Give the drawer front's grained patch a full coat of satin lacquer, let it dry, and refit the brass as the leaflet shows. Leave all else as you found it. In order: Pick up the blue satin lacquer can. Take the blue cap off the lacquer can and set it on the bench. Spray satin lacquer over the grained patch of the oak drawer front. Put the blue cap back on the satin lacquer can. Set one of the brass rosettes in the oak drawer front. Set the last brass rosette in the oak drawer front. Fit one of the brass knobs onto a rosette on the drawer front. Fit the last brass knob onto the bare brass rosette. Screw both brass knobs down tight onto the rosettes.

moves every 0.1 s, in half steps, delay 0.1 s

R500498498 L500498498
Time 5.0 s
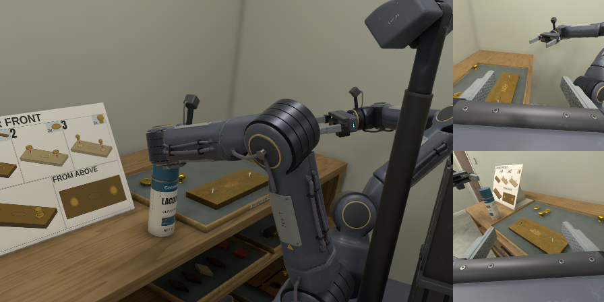C518 R574596613404520481482508598110e654569551 L509586535554511584584502446110e527552432

R500494498 L500494498
R500480498e500482500 L500480498e500482500
R500462498e500464500 L500462498e500464500
R500450498e500454500 L500450498e502454500
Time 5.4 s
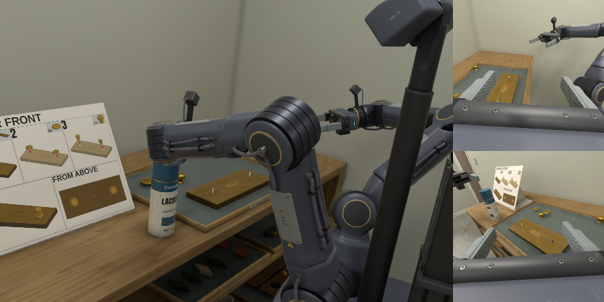C518 R574593613404520481482508598110e654568551 L509583535554511584584502446110e527551432

R500446498e498454498 L500446498e502454498
R502452498e498456500 L502452498e502456498
R502460498e500458500 L500462498e498458500
R500478498e502468502 L500480498e496466502
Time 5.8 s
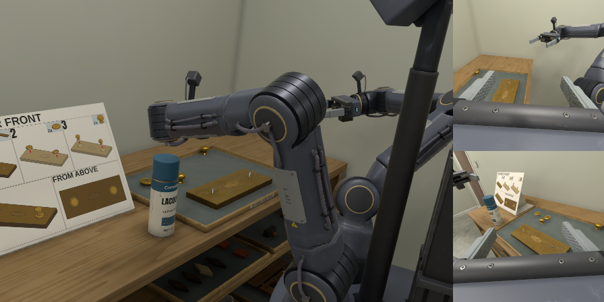C518 R574583613404520481482508598110e654558551 L509573535554511584584502446110e528542432

L500492498
hold
hold
hold
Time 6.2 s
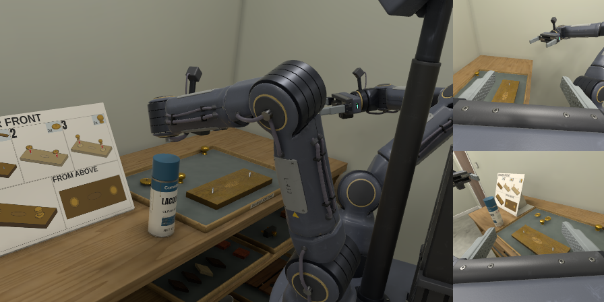C518 R574582613404520480482508598110e654554551 L509571535554511584584502446110e527538432

hold
B500496497
B499486491
B497471482
B495457473
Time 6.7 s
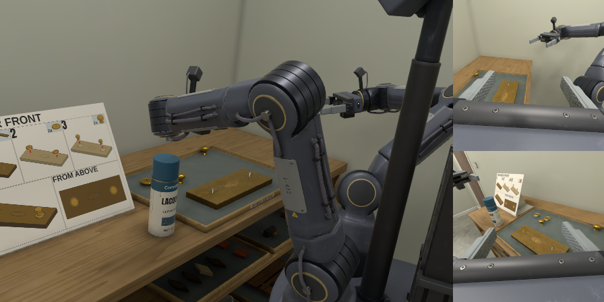C518 R576581614404521482483507598110e655554553 L510571537555511583583502445110e528538434

B494447466
B493441462
B493439461
B493438460
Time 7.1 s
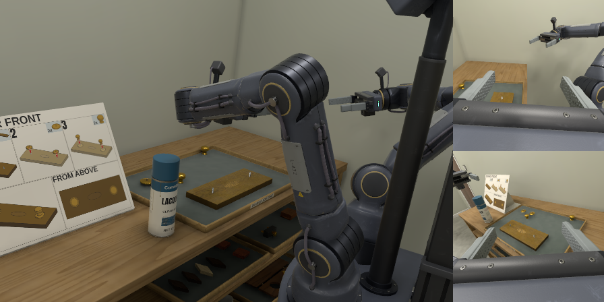C518 R598582634403520490492508599110e672554564 L526571563562511578578502437110e533538458

B493444463
B494453469
B496465478
B498480487
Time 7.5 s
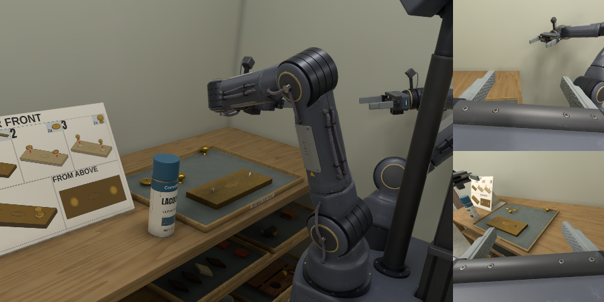C518 R627582653402520501502508600110e692554575 L547571590570511571571502429110e543538485

hold
hold
hold
hold
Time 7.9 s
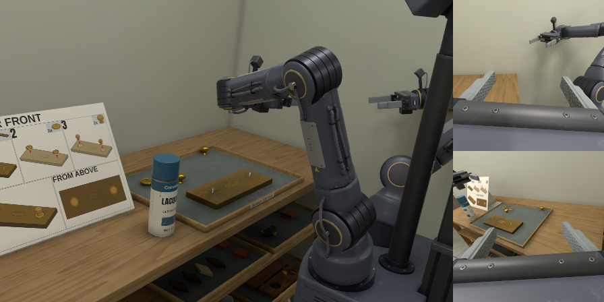C518 R633581655402520503505508600110e696554577 L551571594572511569569502428110e546538490

hold
hold
hold
R488498489500498500500 L494502492500502504500
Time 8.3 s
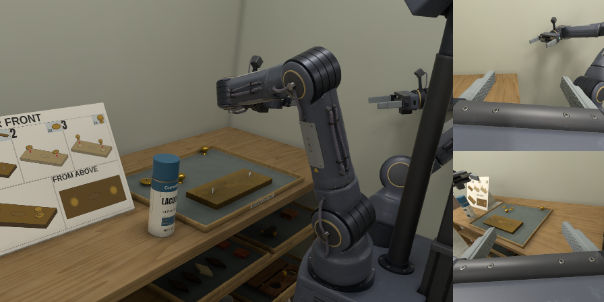C518 R633582656402520503505508600110e696554577 L552571595572511569569502428110e545538490

R475496477500496500500 L489504485498504510500
R450494458502494500500 L477508475495508518500
R432494443502490500500 L468512463493510526500
R419494432500488502500 L454516452492514536500
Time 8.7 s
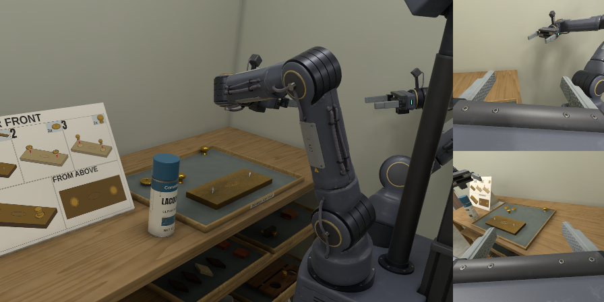C518 R627581652402520501502507600110e695554575 L549572592573517567567505426110e546538490

R415492428500488502497e501504480 L448518444490518544496
R413492428502488502500e505506484 L443522439488520546500
R411492426502486500496e502504492 L441522437488520548495
R411492426502486500500 L439522437488520548500
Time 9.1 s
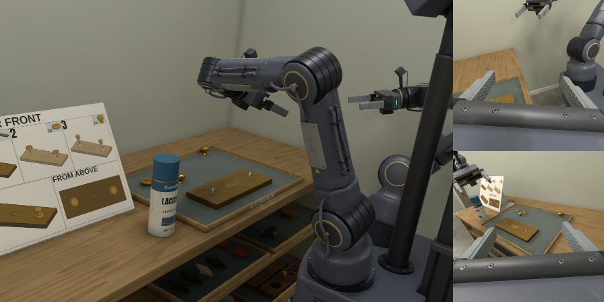C518 R610580638402519492494507600110e695554571 L539576582571542556554517418110e546538489

R413492426500486502500 L437522437488520548500
R415492428500488502500 L437520437490520548500
R413492428500488502500 L439520439490520548497
R413492428502486502500 L437518437488520548500
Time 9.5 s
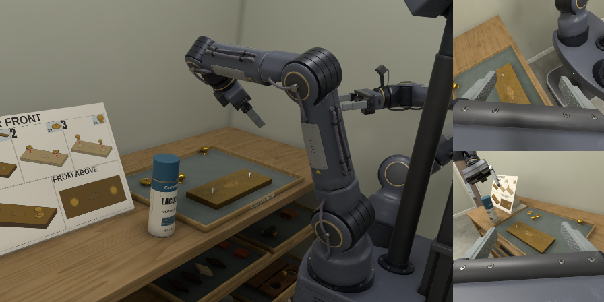C518 R591579623403519483484506599106e695553572 L525581569559569542534526410105e546538488

R415492428502486502497 L437518439488518548500
R415496430500488502500 L435516439488518548500
R413502428500488502500 L435516439488520548500
R415510430502486502500 L435516439488520548500
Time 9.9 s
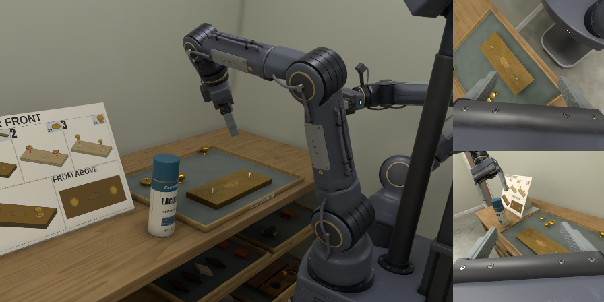C518 R573578608405519474475505597103e691550580 L512584556537588530512527404102e548537486

R413516428502486502500 L433516439488520548496
R415524430500486502500 L433514439488518548500
R417532430500486502500 L431512439488518548495
R419540432502488502500 L432510441488520548500
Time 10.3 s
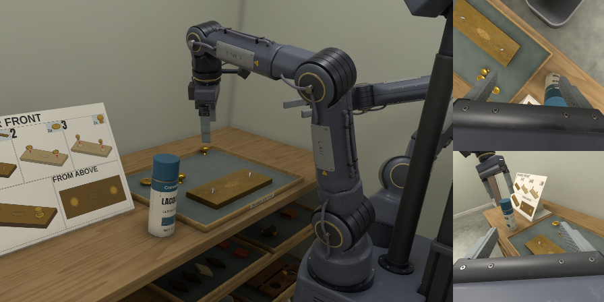C518 R554581594408518465465504594103e679543594 L497588544508598518490519402102e552536482

R423544435502488502500 L436510443490518546500
R421548437502488502500 L444508450490516540500
R423546439502488502500 L456504460493512532500
R421548437502486502500 L469502473495510524500
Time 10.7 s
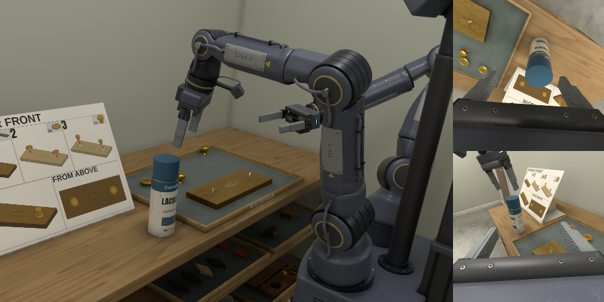C518 R540589582411518458458503591103e655536602 L485590533482597513475508404102e558536477

R423546437500486502497e362498498 L483500481497506514500
R423546437500488502500e364506488 L492500492498502506500
R423548437502488502500
R425548437502488502497
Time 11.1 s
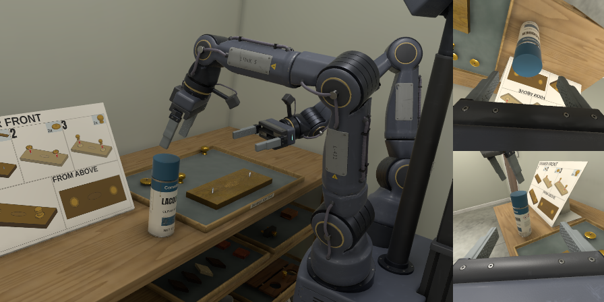C518 R521601567416518449448502586103e626535603 L478591528468594511468500405097e560536475

R425548437500488502500
R423548435500488502500
R425546437502488502500
R428544441502488502500
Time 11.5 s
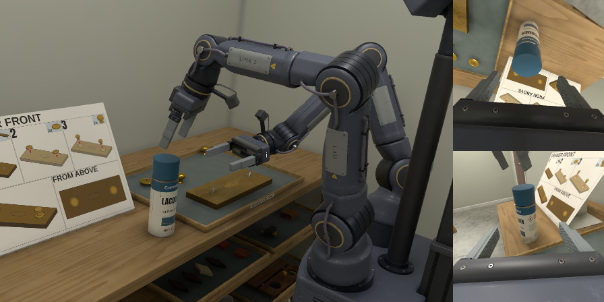C518 R505611554421518442441502581100e602542599 L478591528468594510468500405097e560536475

R436540447500488502500
R452530460500492502500 L504498500
R469518475502496502500
R486506489502498500500
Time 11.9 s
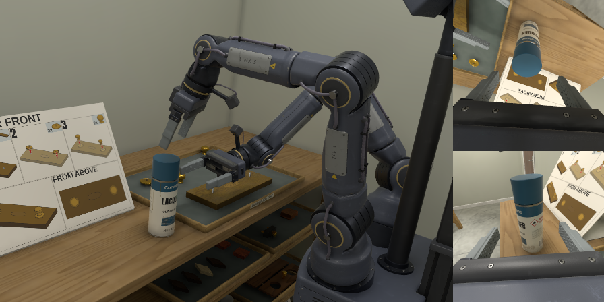C518 R491620543426517436435500576100e585551595 L478591528468594510469500405097e560536475

hold
hold
hold
hold
hold
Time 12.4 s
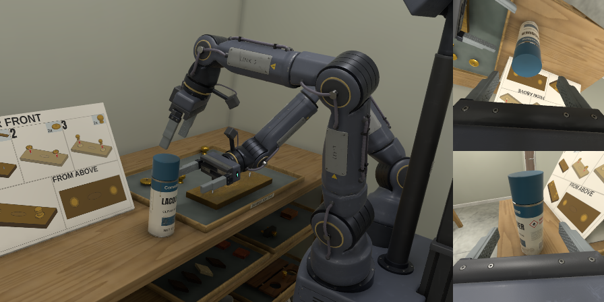C518 R489621541426518435434500575100e583553594 L478591528468594511469500405097e560536475

R506496500 L506496500500500502500
hold
R504496500
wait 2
R494502494 L500508502500500500497
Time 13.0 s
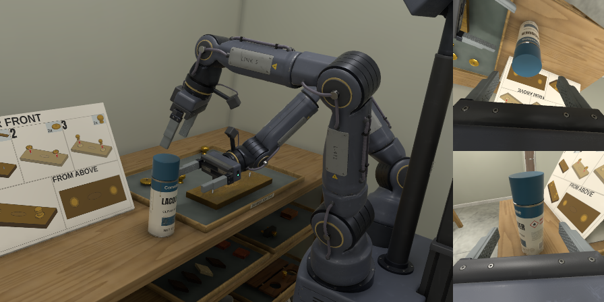C518 R489621541426518435434500575100e584552594 L479591528467594511469500405097e561536474

R483506483498500500496 L498520504500500500496
R469514471e471522475 L494534504
R461518464500500502494 L492544504
R456520460 L490548504
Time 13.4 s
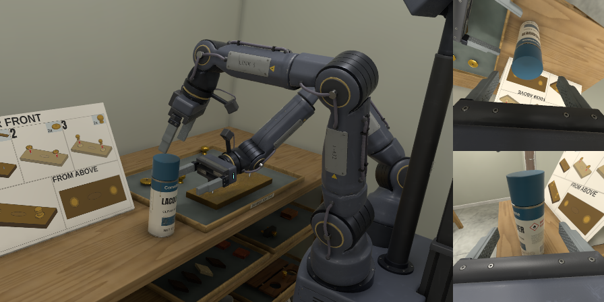C518 R485622538426518435434501575100e580555591 L478595529468594510469500405097e560536475

R454518462500500500494 L490548506500502500496
R456518462 L490546508
R458518462 L492546508
R467516469 L494538504
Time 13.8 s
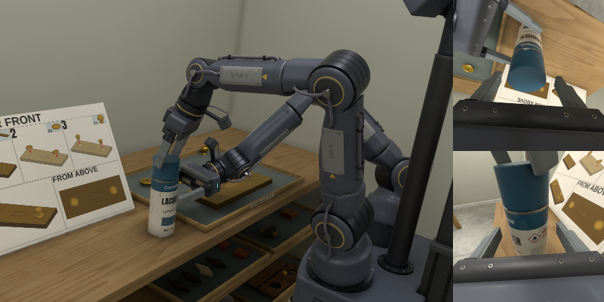C518 R475627530426518435434500575092e572562586 L475605530468594511468500405089e556536478

R477510477 L496526502
R490504490 L500512502
R498498498
hold
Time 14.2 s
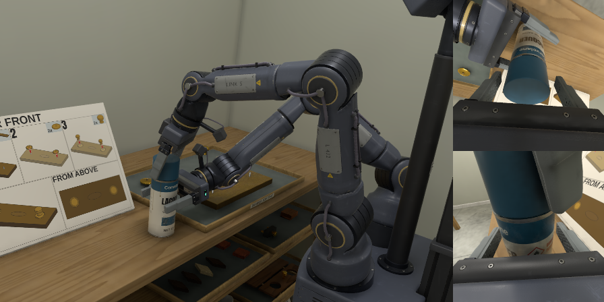C518 R470629525426518435434500575092e568567582 L473611530468594511468500405089e554536479

hold
R502498500500500500460 L502498500500500500460
R502498500500500500460 L502498500500500500460
R504498500500500500460 L502498500500500500460
R504498500500500502460
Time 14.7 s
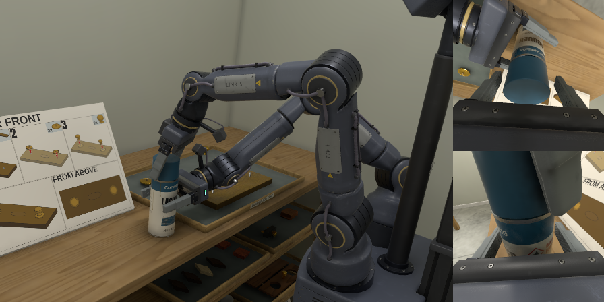C518 R469629525426518435434500575079e568567582 L473611530468594511468500405089e554536479

R504498500500500502460 L504498502500500500460
R502498500500500500490 L504498502500500500460
R502500502500500500490 L502498498500500502490
R502500502500500500490 L504498498500500502490
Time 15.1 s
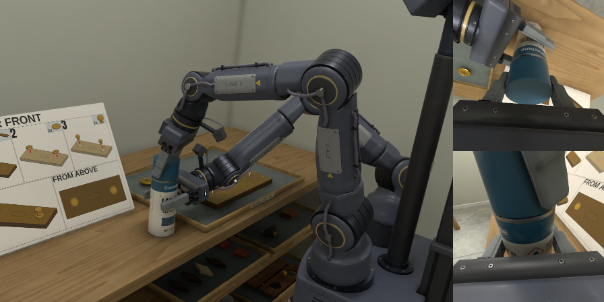C518 R469629525426517435434500575065e568567582 L474611530468594511468500405064e554536479

L502498498500500500490
L502496500
L502492500
L504486500
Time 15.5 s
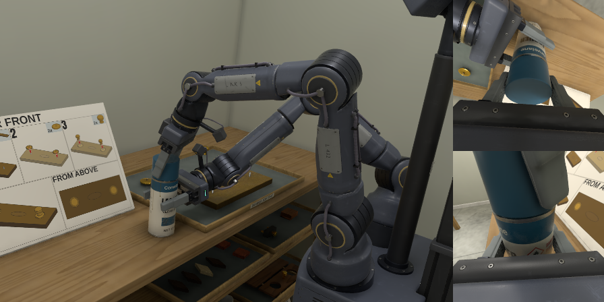C518 R469629525426517435433500575065e568567582 L473611530468594511468500405064e554536479

L504480500
L504474500
L504468500
L504464500
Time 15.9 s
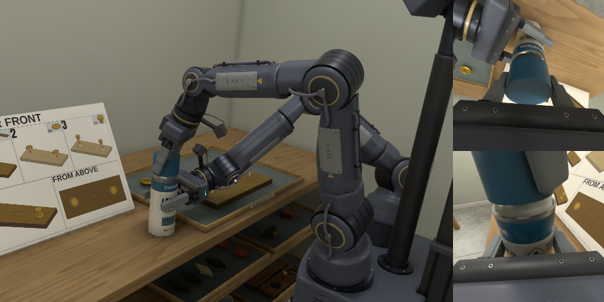C518 R469629525426517435434500575065e568567582 L474608530468594511468500405064e555536479

L502454500
L502440500
L502438500
L502448500
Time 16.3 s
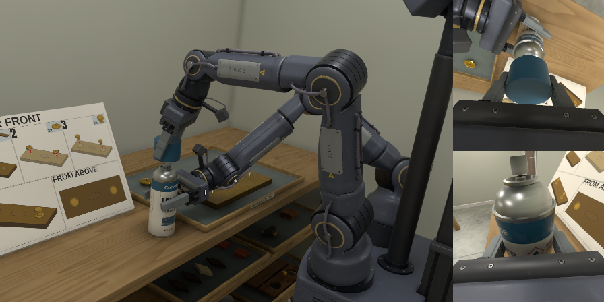C518 R469629525426517435434500575065e568567583 L474598530468594511468500405064e556536478

L502462502
L504478502
L504492500
hold
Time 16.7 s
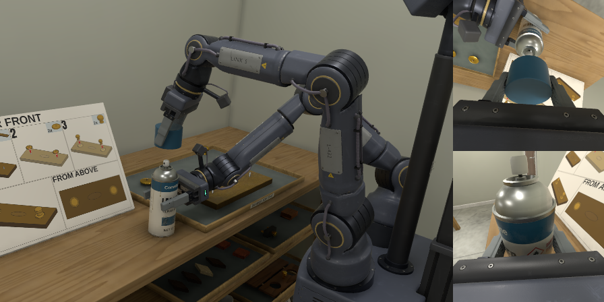C518 R469629525426517435434500575065e568567583 L474591530468594511468500405064e556536478

hold
R504486502 L497500488500496500500
R506468504 L489502472500492500500
R510440510 L478506445500484502500
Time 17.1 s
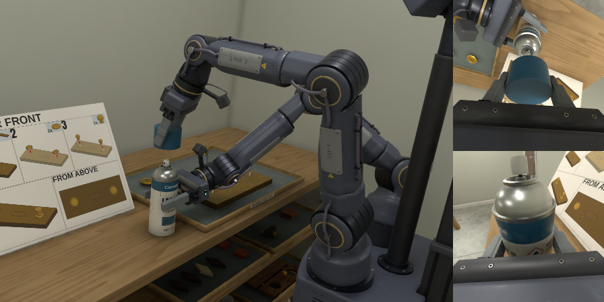C518 R470629525426518435434500575065e569567583 L473592529468594511468500405064e556536478

R515422517502500500500e538452510 L471510423500478502500
R523422527504502498500 L466514408500476500500
R530428539506502496500 L462520406500474500500
R542446556512500493500 L464538412500476500500
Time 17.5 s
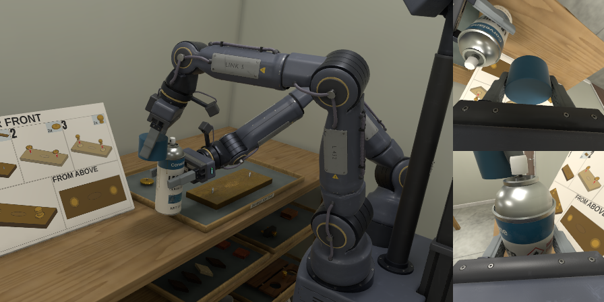C518 R473614529426520436434499575065e576558585 L466594512467594506484500401064e557536477

R549464570516500489500 L469558423498478502500
R555486578519500487500 L480580445498486502500
R560500585521502485500e561460515 L489596466500490500500
R562508587523502483500 L497606486500496500500
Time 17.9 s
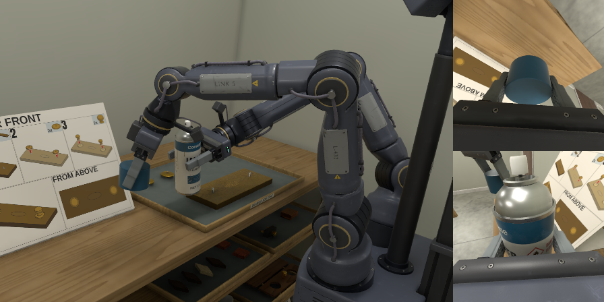C518 R483608544428533439434496575065e589548592 L459608498466594501497500400064e554537478

R562508587525500483500 L500606496
R562508589525500483500 L504606500
R562510589523502483500 L504604500
R562508587523502485500 L504594500
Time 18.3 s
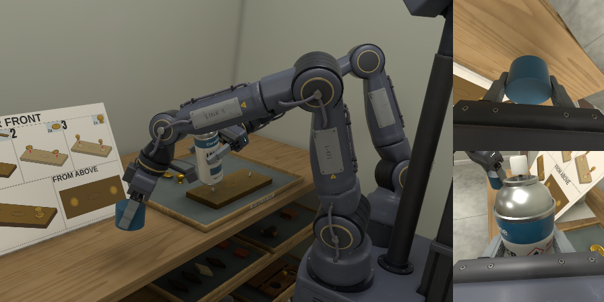C518 R494610560432549446434492575065e601541593 L459628497466594500499500400064e547538480

R562508589525500485500 L504582500
R564508589525500483500 L504558500
R564506587523500483500 L502536500
R564506589523502483500e532488491 L502520500
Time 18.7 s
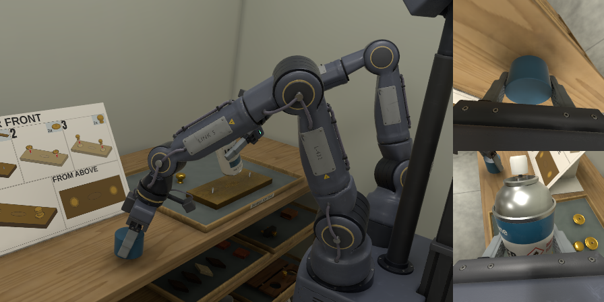C518 R508612580439566457434486574065e611536593 L459647497466594500499500400064e539542484

R564508589523502483500 L502514502
R562506587523500483500
R562506589525500483500 L502500500500500500522
R564504591525502485500
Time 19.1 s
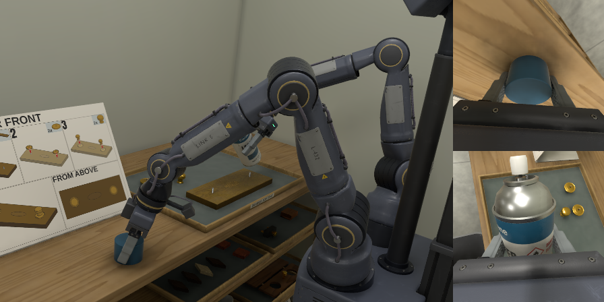C518 R521614598447579469432483572065e618534592 L459650497466594500499500400064e537543485

R564504591525502485500
R562504587523500483500
R557504580521500485500
R543502562516502489500
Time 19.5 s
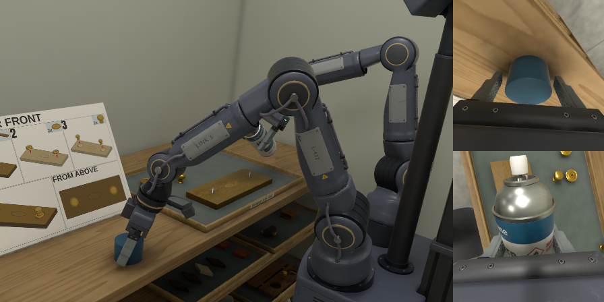C518 R533615616456588483431479569065e624533593 L459650497466594500499500400086e537543485

R530500541510502492500
R515500519506500496500
hold
R502498500
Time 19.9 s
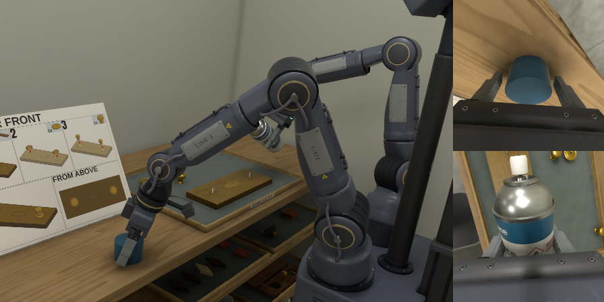C518 R538616623460591489430477568065e626533594 L459649497466594500499500400086e537543485

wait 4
R502498498
hold
hold
hold
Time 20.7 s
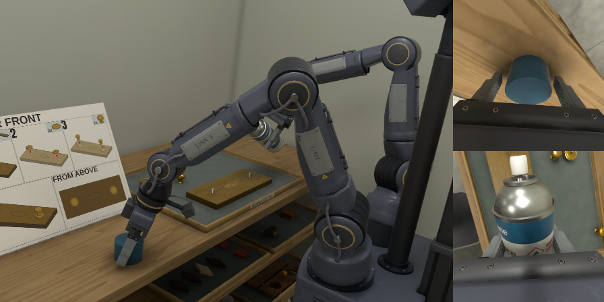C518 R538616623460591489430477568065e625533594 L459649497466594500499500400086e537543485

L506484500
L512466501
L520436501
L528412501502500500494
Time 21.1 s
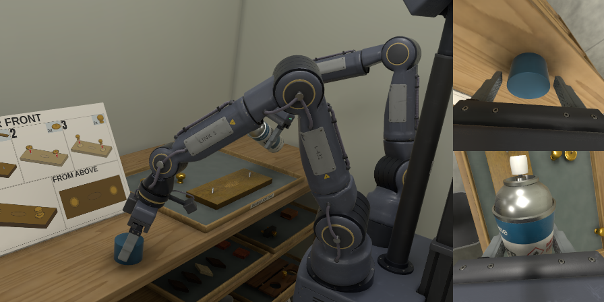C518 R538616623460591489430477568065e625533594 L460645497466594500499500400086e539541484

L534396511504502498500
L539396524508508494481
L542398542515514489500
L546402552521516485474
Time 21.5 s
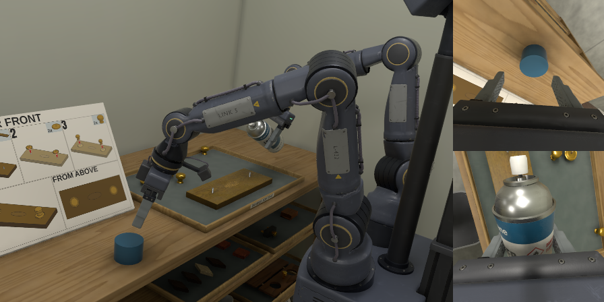C518 R538616623460591489430477568065e625533594 L467624500468595505495504400072e553537478

L547406562525518483500
L549406566525520481488
L549414570525522481500
L551420578527522481489
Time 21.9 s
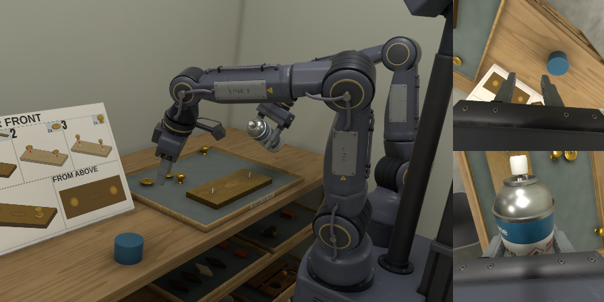C518 R538616623460591489430477568065e625533594 L476607511480595522485519403042e561536474

L554432586527522481500
L556440594529524479492
L556454602529524479500
L556464606529524479494
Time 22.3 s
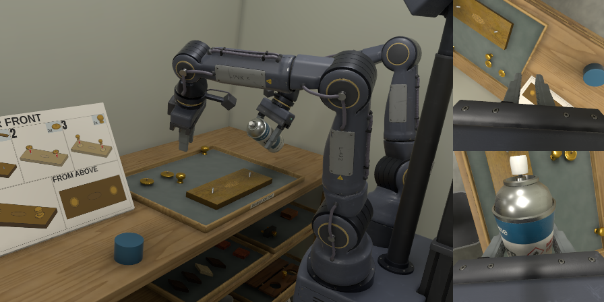C518 R538616623460591489430477568065e625533594 L488591531501590544473543414023e560536475

L557474609529524481500
L555482608529522481495
L553490608527520481500
L553492610527522481496
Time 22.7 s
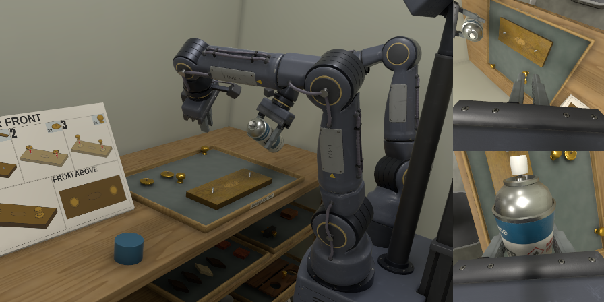C518 R538616623460591489430477568065e625533594 L499587554521578559468563429012e555536478

L553492608527522481500
L551492608527522481495
L550494602525520483500
L546494594523518485500
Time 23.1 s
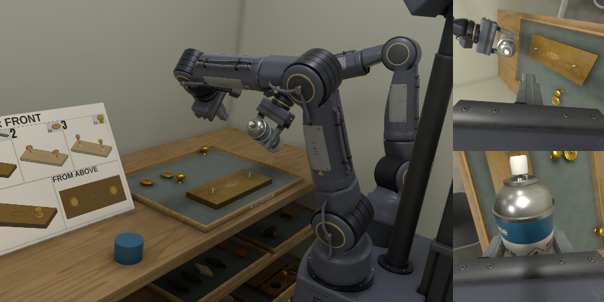C518 R538616623460591489430477568065e625533594 L509585576541562567468578447000e546538486

L537494572519514487500
L524494545512508491500
L511496518508504496500
L506498504
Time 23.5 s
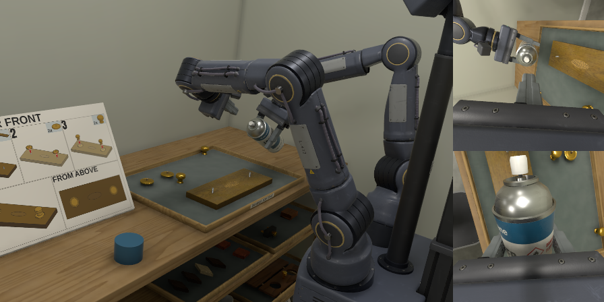C518 R538616623460591489430477568065e625533594 L516585590552550569470586459000e539540493

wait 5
L502498498
hold
hold
R500496496 L508506504
R498496494 L515514513500498500500
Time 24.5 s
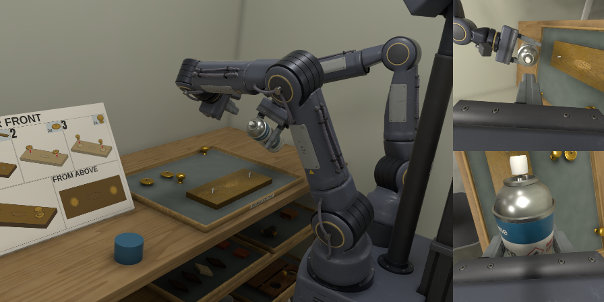C518 R538616623460591489430477568065e625533594 L516585590552550569470587460000e539540493

L527524529
R502498496500498500500 L536532544
L538536550
L536534548
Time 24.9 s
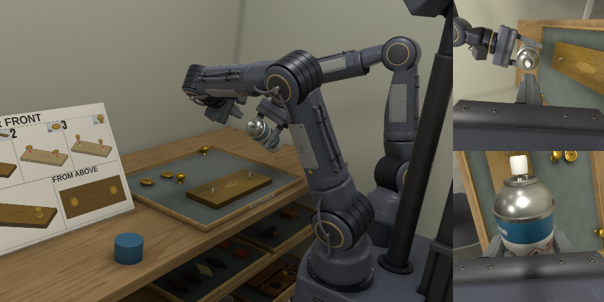C518 R538616622460591489430477568065e625533594 L521589595551550570471587460000e538541495

R502496500 L530526537
L527520529
L523518527
R504496500 L525520531
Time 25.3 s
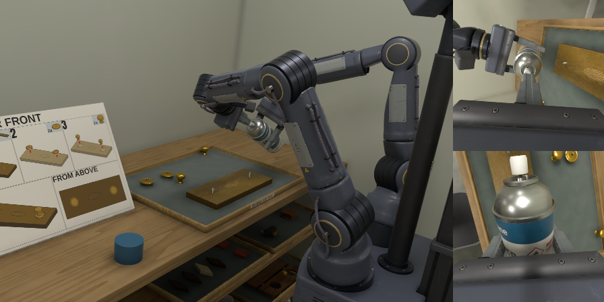C518 R538616622460591489430477568065e625533594 L527595604551550570470587460000e536542500

R511496513 L534522544
R521496525500500500500 L544520556
R527492531 L551516562
R529488533 L553510562
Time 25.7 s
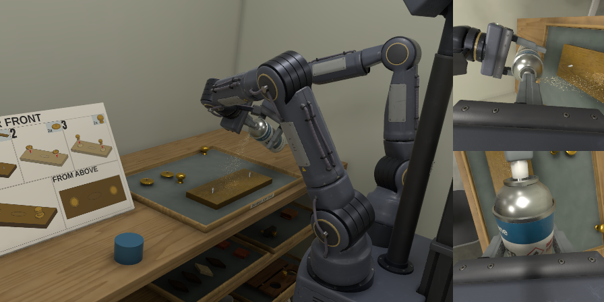C518 R541617627461591489430478568065e626533595 L532599612551550570470587460000e535543505

R530486537 L553508562
R530488539 L553508564
R528488537 L551508562
R530488537 L553506562
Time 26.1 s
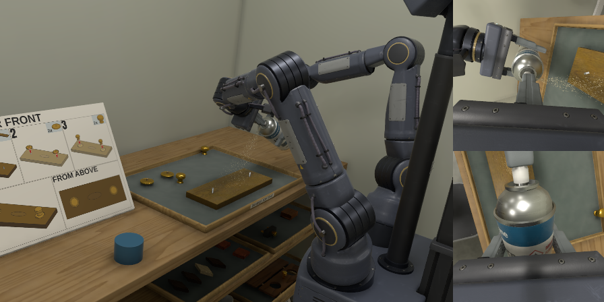C518 R549617637461591489430478568065e629534599 L540599623551550570470587460000e535544512

R530488537 L553506562
R524488537e494502506 L547506562
R492488536 L515508561
R457488528 L480508553
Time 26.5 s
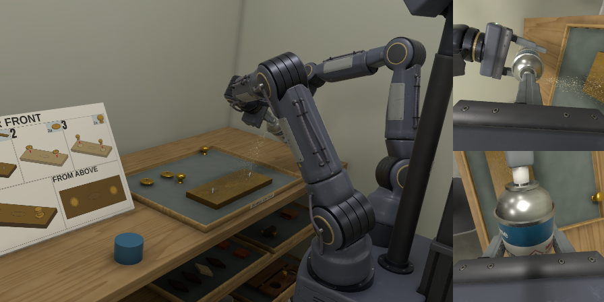C518 R556617648460591489431478568065e630534601 L548599634551550570470587460000e536545520

R436490495 L459508520
R434488461 L457508484
R443486437 L466504462
R451486434 L474506459
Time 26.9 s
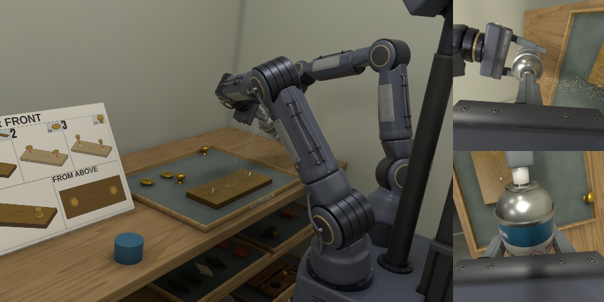C518 R548617651461591489430478569065e620536602 L539600637551550570470587460000e533549524

R455488434 L478506459
R455490434 L478508459
R455488434 L478508459
R455488436 L478508459
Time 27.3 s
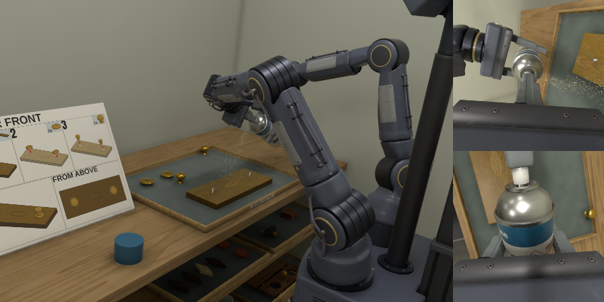C518 R541617642461591489431478569065e618536599 L532599628551550570470587460000e531547517

R457488434 L478506459
R459488438 L478504459
R468488451 L474490455
R483488469 L472476449
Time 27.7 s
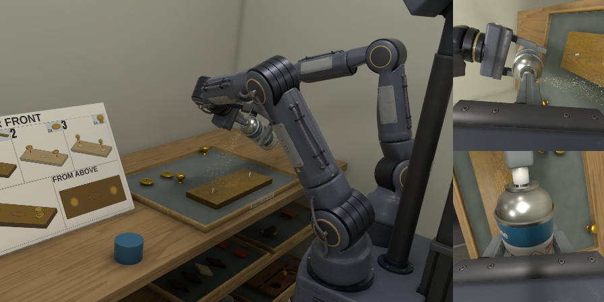C518 R532617631461591489430478568065e615535595 L524599617551550570470587460000e530547510

R505490478 L477462433
R525496483 L478452417
R535496479 L484450411
R533496481 L487454419
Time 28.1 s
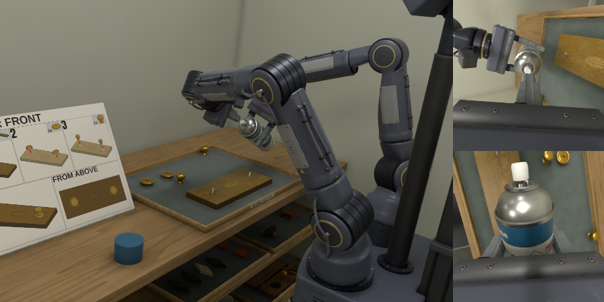C518 R532616626460591489430478568065e618534593 L518593604551550570471587460000e533544501

R527498485 L491464436
R520498489 L494474454
L499488474
R506496496 L500494490
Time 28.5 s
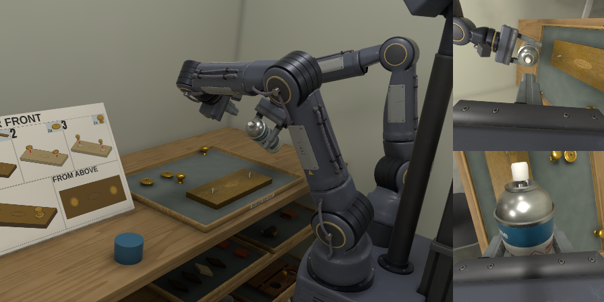C518 R537616623460591489430477568065e624533593 L516585590551550570471587460000e538541492

hold
hold
L497500488496498502510
L491502476492494506514
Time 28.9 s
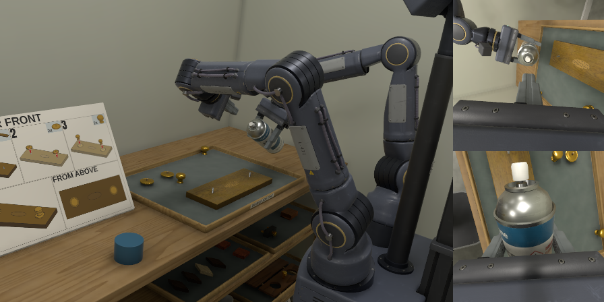C518 R538616622460591489430478568065e625533593 L516585589551550570471587460000e539541492

L478504453485488511500
R500496498 L467508433481484515524
R493496486498500502500 L456510414475480517500
R483494471494500504500 L450514402471478519513
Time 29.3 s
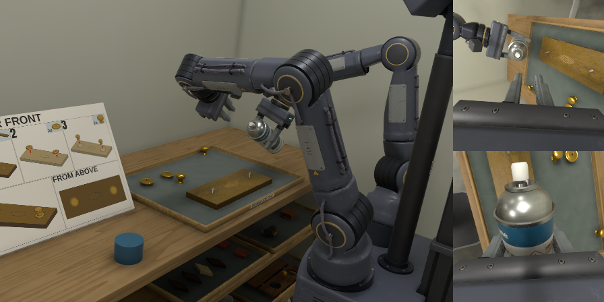C518 R538616622460591489430478568065e624533593 L512585582544557569469582452021e543539487

R466492447488500509500 L450512400471476521500
R451488426481498513500 L450512398469476521514
R444488414477498515500e476504491 L450510398469476521500
R440486407475498517500 L446510394469476523513
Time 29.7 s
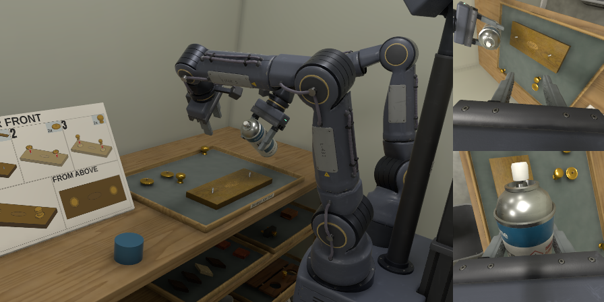C518 R531615612455587481431479569065e623533592 L500589560522577560468564430053e552537480

R440486405477500517500 L448510396469476523500
R442486409477500517500 L450512398471476521512
R440484409475498517500 L450518400471476521500
R442484411475498517500 L450526402471478519509
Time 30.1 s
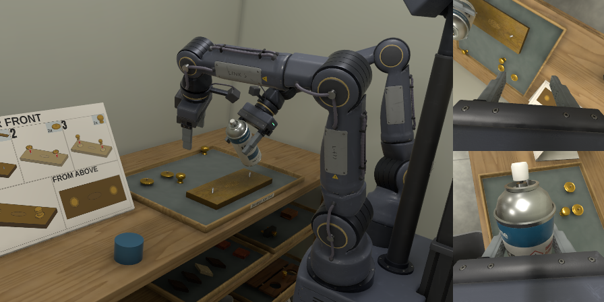C518 R518613593445577466433483572065e617534591 L489591538499590543474542413078e558536476

R440484409475498517500 L452536404471478519500
R440484407475500517500 L452546408473480519506
R440484409475500517500 L456558414477482517500
R442484411477498517500e454518496 L459566424479482515500
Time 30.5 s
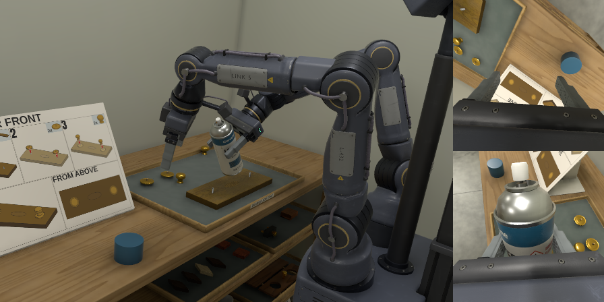C518 R506611577439565455433488573065e610537591 L479597520483595526483523404093e561536474

R442482411477498517500e450520496 L461576432481484513500
R442482409475498517500e448524498 L465580440483486513500
R444482412475500517500e446528500 L470580451486490509500
R444484414477500517500e442532496 L478574461490492508503
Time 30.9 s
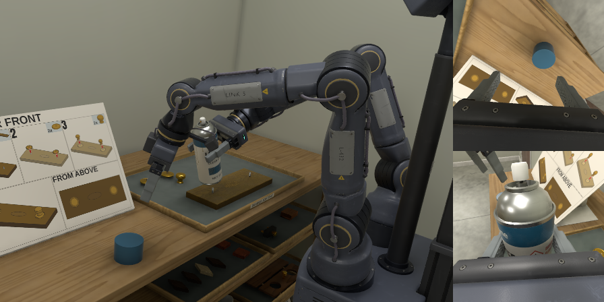C518 R493608558433549445434493574065e599541591 L470612504472595510493508401093e558536476

R444488414477500517500e438538489 L483558471492494506500
R445496418479498517500e437544485 L491538482
R455510428481498513500e439546481 L498516494498498502500
R461526436485500511500e439548477
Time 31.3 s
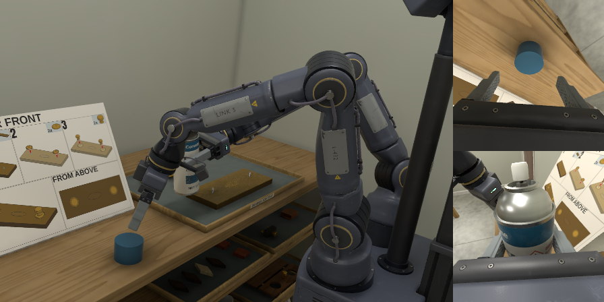C518 R480606540428531438434498575065e587548589 L465627497467594501498500400095e552537478

R470546451490500508500e445548476
R479558465
R485564477
R491562482500500502500
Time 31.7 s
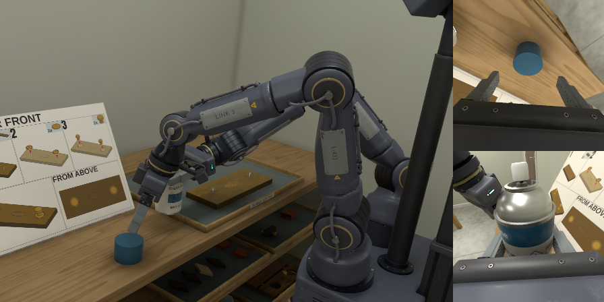C518 R472616527427520435433501575065e576558584 L464628496466594500499500400096e552537478

R495550488
R500534494
R502520500
R504514500
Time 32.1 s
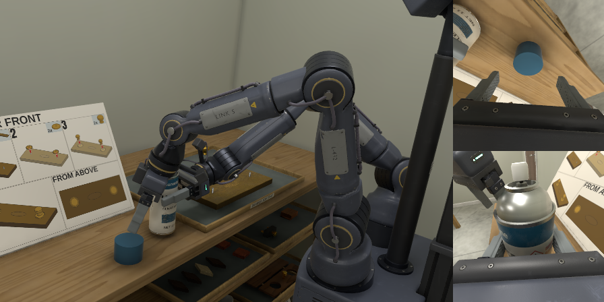C518 R470627524427520435433500575065e570565582 L464628496466594500499500400096e552537478

hold
R504502500
hold
hold
hold
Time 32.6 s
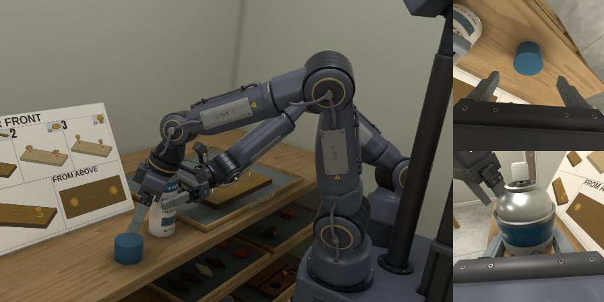C518 R470628524427519435433500575065e569566582 L464628496466594500499500400096e552537478

hold
hold
L504496502
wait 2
L502498500
L502500500
L500508500
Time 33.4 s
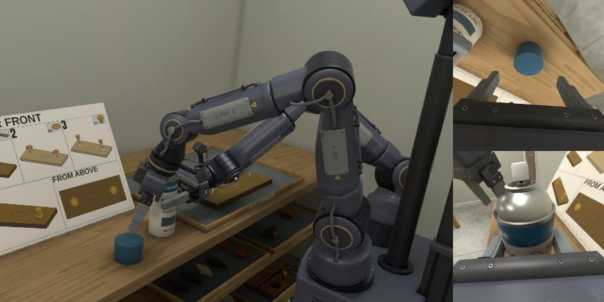C518 R470628524427519435433500575065e569566582 L464628497466594500499500400096e552537478

L498520500500500500497
L494534500
L492544500
L490550500
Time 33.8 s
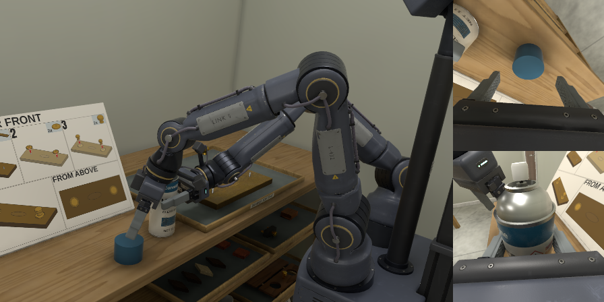C518 R470628524427519435433500575065e569566582 L463633497466594500499500400093e550538479

L490550500500500502496
L490548500
L492546500
L494538500
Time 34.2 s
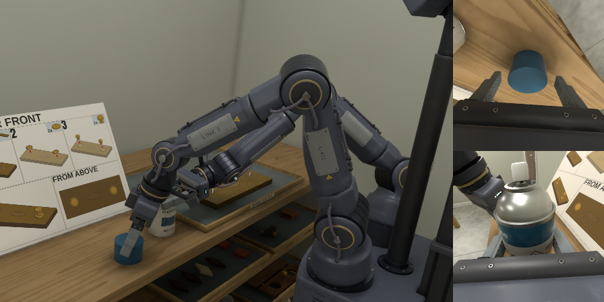C518 R470628524427519435433500575065e569566582 L460644496466594500499500400089e542540482

L496528500
hold
L502502500
L502498500
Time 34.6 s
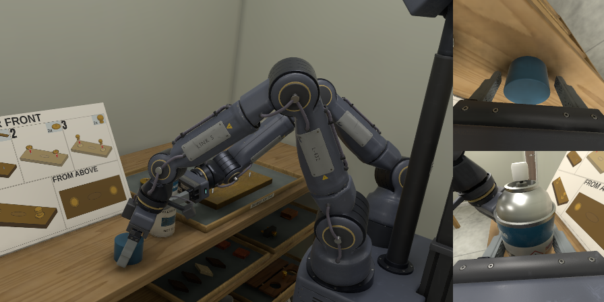C518 R470628524427519435433500575065e569566582 L459649496466594500499500400089e537543484

L502498500500500500460
L502498500500500500460
L502498500500500500460
L502498500500500500460
L502498500500500500460
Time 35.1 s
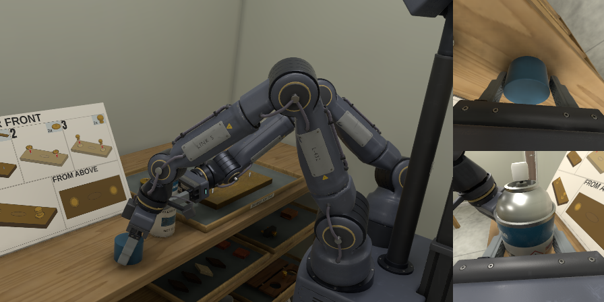C518 R470628524427519435433500575065e569566582 L459650496466594500499500400065e537543484

L502496502500500500490
L502496502500500500490
L502498500500500500490
hold
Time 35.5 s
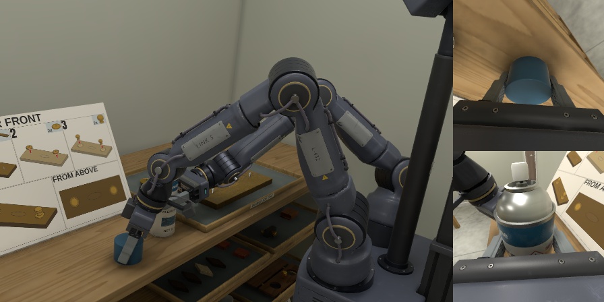C518 R470628524427519435433500575065e569566582 L459649496466594500499500400064e537543484

hold
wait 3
L502484502
L502466502
L504436500
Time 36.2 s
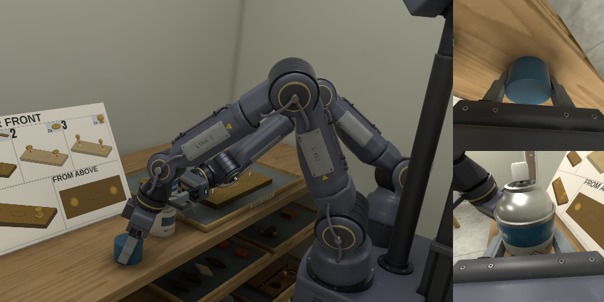C518 R470628524427519435433500575065e569566582 L459649496466594500499500400064e538542483

L504412500
L502396500
L502390502
L502390500
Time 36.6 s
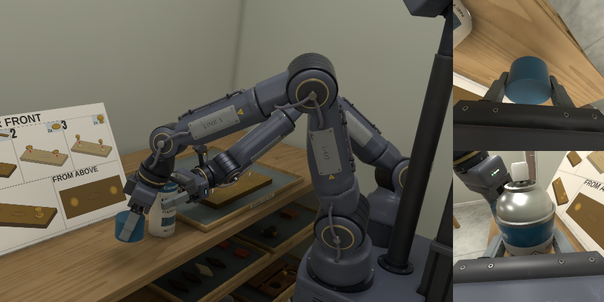C518 R470628524427519435433500575065e569566582 L459632496466594501499500400064e546539480

L502386500
L504388504
L506390510500502500500
L515398529500508502500
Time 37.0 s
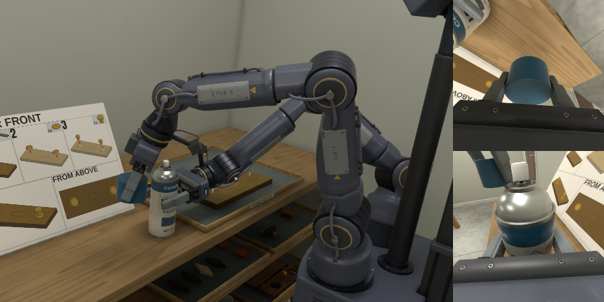C518 R470628524427519435433500575065e569566582 L459612496466594501499500400064e554537478

L524410549500514500500
L535434574500520500500
L542460594500524500500
L546484602500528500500
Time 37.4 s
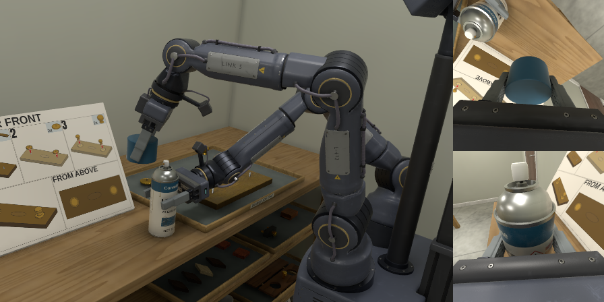C518 R470628524427519435433500575065e569566582 L463592504466594503492500400064e557536476

L546498600500528500500
L537520578500522500500
L528538555500516500500
L517542531
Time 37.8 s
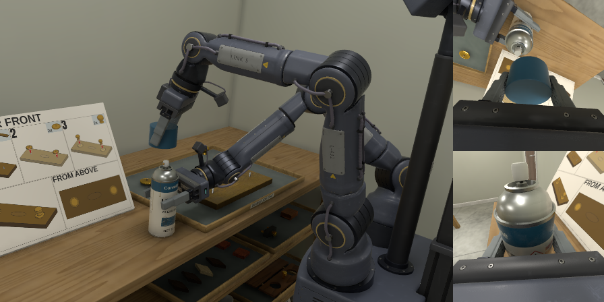C518 R470628524427519435433500575065e569566582 L472590525467594509472500404064e557536477

L507532512
L502518502
hold
hold
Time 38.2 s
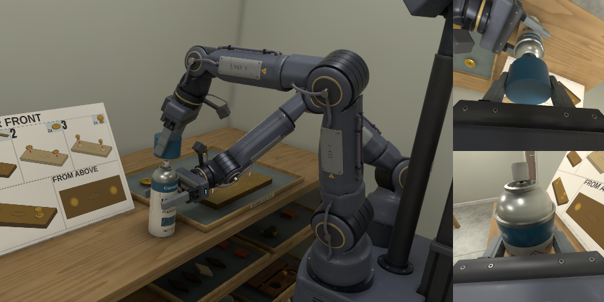C518 R470628524427519435433500575065e569566582 L474597530468594511468500405064e556536478

L504498500
L504500500
L504510500
L504520500
L504532502
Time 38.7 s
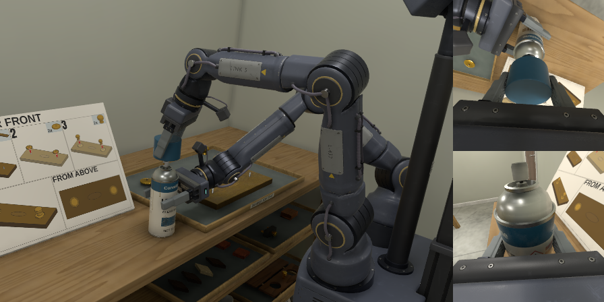C518 R470628524427519435433500575065e569566582 L474599530468594511468500405064e556536478

L504538502
L504538502
L504536500
L504528500
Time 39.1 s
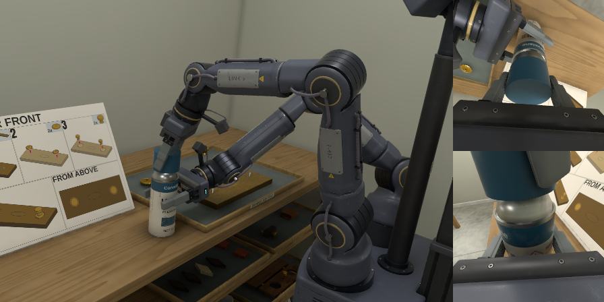C518 R470628524427519435433500575065e569566582 L474607530468594511468500405064e555536478

L504522500
L502516500
R502502500 L504516500
L504520500
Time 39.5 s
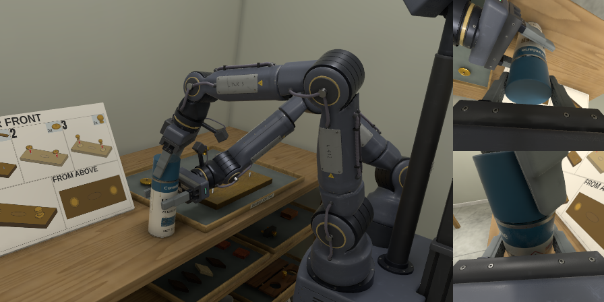C518 R470628524427519435433500575065e569566582 L474611530467594511468500405064e555536479

L504526498
L504528498
R502502500502500500525 L504530498
hold
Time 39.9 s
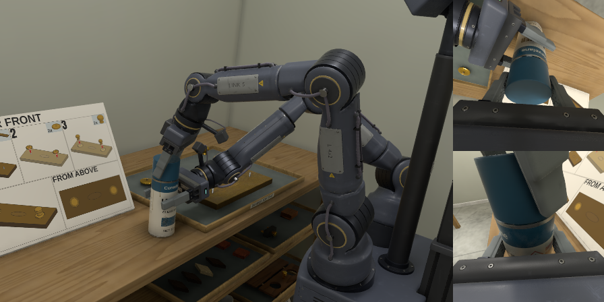C518 R470628524427519435433500575065e569566582 L474611530466593511468500405064e555536479

hold
hold
R500500500500500500500 L506530498
hold
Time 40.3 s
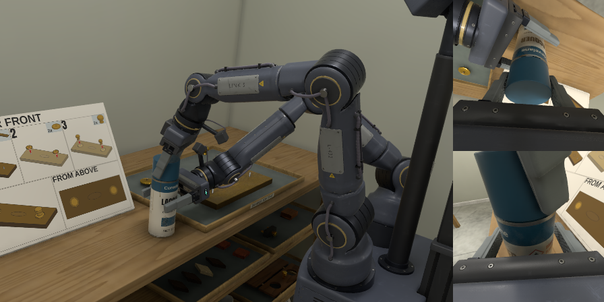C518 R470629524427520435433500575090e569566582 L474612530466593512468500405064e555536479

L506528498
L506518498
R502498500 L506508498
L506502498
L506496498
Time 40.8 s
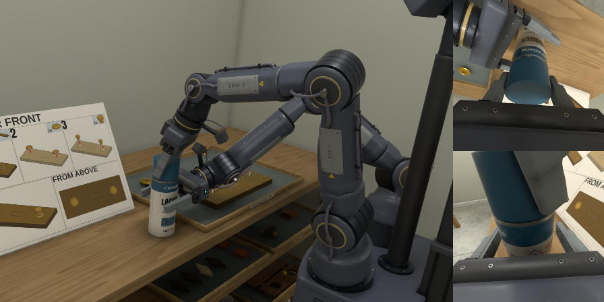C518 R470629524427520435433500575090e569567582 L474612530466593511468500405064e555537478

hold
R504496500
R512492507 L502492500
R521488517 L502490500
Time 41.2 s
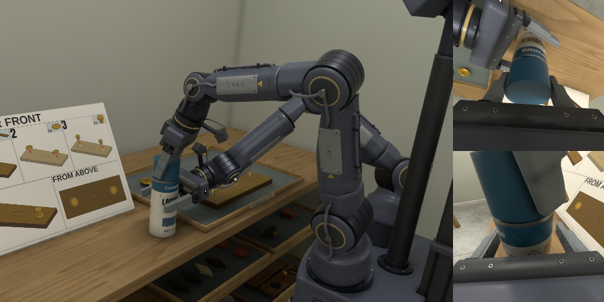C518 R470629524427520435433500575090e569566582 L474612530468594511468500405064e555537478

R537478532 L502486500
R550472544e535458524 L504488502
R556466550 L504490502
R554470546 L504494500
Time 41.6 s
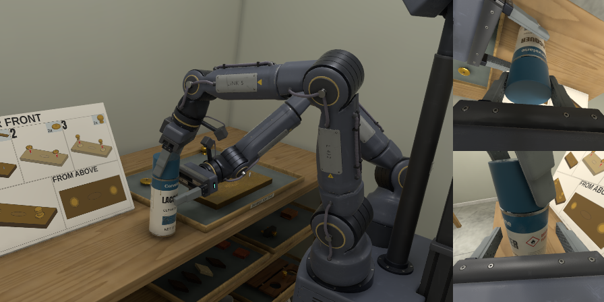C518 R476625530427520435434500575090e574560586 L474610530468594511468500405064e555536478

R543476536
R529484523
hold
R506496504
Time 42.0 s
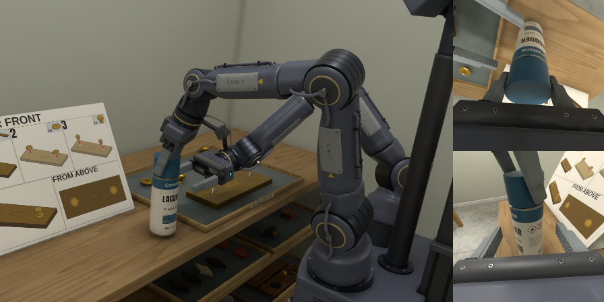C518 R485620538427520435433500575090e582553591 L474610530468594511468500405064e555536478

hold
hold
hold
R508494504504498500500 L504500500
R511488513510494502497 L504504500
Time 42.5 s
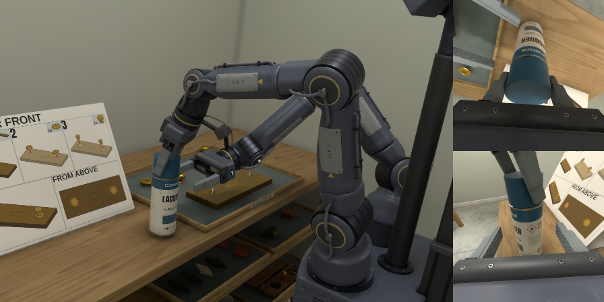C518 R485620538427520435433500575090e582553591 L474610530468594511468500405064e555536478

R521476525518488503500 L504506500
R531464533524482505500 L502504500500500500526
R540452544532476507500 L502500500
R548446552538470508493
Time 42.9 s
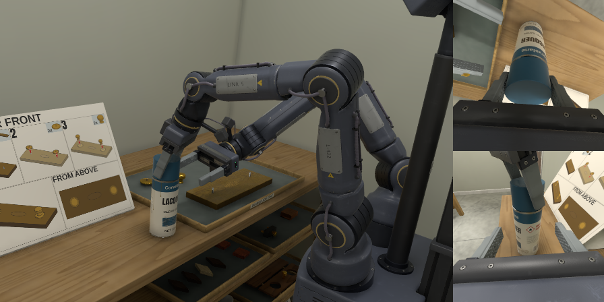C518 R489615543432526432428490569087e588549594 L474611530468594511468500405064e555536479

R550442558542468508500e558464496
R551444560542468508497e554468490 L504498500
R551446560542468506500
R553450562542468506497 L504498500
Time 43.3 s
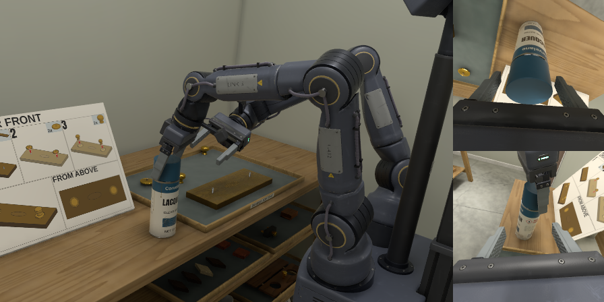C518 R499604554445543428416469546077e600541594 L474611530468594511468500405090e555536479

R557456567544468508500 L506486500
R561466569544468508500 L510470498
R563478569542468508500 L518446497
R565490571542468508496 L524430497500502500497
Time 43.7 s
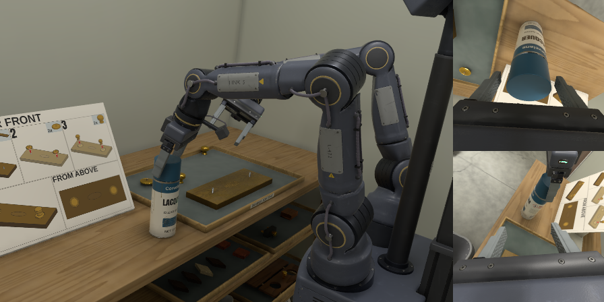C518 R510595568458562434412456515074e609537594 L475608530468594511468500405090e556536478

R567498575542468508500 L536424508500506502500
R571502577544466508500 L549430524500512502500
R571506577542466508500 L562456549500520500494
R569506579542468508497 L571482569500528500487
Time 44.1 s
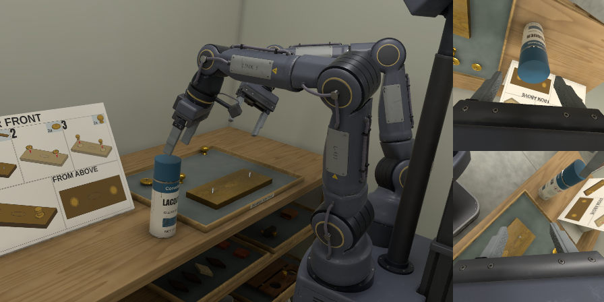C518 R524594584468578447415451480070e618535597 L482594531467594512464500407087e561536474

R567506579542468506500 L577500581502532502500
R569504579544468506500 L577502583502532502494
R569504579544468508500 L577504583502532502500
R569502581544468508496 L577504583502534500494
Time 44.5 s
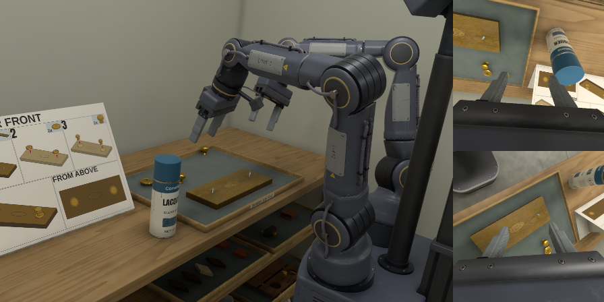C518 R537596600474590466425458448067e628534598 L497592547470593519445500416068e562536473

R567502581542468508500 L573506579502532500500
R567502581542468508500 L565504571502528500500
R567500581544468508500 L550502552502522502500
R563500579542470506500 L533500533500514502500
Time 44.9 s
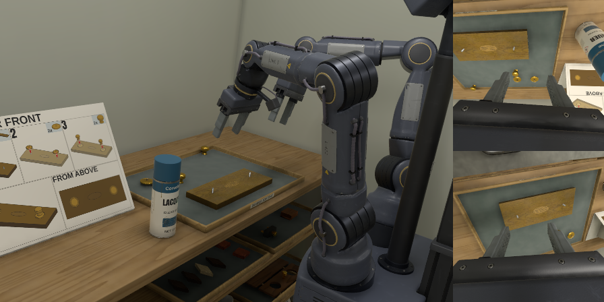C518 R551596617473596488443474422063e641534600 L511593563475593526428500430062e559536476

R555498568538474506500 L515500515500506500500
R544500554530480505497 L504500504500502500497
R530498537522486503500
R519498521512490501500
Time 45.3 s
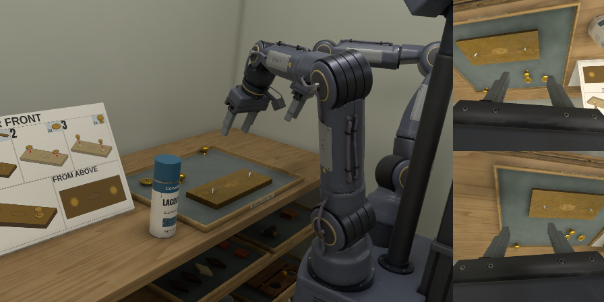C518 R563596632469595508460495409063e655536602 L515594568476593528424500435062e558536478

R510498508506496500500
hold
L502498498
hold
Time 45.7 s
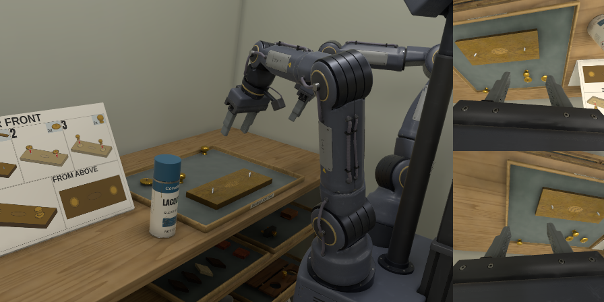C518 R565596635468594512464500407060e658537602 L515594568476593528424499435059e558536478

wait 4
L500500496
hold
hold
hold
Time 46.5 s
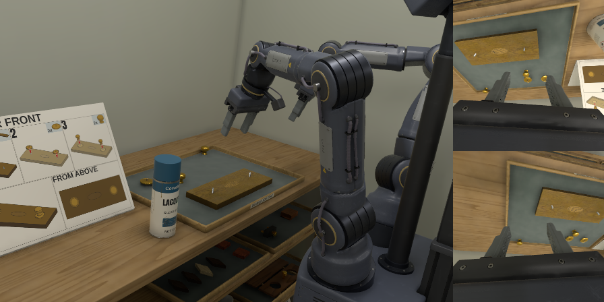C518 R565596635468594513464500407060e658537602 L515594567476593528424499435059e558536478

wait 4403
L494504506
L483512515502502500500
L467524533500504500500
L454534546500504500500
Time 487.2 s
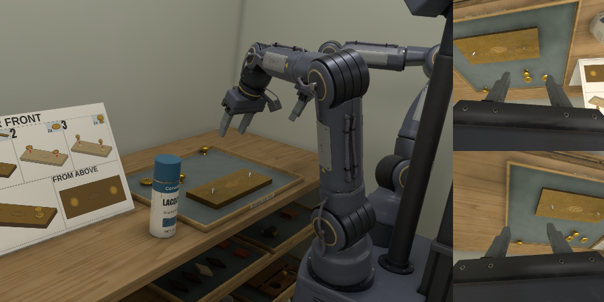C518 R565596635468594513464500407060e658537602 L513596570476593529423500436059e556536480

R500500500 L443542558500506500500
L439544559500506500500
L437546561500506500500
L437546561502506500500
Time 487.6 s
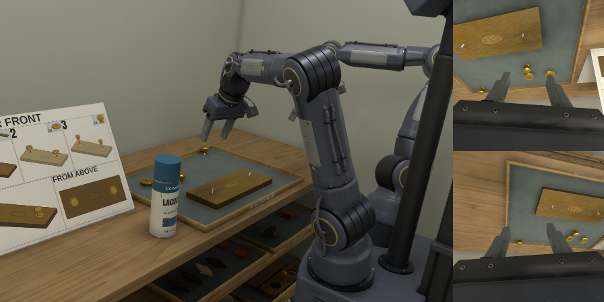C518 R565596635468594513464500407060e658537602 L501605582478593529421500439059e546537492

L437546561502508500500
L437546561
L435546565500506502500
L437546561500506502500
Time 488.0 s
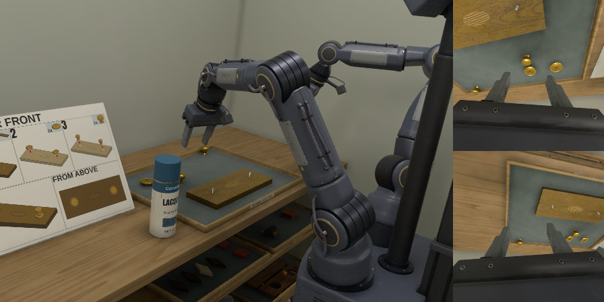C518 R565596635468594513464500407060e658537602 L487615595479593530418500443059e535543507

L439548559502508502500
L444550556502506500500
L454556550502504500500
L468556539
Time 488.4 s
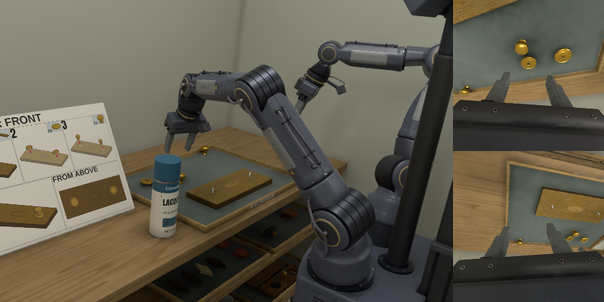C518 R565596635468594513464500407060e658537602 L475625608481593531415500447059e525554521

L481544523
L489530512
L498514504
L500504500
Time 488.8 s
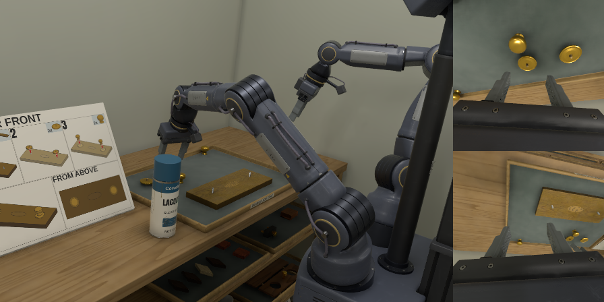C518 R565596635468594513464500407060e658537602 L471634613481593531415500447059e521561528

hold
L502498498
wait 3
L502496500
hold
hold
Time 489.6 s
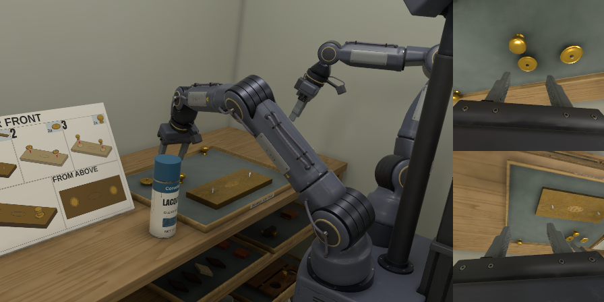C518 R565596635468594512464500407060e658537602 L471634613480593532415500447059e520561528

hold
L500510502
L498522506
L496536510500502500500
L493544514
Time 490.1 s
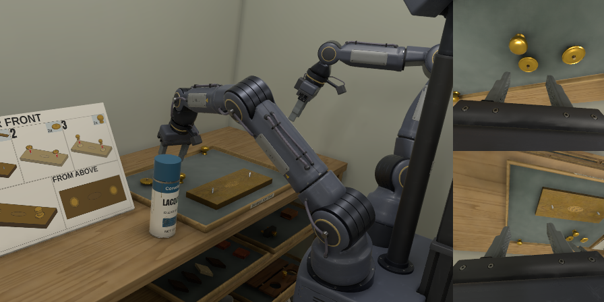C518 R565596635468594512464500407060e658537602 L471637614481593532415500447059e520562529

L493544514
L495538512
L496528508
L496520506
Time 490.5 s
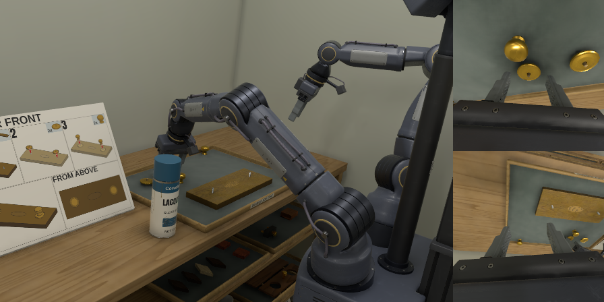C518 R565596635468594512464500407060e658537602 L469646617481593532415500448059e518568533

L498510502
hold
hold
L502498498500500500495
hold
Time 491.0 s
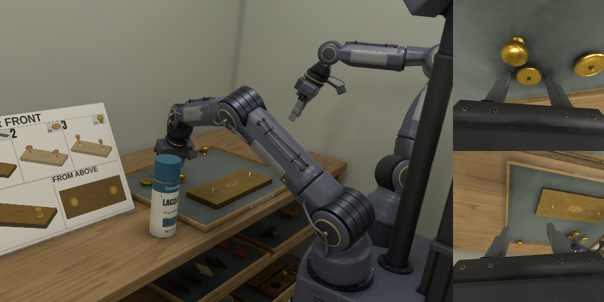C518 R565596635468594512464500407060e658537602 L469648618481593532415500448059e517569535

hold
L500498498
hold
L500498498500500500495
hold
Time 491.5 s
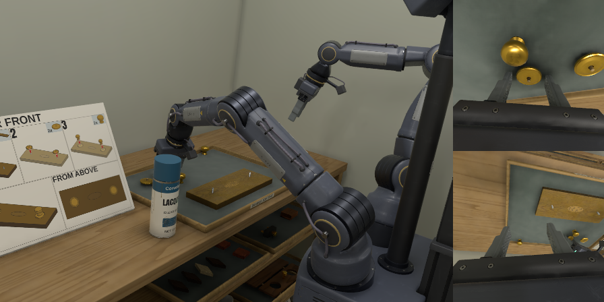C518 R565596635468594512464500407060e658537602 L469648618481593532415500448054e517570535

L502498498500500500495
hold
L502498498500500502495
hold
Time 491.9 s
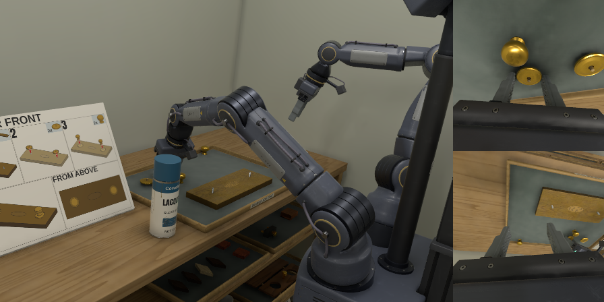C518 R565596635468594512464500407060e658537602 L469648618481593532415500448044e517570535

L500498498500500500495
L500498498
L502498498500500500495
L502498498
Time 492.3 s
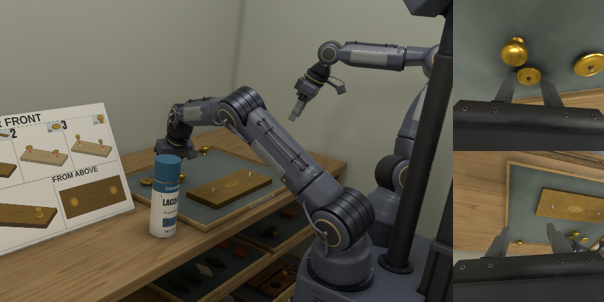C518 R565596635468594512464500407060e658537602 L469648618481593531415500448041e517570535

hold
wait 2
L500486498
L502470498
L502446498
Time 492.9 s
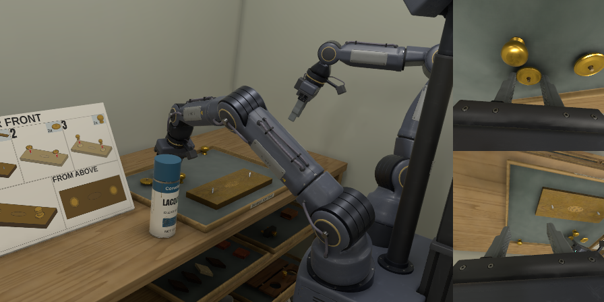C518 R565596635468594512464500407060e658537602 L469648618481593531415500448041e517569535

L506428500
L522420501500502500500
L546426504500504500500
L578452507500508500500
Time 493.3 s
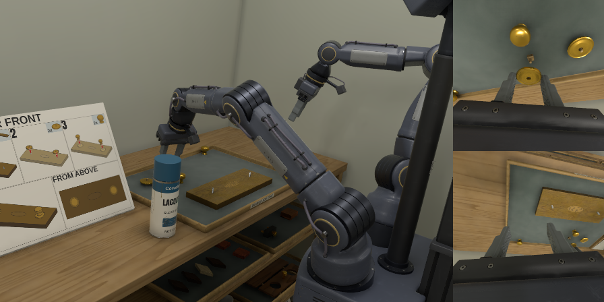C518 R565596635468594512464500407060e658537602 L469637618480593531415500448041e520564533

L604480510500510500500
L614496511500512500500
L614498509500512498500
L614500509500512498500
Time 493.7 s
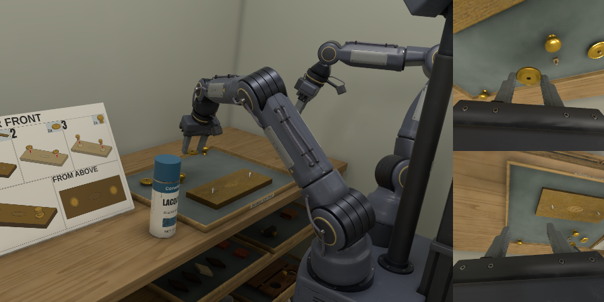C518 R565596635468594512464500407060e658537602 L490629620482593533411499454041e528555530

L612500509500510500500
L612498511500512500500
L612498511500512498500
L610498509500512498500
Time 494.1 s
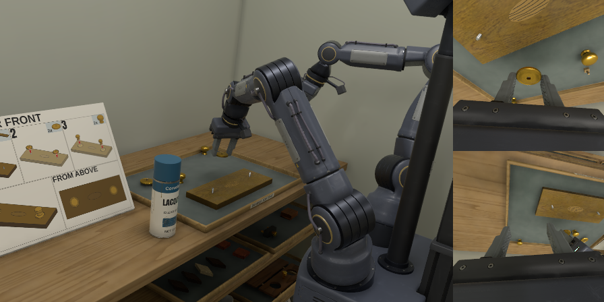C518 R565596635468594512464500407060e658537602 L510629622485593534408499460041e536549530

L596500508500510500500
L568508505
L538516502500504500500
L514512499
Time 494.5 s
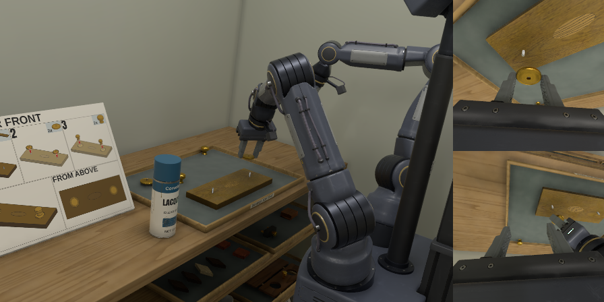C518 R565596635468594512464500407060e658537602 L533629625488593535405499468041e543546531

hold
L502498498
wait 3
L498500496
hold
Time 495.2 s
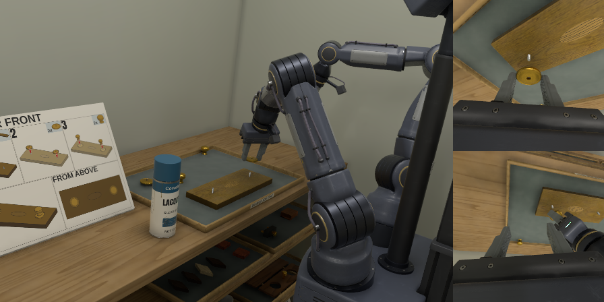C518 R565596635468594512464500407060e658537602 L534631625488593535405500469041e543546532

hold
hold
L502508498
L502520498
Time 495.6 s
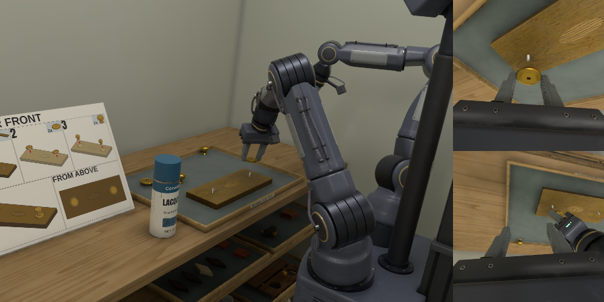C518 R565596635468594512464500407060e658537602 L534631625488593535405500469041e543546532

L504532500
L504536500
L502532500
L500526498
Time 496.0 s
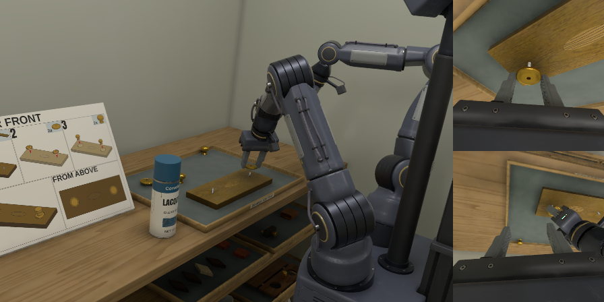C518 R565596635468594512464500407060e658537602 L535637625488593535405500469041e543548534

L500518498
L500512496
L500508496
L500506498
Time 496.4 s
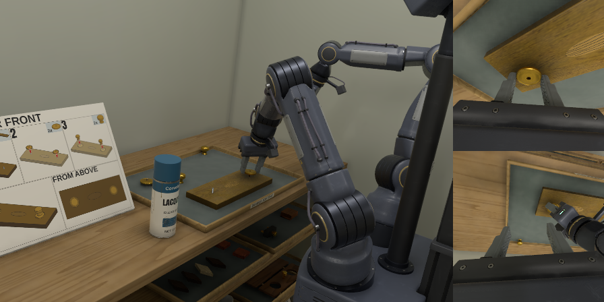C518 R565596635468594512464500407060e658537602 L535642625488593535405500469041e542549536

hold
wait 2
L502502498
L502506498
L500510496
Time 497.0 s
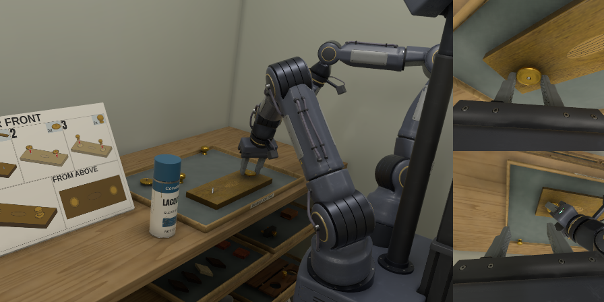C518 R565596635468594512464500407060e658537602 L535643625488593535405500469041e542549537

L500508496502500500519
L500504498
hold
hold
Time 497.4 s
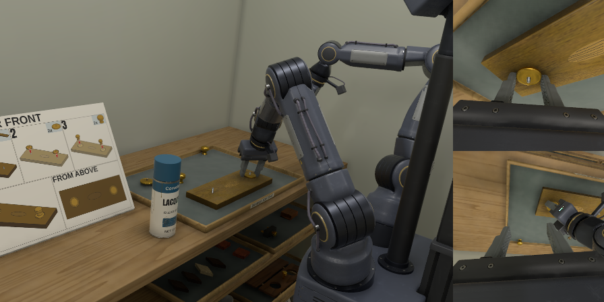C518 R565596635468594512464500407060e658537602 L535645625488593536405500469041e542549537

hold
hold
L502498498
L502486498
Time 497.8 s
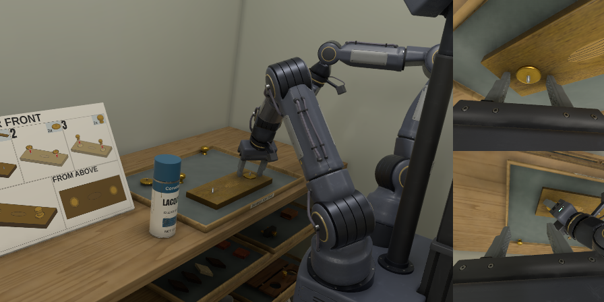C518 R565596635468594512464500407060e658537602 L535645625488593536405500469060e542550537

L500468496
L492438494500498500500
L478420489500496500500
L449430478500492500500
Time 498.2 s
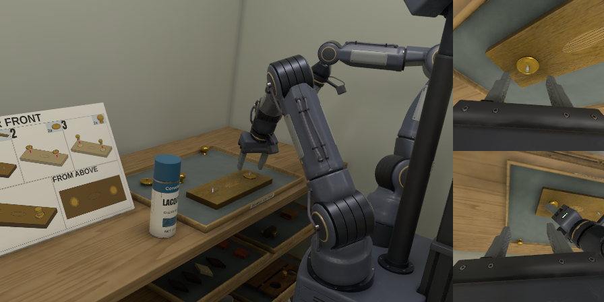C518 R565596635468594512464500407060e658537602 L534639625488593535405500469060e543548534

L419456467500490500500e472498461
L402480458498486500500
L396492456500484500500
L396496454500484500500
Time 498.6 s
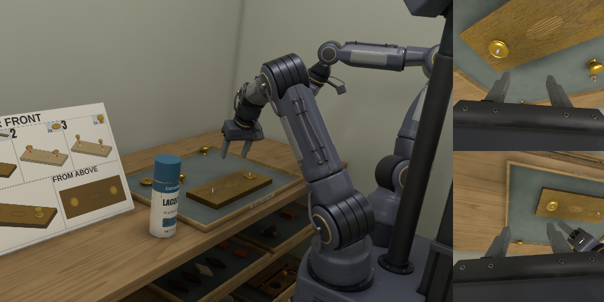C518 R565596635468594512464500407060e658537602 L517628618485593534408500461060e538546526

L394498453500486500500
L396498456500486500500
L398498456500486500500
L398496456500484500500
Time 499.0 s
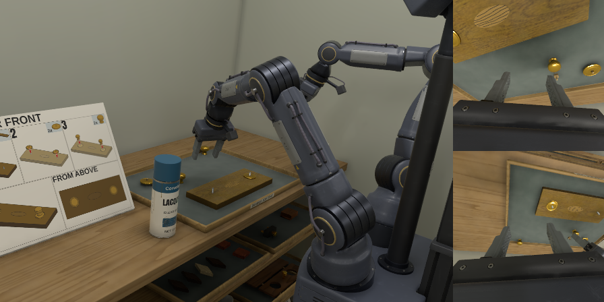C518 R565596635468594512464500407060e658537602 L495628609482593532413500451060e532548521

L398496456500484500500
L396498456500484500500
L398500456498486500500
L406510462500488502500
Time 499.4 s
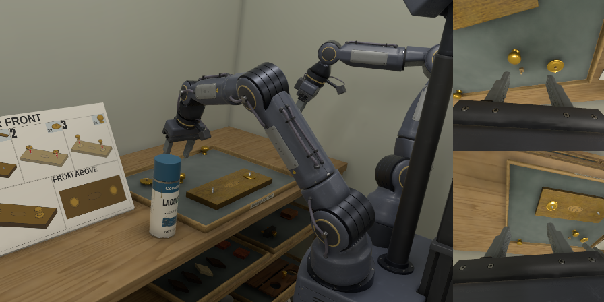C518 R565596635468594512464500407060e658537602 L473628600479593530419501442060e526552518

L419524471500490502500
L447530484500492502500
L476528497500496500500
L496516502
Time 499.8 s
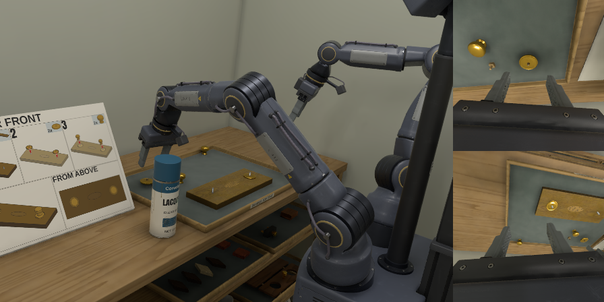C518 R565596635468594513464500407060e658537602 L458633595477593528423500437060e520558519

hold
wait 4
L502498500
hold
hold
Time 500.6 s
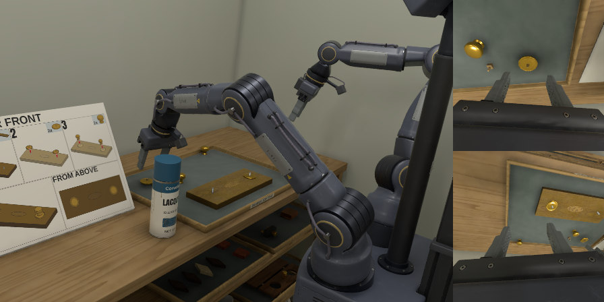C518 R565596635468594512464500407060e658537602 L458634596477593528423500436060e519559520

hold
L500510502
L498522506
L496536510
L493542512
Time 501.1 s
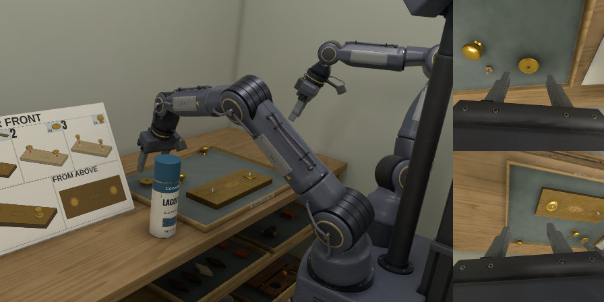C518 R565596635468594513464500407060e658537602 L458638597477593528423500437060e518560521

L491544512
L492536510
L494528508
L496520506
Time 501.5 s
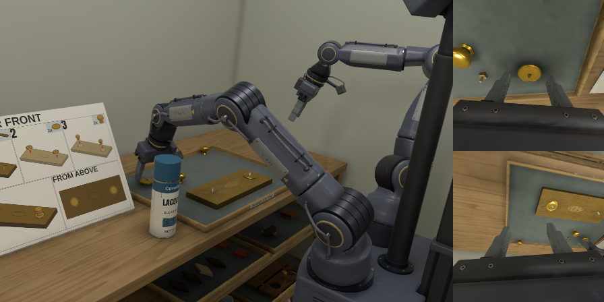C518 R565596635468594513464500407060e658537602 L456646599477593528423500437060e516565525

L498510502
hold
hold
L502498498500500500495
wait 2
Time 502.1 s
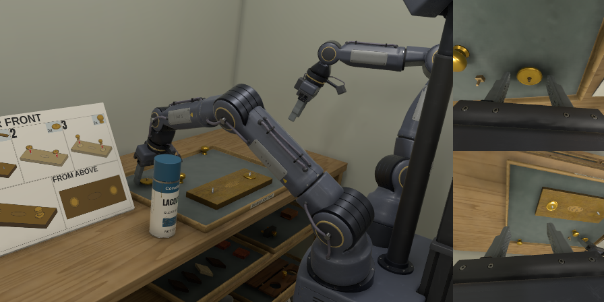C518 R565596635468594512464500407060e658537602 L455648600477593528423500436060e515567526

hold
L500500500500500500495
hold
L502498498500500500495
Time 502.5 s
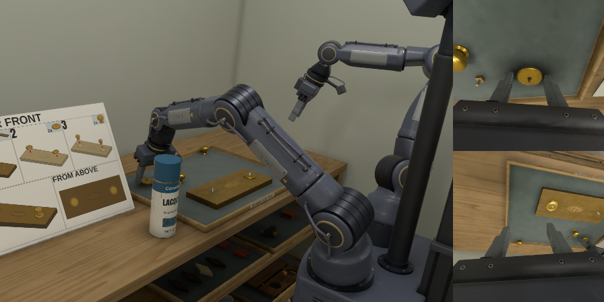C518 R565596635468594512464500407060e658537602 L455648600477593528423500436050e515567526

hold
L502498498502500502495
hold
L500498498500500500495
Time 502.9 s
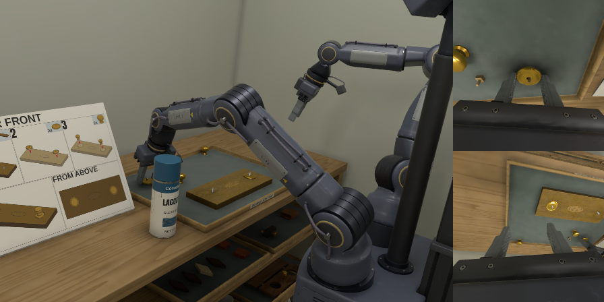C518 R565596635468594512464500407060e658537602 L455648600477593528423500436040e515567526

hold
L502498500500500500495
hold
hold
L502486498500500500504
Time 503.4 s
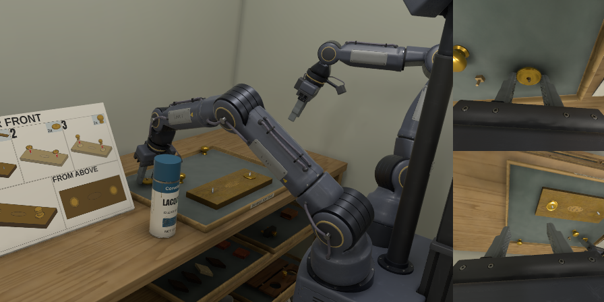C518 R565596635468594513464500407060e658537602 L455648600477593528423500436040e515567526

L502472498
L500448498
L504430498
L520420495
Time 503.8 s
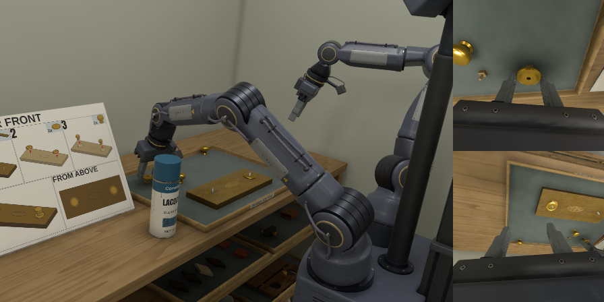C518 R565596635468594512464500407060e658537602 L455643600477593528423500436040e516565525

L543426488
L571452477
L593478470e542444452
L604496466
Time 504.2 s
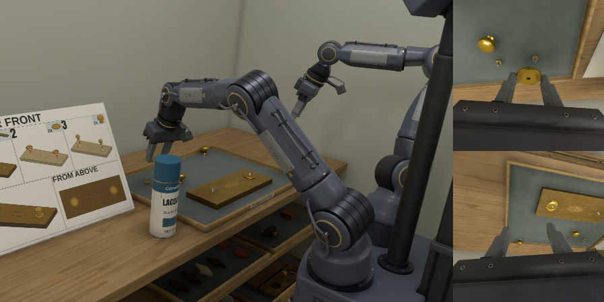C518 R565596635468594512464500407060e658537602 L461630598476593528423500436040e523555520

L606498466500502498500
L608498467
L607498469
L601500468
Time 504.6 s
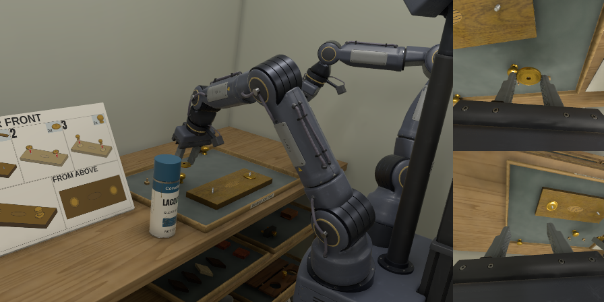C518 R565596635468594512464500407060e658537602 L482629592477593528422500437040e533545510

L589502472
L563508481500502500500
L536514490
L512512495
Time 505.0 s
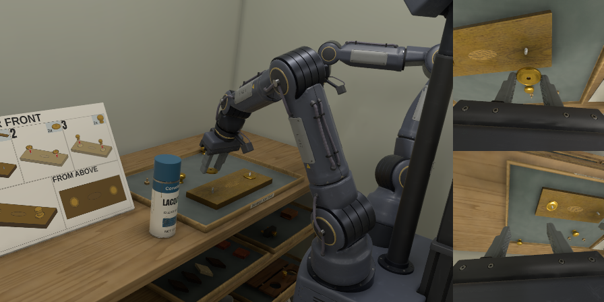C518 R565596635468594512464500407060e658537602 L503630585477593529422500437040e541539503

hold
hold
L502498498
L502500498
L502510498
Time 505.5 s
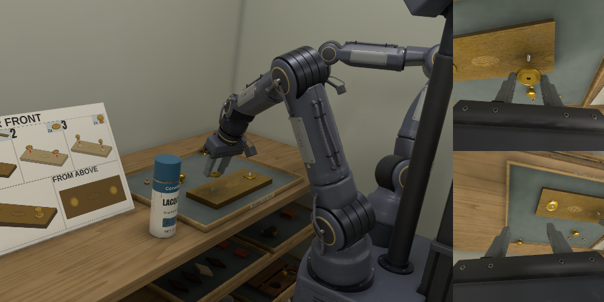C518 R565596635468594513464500407060e658537602 L505631585477593529422500438040e542539503

L502522500
L502532500
L502536500
L502532500
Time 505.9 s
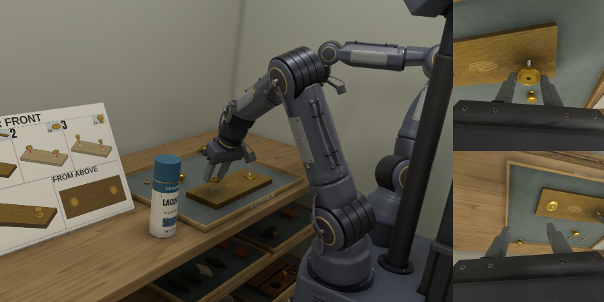C518 R565596635468594512464500407060e658537602 L505636585477593528422500438040e541540505

L502526500
L502518498
L502512498
L502508498
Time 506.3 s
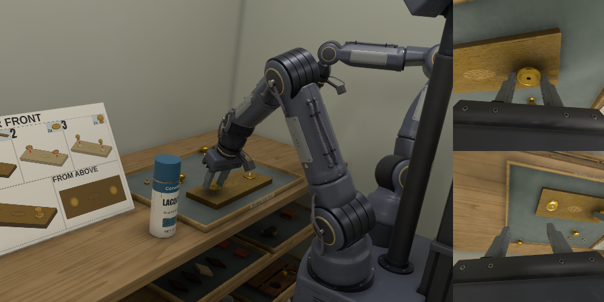C518 R565596635468594512464500407060e658537602 L505642585477593529422500438040e539541508

L500506498
hold
hold
L502498500
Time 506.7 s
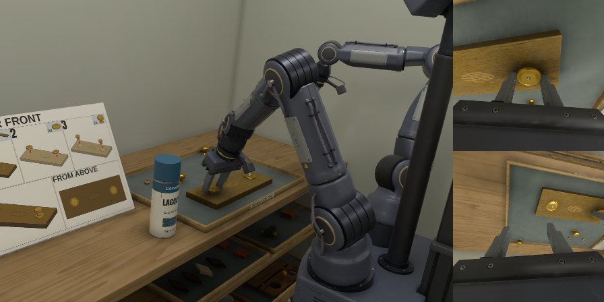C518 R565596635468594512464500407060e658537602 L505643585477593528422500438040e539541509

hold
hold
L500502498
L500508498
L502510498
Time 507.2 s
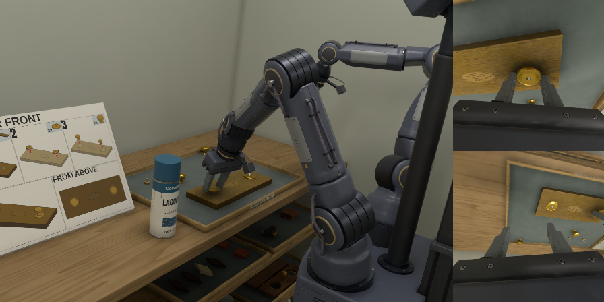C518 R565596635468594512464500407060e658537602 L505643585477593529422500438040e539541509

L502508498500500500520
hold
hold
hold
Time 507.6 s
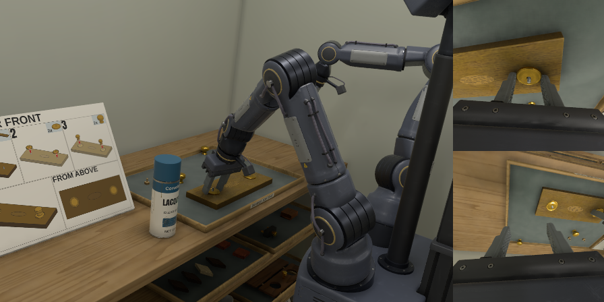C518 R565596635468594512464500407060e658537602 L505645585477593529422500438048e538542510

L500498498
L500486498
L500466500
L496436504498496498500
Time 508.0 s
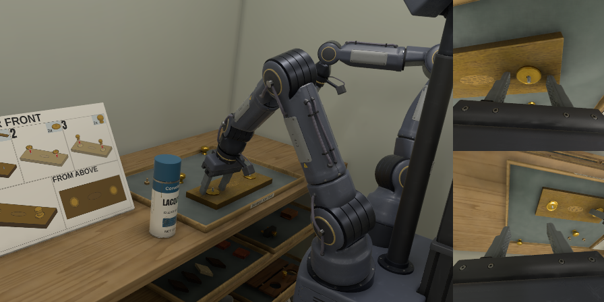C518 R565596635468594512464500407060e658537602 L505645585477593528422500438060e538542510

L485418511496492496496
L461430532491484488500
L440460553483474479495
L427484565479470475500
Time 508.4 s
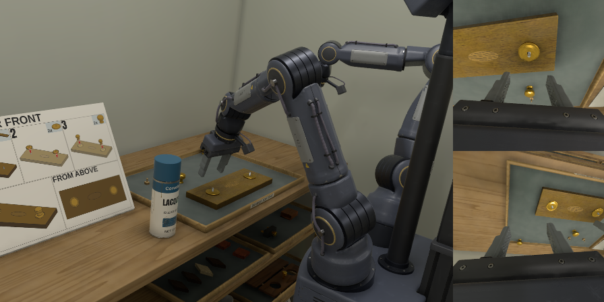C518 R565596635468594513464500407060e658537602 L503632587478594526424500435060e539541508

L431496563481470477495
L436500555483472481500
L446502548485476483500
L456506540489480487500
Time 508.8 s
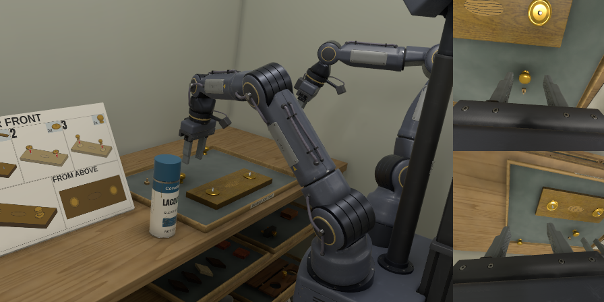C518 R565596635468594513464500407060e658537602 L487629602493600506442501419050e529555531

L471518525494486492500
L486522509498494496500
L494514500
L498502500500500502500
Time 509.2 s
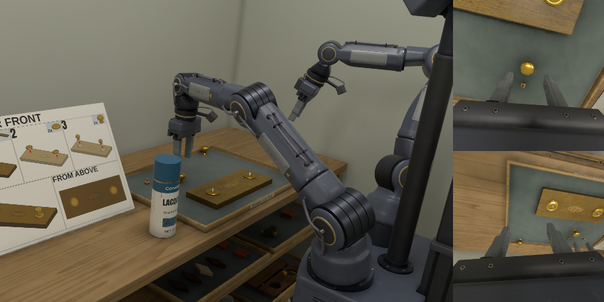C518 R565596635468594513464500407060e658537602 L481632608501600500451500413050e524568543

hold
hold
L502510498
L502522498
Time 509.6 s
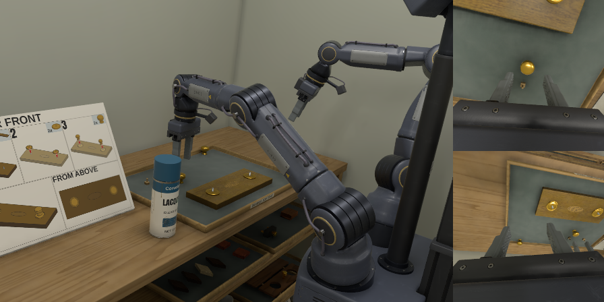C518 R565596635468594512464500407060e658537602 L480633608500600500451500413050e524569543

L502536500
L502544502
L502546502
L502540500
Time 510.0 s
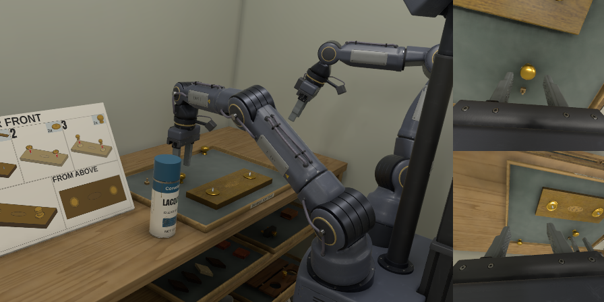C518 R565596635468594512464500407060e658537602 L480640608500600500451500413050e523570544

L502530498
L502522498
hold
L500504498
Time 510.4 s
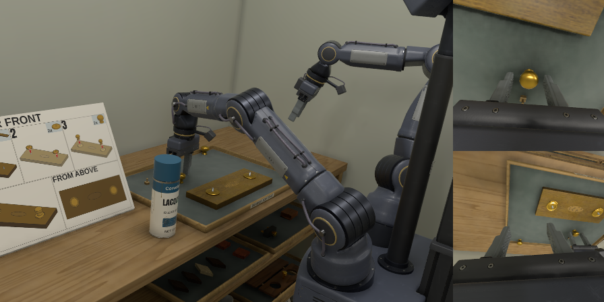C518 R565596635468594512464500407060e658537602 L481647609500600500451500413050e522572544

hold
L500498498500500500492
hold
L502498498
L502498498500500500492
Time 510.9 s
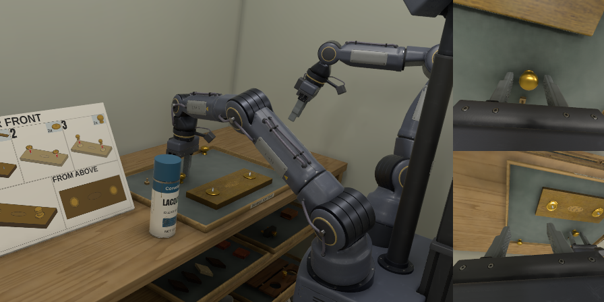C518 R565596635468594512464500407060e658537602 L480647609500600500451500413045e522572544

hold
L502498498500500500492
hold
L502500498500500500492
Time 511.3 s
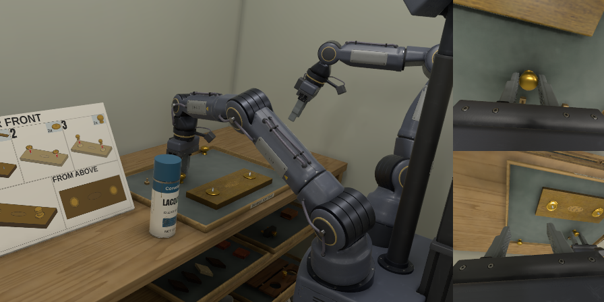C518 R565596635468594512464500407060e658537602 L481647609500600500451500413031e522572544

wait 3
L500500498
hold
hold
L500488498
L500472498
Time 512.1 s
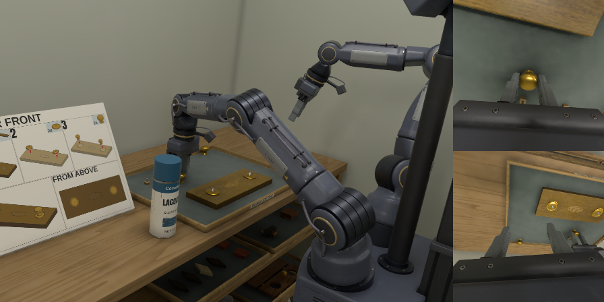C518 R565596635468594512464500407060e658537602 L481647609500600499451500413029e522572544

L502444498
L502424498
L506410494502496500500
L513408489500490500500
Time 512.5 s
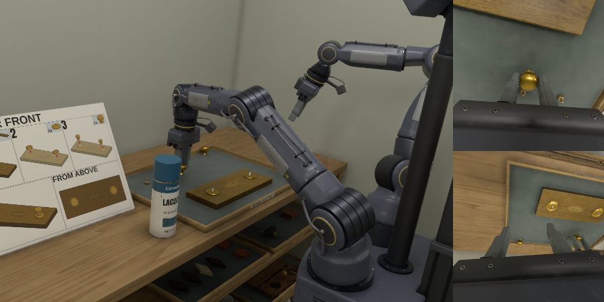C518 R565596635468594512464500407060e658537602 L481638609500600500451500413029e524570544

L529434471500476500500
L548464454500460500500
L559488440500450500500e527432433
L565496437500446500500e531436433
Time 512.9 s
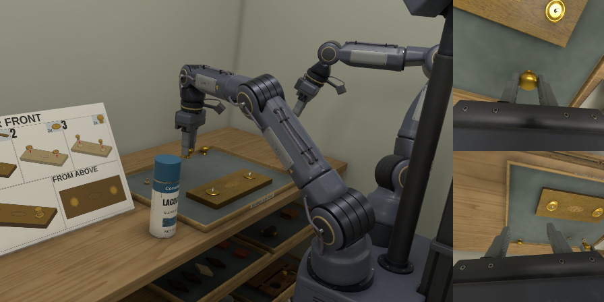C518 R565596635468594512464500407060e658537602 L485625605500600500461500408029e529559538

L565498437500446498500
L563498439500446498500
L556498444500452500500
L548500454500462500500
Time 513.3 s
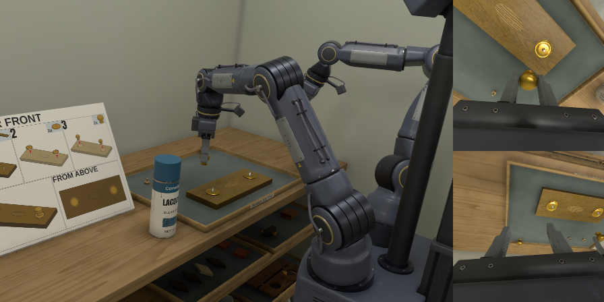C518 R565596635468594512464500407060e658537602 L499624591500600500504500400029e536547524

L531508469500474500500
L517516483500484498500
L506512492
L502504496
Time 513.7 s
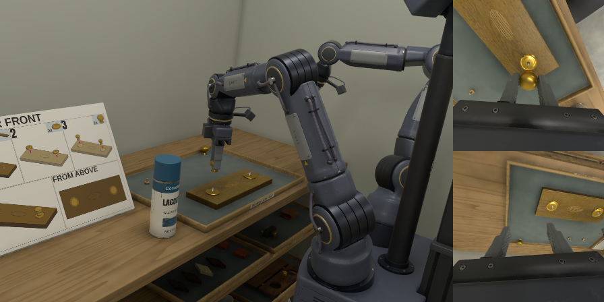C518 R565596635468594512464500407060e658537602 L506625584500600500524500403029e540542518

hold
hold
L502512500
L500528500
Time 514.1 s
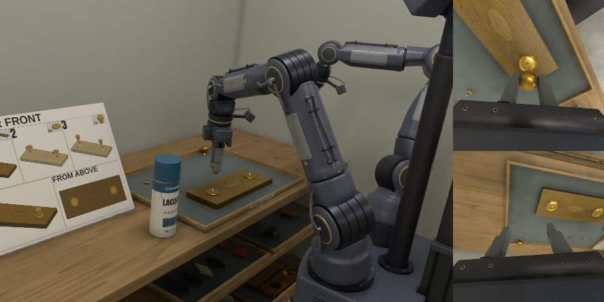C518 R565596635468594512464500407060e658537602 L506627584500600500525500403029e540542518

L500542500
L500542502
L502538500
L500528498
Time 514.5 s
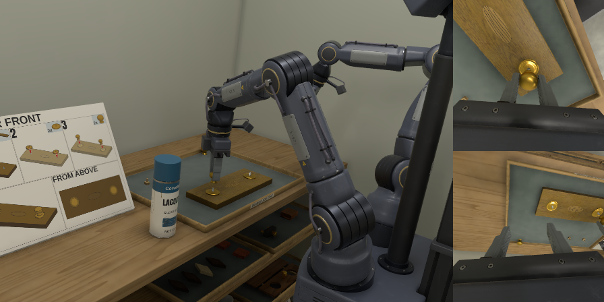C518 R565596635468594512464500407060e658537602 L506635584501600500525500403029e539544520

L500520498
L502514498
L502510498
L502506498
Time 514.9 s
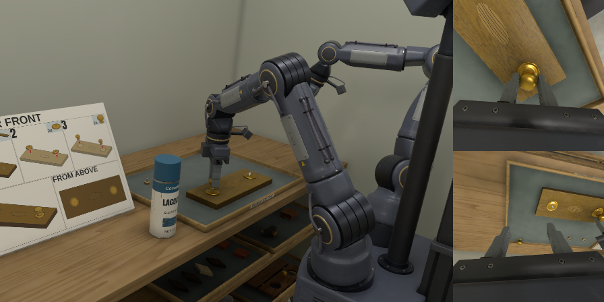C518 R565596635468594512464500407060e658537602 L506640584500600500525500403029e538545522

hold
hold
R490504506 L500498500
R473510515500502502500
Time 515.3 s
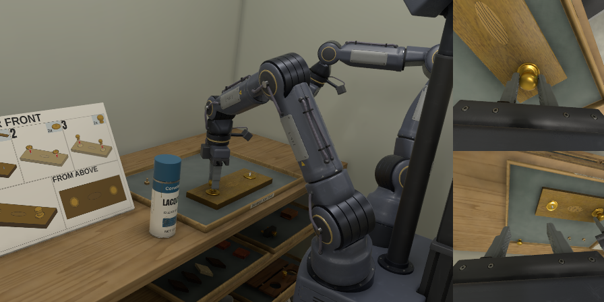C518 R565596635468594512464500407060e658537602 L506640584501600500525500403029e537545522

R451522530502506502500
R430532545502510502497
R416538552502510502500e382488491
R412540556502512504500
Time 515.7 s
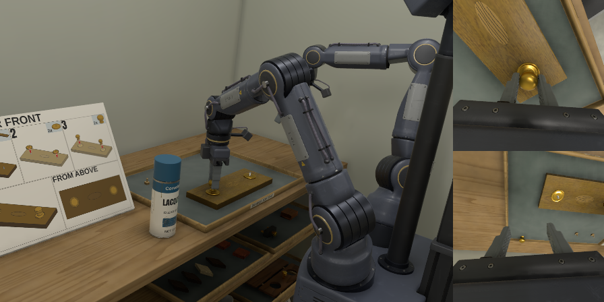C518 R556601641468594514460500408060e645534602 L506640584501600500525500403029e537545522

R410538556504512504497
R409540558502512504497
R409538558502510504500
R409538558502510504500
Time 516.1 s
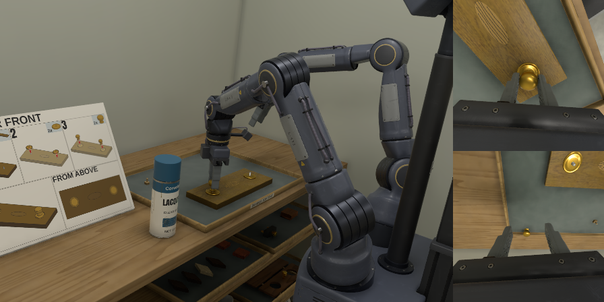C518 R535610655468593518452500412054e620536602 L506640584501600500525500403029e537545522

R407540558504512504500
R410540556504512504497
R412540554502510506500
R416542554502510506500
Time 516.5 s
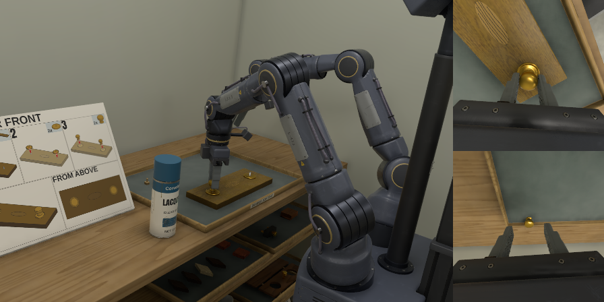C518 R515619667468592522445501417051e599546608 L506640584501600500525500403029e537545522

R428550547502508504500
R440556535502506502500
R463548524
R479534513
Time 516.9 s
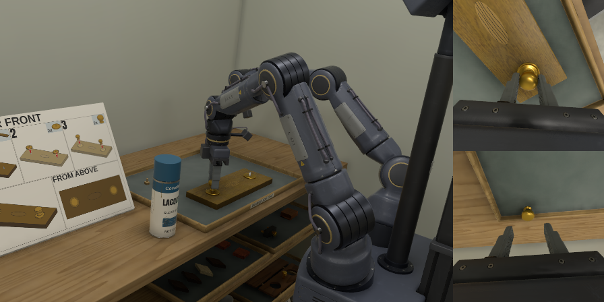C518 R501630677468592524441500419051e583562615 L506640584501600500525500403029e538545522

R494516506
hold
hold
hold
hold
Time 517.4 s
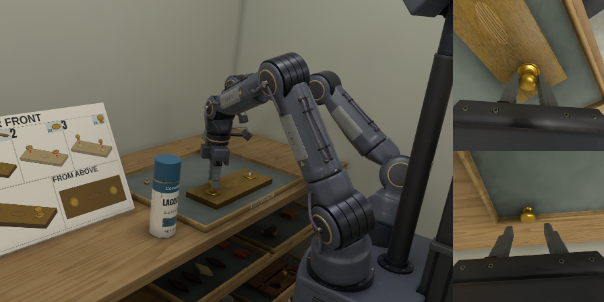C518 R500634678467591525441500420051e581566617 L506640584501600500525500403029e538545522

R500498498
R500502498
R498512500
R496526504
R492538508
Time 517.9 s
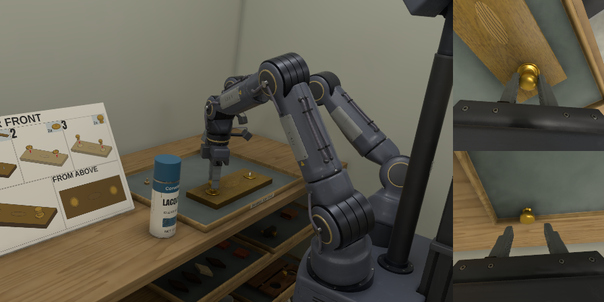C518 R499636678467591525441500420051e580567617 L506640584501600500525500403029e538545522

R492544508
R492540508
R492530506
R494522504
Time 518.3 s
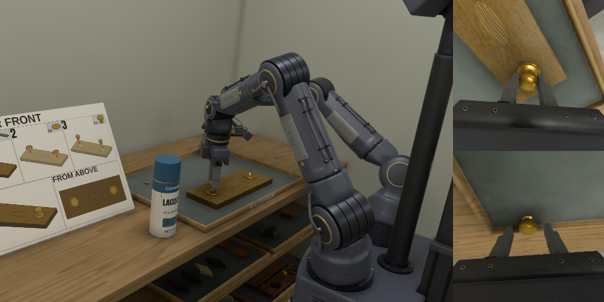C518 R497644680467591524441500420051e577572619 L506640584501600500525500403029e538545522

R498514504
R500504502
hold
hold
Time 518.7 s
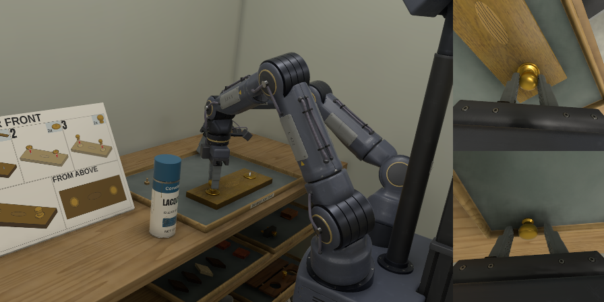C518 R496647681467591524441500420051e576575620 L506640584501600500525500403029e538545522

R502498498500500500492
hold
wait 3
R502498498500500500492
hold
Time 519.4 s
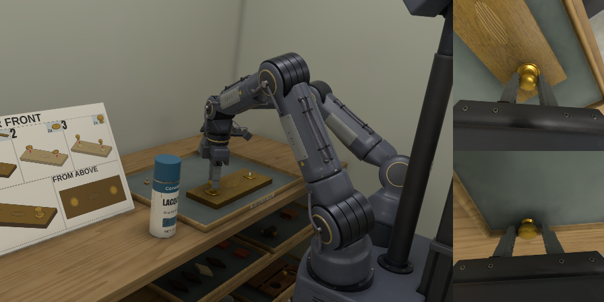C518 R496647681467591524441500420043e576575620 L506640584501600500525500403029e538545522

R502498498500500500492
hold
R500498498500500500492
hold
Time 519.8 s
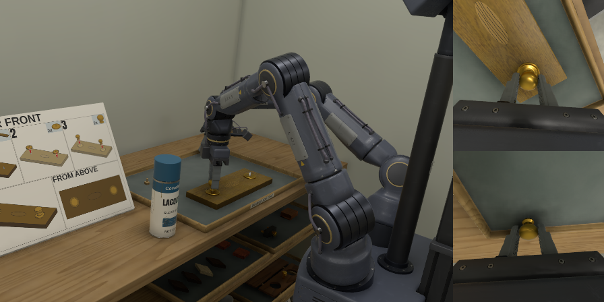C518 R496647681467591524441500420030e576575620 L506640584501600500525500403029e538545522

hold
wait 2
R502488498
R502474498
R502450500
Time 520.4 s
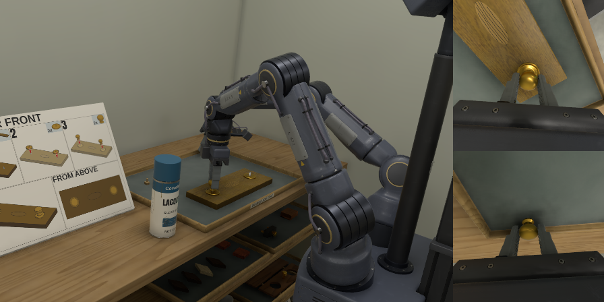C518 R496647681467591524441500420030e576575620 L506640584501600500525500403029e538545522

R504432498
R508420490
R515420479
R530440453500496500500
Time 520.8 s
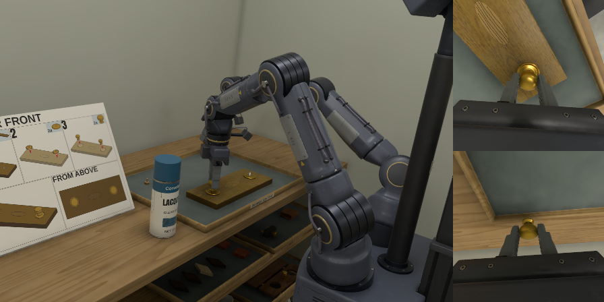C518 R496636681467591524441500420030e578571619 L506640584501600500525500403029e538545522

R547464428500492500500e546416450
R560486414500490500500
R562494411500490500500
R562498413500492498500
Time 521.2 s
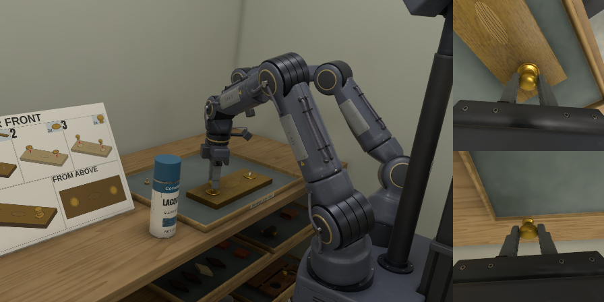C518 R505626667466591523444500417030e588555610 L506640584501600500525500403029e537545522

R562500409498492498500
R562500411498492500500
R560500412500490500500
R562498411500490500500
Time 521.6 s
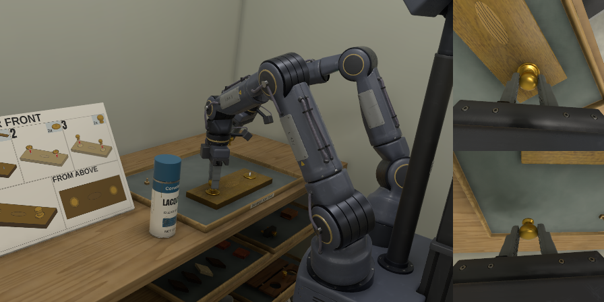C518 R517626649464591521449500414030e601542601 L506640584501600500525500403029e537545522

R562498411500490498500
R558500416500492498500
R551502424500492500500
R536508448
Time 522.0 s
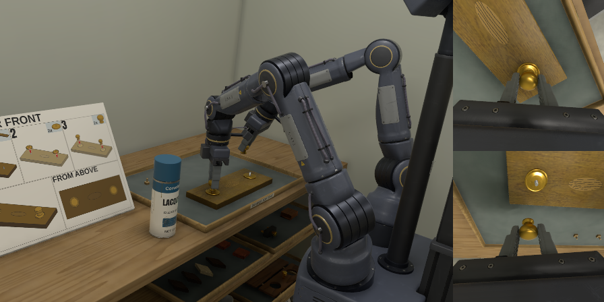C518 R528626633463591519455500411030e615535594 L506640584501600500525500403029e537545522

R519514473
R508512490
hold
R502498498
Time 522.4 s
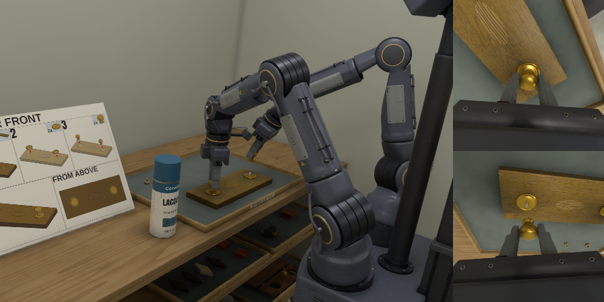C518 R534628624463591518457500410030e620534592 L506640584501600500525500403029e537545522

hold
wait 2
R502510500
R502524500
R502536500
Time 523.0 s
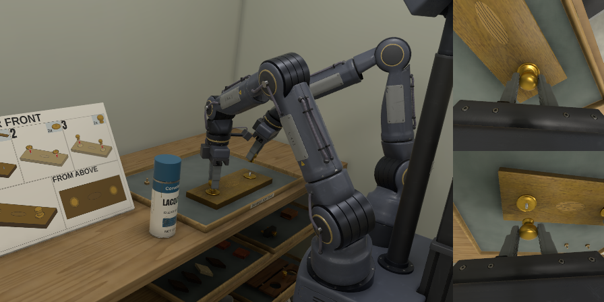C518 R534630624463591518457500410030e619534593 L506640584501600500525500403029e537545522

R502536500
R502532500
R502522498
R502516498
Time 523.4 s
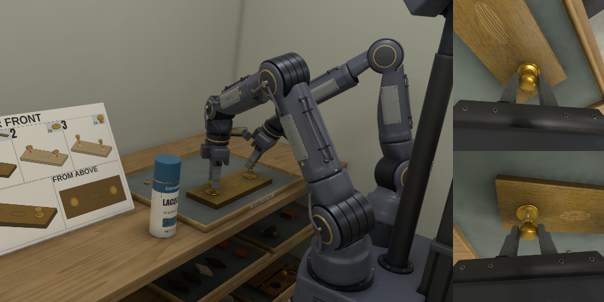C518 R534637624463591518457500410030e615535593 L506640584501600500525500403029e537545522

R502512498
R502508498
R502510498
hold
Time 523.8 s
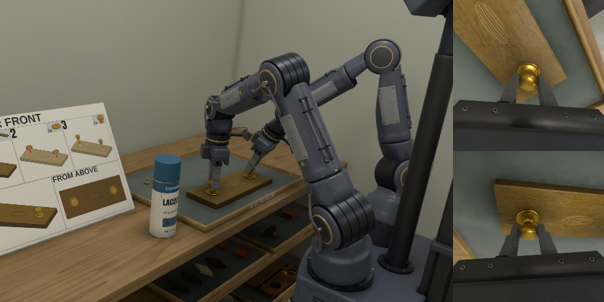C518 R534640624463591518457500410030e613536593 L506640584501600500525500403029e537545522

R500498498500498500500
hold
hold
R500498498500500500520
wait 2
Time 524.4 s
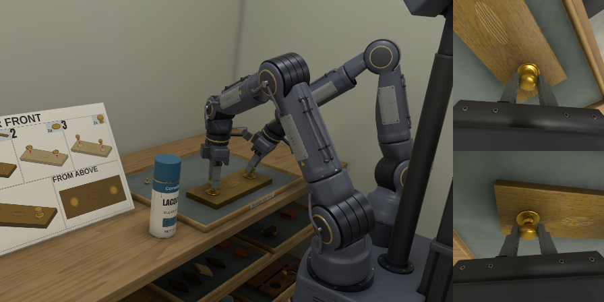C518 R534640624463591517458500409030e613536594 L506640584501600500525500403029e537545522

hold
hold
R502500500
R502498500
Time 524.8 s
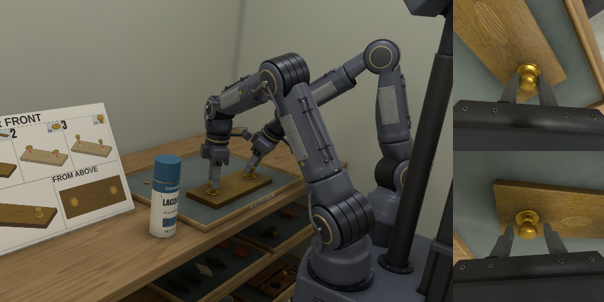C518 R534640624463591517458500409050e613536594 L506640584501600500525500403029e537545522

R502486500
R502472498
R502454498500498500500
R502442498500494498500
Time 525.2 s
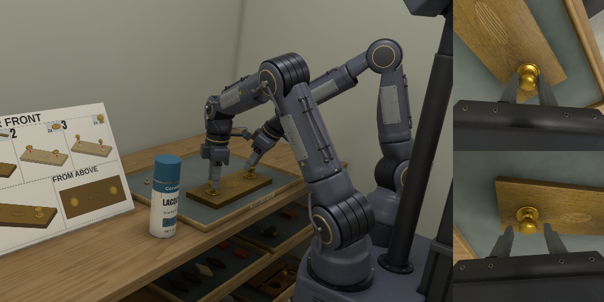C518 R534637624463591517458500409050e614535593 L506640584501600500525500403029e537545522

R502454498500484492500
R502478496503472488500
R502494498503462486500
R502498498503454484500e485508517
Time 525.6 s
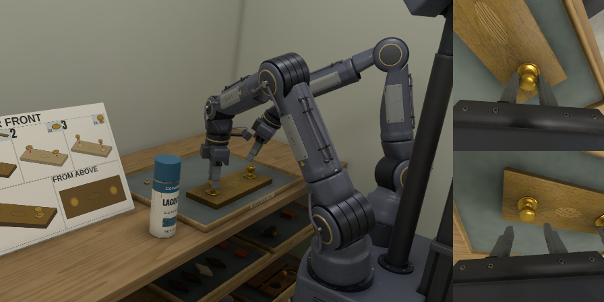C518 R534629624466593513472503404050e619535595 L506640584501600500525500403029e537545522

R502500498503452482500
R502500496503452480500
R504498496503452480500
R504498496503452482500
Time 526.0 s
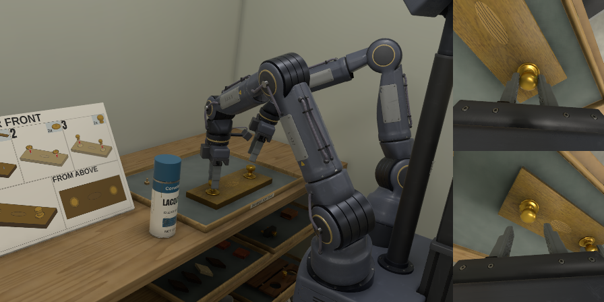C518 R534629623476597504506506400050e616536599 L506640584501600500525500403029e537545522

R504500496503454482500
R504500498503454482500
R504500498503454482500
R504498498503456484500
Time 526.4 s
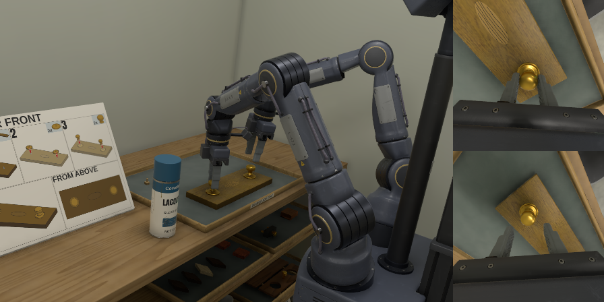C518 R535629623488599500540505408050e611538602 L506640584501600500525500403029e537545522

R504498500503462486500
R502498500503468488500
R502500500502478490500
R502500498500488494500
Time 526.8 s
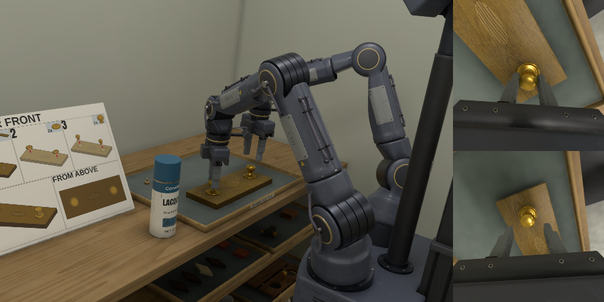C518 R535629623498600500563501422050e607541604 L506640584501600500525500403029e537545522

R502498498500494498500
R502498500500498500500
hold
hold
R502512498
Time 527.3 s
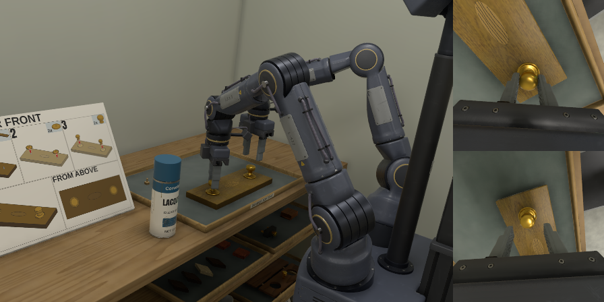C518 R535629623500600500566500425050e606541604 L506640584501600500525500403029e537545522

R502526498
R502538500
R502540500
R502538500
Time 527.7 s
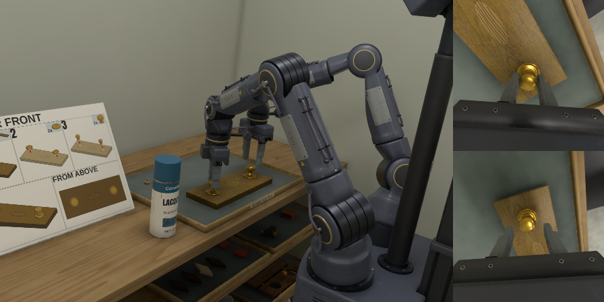C518 R535634623500600500566500425050e604542605 L506640584501600500525500403029e537545522

R502528500
R502516498
hold
hold
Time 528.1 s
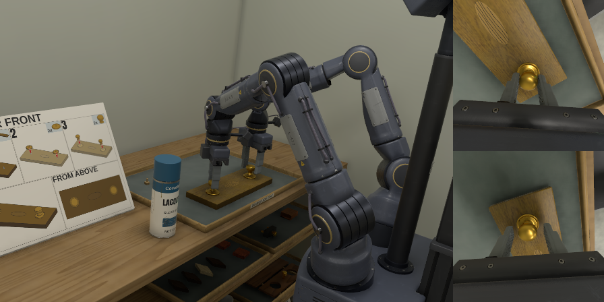C518 R535640623500600500566500425050e602544605 L506640584501600500525500403029e537545522

hold
hold
R502498500500500500496 L502498498500500502505
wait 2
L502498498500500500500
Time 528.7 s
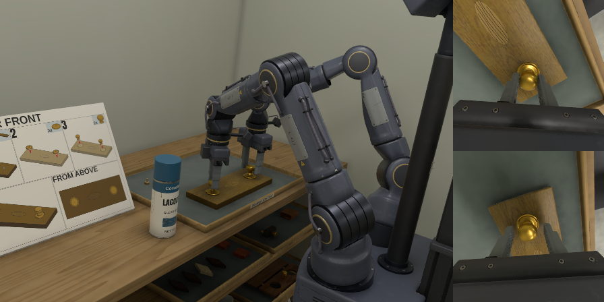C518 R535640623500600500566500425050e602544605 L506640584500600500525500403029e538545522

hold
R500498498500500500496
hold
R502498498500500500496
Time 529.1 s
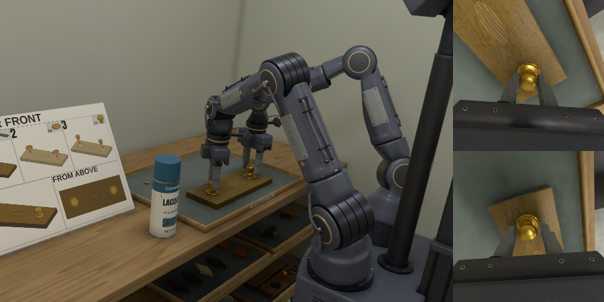C518 R535640623500600500566500425042e602544605 L506640584500600500525500403030e538545522

hold
R502500498500500500496
hold
R502498498500500500496
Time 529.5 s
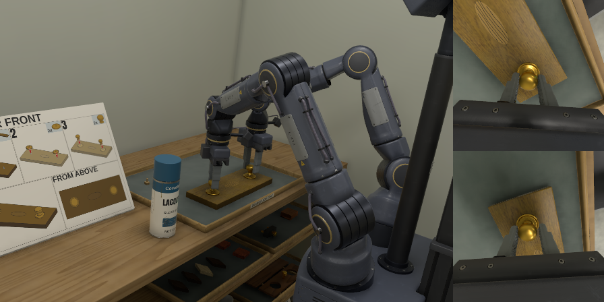C518 R535640623500600500566500425034e602544605 L506640584500600500525500403030e538545522

hold
R502498498500500500496 L502498500
hold
R502498498500500500496
R502498498500508500505 L502498500500508500500
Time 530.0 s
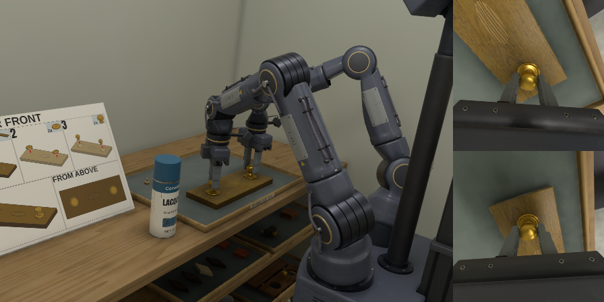C518 R535640623500600500566500425030e602544605 L506640584500600500525500403030e538545522

R502498500500544500500 L502498500500544500500
R502498498500584500500 L502498500500586500500
R500498498500606500500e485496465 L502498498500606500500
R500498498500612500500 L502498498500612500500
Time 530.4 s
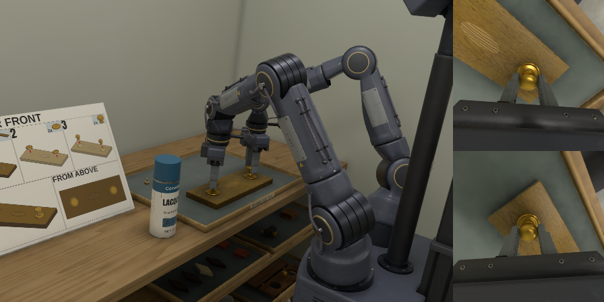C518 R535641623500600500531500405030e601543603 L506640584500600500485500401030e536546521

R500498498502614500500 L502498498500614500500
R502498500502614500500 L502498500500614500500
R502498498500612500500 L500498500500612500500
R502498498500612500500 L500498500500612500500
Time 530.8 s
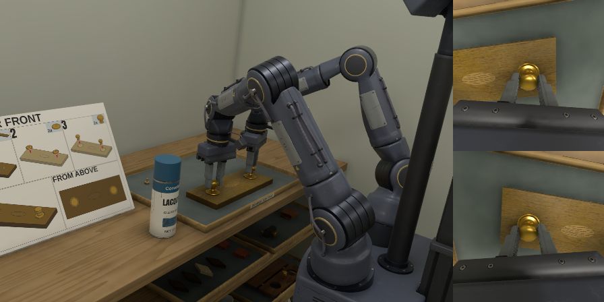C518 R535641623500600500462500408030e598543596 L506640584500600500424500435030e531548518

R500498498500614500500 L502498498500614500500
R500498500500610500500e478508457 L502498498500610500500
R500498500502612500500 L502498500500612500500
R502498500502612500500 L502498500500612500500
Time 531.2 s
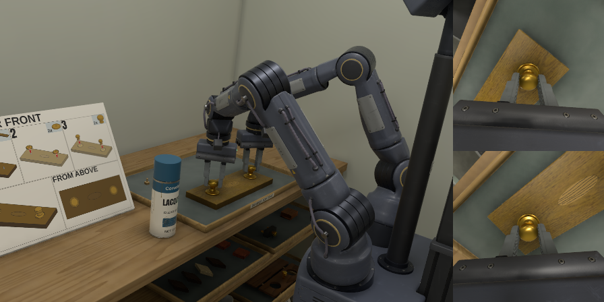C518 R535641623500600500403500474030e594543588 L506640584500600500402500520030e527550515

R502498498500610500500 L502498500500610500500
R502498498500612500500 L502498500500612500500e473520487
R502498498500612500500 L502498500500612500500
R502498498500612500500 L502498500500612500500
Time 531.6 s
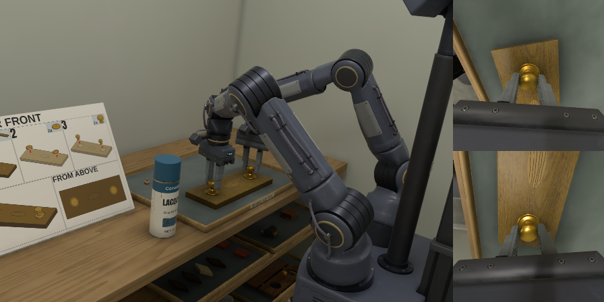C518 R535641623500600500414500551030e590546580 L506640584500600500446500584030e522554513

R502498500500612500500 L504498500500612500500
R502498500500612500500 L504498500500614500500
R502498500500614500500e470530457 L504498500500614500500
R500498498500604500515 L502498500500604500515
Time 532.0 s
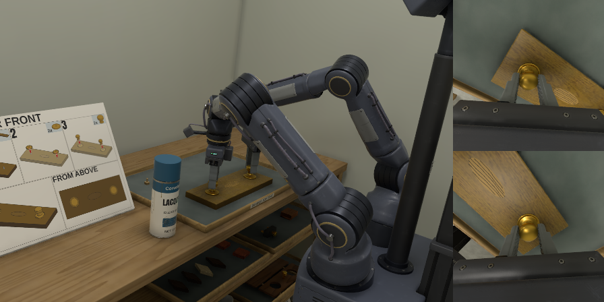C518 R535641623500600500477500597030e585549572 L506641584500600500523500597030e518557511

R500496498500568500500 L502498500500568500500
hold
R502498500500504500500
L504498500500500500500
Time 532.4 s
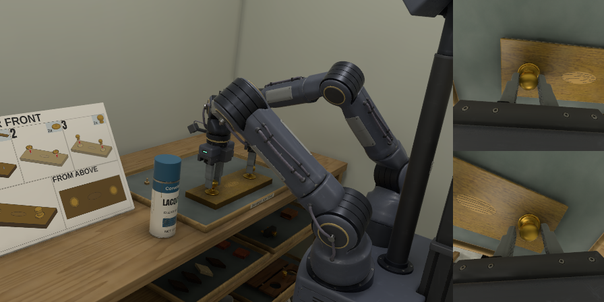C518 R535640623500600500518500598045e582553567 L506641584500600500559500580033e515560509

hold
hold
hold
R504498500500454500500 L502498500500454500500
R502498500500408500500 L502498500500408500500
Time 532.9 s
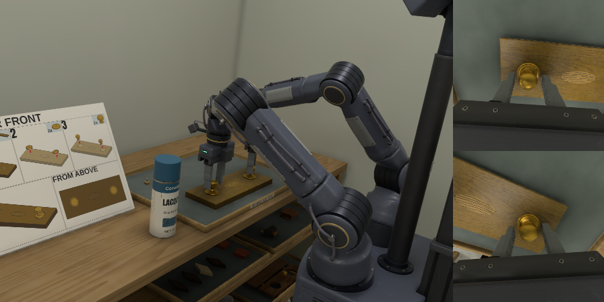C518 R535641623500600500518500598045e582553567 L506640584500600500560500580045e515560510

R502498500500386500500 L502498500500386500500
R502498500500386500500 L502498500500386500500e516486509
R502498500500386500500 L502498498500386500500
R502498498500386500500 L502498498500386500500
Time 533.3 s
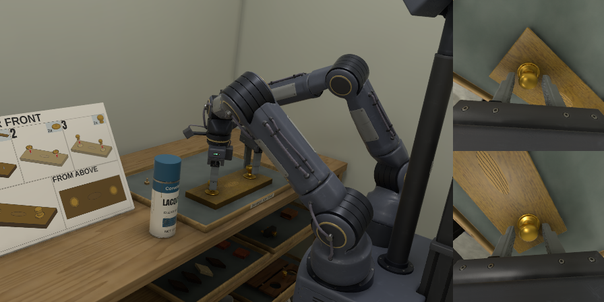C518 R535641623500600500456500590045e587548574 L506641584500600500501500600045e519556511

R502498498500384500500 L504498500500384500500
R502498500500388500500e518488537 L502498500500386500500
R502498500500388500500 L502498500500388500500
R502498500500386500500 L502498498500386500500
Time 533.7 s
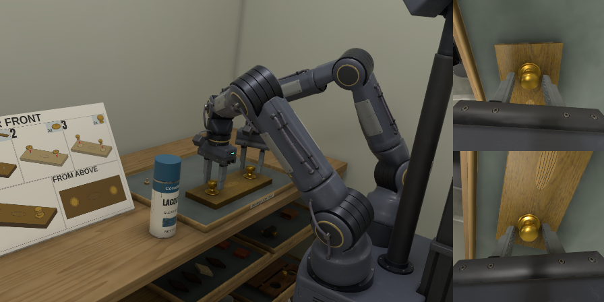C518 R535640623500600500404500529045e591545582 L506640584500600500428500569045e523553513

R504500500498386500500 L502500498500386500500
R502500498498386500500 L502498500500384500500
R502498498500388500500 L502498500500386500500
R502498500500386500500e513500531 L502498500500386500500
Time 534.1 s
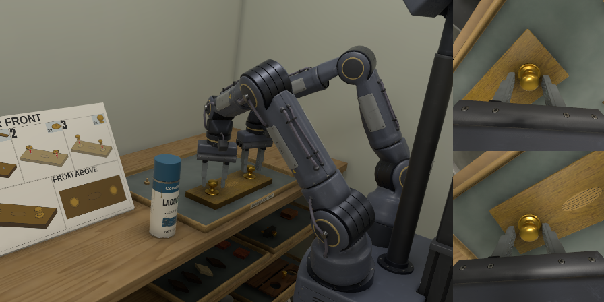C518 R535641623500600500419500441045e596543591 L506641584500600500401500484045e528550516

R502498500500388500500 L502500498500388500500
R500500498500384500500 L502498498500384500500
R502498498500386500500 L502498498500386500500
R502498500500386500500 L502498500500388500500
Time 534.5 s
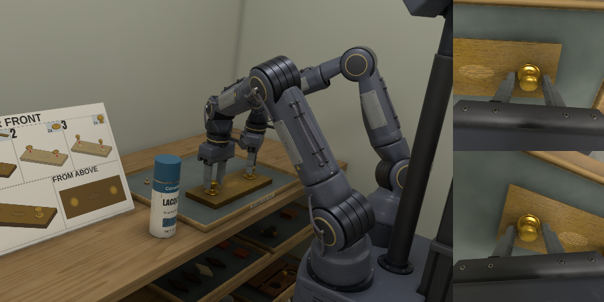C518 R535640623500600500488500401045e599543598 L506640584500600500445500416045e533547519

R502498500500388500500 L502500500500388500500
R502498498500386500500 L502500500500386500500e515494517
R502500498500388500500 L502498498500386500500
R502500498500384500500 L500498498500384500500
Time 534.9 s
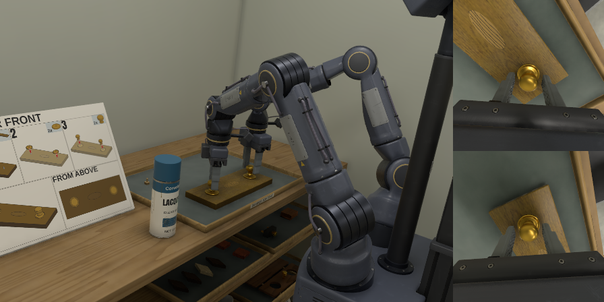C518 R535640623500600500556500417045e602544605 L506641584500600500513500401045e538545522

R502500500500386500500 L502498500500386500500
R502498500500388500500e505510522 L502498500500388500500
R500498498500386500500 L502498498500386500500
R500498498500386500500 L500498498500386500500
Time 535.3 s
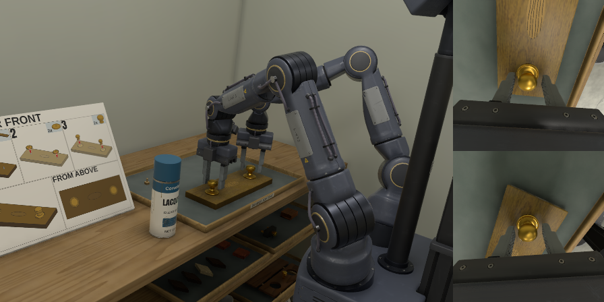C518 R536641624500600500600500495045e604545611 L506640585500600500587500451045e543544526

R502498500500386500500 L500498498500386500500
R502498500500392500500 L502500498500392500500
R502498498500432500500 L502500498500432502500
R500498498500472500500 L502498500500474502500
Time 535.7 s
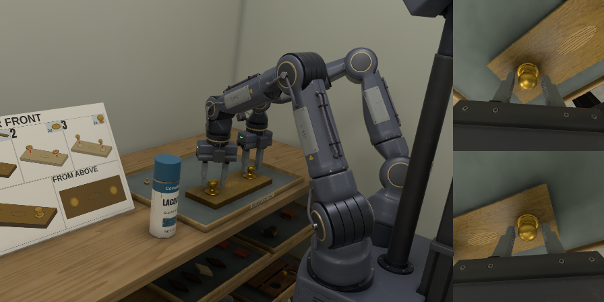C518 R535640624500600500573500568045e606547617 L506640584501600500596499529045e548543530

L500498498500496500500
R502500498
hold
R502498498500502500496 L502498500500500500496
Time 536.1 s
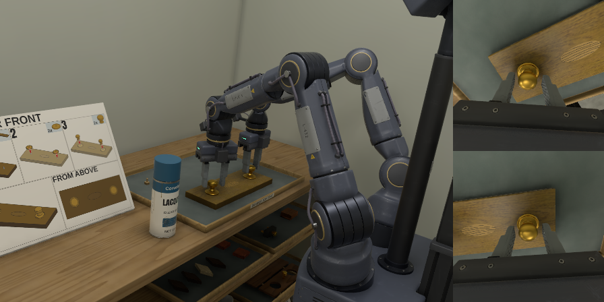C518 R535640623500600500564500577045e606548618 L506640584500600500592500540045e550543531

hold
hold
R502500498500500500496
L502500498500500500496
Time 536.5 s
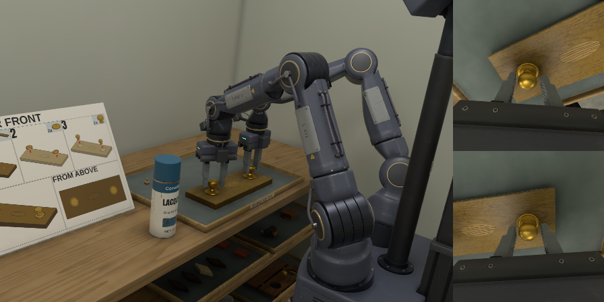C518 R535640623500600500564500577041e606547617 L506640585500600500592500540041e550543531

R502500500500500500496
R500498500 L502498498500500500496
R500498498500500500496
L502498498500500500496
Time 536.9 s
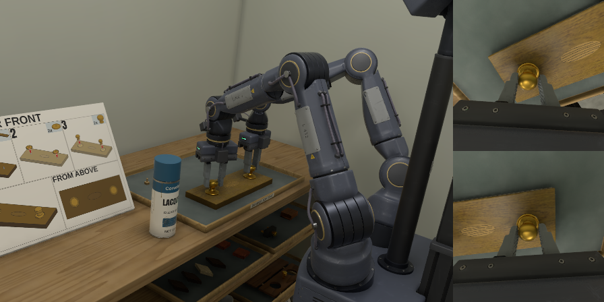C518 R535640623500600500564500577034e606548618 L506640584500600500591500540033e550543531

R502498498500500500496
L502498500500500500496
R502498498500500500496
R502498498500508500500 L502498500500508500496
R502498498500546500505 L502498500502546500500
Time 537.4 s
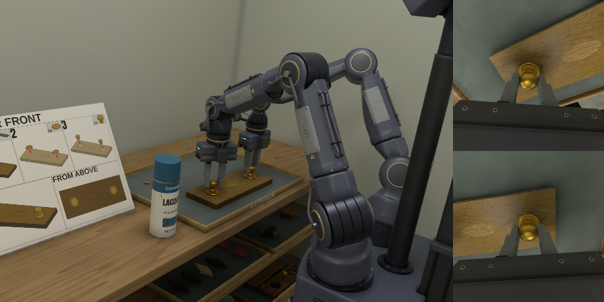C518 R535640623500600500565500576030e606548618 L506640584500600500592500540030e550543531

R502498498500588500500 L502500500502588500505
R502498498500608500500 L502498498500610500500
R500498498500612500500e489490470 L502498498500614500500
R500498498500614500500 L502498500500616500500
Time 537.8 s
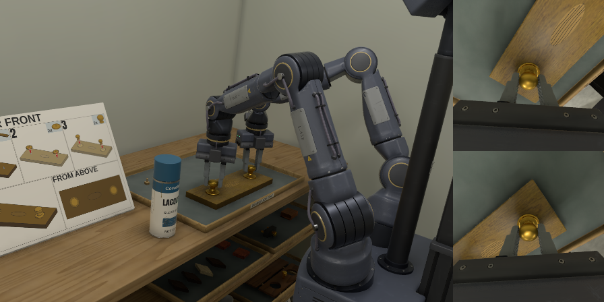C518 R535640623500600500597500525030e605546615 L506640584500600500598500479030e546543529

R500498498500614500500 L502498500500614500500
R502498498500616500500 L502498500500614500500
R502498498502616500500 L502498500500614498500
R502498498502614500500 L502498500500614498500e467510479
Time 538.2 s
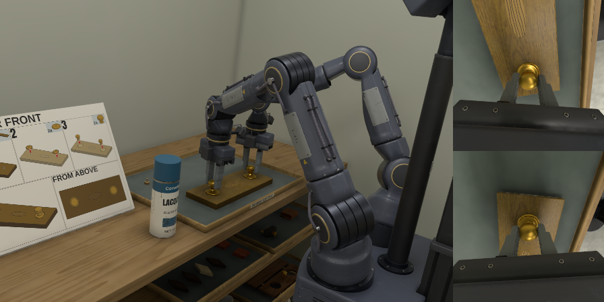C518 R535641623500600500589500455030e603544608 L506640584500600499560500420030e541544525

R500498498500614500500 L502498498500614498500
R500498498500614500500e483496465 L502498498500616500500
R500498498500614500500 L502498498500616500500
R500498498500614500500 L502498498500614500500
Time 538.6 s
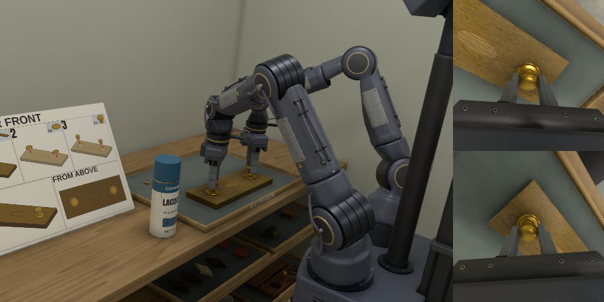C518 R535641623500600500518500402030e600543602 L506640584500600500472500404030e535546520

R502498498500614500500 L502498500500614500500
R502498498500616500500 L502498500500616500500
R502498498500614500500e480502459 L502498500500614500500
R502498498500614500500 L502498500500614500500
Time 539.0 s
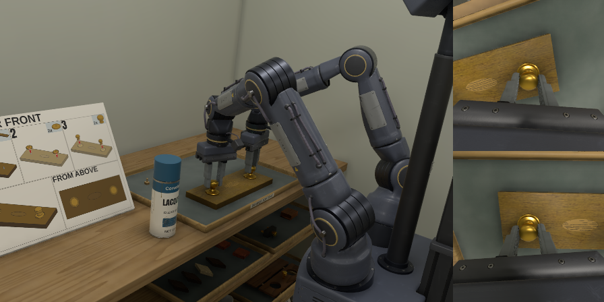C518 R535641623500600500440500420030e598543595 L506641584500600500410500456030e530548517

R502498498502612500500 L502498498500612500500
R502498500500614500500 L504498500500614500500
R502498500500616500500 L504498500500616500500
R500498500500616500500 L502498500500616500500
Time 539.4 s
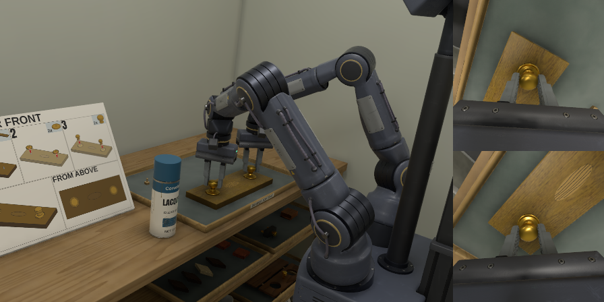C518 R536641623500600500401500489030e594543587 L506641584500600500406500535030e526551515

R500498498500614500500 L502498498500614500500
R500498498500614500500e472518455 L502498498500616500500e473524487
R502498498500614500500 L502498500500614500500
R502498498500614500500 L502498500500612500500
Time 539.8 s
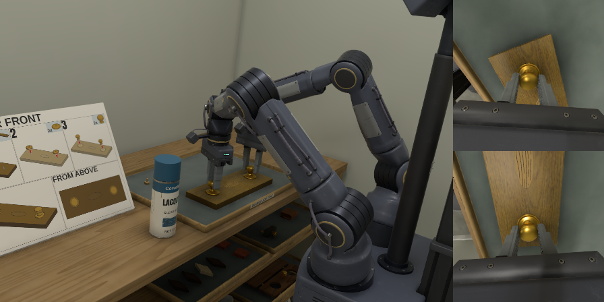C518 R535641623500600500424500565030e589546578 L506641584500600500462500592030e521555512

R502498500500616500500 L502498500500616500500
R502496500500616498500 L504498500500616500500
R502496500500604498515 L504498500500606500515
R502498498500566500500 L502498500500568500500
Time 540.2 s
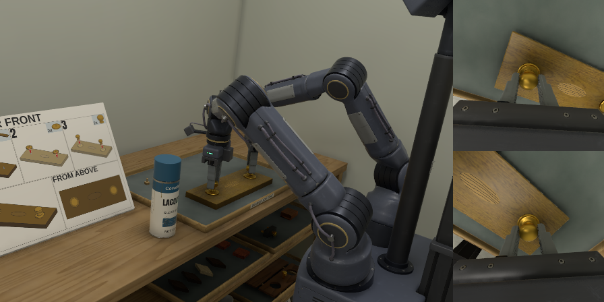C518 R535641623500600500497500600030e584551570 L506641584500600500541500591030e516559510

R502498498500526500500
L504498500500504500500
R502498500500500500500
hold
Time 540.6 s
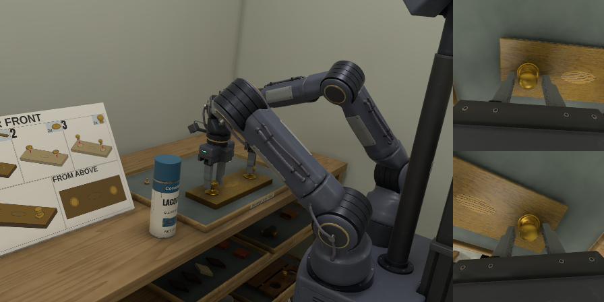C518 R535640623500600500517500599045e582553567 L506640584500600500559500580045e515560509

hold
R504498500
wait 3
R502500500500454500500 L502498500500454500500
R502500500500408500500e515482527 L502498500500408500500
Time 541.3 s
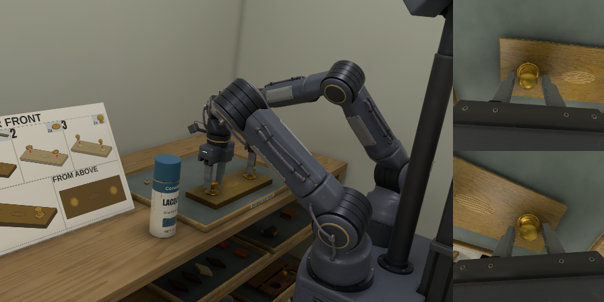C518 R535640623500600500517500599045e582553567 L506641584500600500559500581045e515560509

R502498500500388500500 L502496500500388500500
R502498500500386500500 L502498500500386500500
R502498500500384500500 L502498498500384500500e518486511
R502498500500386502500 L502498500500386500500
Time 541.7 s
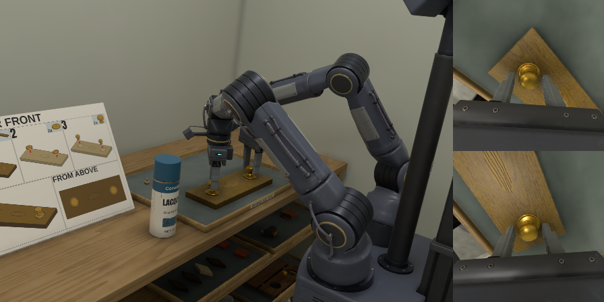C518 R535641623501600500440500580045e586548574 L506640584500600500482500598045e519556511

R502498498500386500500 L502498498498386500500
R502498500500388500500 L502498500500388500500
R502498500500386500500 L502498500500386500500
R502498500500386500500e516494539 L502500498500386500500
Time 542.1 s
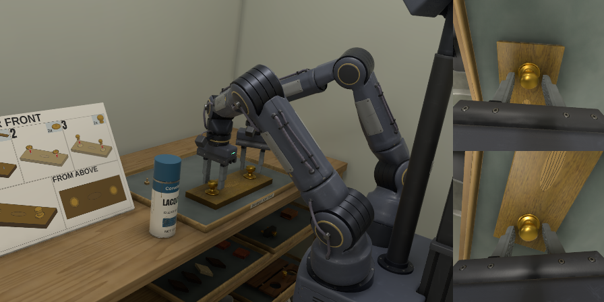C518 R535640623500600500400500510045e592545583 L506640584500600500415500553045e523553513

R502498498500386500500 L502498498500384500500
R502498498498388500500 L500498498500386500500
R502498500498386500500 L502498500500386500500
R502500500500386500500 L502500500500386500500
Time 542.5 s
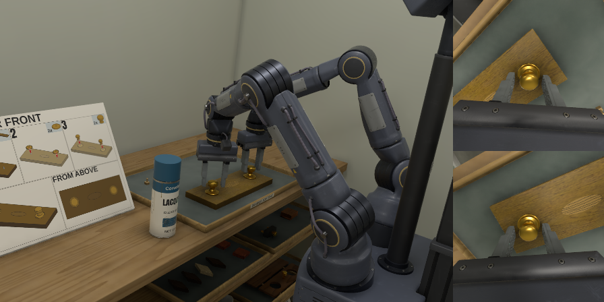C518 R535640623500600500419500442045e596543591 L506640584500600500401500484045e528550516

R502500500500386500500 L502498500500386500500
R502498498500388500500e509502528 L502498498500388500500
R502498500500386500500 L502498500500386500500
R502498498500388500500 L502500498500388500500
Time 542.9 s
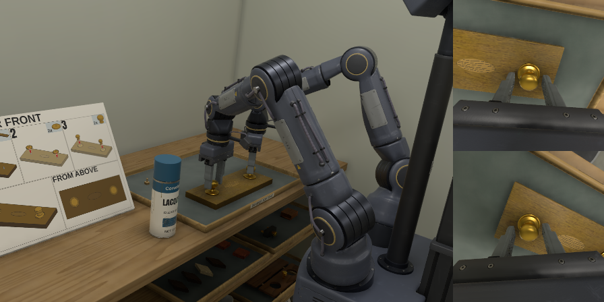C518 R535640623500600500488500401045e599543599 L506640584500600500445500416045e533547519

R502500498500388500500 L502500500500388500500e515494515
R502498498500384500500 L502498498500384500500
R502498498500386500500 L500498498500386500500
R502498500500388500500 L502498500500388500500
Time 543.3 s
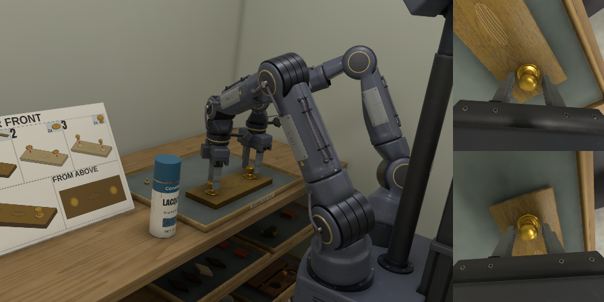C518 R535640623500600500572500430045e602544605 L506640584500600500533500406045e537545522

R500500500500386502500 L502498500500386500500
R500500500500386502500 L502498500500386500500
R502498498500386500500e505510522 L502498498500386500500
R502498498500386500500 L502498498500386500500
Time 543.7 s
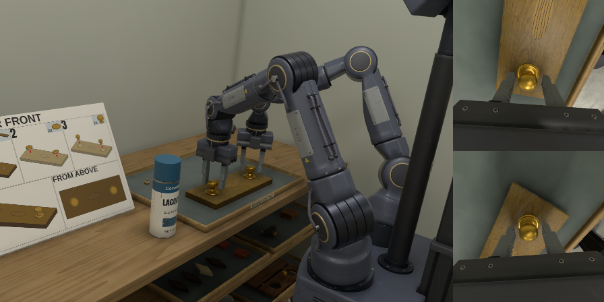C518 R535640623500600500600500506045e604545612 L506640584500600500592500461045e543544526

R502498498500388500500 L500500498500388500500
R502498500500392500500 L500500498500392502500
R500500500500432500500 L502498498500432502500
L502498498500472500500
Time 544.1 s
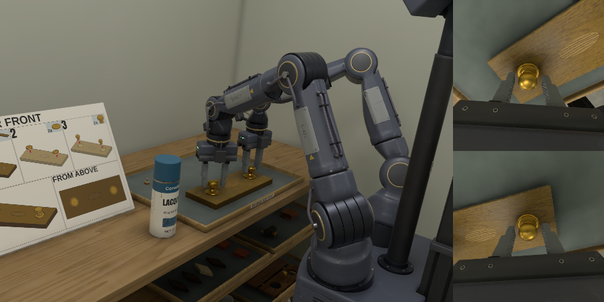C518 R535640624500600500568500573045e606547617 L506640584500600500593500535045e548543531

R502498496500496500500
R502498498
R502498498500500500496 L502498500500502500496
hold
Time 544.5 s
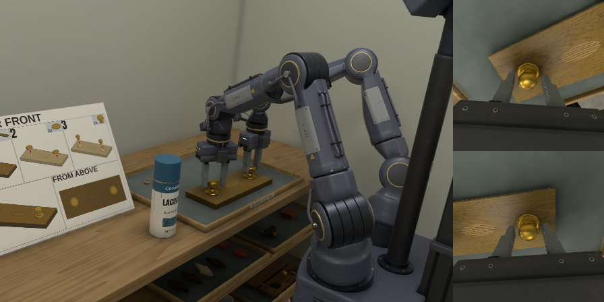C518 R535640623500600500564500577045e606548618 L506640584500600500591500540045e549543531

hold
R502500498500500500496
L502500498500500500496
R502498498500500500496
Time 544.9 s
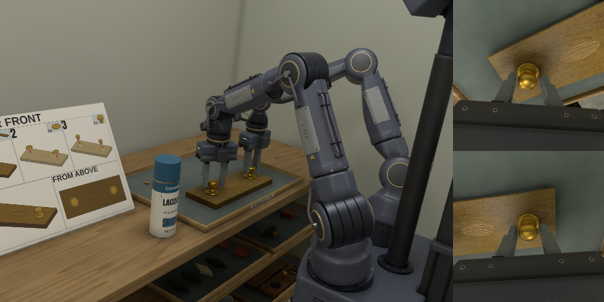C518 R535640623500600500564500577037e606548618 L506640585500600500592500540037e549543531

R500498500 L500498498500500500496
R500498500500502500496 L500498498
L502498498500500500496
R502500498500500500496
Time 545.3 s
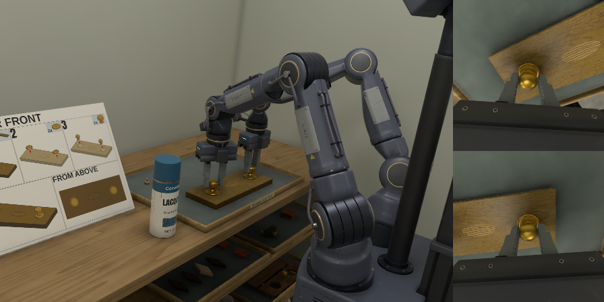C518 R535640623500600500564500576031e606548618 L506640584500600500592500540030e549543531

L504498498500500500496
R502500498500500500496
R502500498500508500500 L502498500500508500496
R502500498500546500505 L502498500500546500500
R502500498500588500500 L502498500500588500505
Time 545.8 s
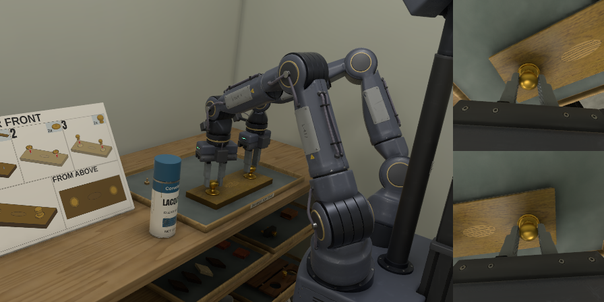C518 R535640623500600500568500573030e606548618 L506640584500600500594500535030e549543531

R502500498500608500500 L502498500502608500500
R502500498500612500500 L502498500502612500500
R502498498500614500500e487490467 L502498500502614500500
R502498498500614500500 L502498500500616500500
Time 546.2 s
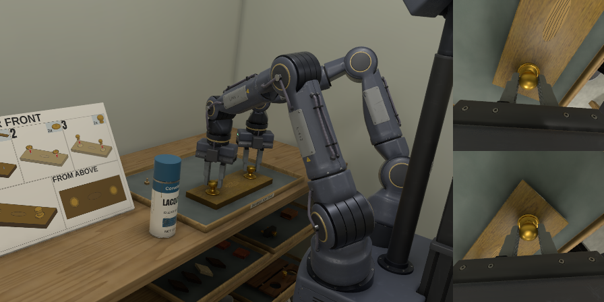C518 R535640623500600499599500515030e605546613 L506640584500600500595500470030e545544527

R500498498502612500500 L502498500500614500500
R500498498500616500500 L502498500500614500500
R500498498500614500500 L502498500500612498500
R500498498500616500500 L502498500500616498500
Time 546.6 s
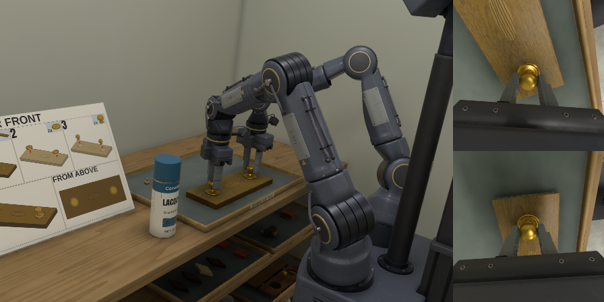C518 R536640623500600500572500430030e602544607 L506640584500600500534500406030e539545524

R500498498500616500500 L502498500500616500500
R500498498500614500500e482498463 L502498500500614500500
R500498498500612500500 L502498500500614500500
R500498498500614500500 L502498500500614498500
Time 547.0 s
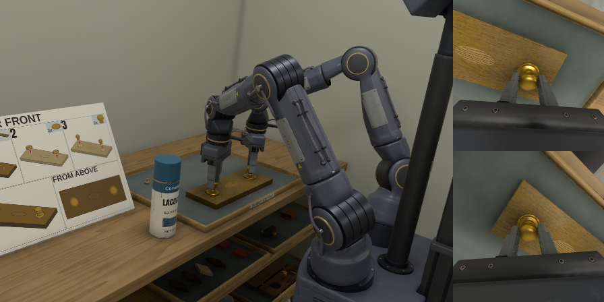C518 R536640623500600500507500400030e600543600 L506640584500600500463499407030e534547520

R500498500500616500500 L502498500500616498500
R500498500500614500500 L504498500500614500500
R502498498500612500500 L504498500502612500500
R502498498502614500500 L504498500502616500500
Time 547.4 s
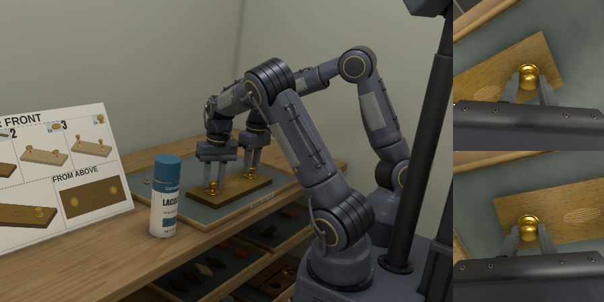C518 R535641623500600500425500434030e597543593 L506641584500600499403500475030e530549517

R502498498502612500500e476508455 L502498500500614500500
R502498498500614500500 L502498500500614500500
R502498498500614500500 L502498500500614500500
R502498498500616500500 L504498500500616500500
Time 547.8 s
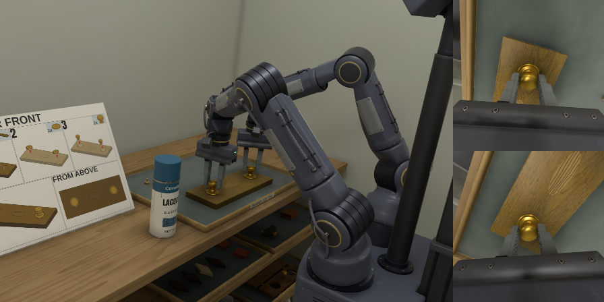C518 R535641623500600500400500510030e593544585 L506641584500600500415500553030e525551515

R500498500500614500500 L504498500500614500500
R500498500500614500500 L504498500500614498500e473522487
R502498498500614500500 L502498500500614498500
R502498498500614500500e470526455 L502498498500614500500
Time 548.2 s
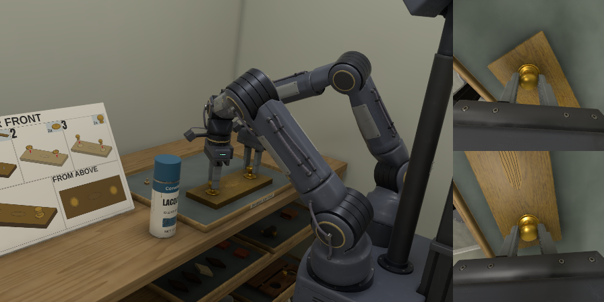C518 R535641623500600500440500580030e588547577 L506641584500600500482500598030e520555512

R502498498500614500500 L504498498500614500500
R502498500500608500515 L504498500500608500515
R502498500500568500500 L502498500500570500500
R502498500500526500500
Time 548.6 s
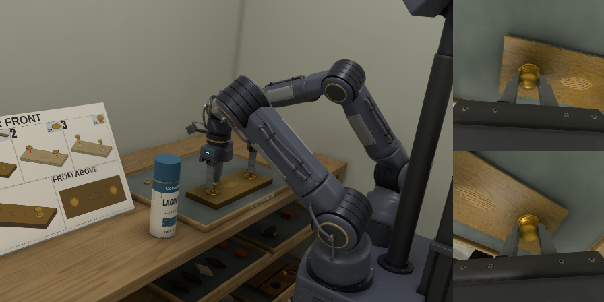C518 R535641623500600500512500599030e583552568 L506641584500600500555500583030e516559510

hold
L502498498
hold
hold
hold
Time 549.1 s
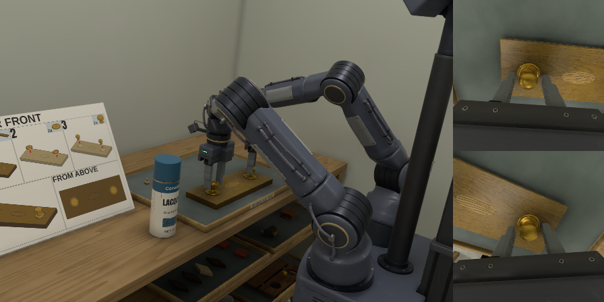C518 R535640623500600500517500598045e582553567 L506640584500600500559500580045e515559510

R502498500500454500500 L502500500500454500500
R502498500500408500500 L502500500500410500500
R502498500500386500500 L504498500500386500500
R502498500500386500500 L502498500500386500500e518486511
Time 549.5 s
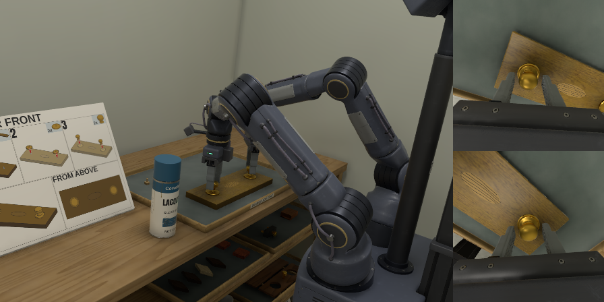C518 R535640623500600500476500597045e584550570 L506641584500600500523500597045e517558510

R502498500500386500500 L502498500500384500500
R502498498500386500500 L502498500500386500500
R502498498500386500500 L502496500500386500500
R502500500500386502500e518488537 L502498500500386500500
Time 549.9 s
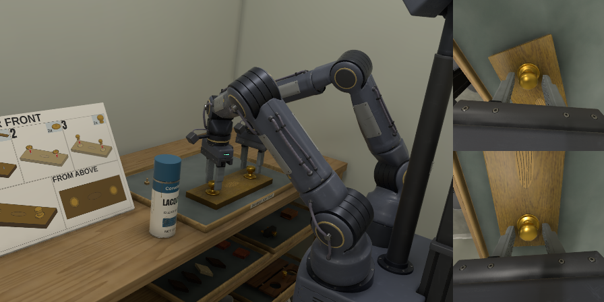C518 R535640623501600500413500548045e589546579 L506641584500600500444500583045e522554512

R502500500500386500500 L502498500500386500500
R502498498500386500500 L502498498500386500500
R502498500500386500500 L502498498500386500500
R504498500500386500500 L502498498498386500500
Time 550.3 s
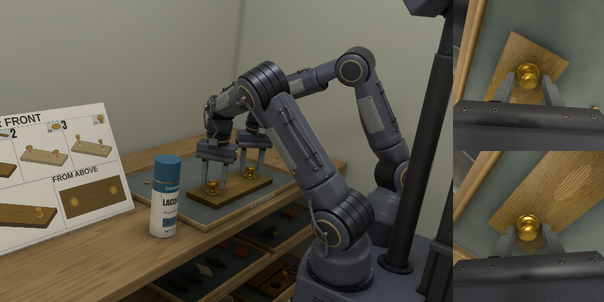C518 R535640623500600500405500469045e594544587 L506640584500600500401500514045e526551515

R502498500500388500500 L502498500500386500500
R502498498500388500500 L502498500500386500500
R502498498500388500500 L502500498500388500500
R502500498500386500500e509502532 L502500500500386500500e515494515
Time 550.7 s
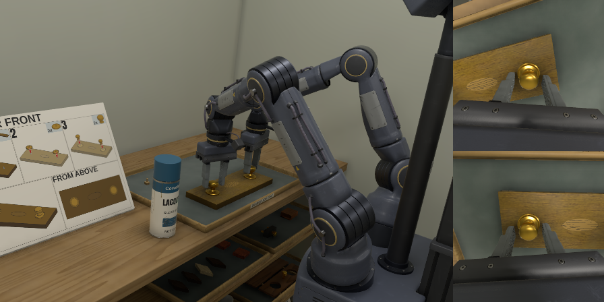C518 R535640623500600500458500409045e598543595 L506640584500600500422500437045e531548518

R500500500500388500500 L502498500500388500500
R500498500500386500500 L500498498500386500500
R502498500500386500500 L502498498500386500500
R502498498500386500500 L502498500500386500500
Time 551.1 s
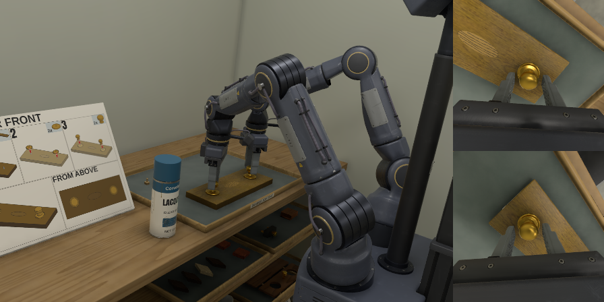C518 R535640623500600500538500408045e601543602 L506640584500600500493500400045e535546521

R502500498500388500500 L502500500500388500500
R502498498500384500500 L500500500500384500500
R502498500500386500500e505508524 L502498498500386500500
R502498500500386500500 L502498498500386500500
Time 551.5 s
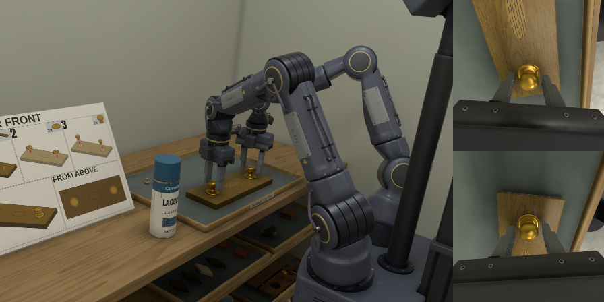C518 R535640623500600500589500455045e603544609 L506641584501600500560500420045e541544525

R502500498500384500500 L502498498500386500500
R502500498500384500500 L502498498500384500500
R502498498500386500500 L502498500500386502500
R502498498500394500500 L500500498500392502500
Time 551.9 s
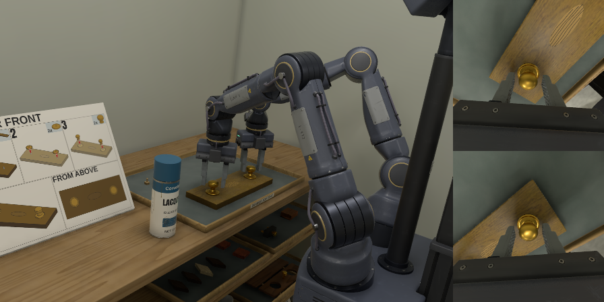C518 R535641623500600500589500545045e605546614 L506640584500600500600500501045e546543529

R500498500500434500500 L500500498500432500500
R500500498500474500500
hold
L502498498
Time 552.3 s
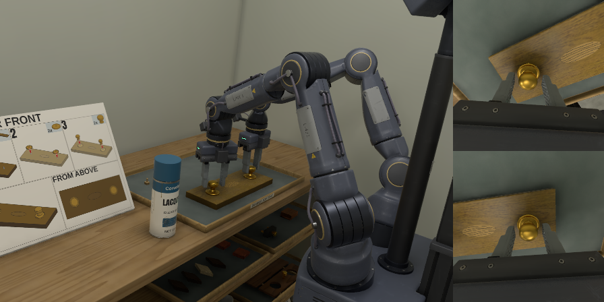C518 R535640623500600500564500577045e606548618 L506641584500600500592500540045e550543532

R502498500500500500496 L502498498500500500496
hold
hold
R502498498500502500496 L500498500500500500496
hold
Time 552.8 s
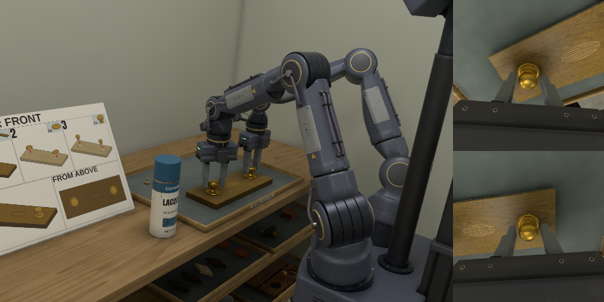C518 R535640623500600500564500577041e606548618 L506640584500600500592500540041e550543532

R502498498500500500496 L502498498500500500496
hold
R500498498500500500496 L502498498500500500496
hold
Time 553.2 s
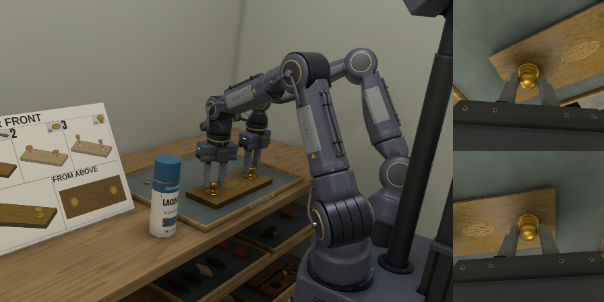C518 R535640623501600500564500577034e606548618 L506640584500600500592500540033e550543532

R500500498500500502496 L502500500500500500496
hold
R500500498500500500496 L502500500500500500496
R500500498500508500505 L502500500500508500500
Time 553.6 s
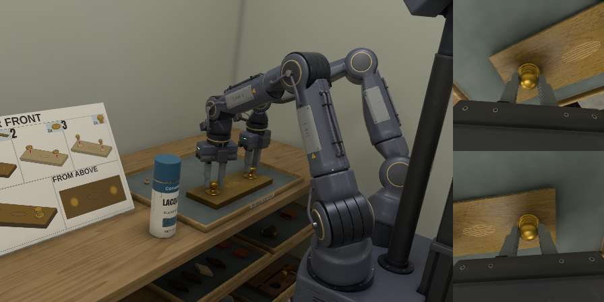C518 R536640623500600500564500577030e606548618 L506640584500600500591500540030e550543532

R500500498500546500500 L502500500500546500505
R500500498500586500500 L502500500500588500500e471502477
R500500498500608500500 L502500498502610500500
R500500498500616500500e487488467 L502500498502616500500
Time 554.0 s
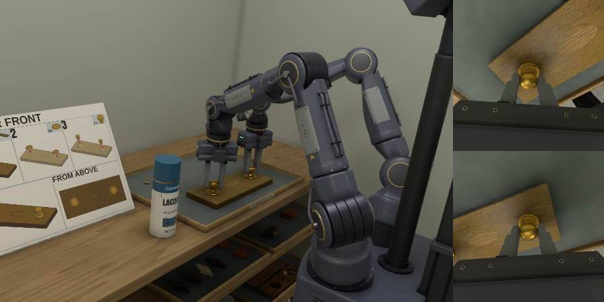C518 R536640623500600500584500554030e605547616 L506640584500600499599500511030e548543530

R500500498500614500500 L500500498500616500500
R500498498502612500500 L500500500500614500500
R500498498502616500500 L500500500500616500500
R500498498500616500500 L500498500500614500500
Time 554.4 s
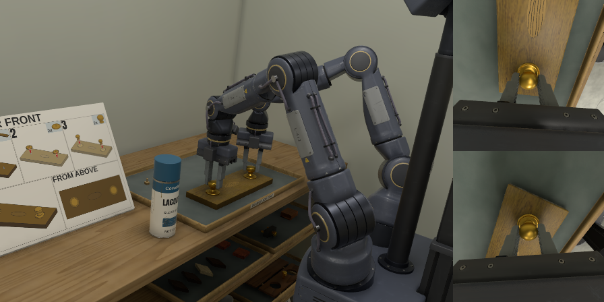C518 R536640623500600500597500475030e603545610 L506640584500600500575500434030e542544525

R500498498500614500500 L500498500500614500500
R500498498500616500500 L502498500500616500500
R500498498500614500500e485498465 L502498498500614498500
R500498498500614500500 L502498498500614498500
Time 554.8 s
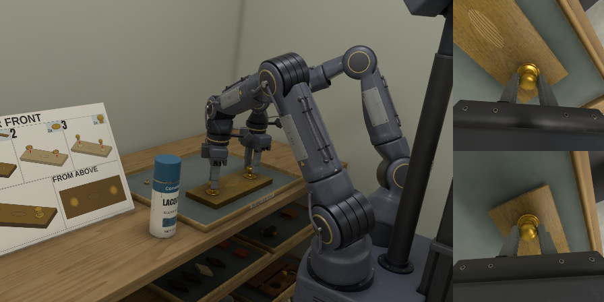C518 R535640623500600500547500412030e601543604 L506640584500600500503500400030e537545522

R500498498500612500500 L502498500500612500500
R502498498500614500500 L502498500500614500500
R502498498500616500500 L502498500500614500500
R502498498500616500500e480502459 L502498500500614500500
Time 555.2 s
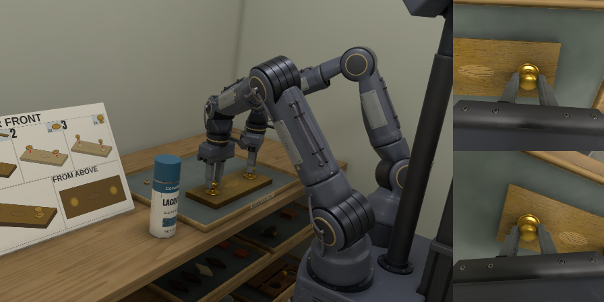C518 R535640623500600500477500403030e598543597 L506640584500600500436500423030e532548519

R502498498502616500500 L504498500500616500500
R502498498502612500500 L504498500500614500500
R502498498500612500500 L504498500500614500500
R502498498500614500500 L504498500500614500500
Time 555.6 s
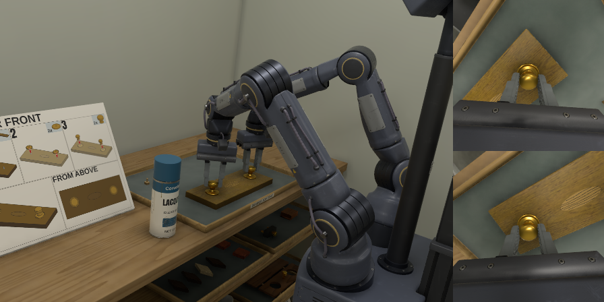C518 R535640623500600500408500460030e595543589 L506640584500600499400500505030e527550516

R500498498500614500500 L504498500500614498500
R500498500500614500500 L504498500500614498500
R500498500500614500500e472518455 L504498500500616498500e471522487
R502498498500612500500 L504498500500614500500
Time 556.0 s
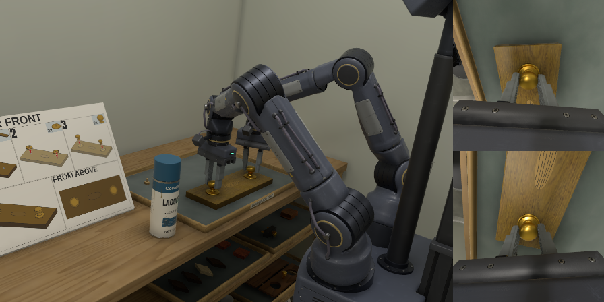C518 R535641623500600500409500541030e591545581 L506640584500600500436500577030e523553513

R502498498500614500500 L502498500500614500500
R502498498500614500500 L504498500500614500500
R502498500500614500500 L504498500500614498500
R502498500500606500515 L504498500500606498515
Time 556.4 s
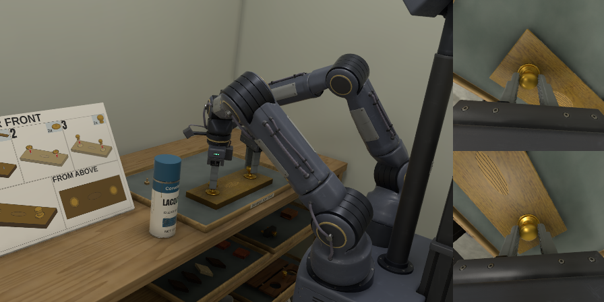C518 R535641623500600500467500595030e586549572 L506641584499600500513500599030e518557511

R502498498500570500500 L502498500500570500500
hold
hold
R502498500
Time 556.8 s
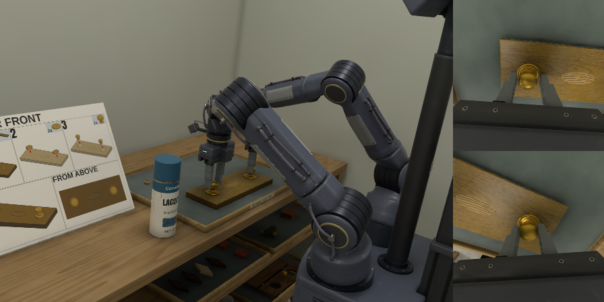C518 R535641623500600500518500598032e582552568 L506640584500600500560500580044e515560510

hold
L502498498500500500500
hold
L502498500
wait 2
R502498500500456500500 L502498498500454500500
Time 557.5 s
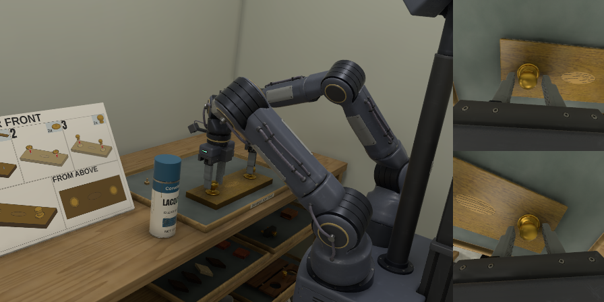C518 R535640623500600500517500599045e582552568 L506640584500600500559500580045e515560510

R502498500500410500500 L502498498500408500500
R502498500500386500500e521480535 L504498500500388500500
R502498500500384500500 L502498502500386500500
R502498500500388500500 L502498500500386500500
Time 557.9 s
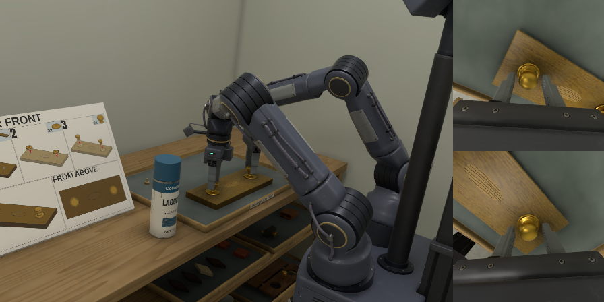C518 R535640623500600500466500594045e586549573 L506640584500600500511500599045e518557511

R502498500500386500500 L502498500500386500500e516486511
R502500500500386500500 L502498498500388500500
R502500500500388500500 L500498500500386500500
R502498498500388500500 L502498500500386500500
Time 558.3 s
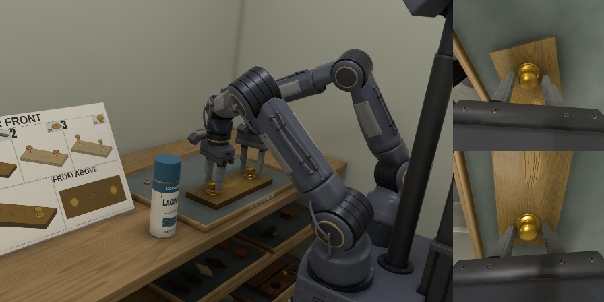C518 R535640623500600500408500539045e590545581 L506640584500600500435500576045e522553513

R502498498500386502500 L504500500500386500500
R502498498500384500500e516494537 L504500498500384500500
R502498500500388500500 L502498498500388500500
R502498500500386500500 L500498498500386500500
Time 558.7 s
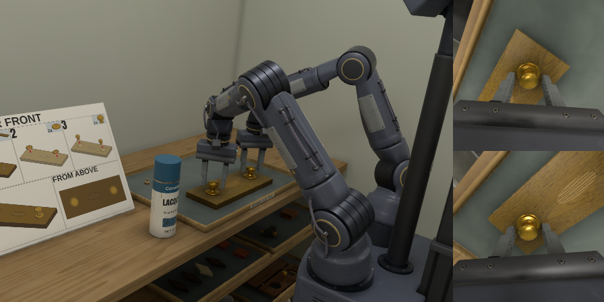C518 R535641623500600500408500460045e595543589 L506641584500600500400500505045e527550516

R502500500500384500500 L502498500500384500500
R502498500500386500500 L502498500498386500500
R502498500500388500500 L502498500500388500500
R502498500500386500500e509504530 L502500500500386500500
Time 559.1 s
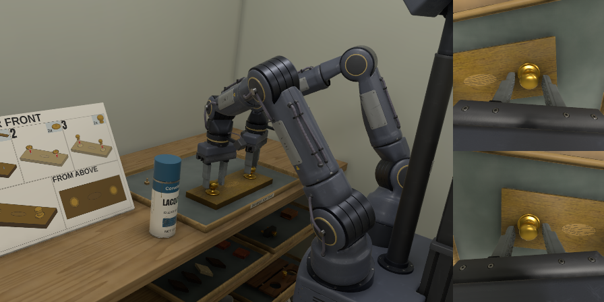C518 R535641623500600500468500405045e599543597 L506640584500600500429500430045e532547519

R502500498500388500500 L502498498500386500500
R500498498500386500500 L500498498500386500500
R502498498500388500500 L502498498500388500500e517496515
R502498498500386500500 L502500500500386500500
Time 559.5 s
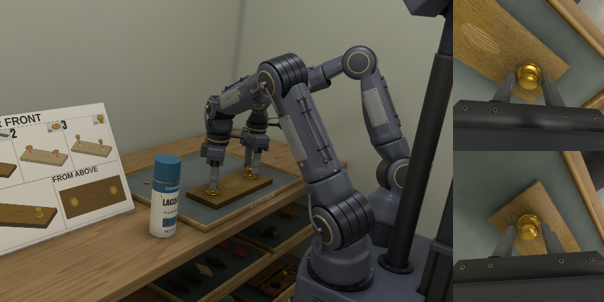C518 R535641623500600500538500408045e601543604 L506640584500600500494500400045e537545522

R502500498500386500500 L502500498500386500500
R502500500500386500500 L502498500500386500500
R502498500500388500500 L502498498500388500500
R502498498500386500500e505508522 L500498498500386500500
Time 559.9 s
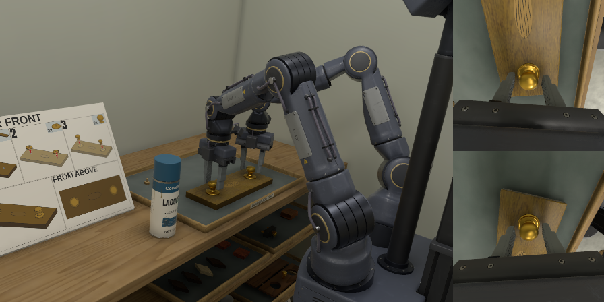C518 R535641623500600500597500475045e604545611 L506641584501600500576500435045e542544526

R502498498500386500500 L500498498500386500500
R502498498500386500500 L502498500500386500500
R500498500500394500500 L502498500500394502500
R500500500500432500500 L502498498500432502500
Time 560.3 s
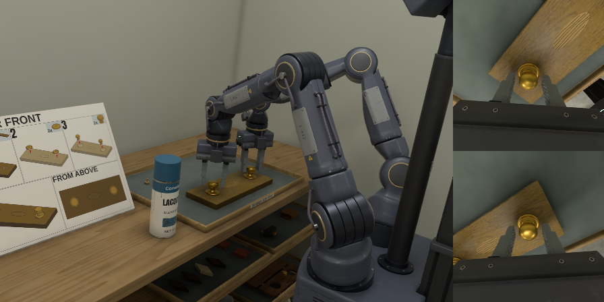C518 R536640623500600500584500554045e605547616 L506640584501600500599499511045e548543530

R502500498
R502500496500496500500 L500500498500496500500
R502498498
hold
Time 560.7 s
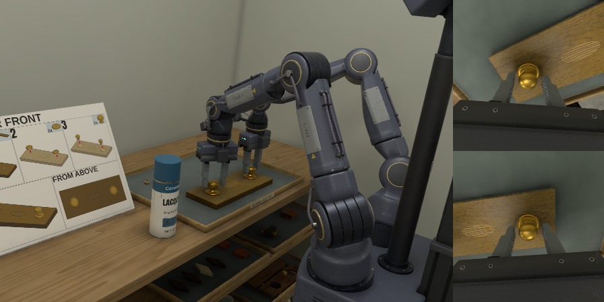C518 R535640623501600500564500577045e606548618 L506640584500600500592500540045e550543532

R502498500500500500496 L502498498500500500496
hold
hold
hold
L502500498500502500496
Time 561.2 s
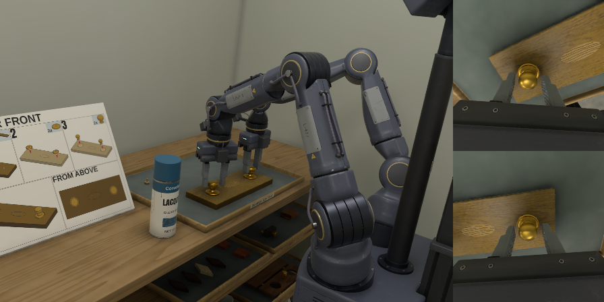C518 R536640623501600500564500577044e606548618 L506640584500600500591500540041e550543532

R500498498500500502496
L500498500500500500496
R502498498500500500496 L500498500
L502498498500500500496
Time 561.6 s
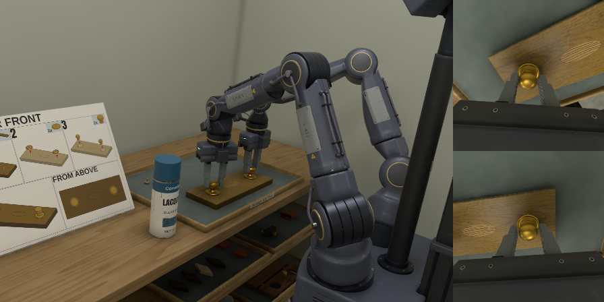C518 R535640623500600500564500577037e606547618 L506640584500600500592500540033e550543532

R500500498500500500496
L502500498500500500496
R502500498500500500496
L502500498500500500496
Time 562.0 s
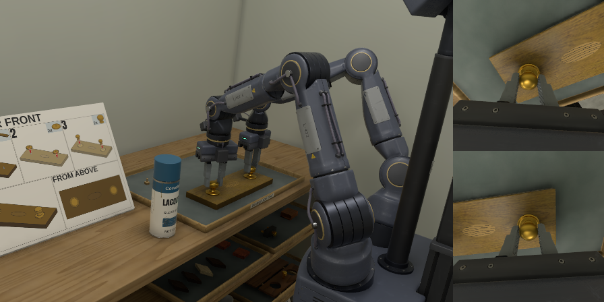C518 R535640623500600500564500577030e606548618 L506640584500600500592500540030e550543532

R502500500500500500496
R502500498500508500500 L502500498500506500505
R502500498500544500505 L502500498500542500500
R502500498500582500500 L502500498500582500500
R500500498500600500500 L502500498500602500500
R500500498500606500500 L502500498500606500500
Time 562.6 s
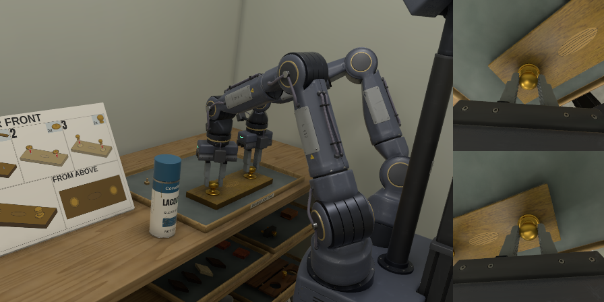C518 R535640623500600500584500555030e605547616 L506640584500600500599500512030e548543530

R500500498500606500500 L500500498500606500500e467506477
R500500498500608500500e487490467 L500500498500608500500
R500500498500606500500 L500498498500606500500
R500498498500606500500 L500498498500606498500
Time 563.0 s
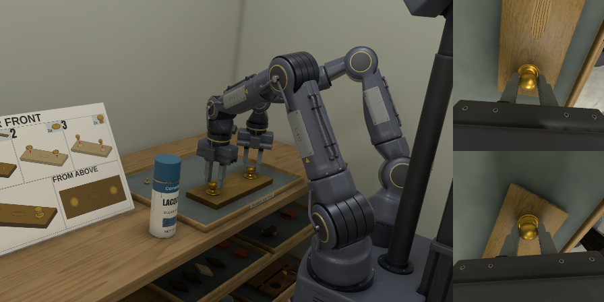C518 R536640623500600499598500482030e604545611 L506640584500600500580500440030e542544526

R500498498500606500500 L500498498500606498500
R500498500500606498500 L500498500500604500500
R500498500500606498500 L500498500500606500500
R502498498500606500500 L500498500500606500500
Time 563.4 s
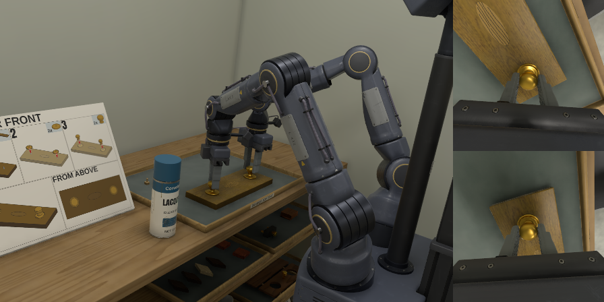C518 R535640623500600500558500419030e602543605 L506640584500600500517500401030e537545522

R502498498500606500500 L502498500500606500500
R502498498500604500500 L502498500500606500500
R502498498500606500500e482500463 L502498500500608500500
R502498498500606500500 L504498500500606500500
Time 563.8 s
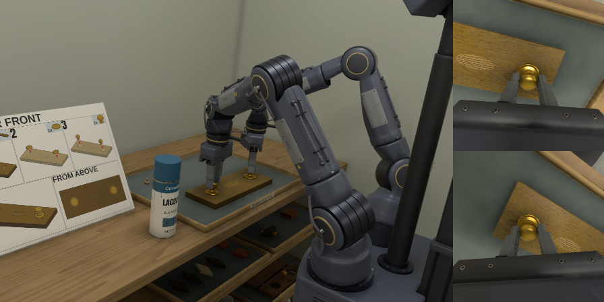C518 R535640623500600500486500401030e599543599 L506640584500600500444500417030e533547519

R502498498500608500500 L504498500500608500500
R502498500500606500500 L504498500500606500500
R500498500500606500500 L504498500502606500500
R500498500500606500500 L504498500502608500500
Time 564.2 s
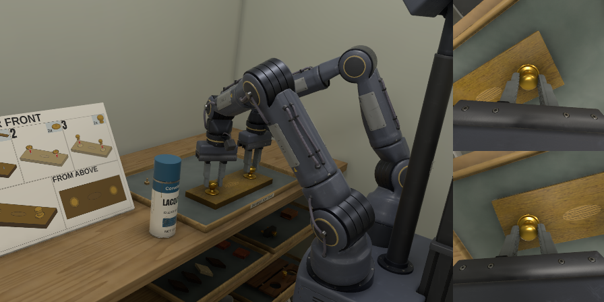C518 R536640623500600500422500438030e596543592 L506640584500600499402500479030e529549517

R500498498500606500500 L504498500500608500500
R502498498502600500500e476510459 L504498500500600500500
R502498498502564500500 L504498500500564500500
R502498498500526500505
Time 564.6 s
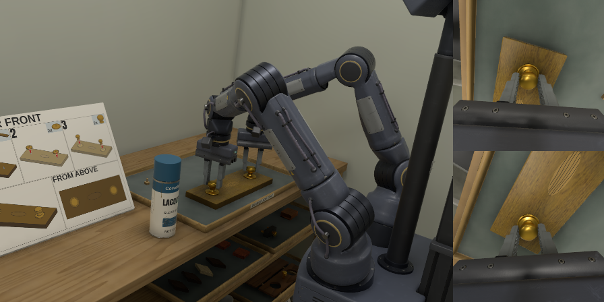C518 R535640623500600500400500508031e593544584 L506640584499600500414499552030e525552514

hold
hold
L504498498500502498500
hold
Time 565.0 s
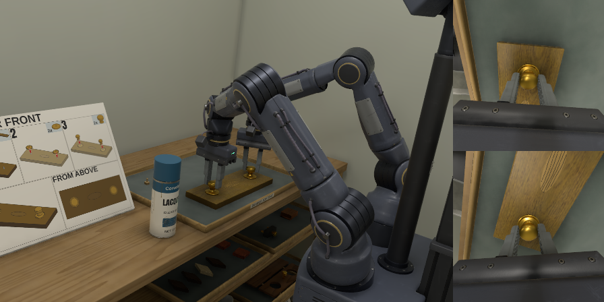C518 R535640623500600500402500519030e592544583 L506640584499600500420499560030e524552514

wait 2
R502498500500500500490 L504498498498500500490
R502498500500502500500 L504498500498502500500
R500498500500514500500 L504498500500514500500
R500498500500528500500 L504498500500528500500e488510495
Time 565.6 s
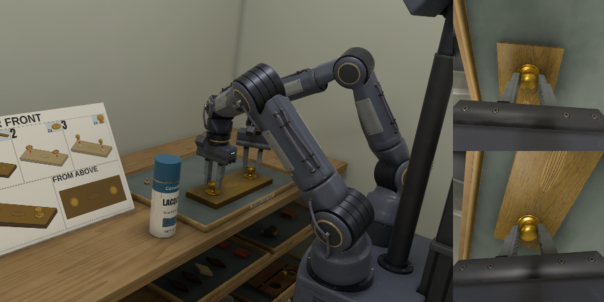C518 R535640623500600500402500519030e592544583 L506640584500600500421500561030e524552514

R500498500500536500500 L504498498500536500500
R500498498500540500500 L504498498500540500500
R500498498500540502500 L504498498500540500500
R500498498500540502500 L504498498500540500500
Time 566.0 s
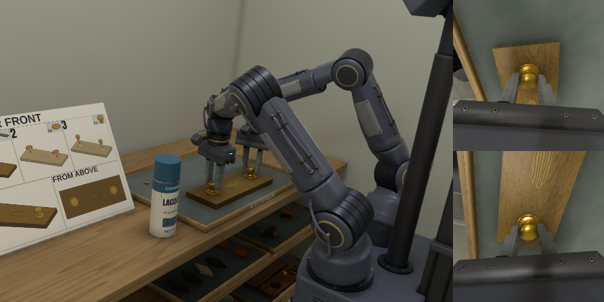C518 R535640623501600500408501539030e590545581 L506640584499600500435500576030e522553513

R500498500502540500500 L504500498500538500500
R500498500502538500500 L502500498498536500500
R500498500500524502500 L502500498498524500500
R500498500500512502500
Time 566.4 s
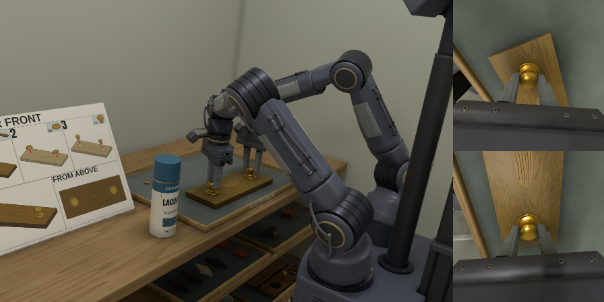C518 R535640623501600500421500562030e589546578 L506640584500600500457500590030e521555512

hold
hold
hold
R502498500500502500500 L502500498500504500500
R502498500500514500500 L502500498500514498500
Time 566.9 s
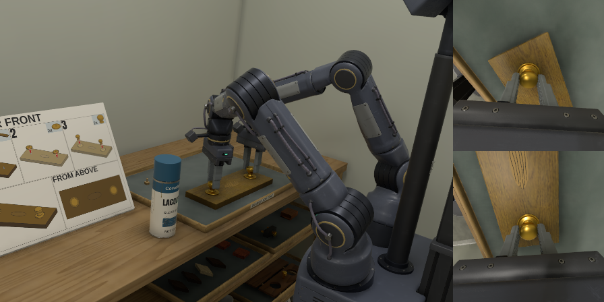C518 R535640623500600500424500565030e589546578 L506640584499600500461500592029e521555512

R502498500500526500500 L502500498500526500500
R500498500500532500500 L502500498500534500500
R500498500500534502500 L504500498500536500500
R500498500500534502500 L502500498500534500500
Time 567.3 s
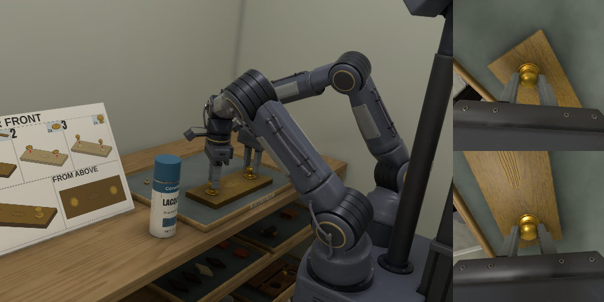C518 R536640623501600500436501577030e588547577 L506640584500600500477500597030e520555512

R500498500502534500500 L502498498500532500500
R502498500502524500500 L502498498500522500500
hold
hold
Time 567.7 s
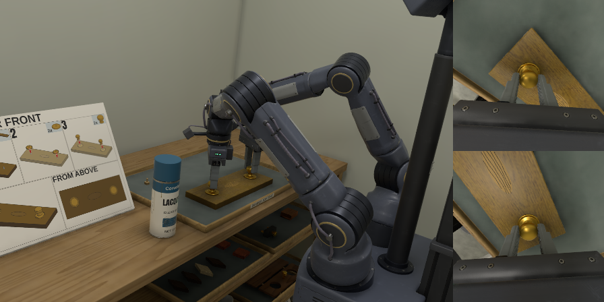C518 R535640623500600500451500587030e587548574 L506640584500600500495500600029e519556511

hold
hold
R502500500500502500530 L502498498500502500531
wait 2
R502498500500500500500 L502498500
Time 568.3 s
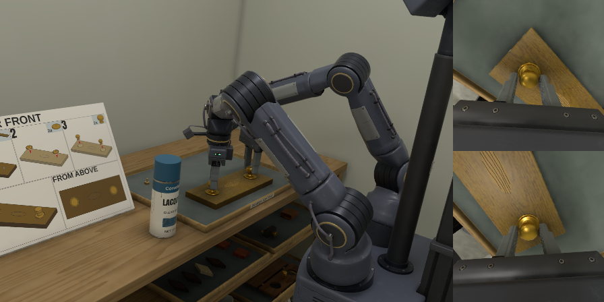C518 R535640623500600500451500587044e587548574 L506640584500600500495500600043e519556511

hold
hold
R502494498 L502492500
R502482498 L502482500
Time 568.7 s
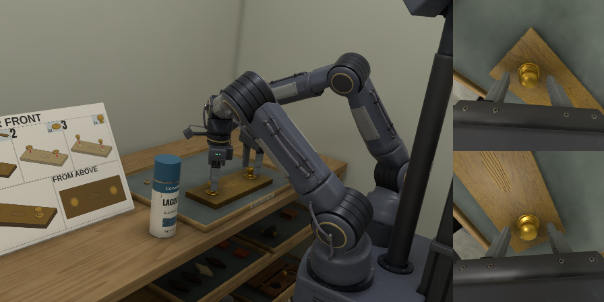C518 R535640623500600500451500587060e587548574 L506640584500600500496500600060e519556511

R502464500 L502464500
R502444500 L502444498
R508430498502500502500e526482489 L504428494502500502500
R516424495504500506500e539476484 L511422488504500506500
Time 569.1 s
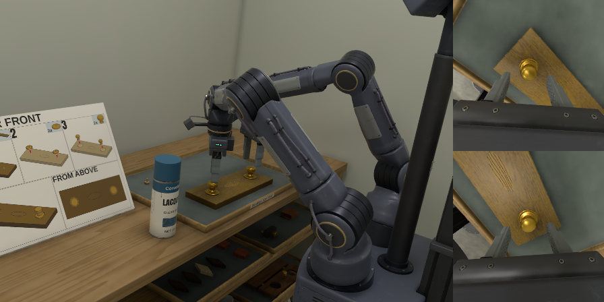C518 R535632623500600500451500587060e590546574 L506632584500600501496499600060e521554510

R526422491508500510500 L517420479506500510500
R541422488511500515500 L525422467509500514500
R553420486513500519500 L530422455515500521500
R559422484515500523500 L534424449517500523500
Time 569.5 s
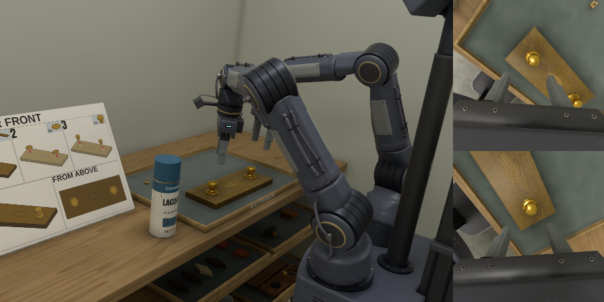C518 R542616621491599507452490587060e602539569 L509616579492599506496493600060e528547501

R559428484517500523500 L534428451515500523500
R555436486515500521500 L532434455513500521500
R543448488511500515500 L526448463511500516500
R530464491510500510500 L517464475510500510500
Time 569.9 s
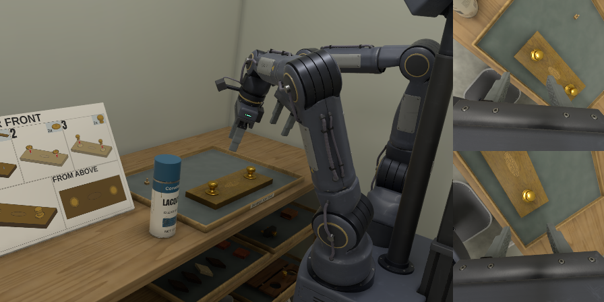C518 R553601618476596517455473585060e628533565 L516601569476595517498482598060e546538485

R516480495 L509480486504500506500
R506492498502500502500 L504492494
L502498500500500500500
hold
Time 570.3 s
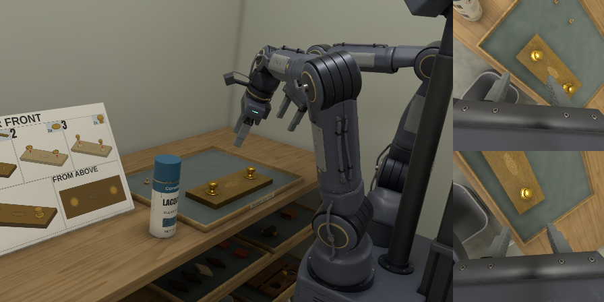C518 R556597618472594520456469584060e636532562 L518598566472594520499479598060e553537479

hold
R502498498 L502498498
hold
hold
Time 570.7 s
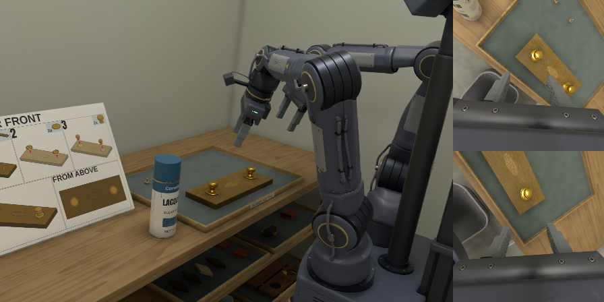C518 R556597618472594520456469584060e636532562 L518598566473594520499479598060e553537479

hold
hold
hold
hold
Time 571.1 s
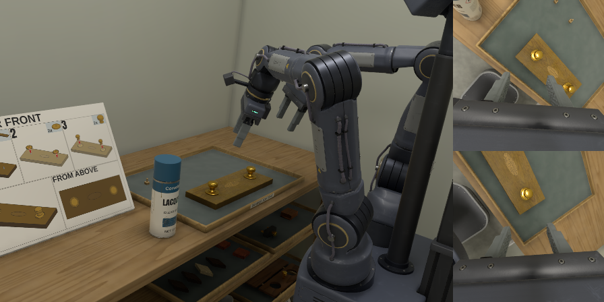C518 R556597618472594520456469584060e636532562 L518598566473594520499479598060e553537479

done
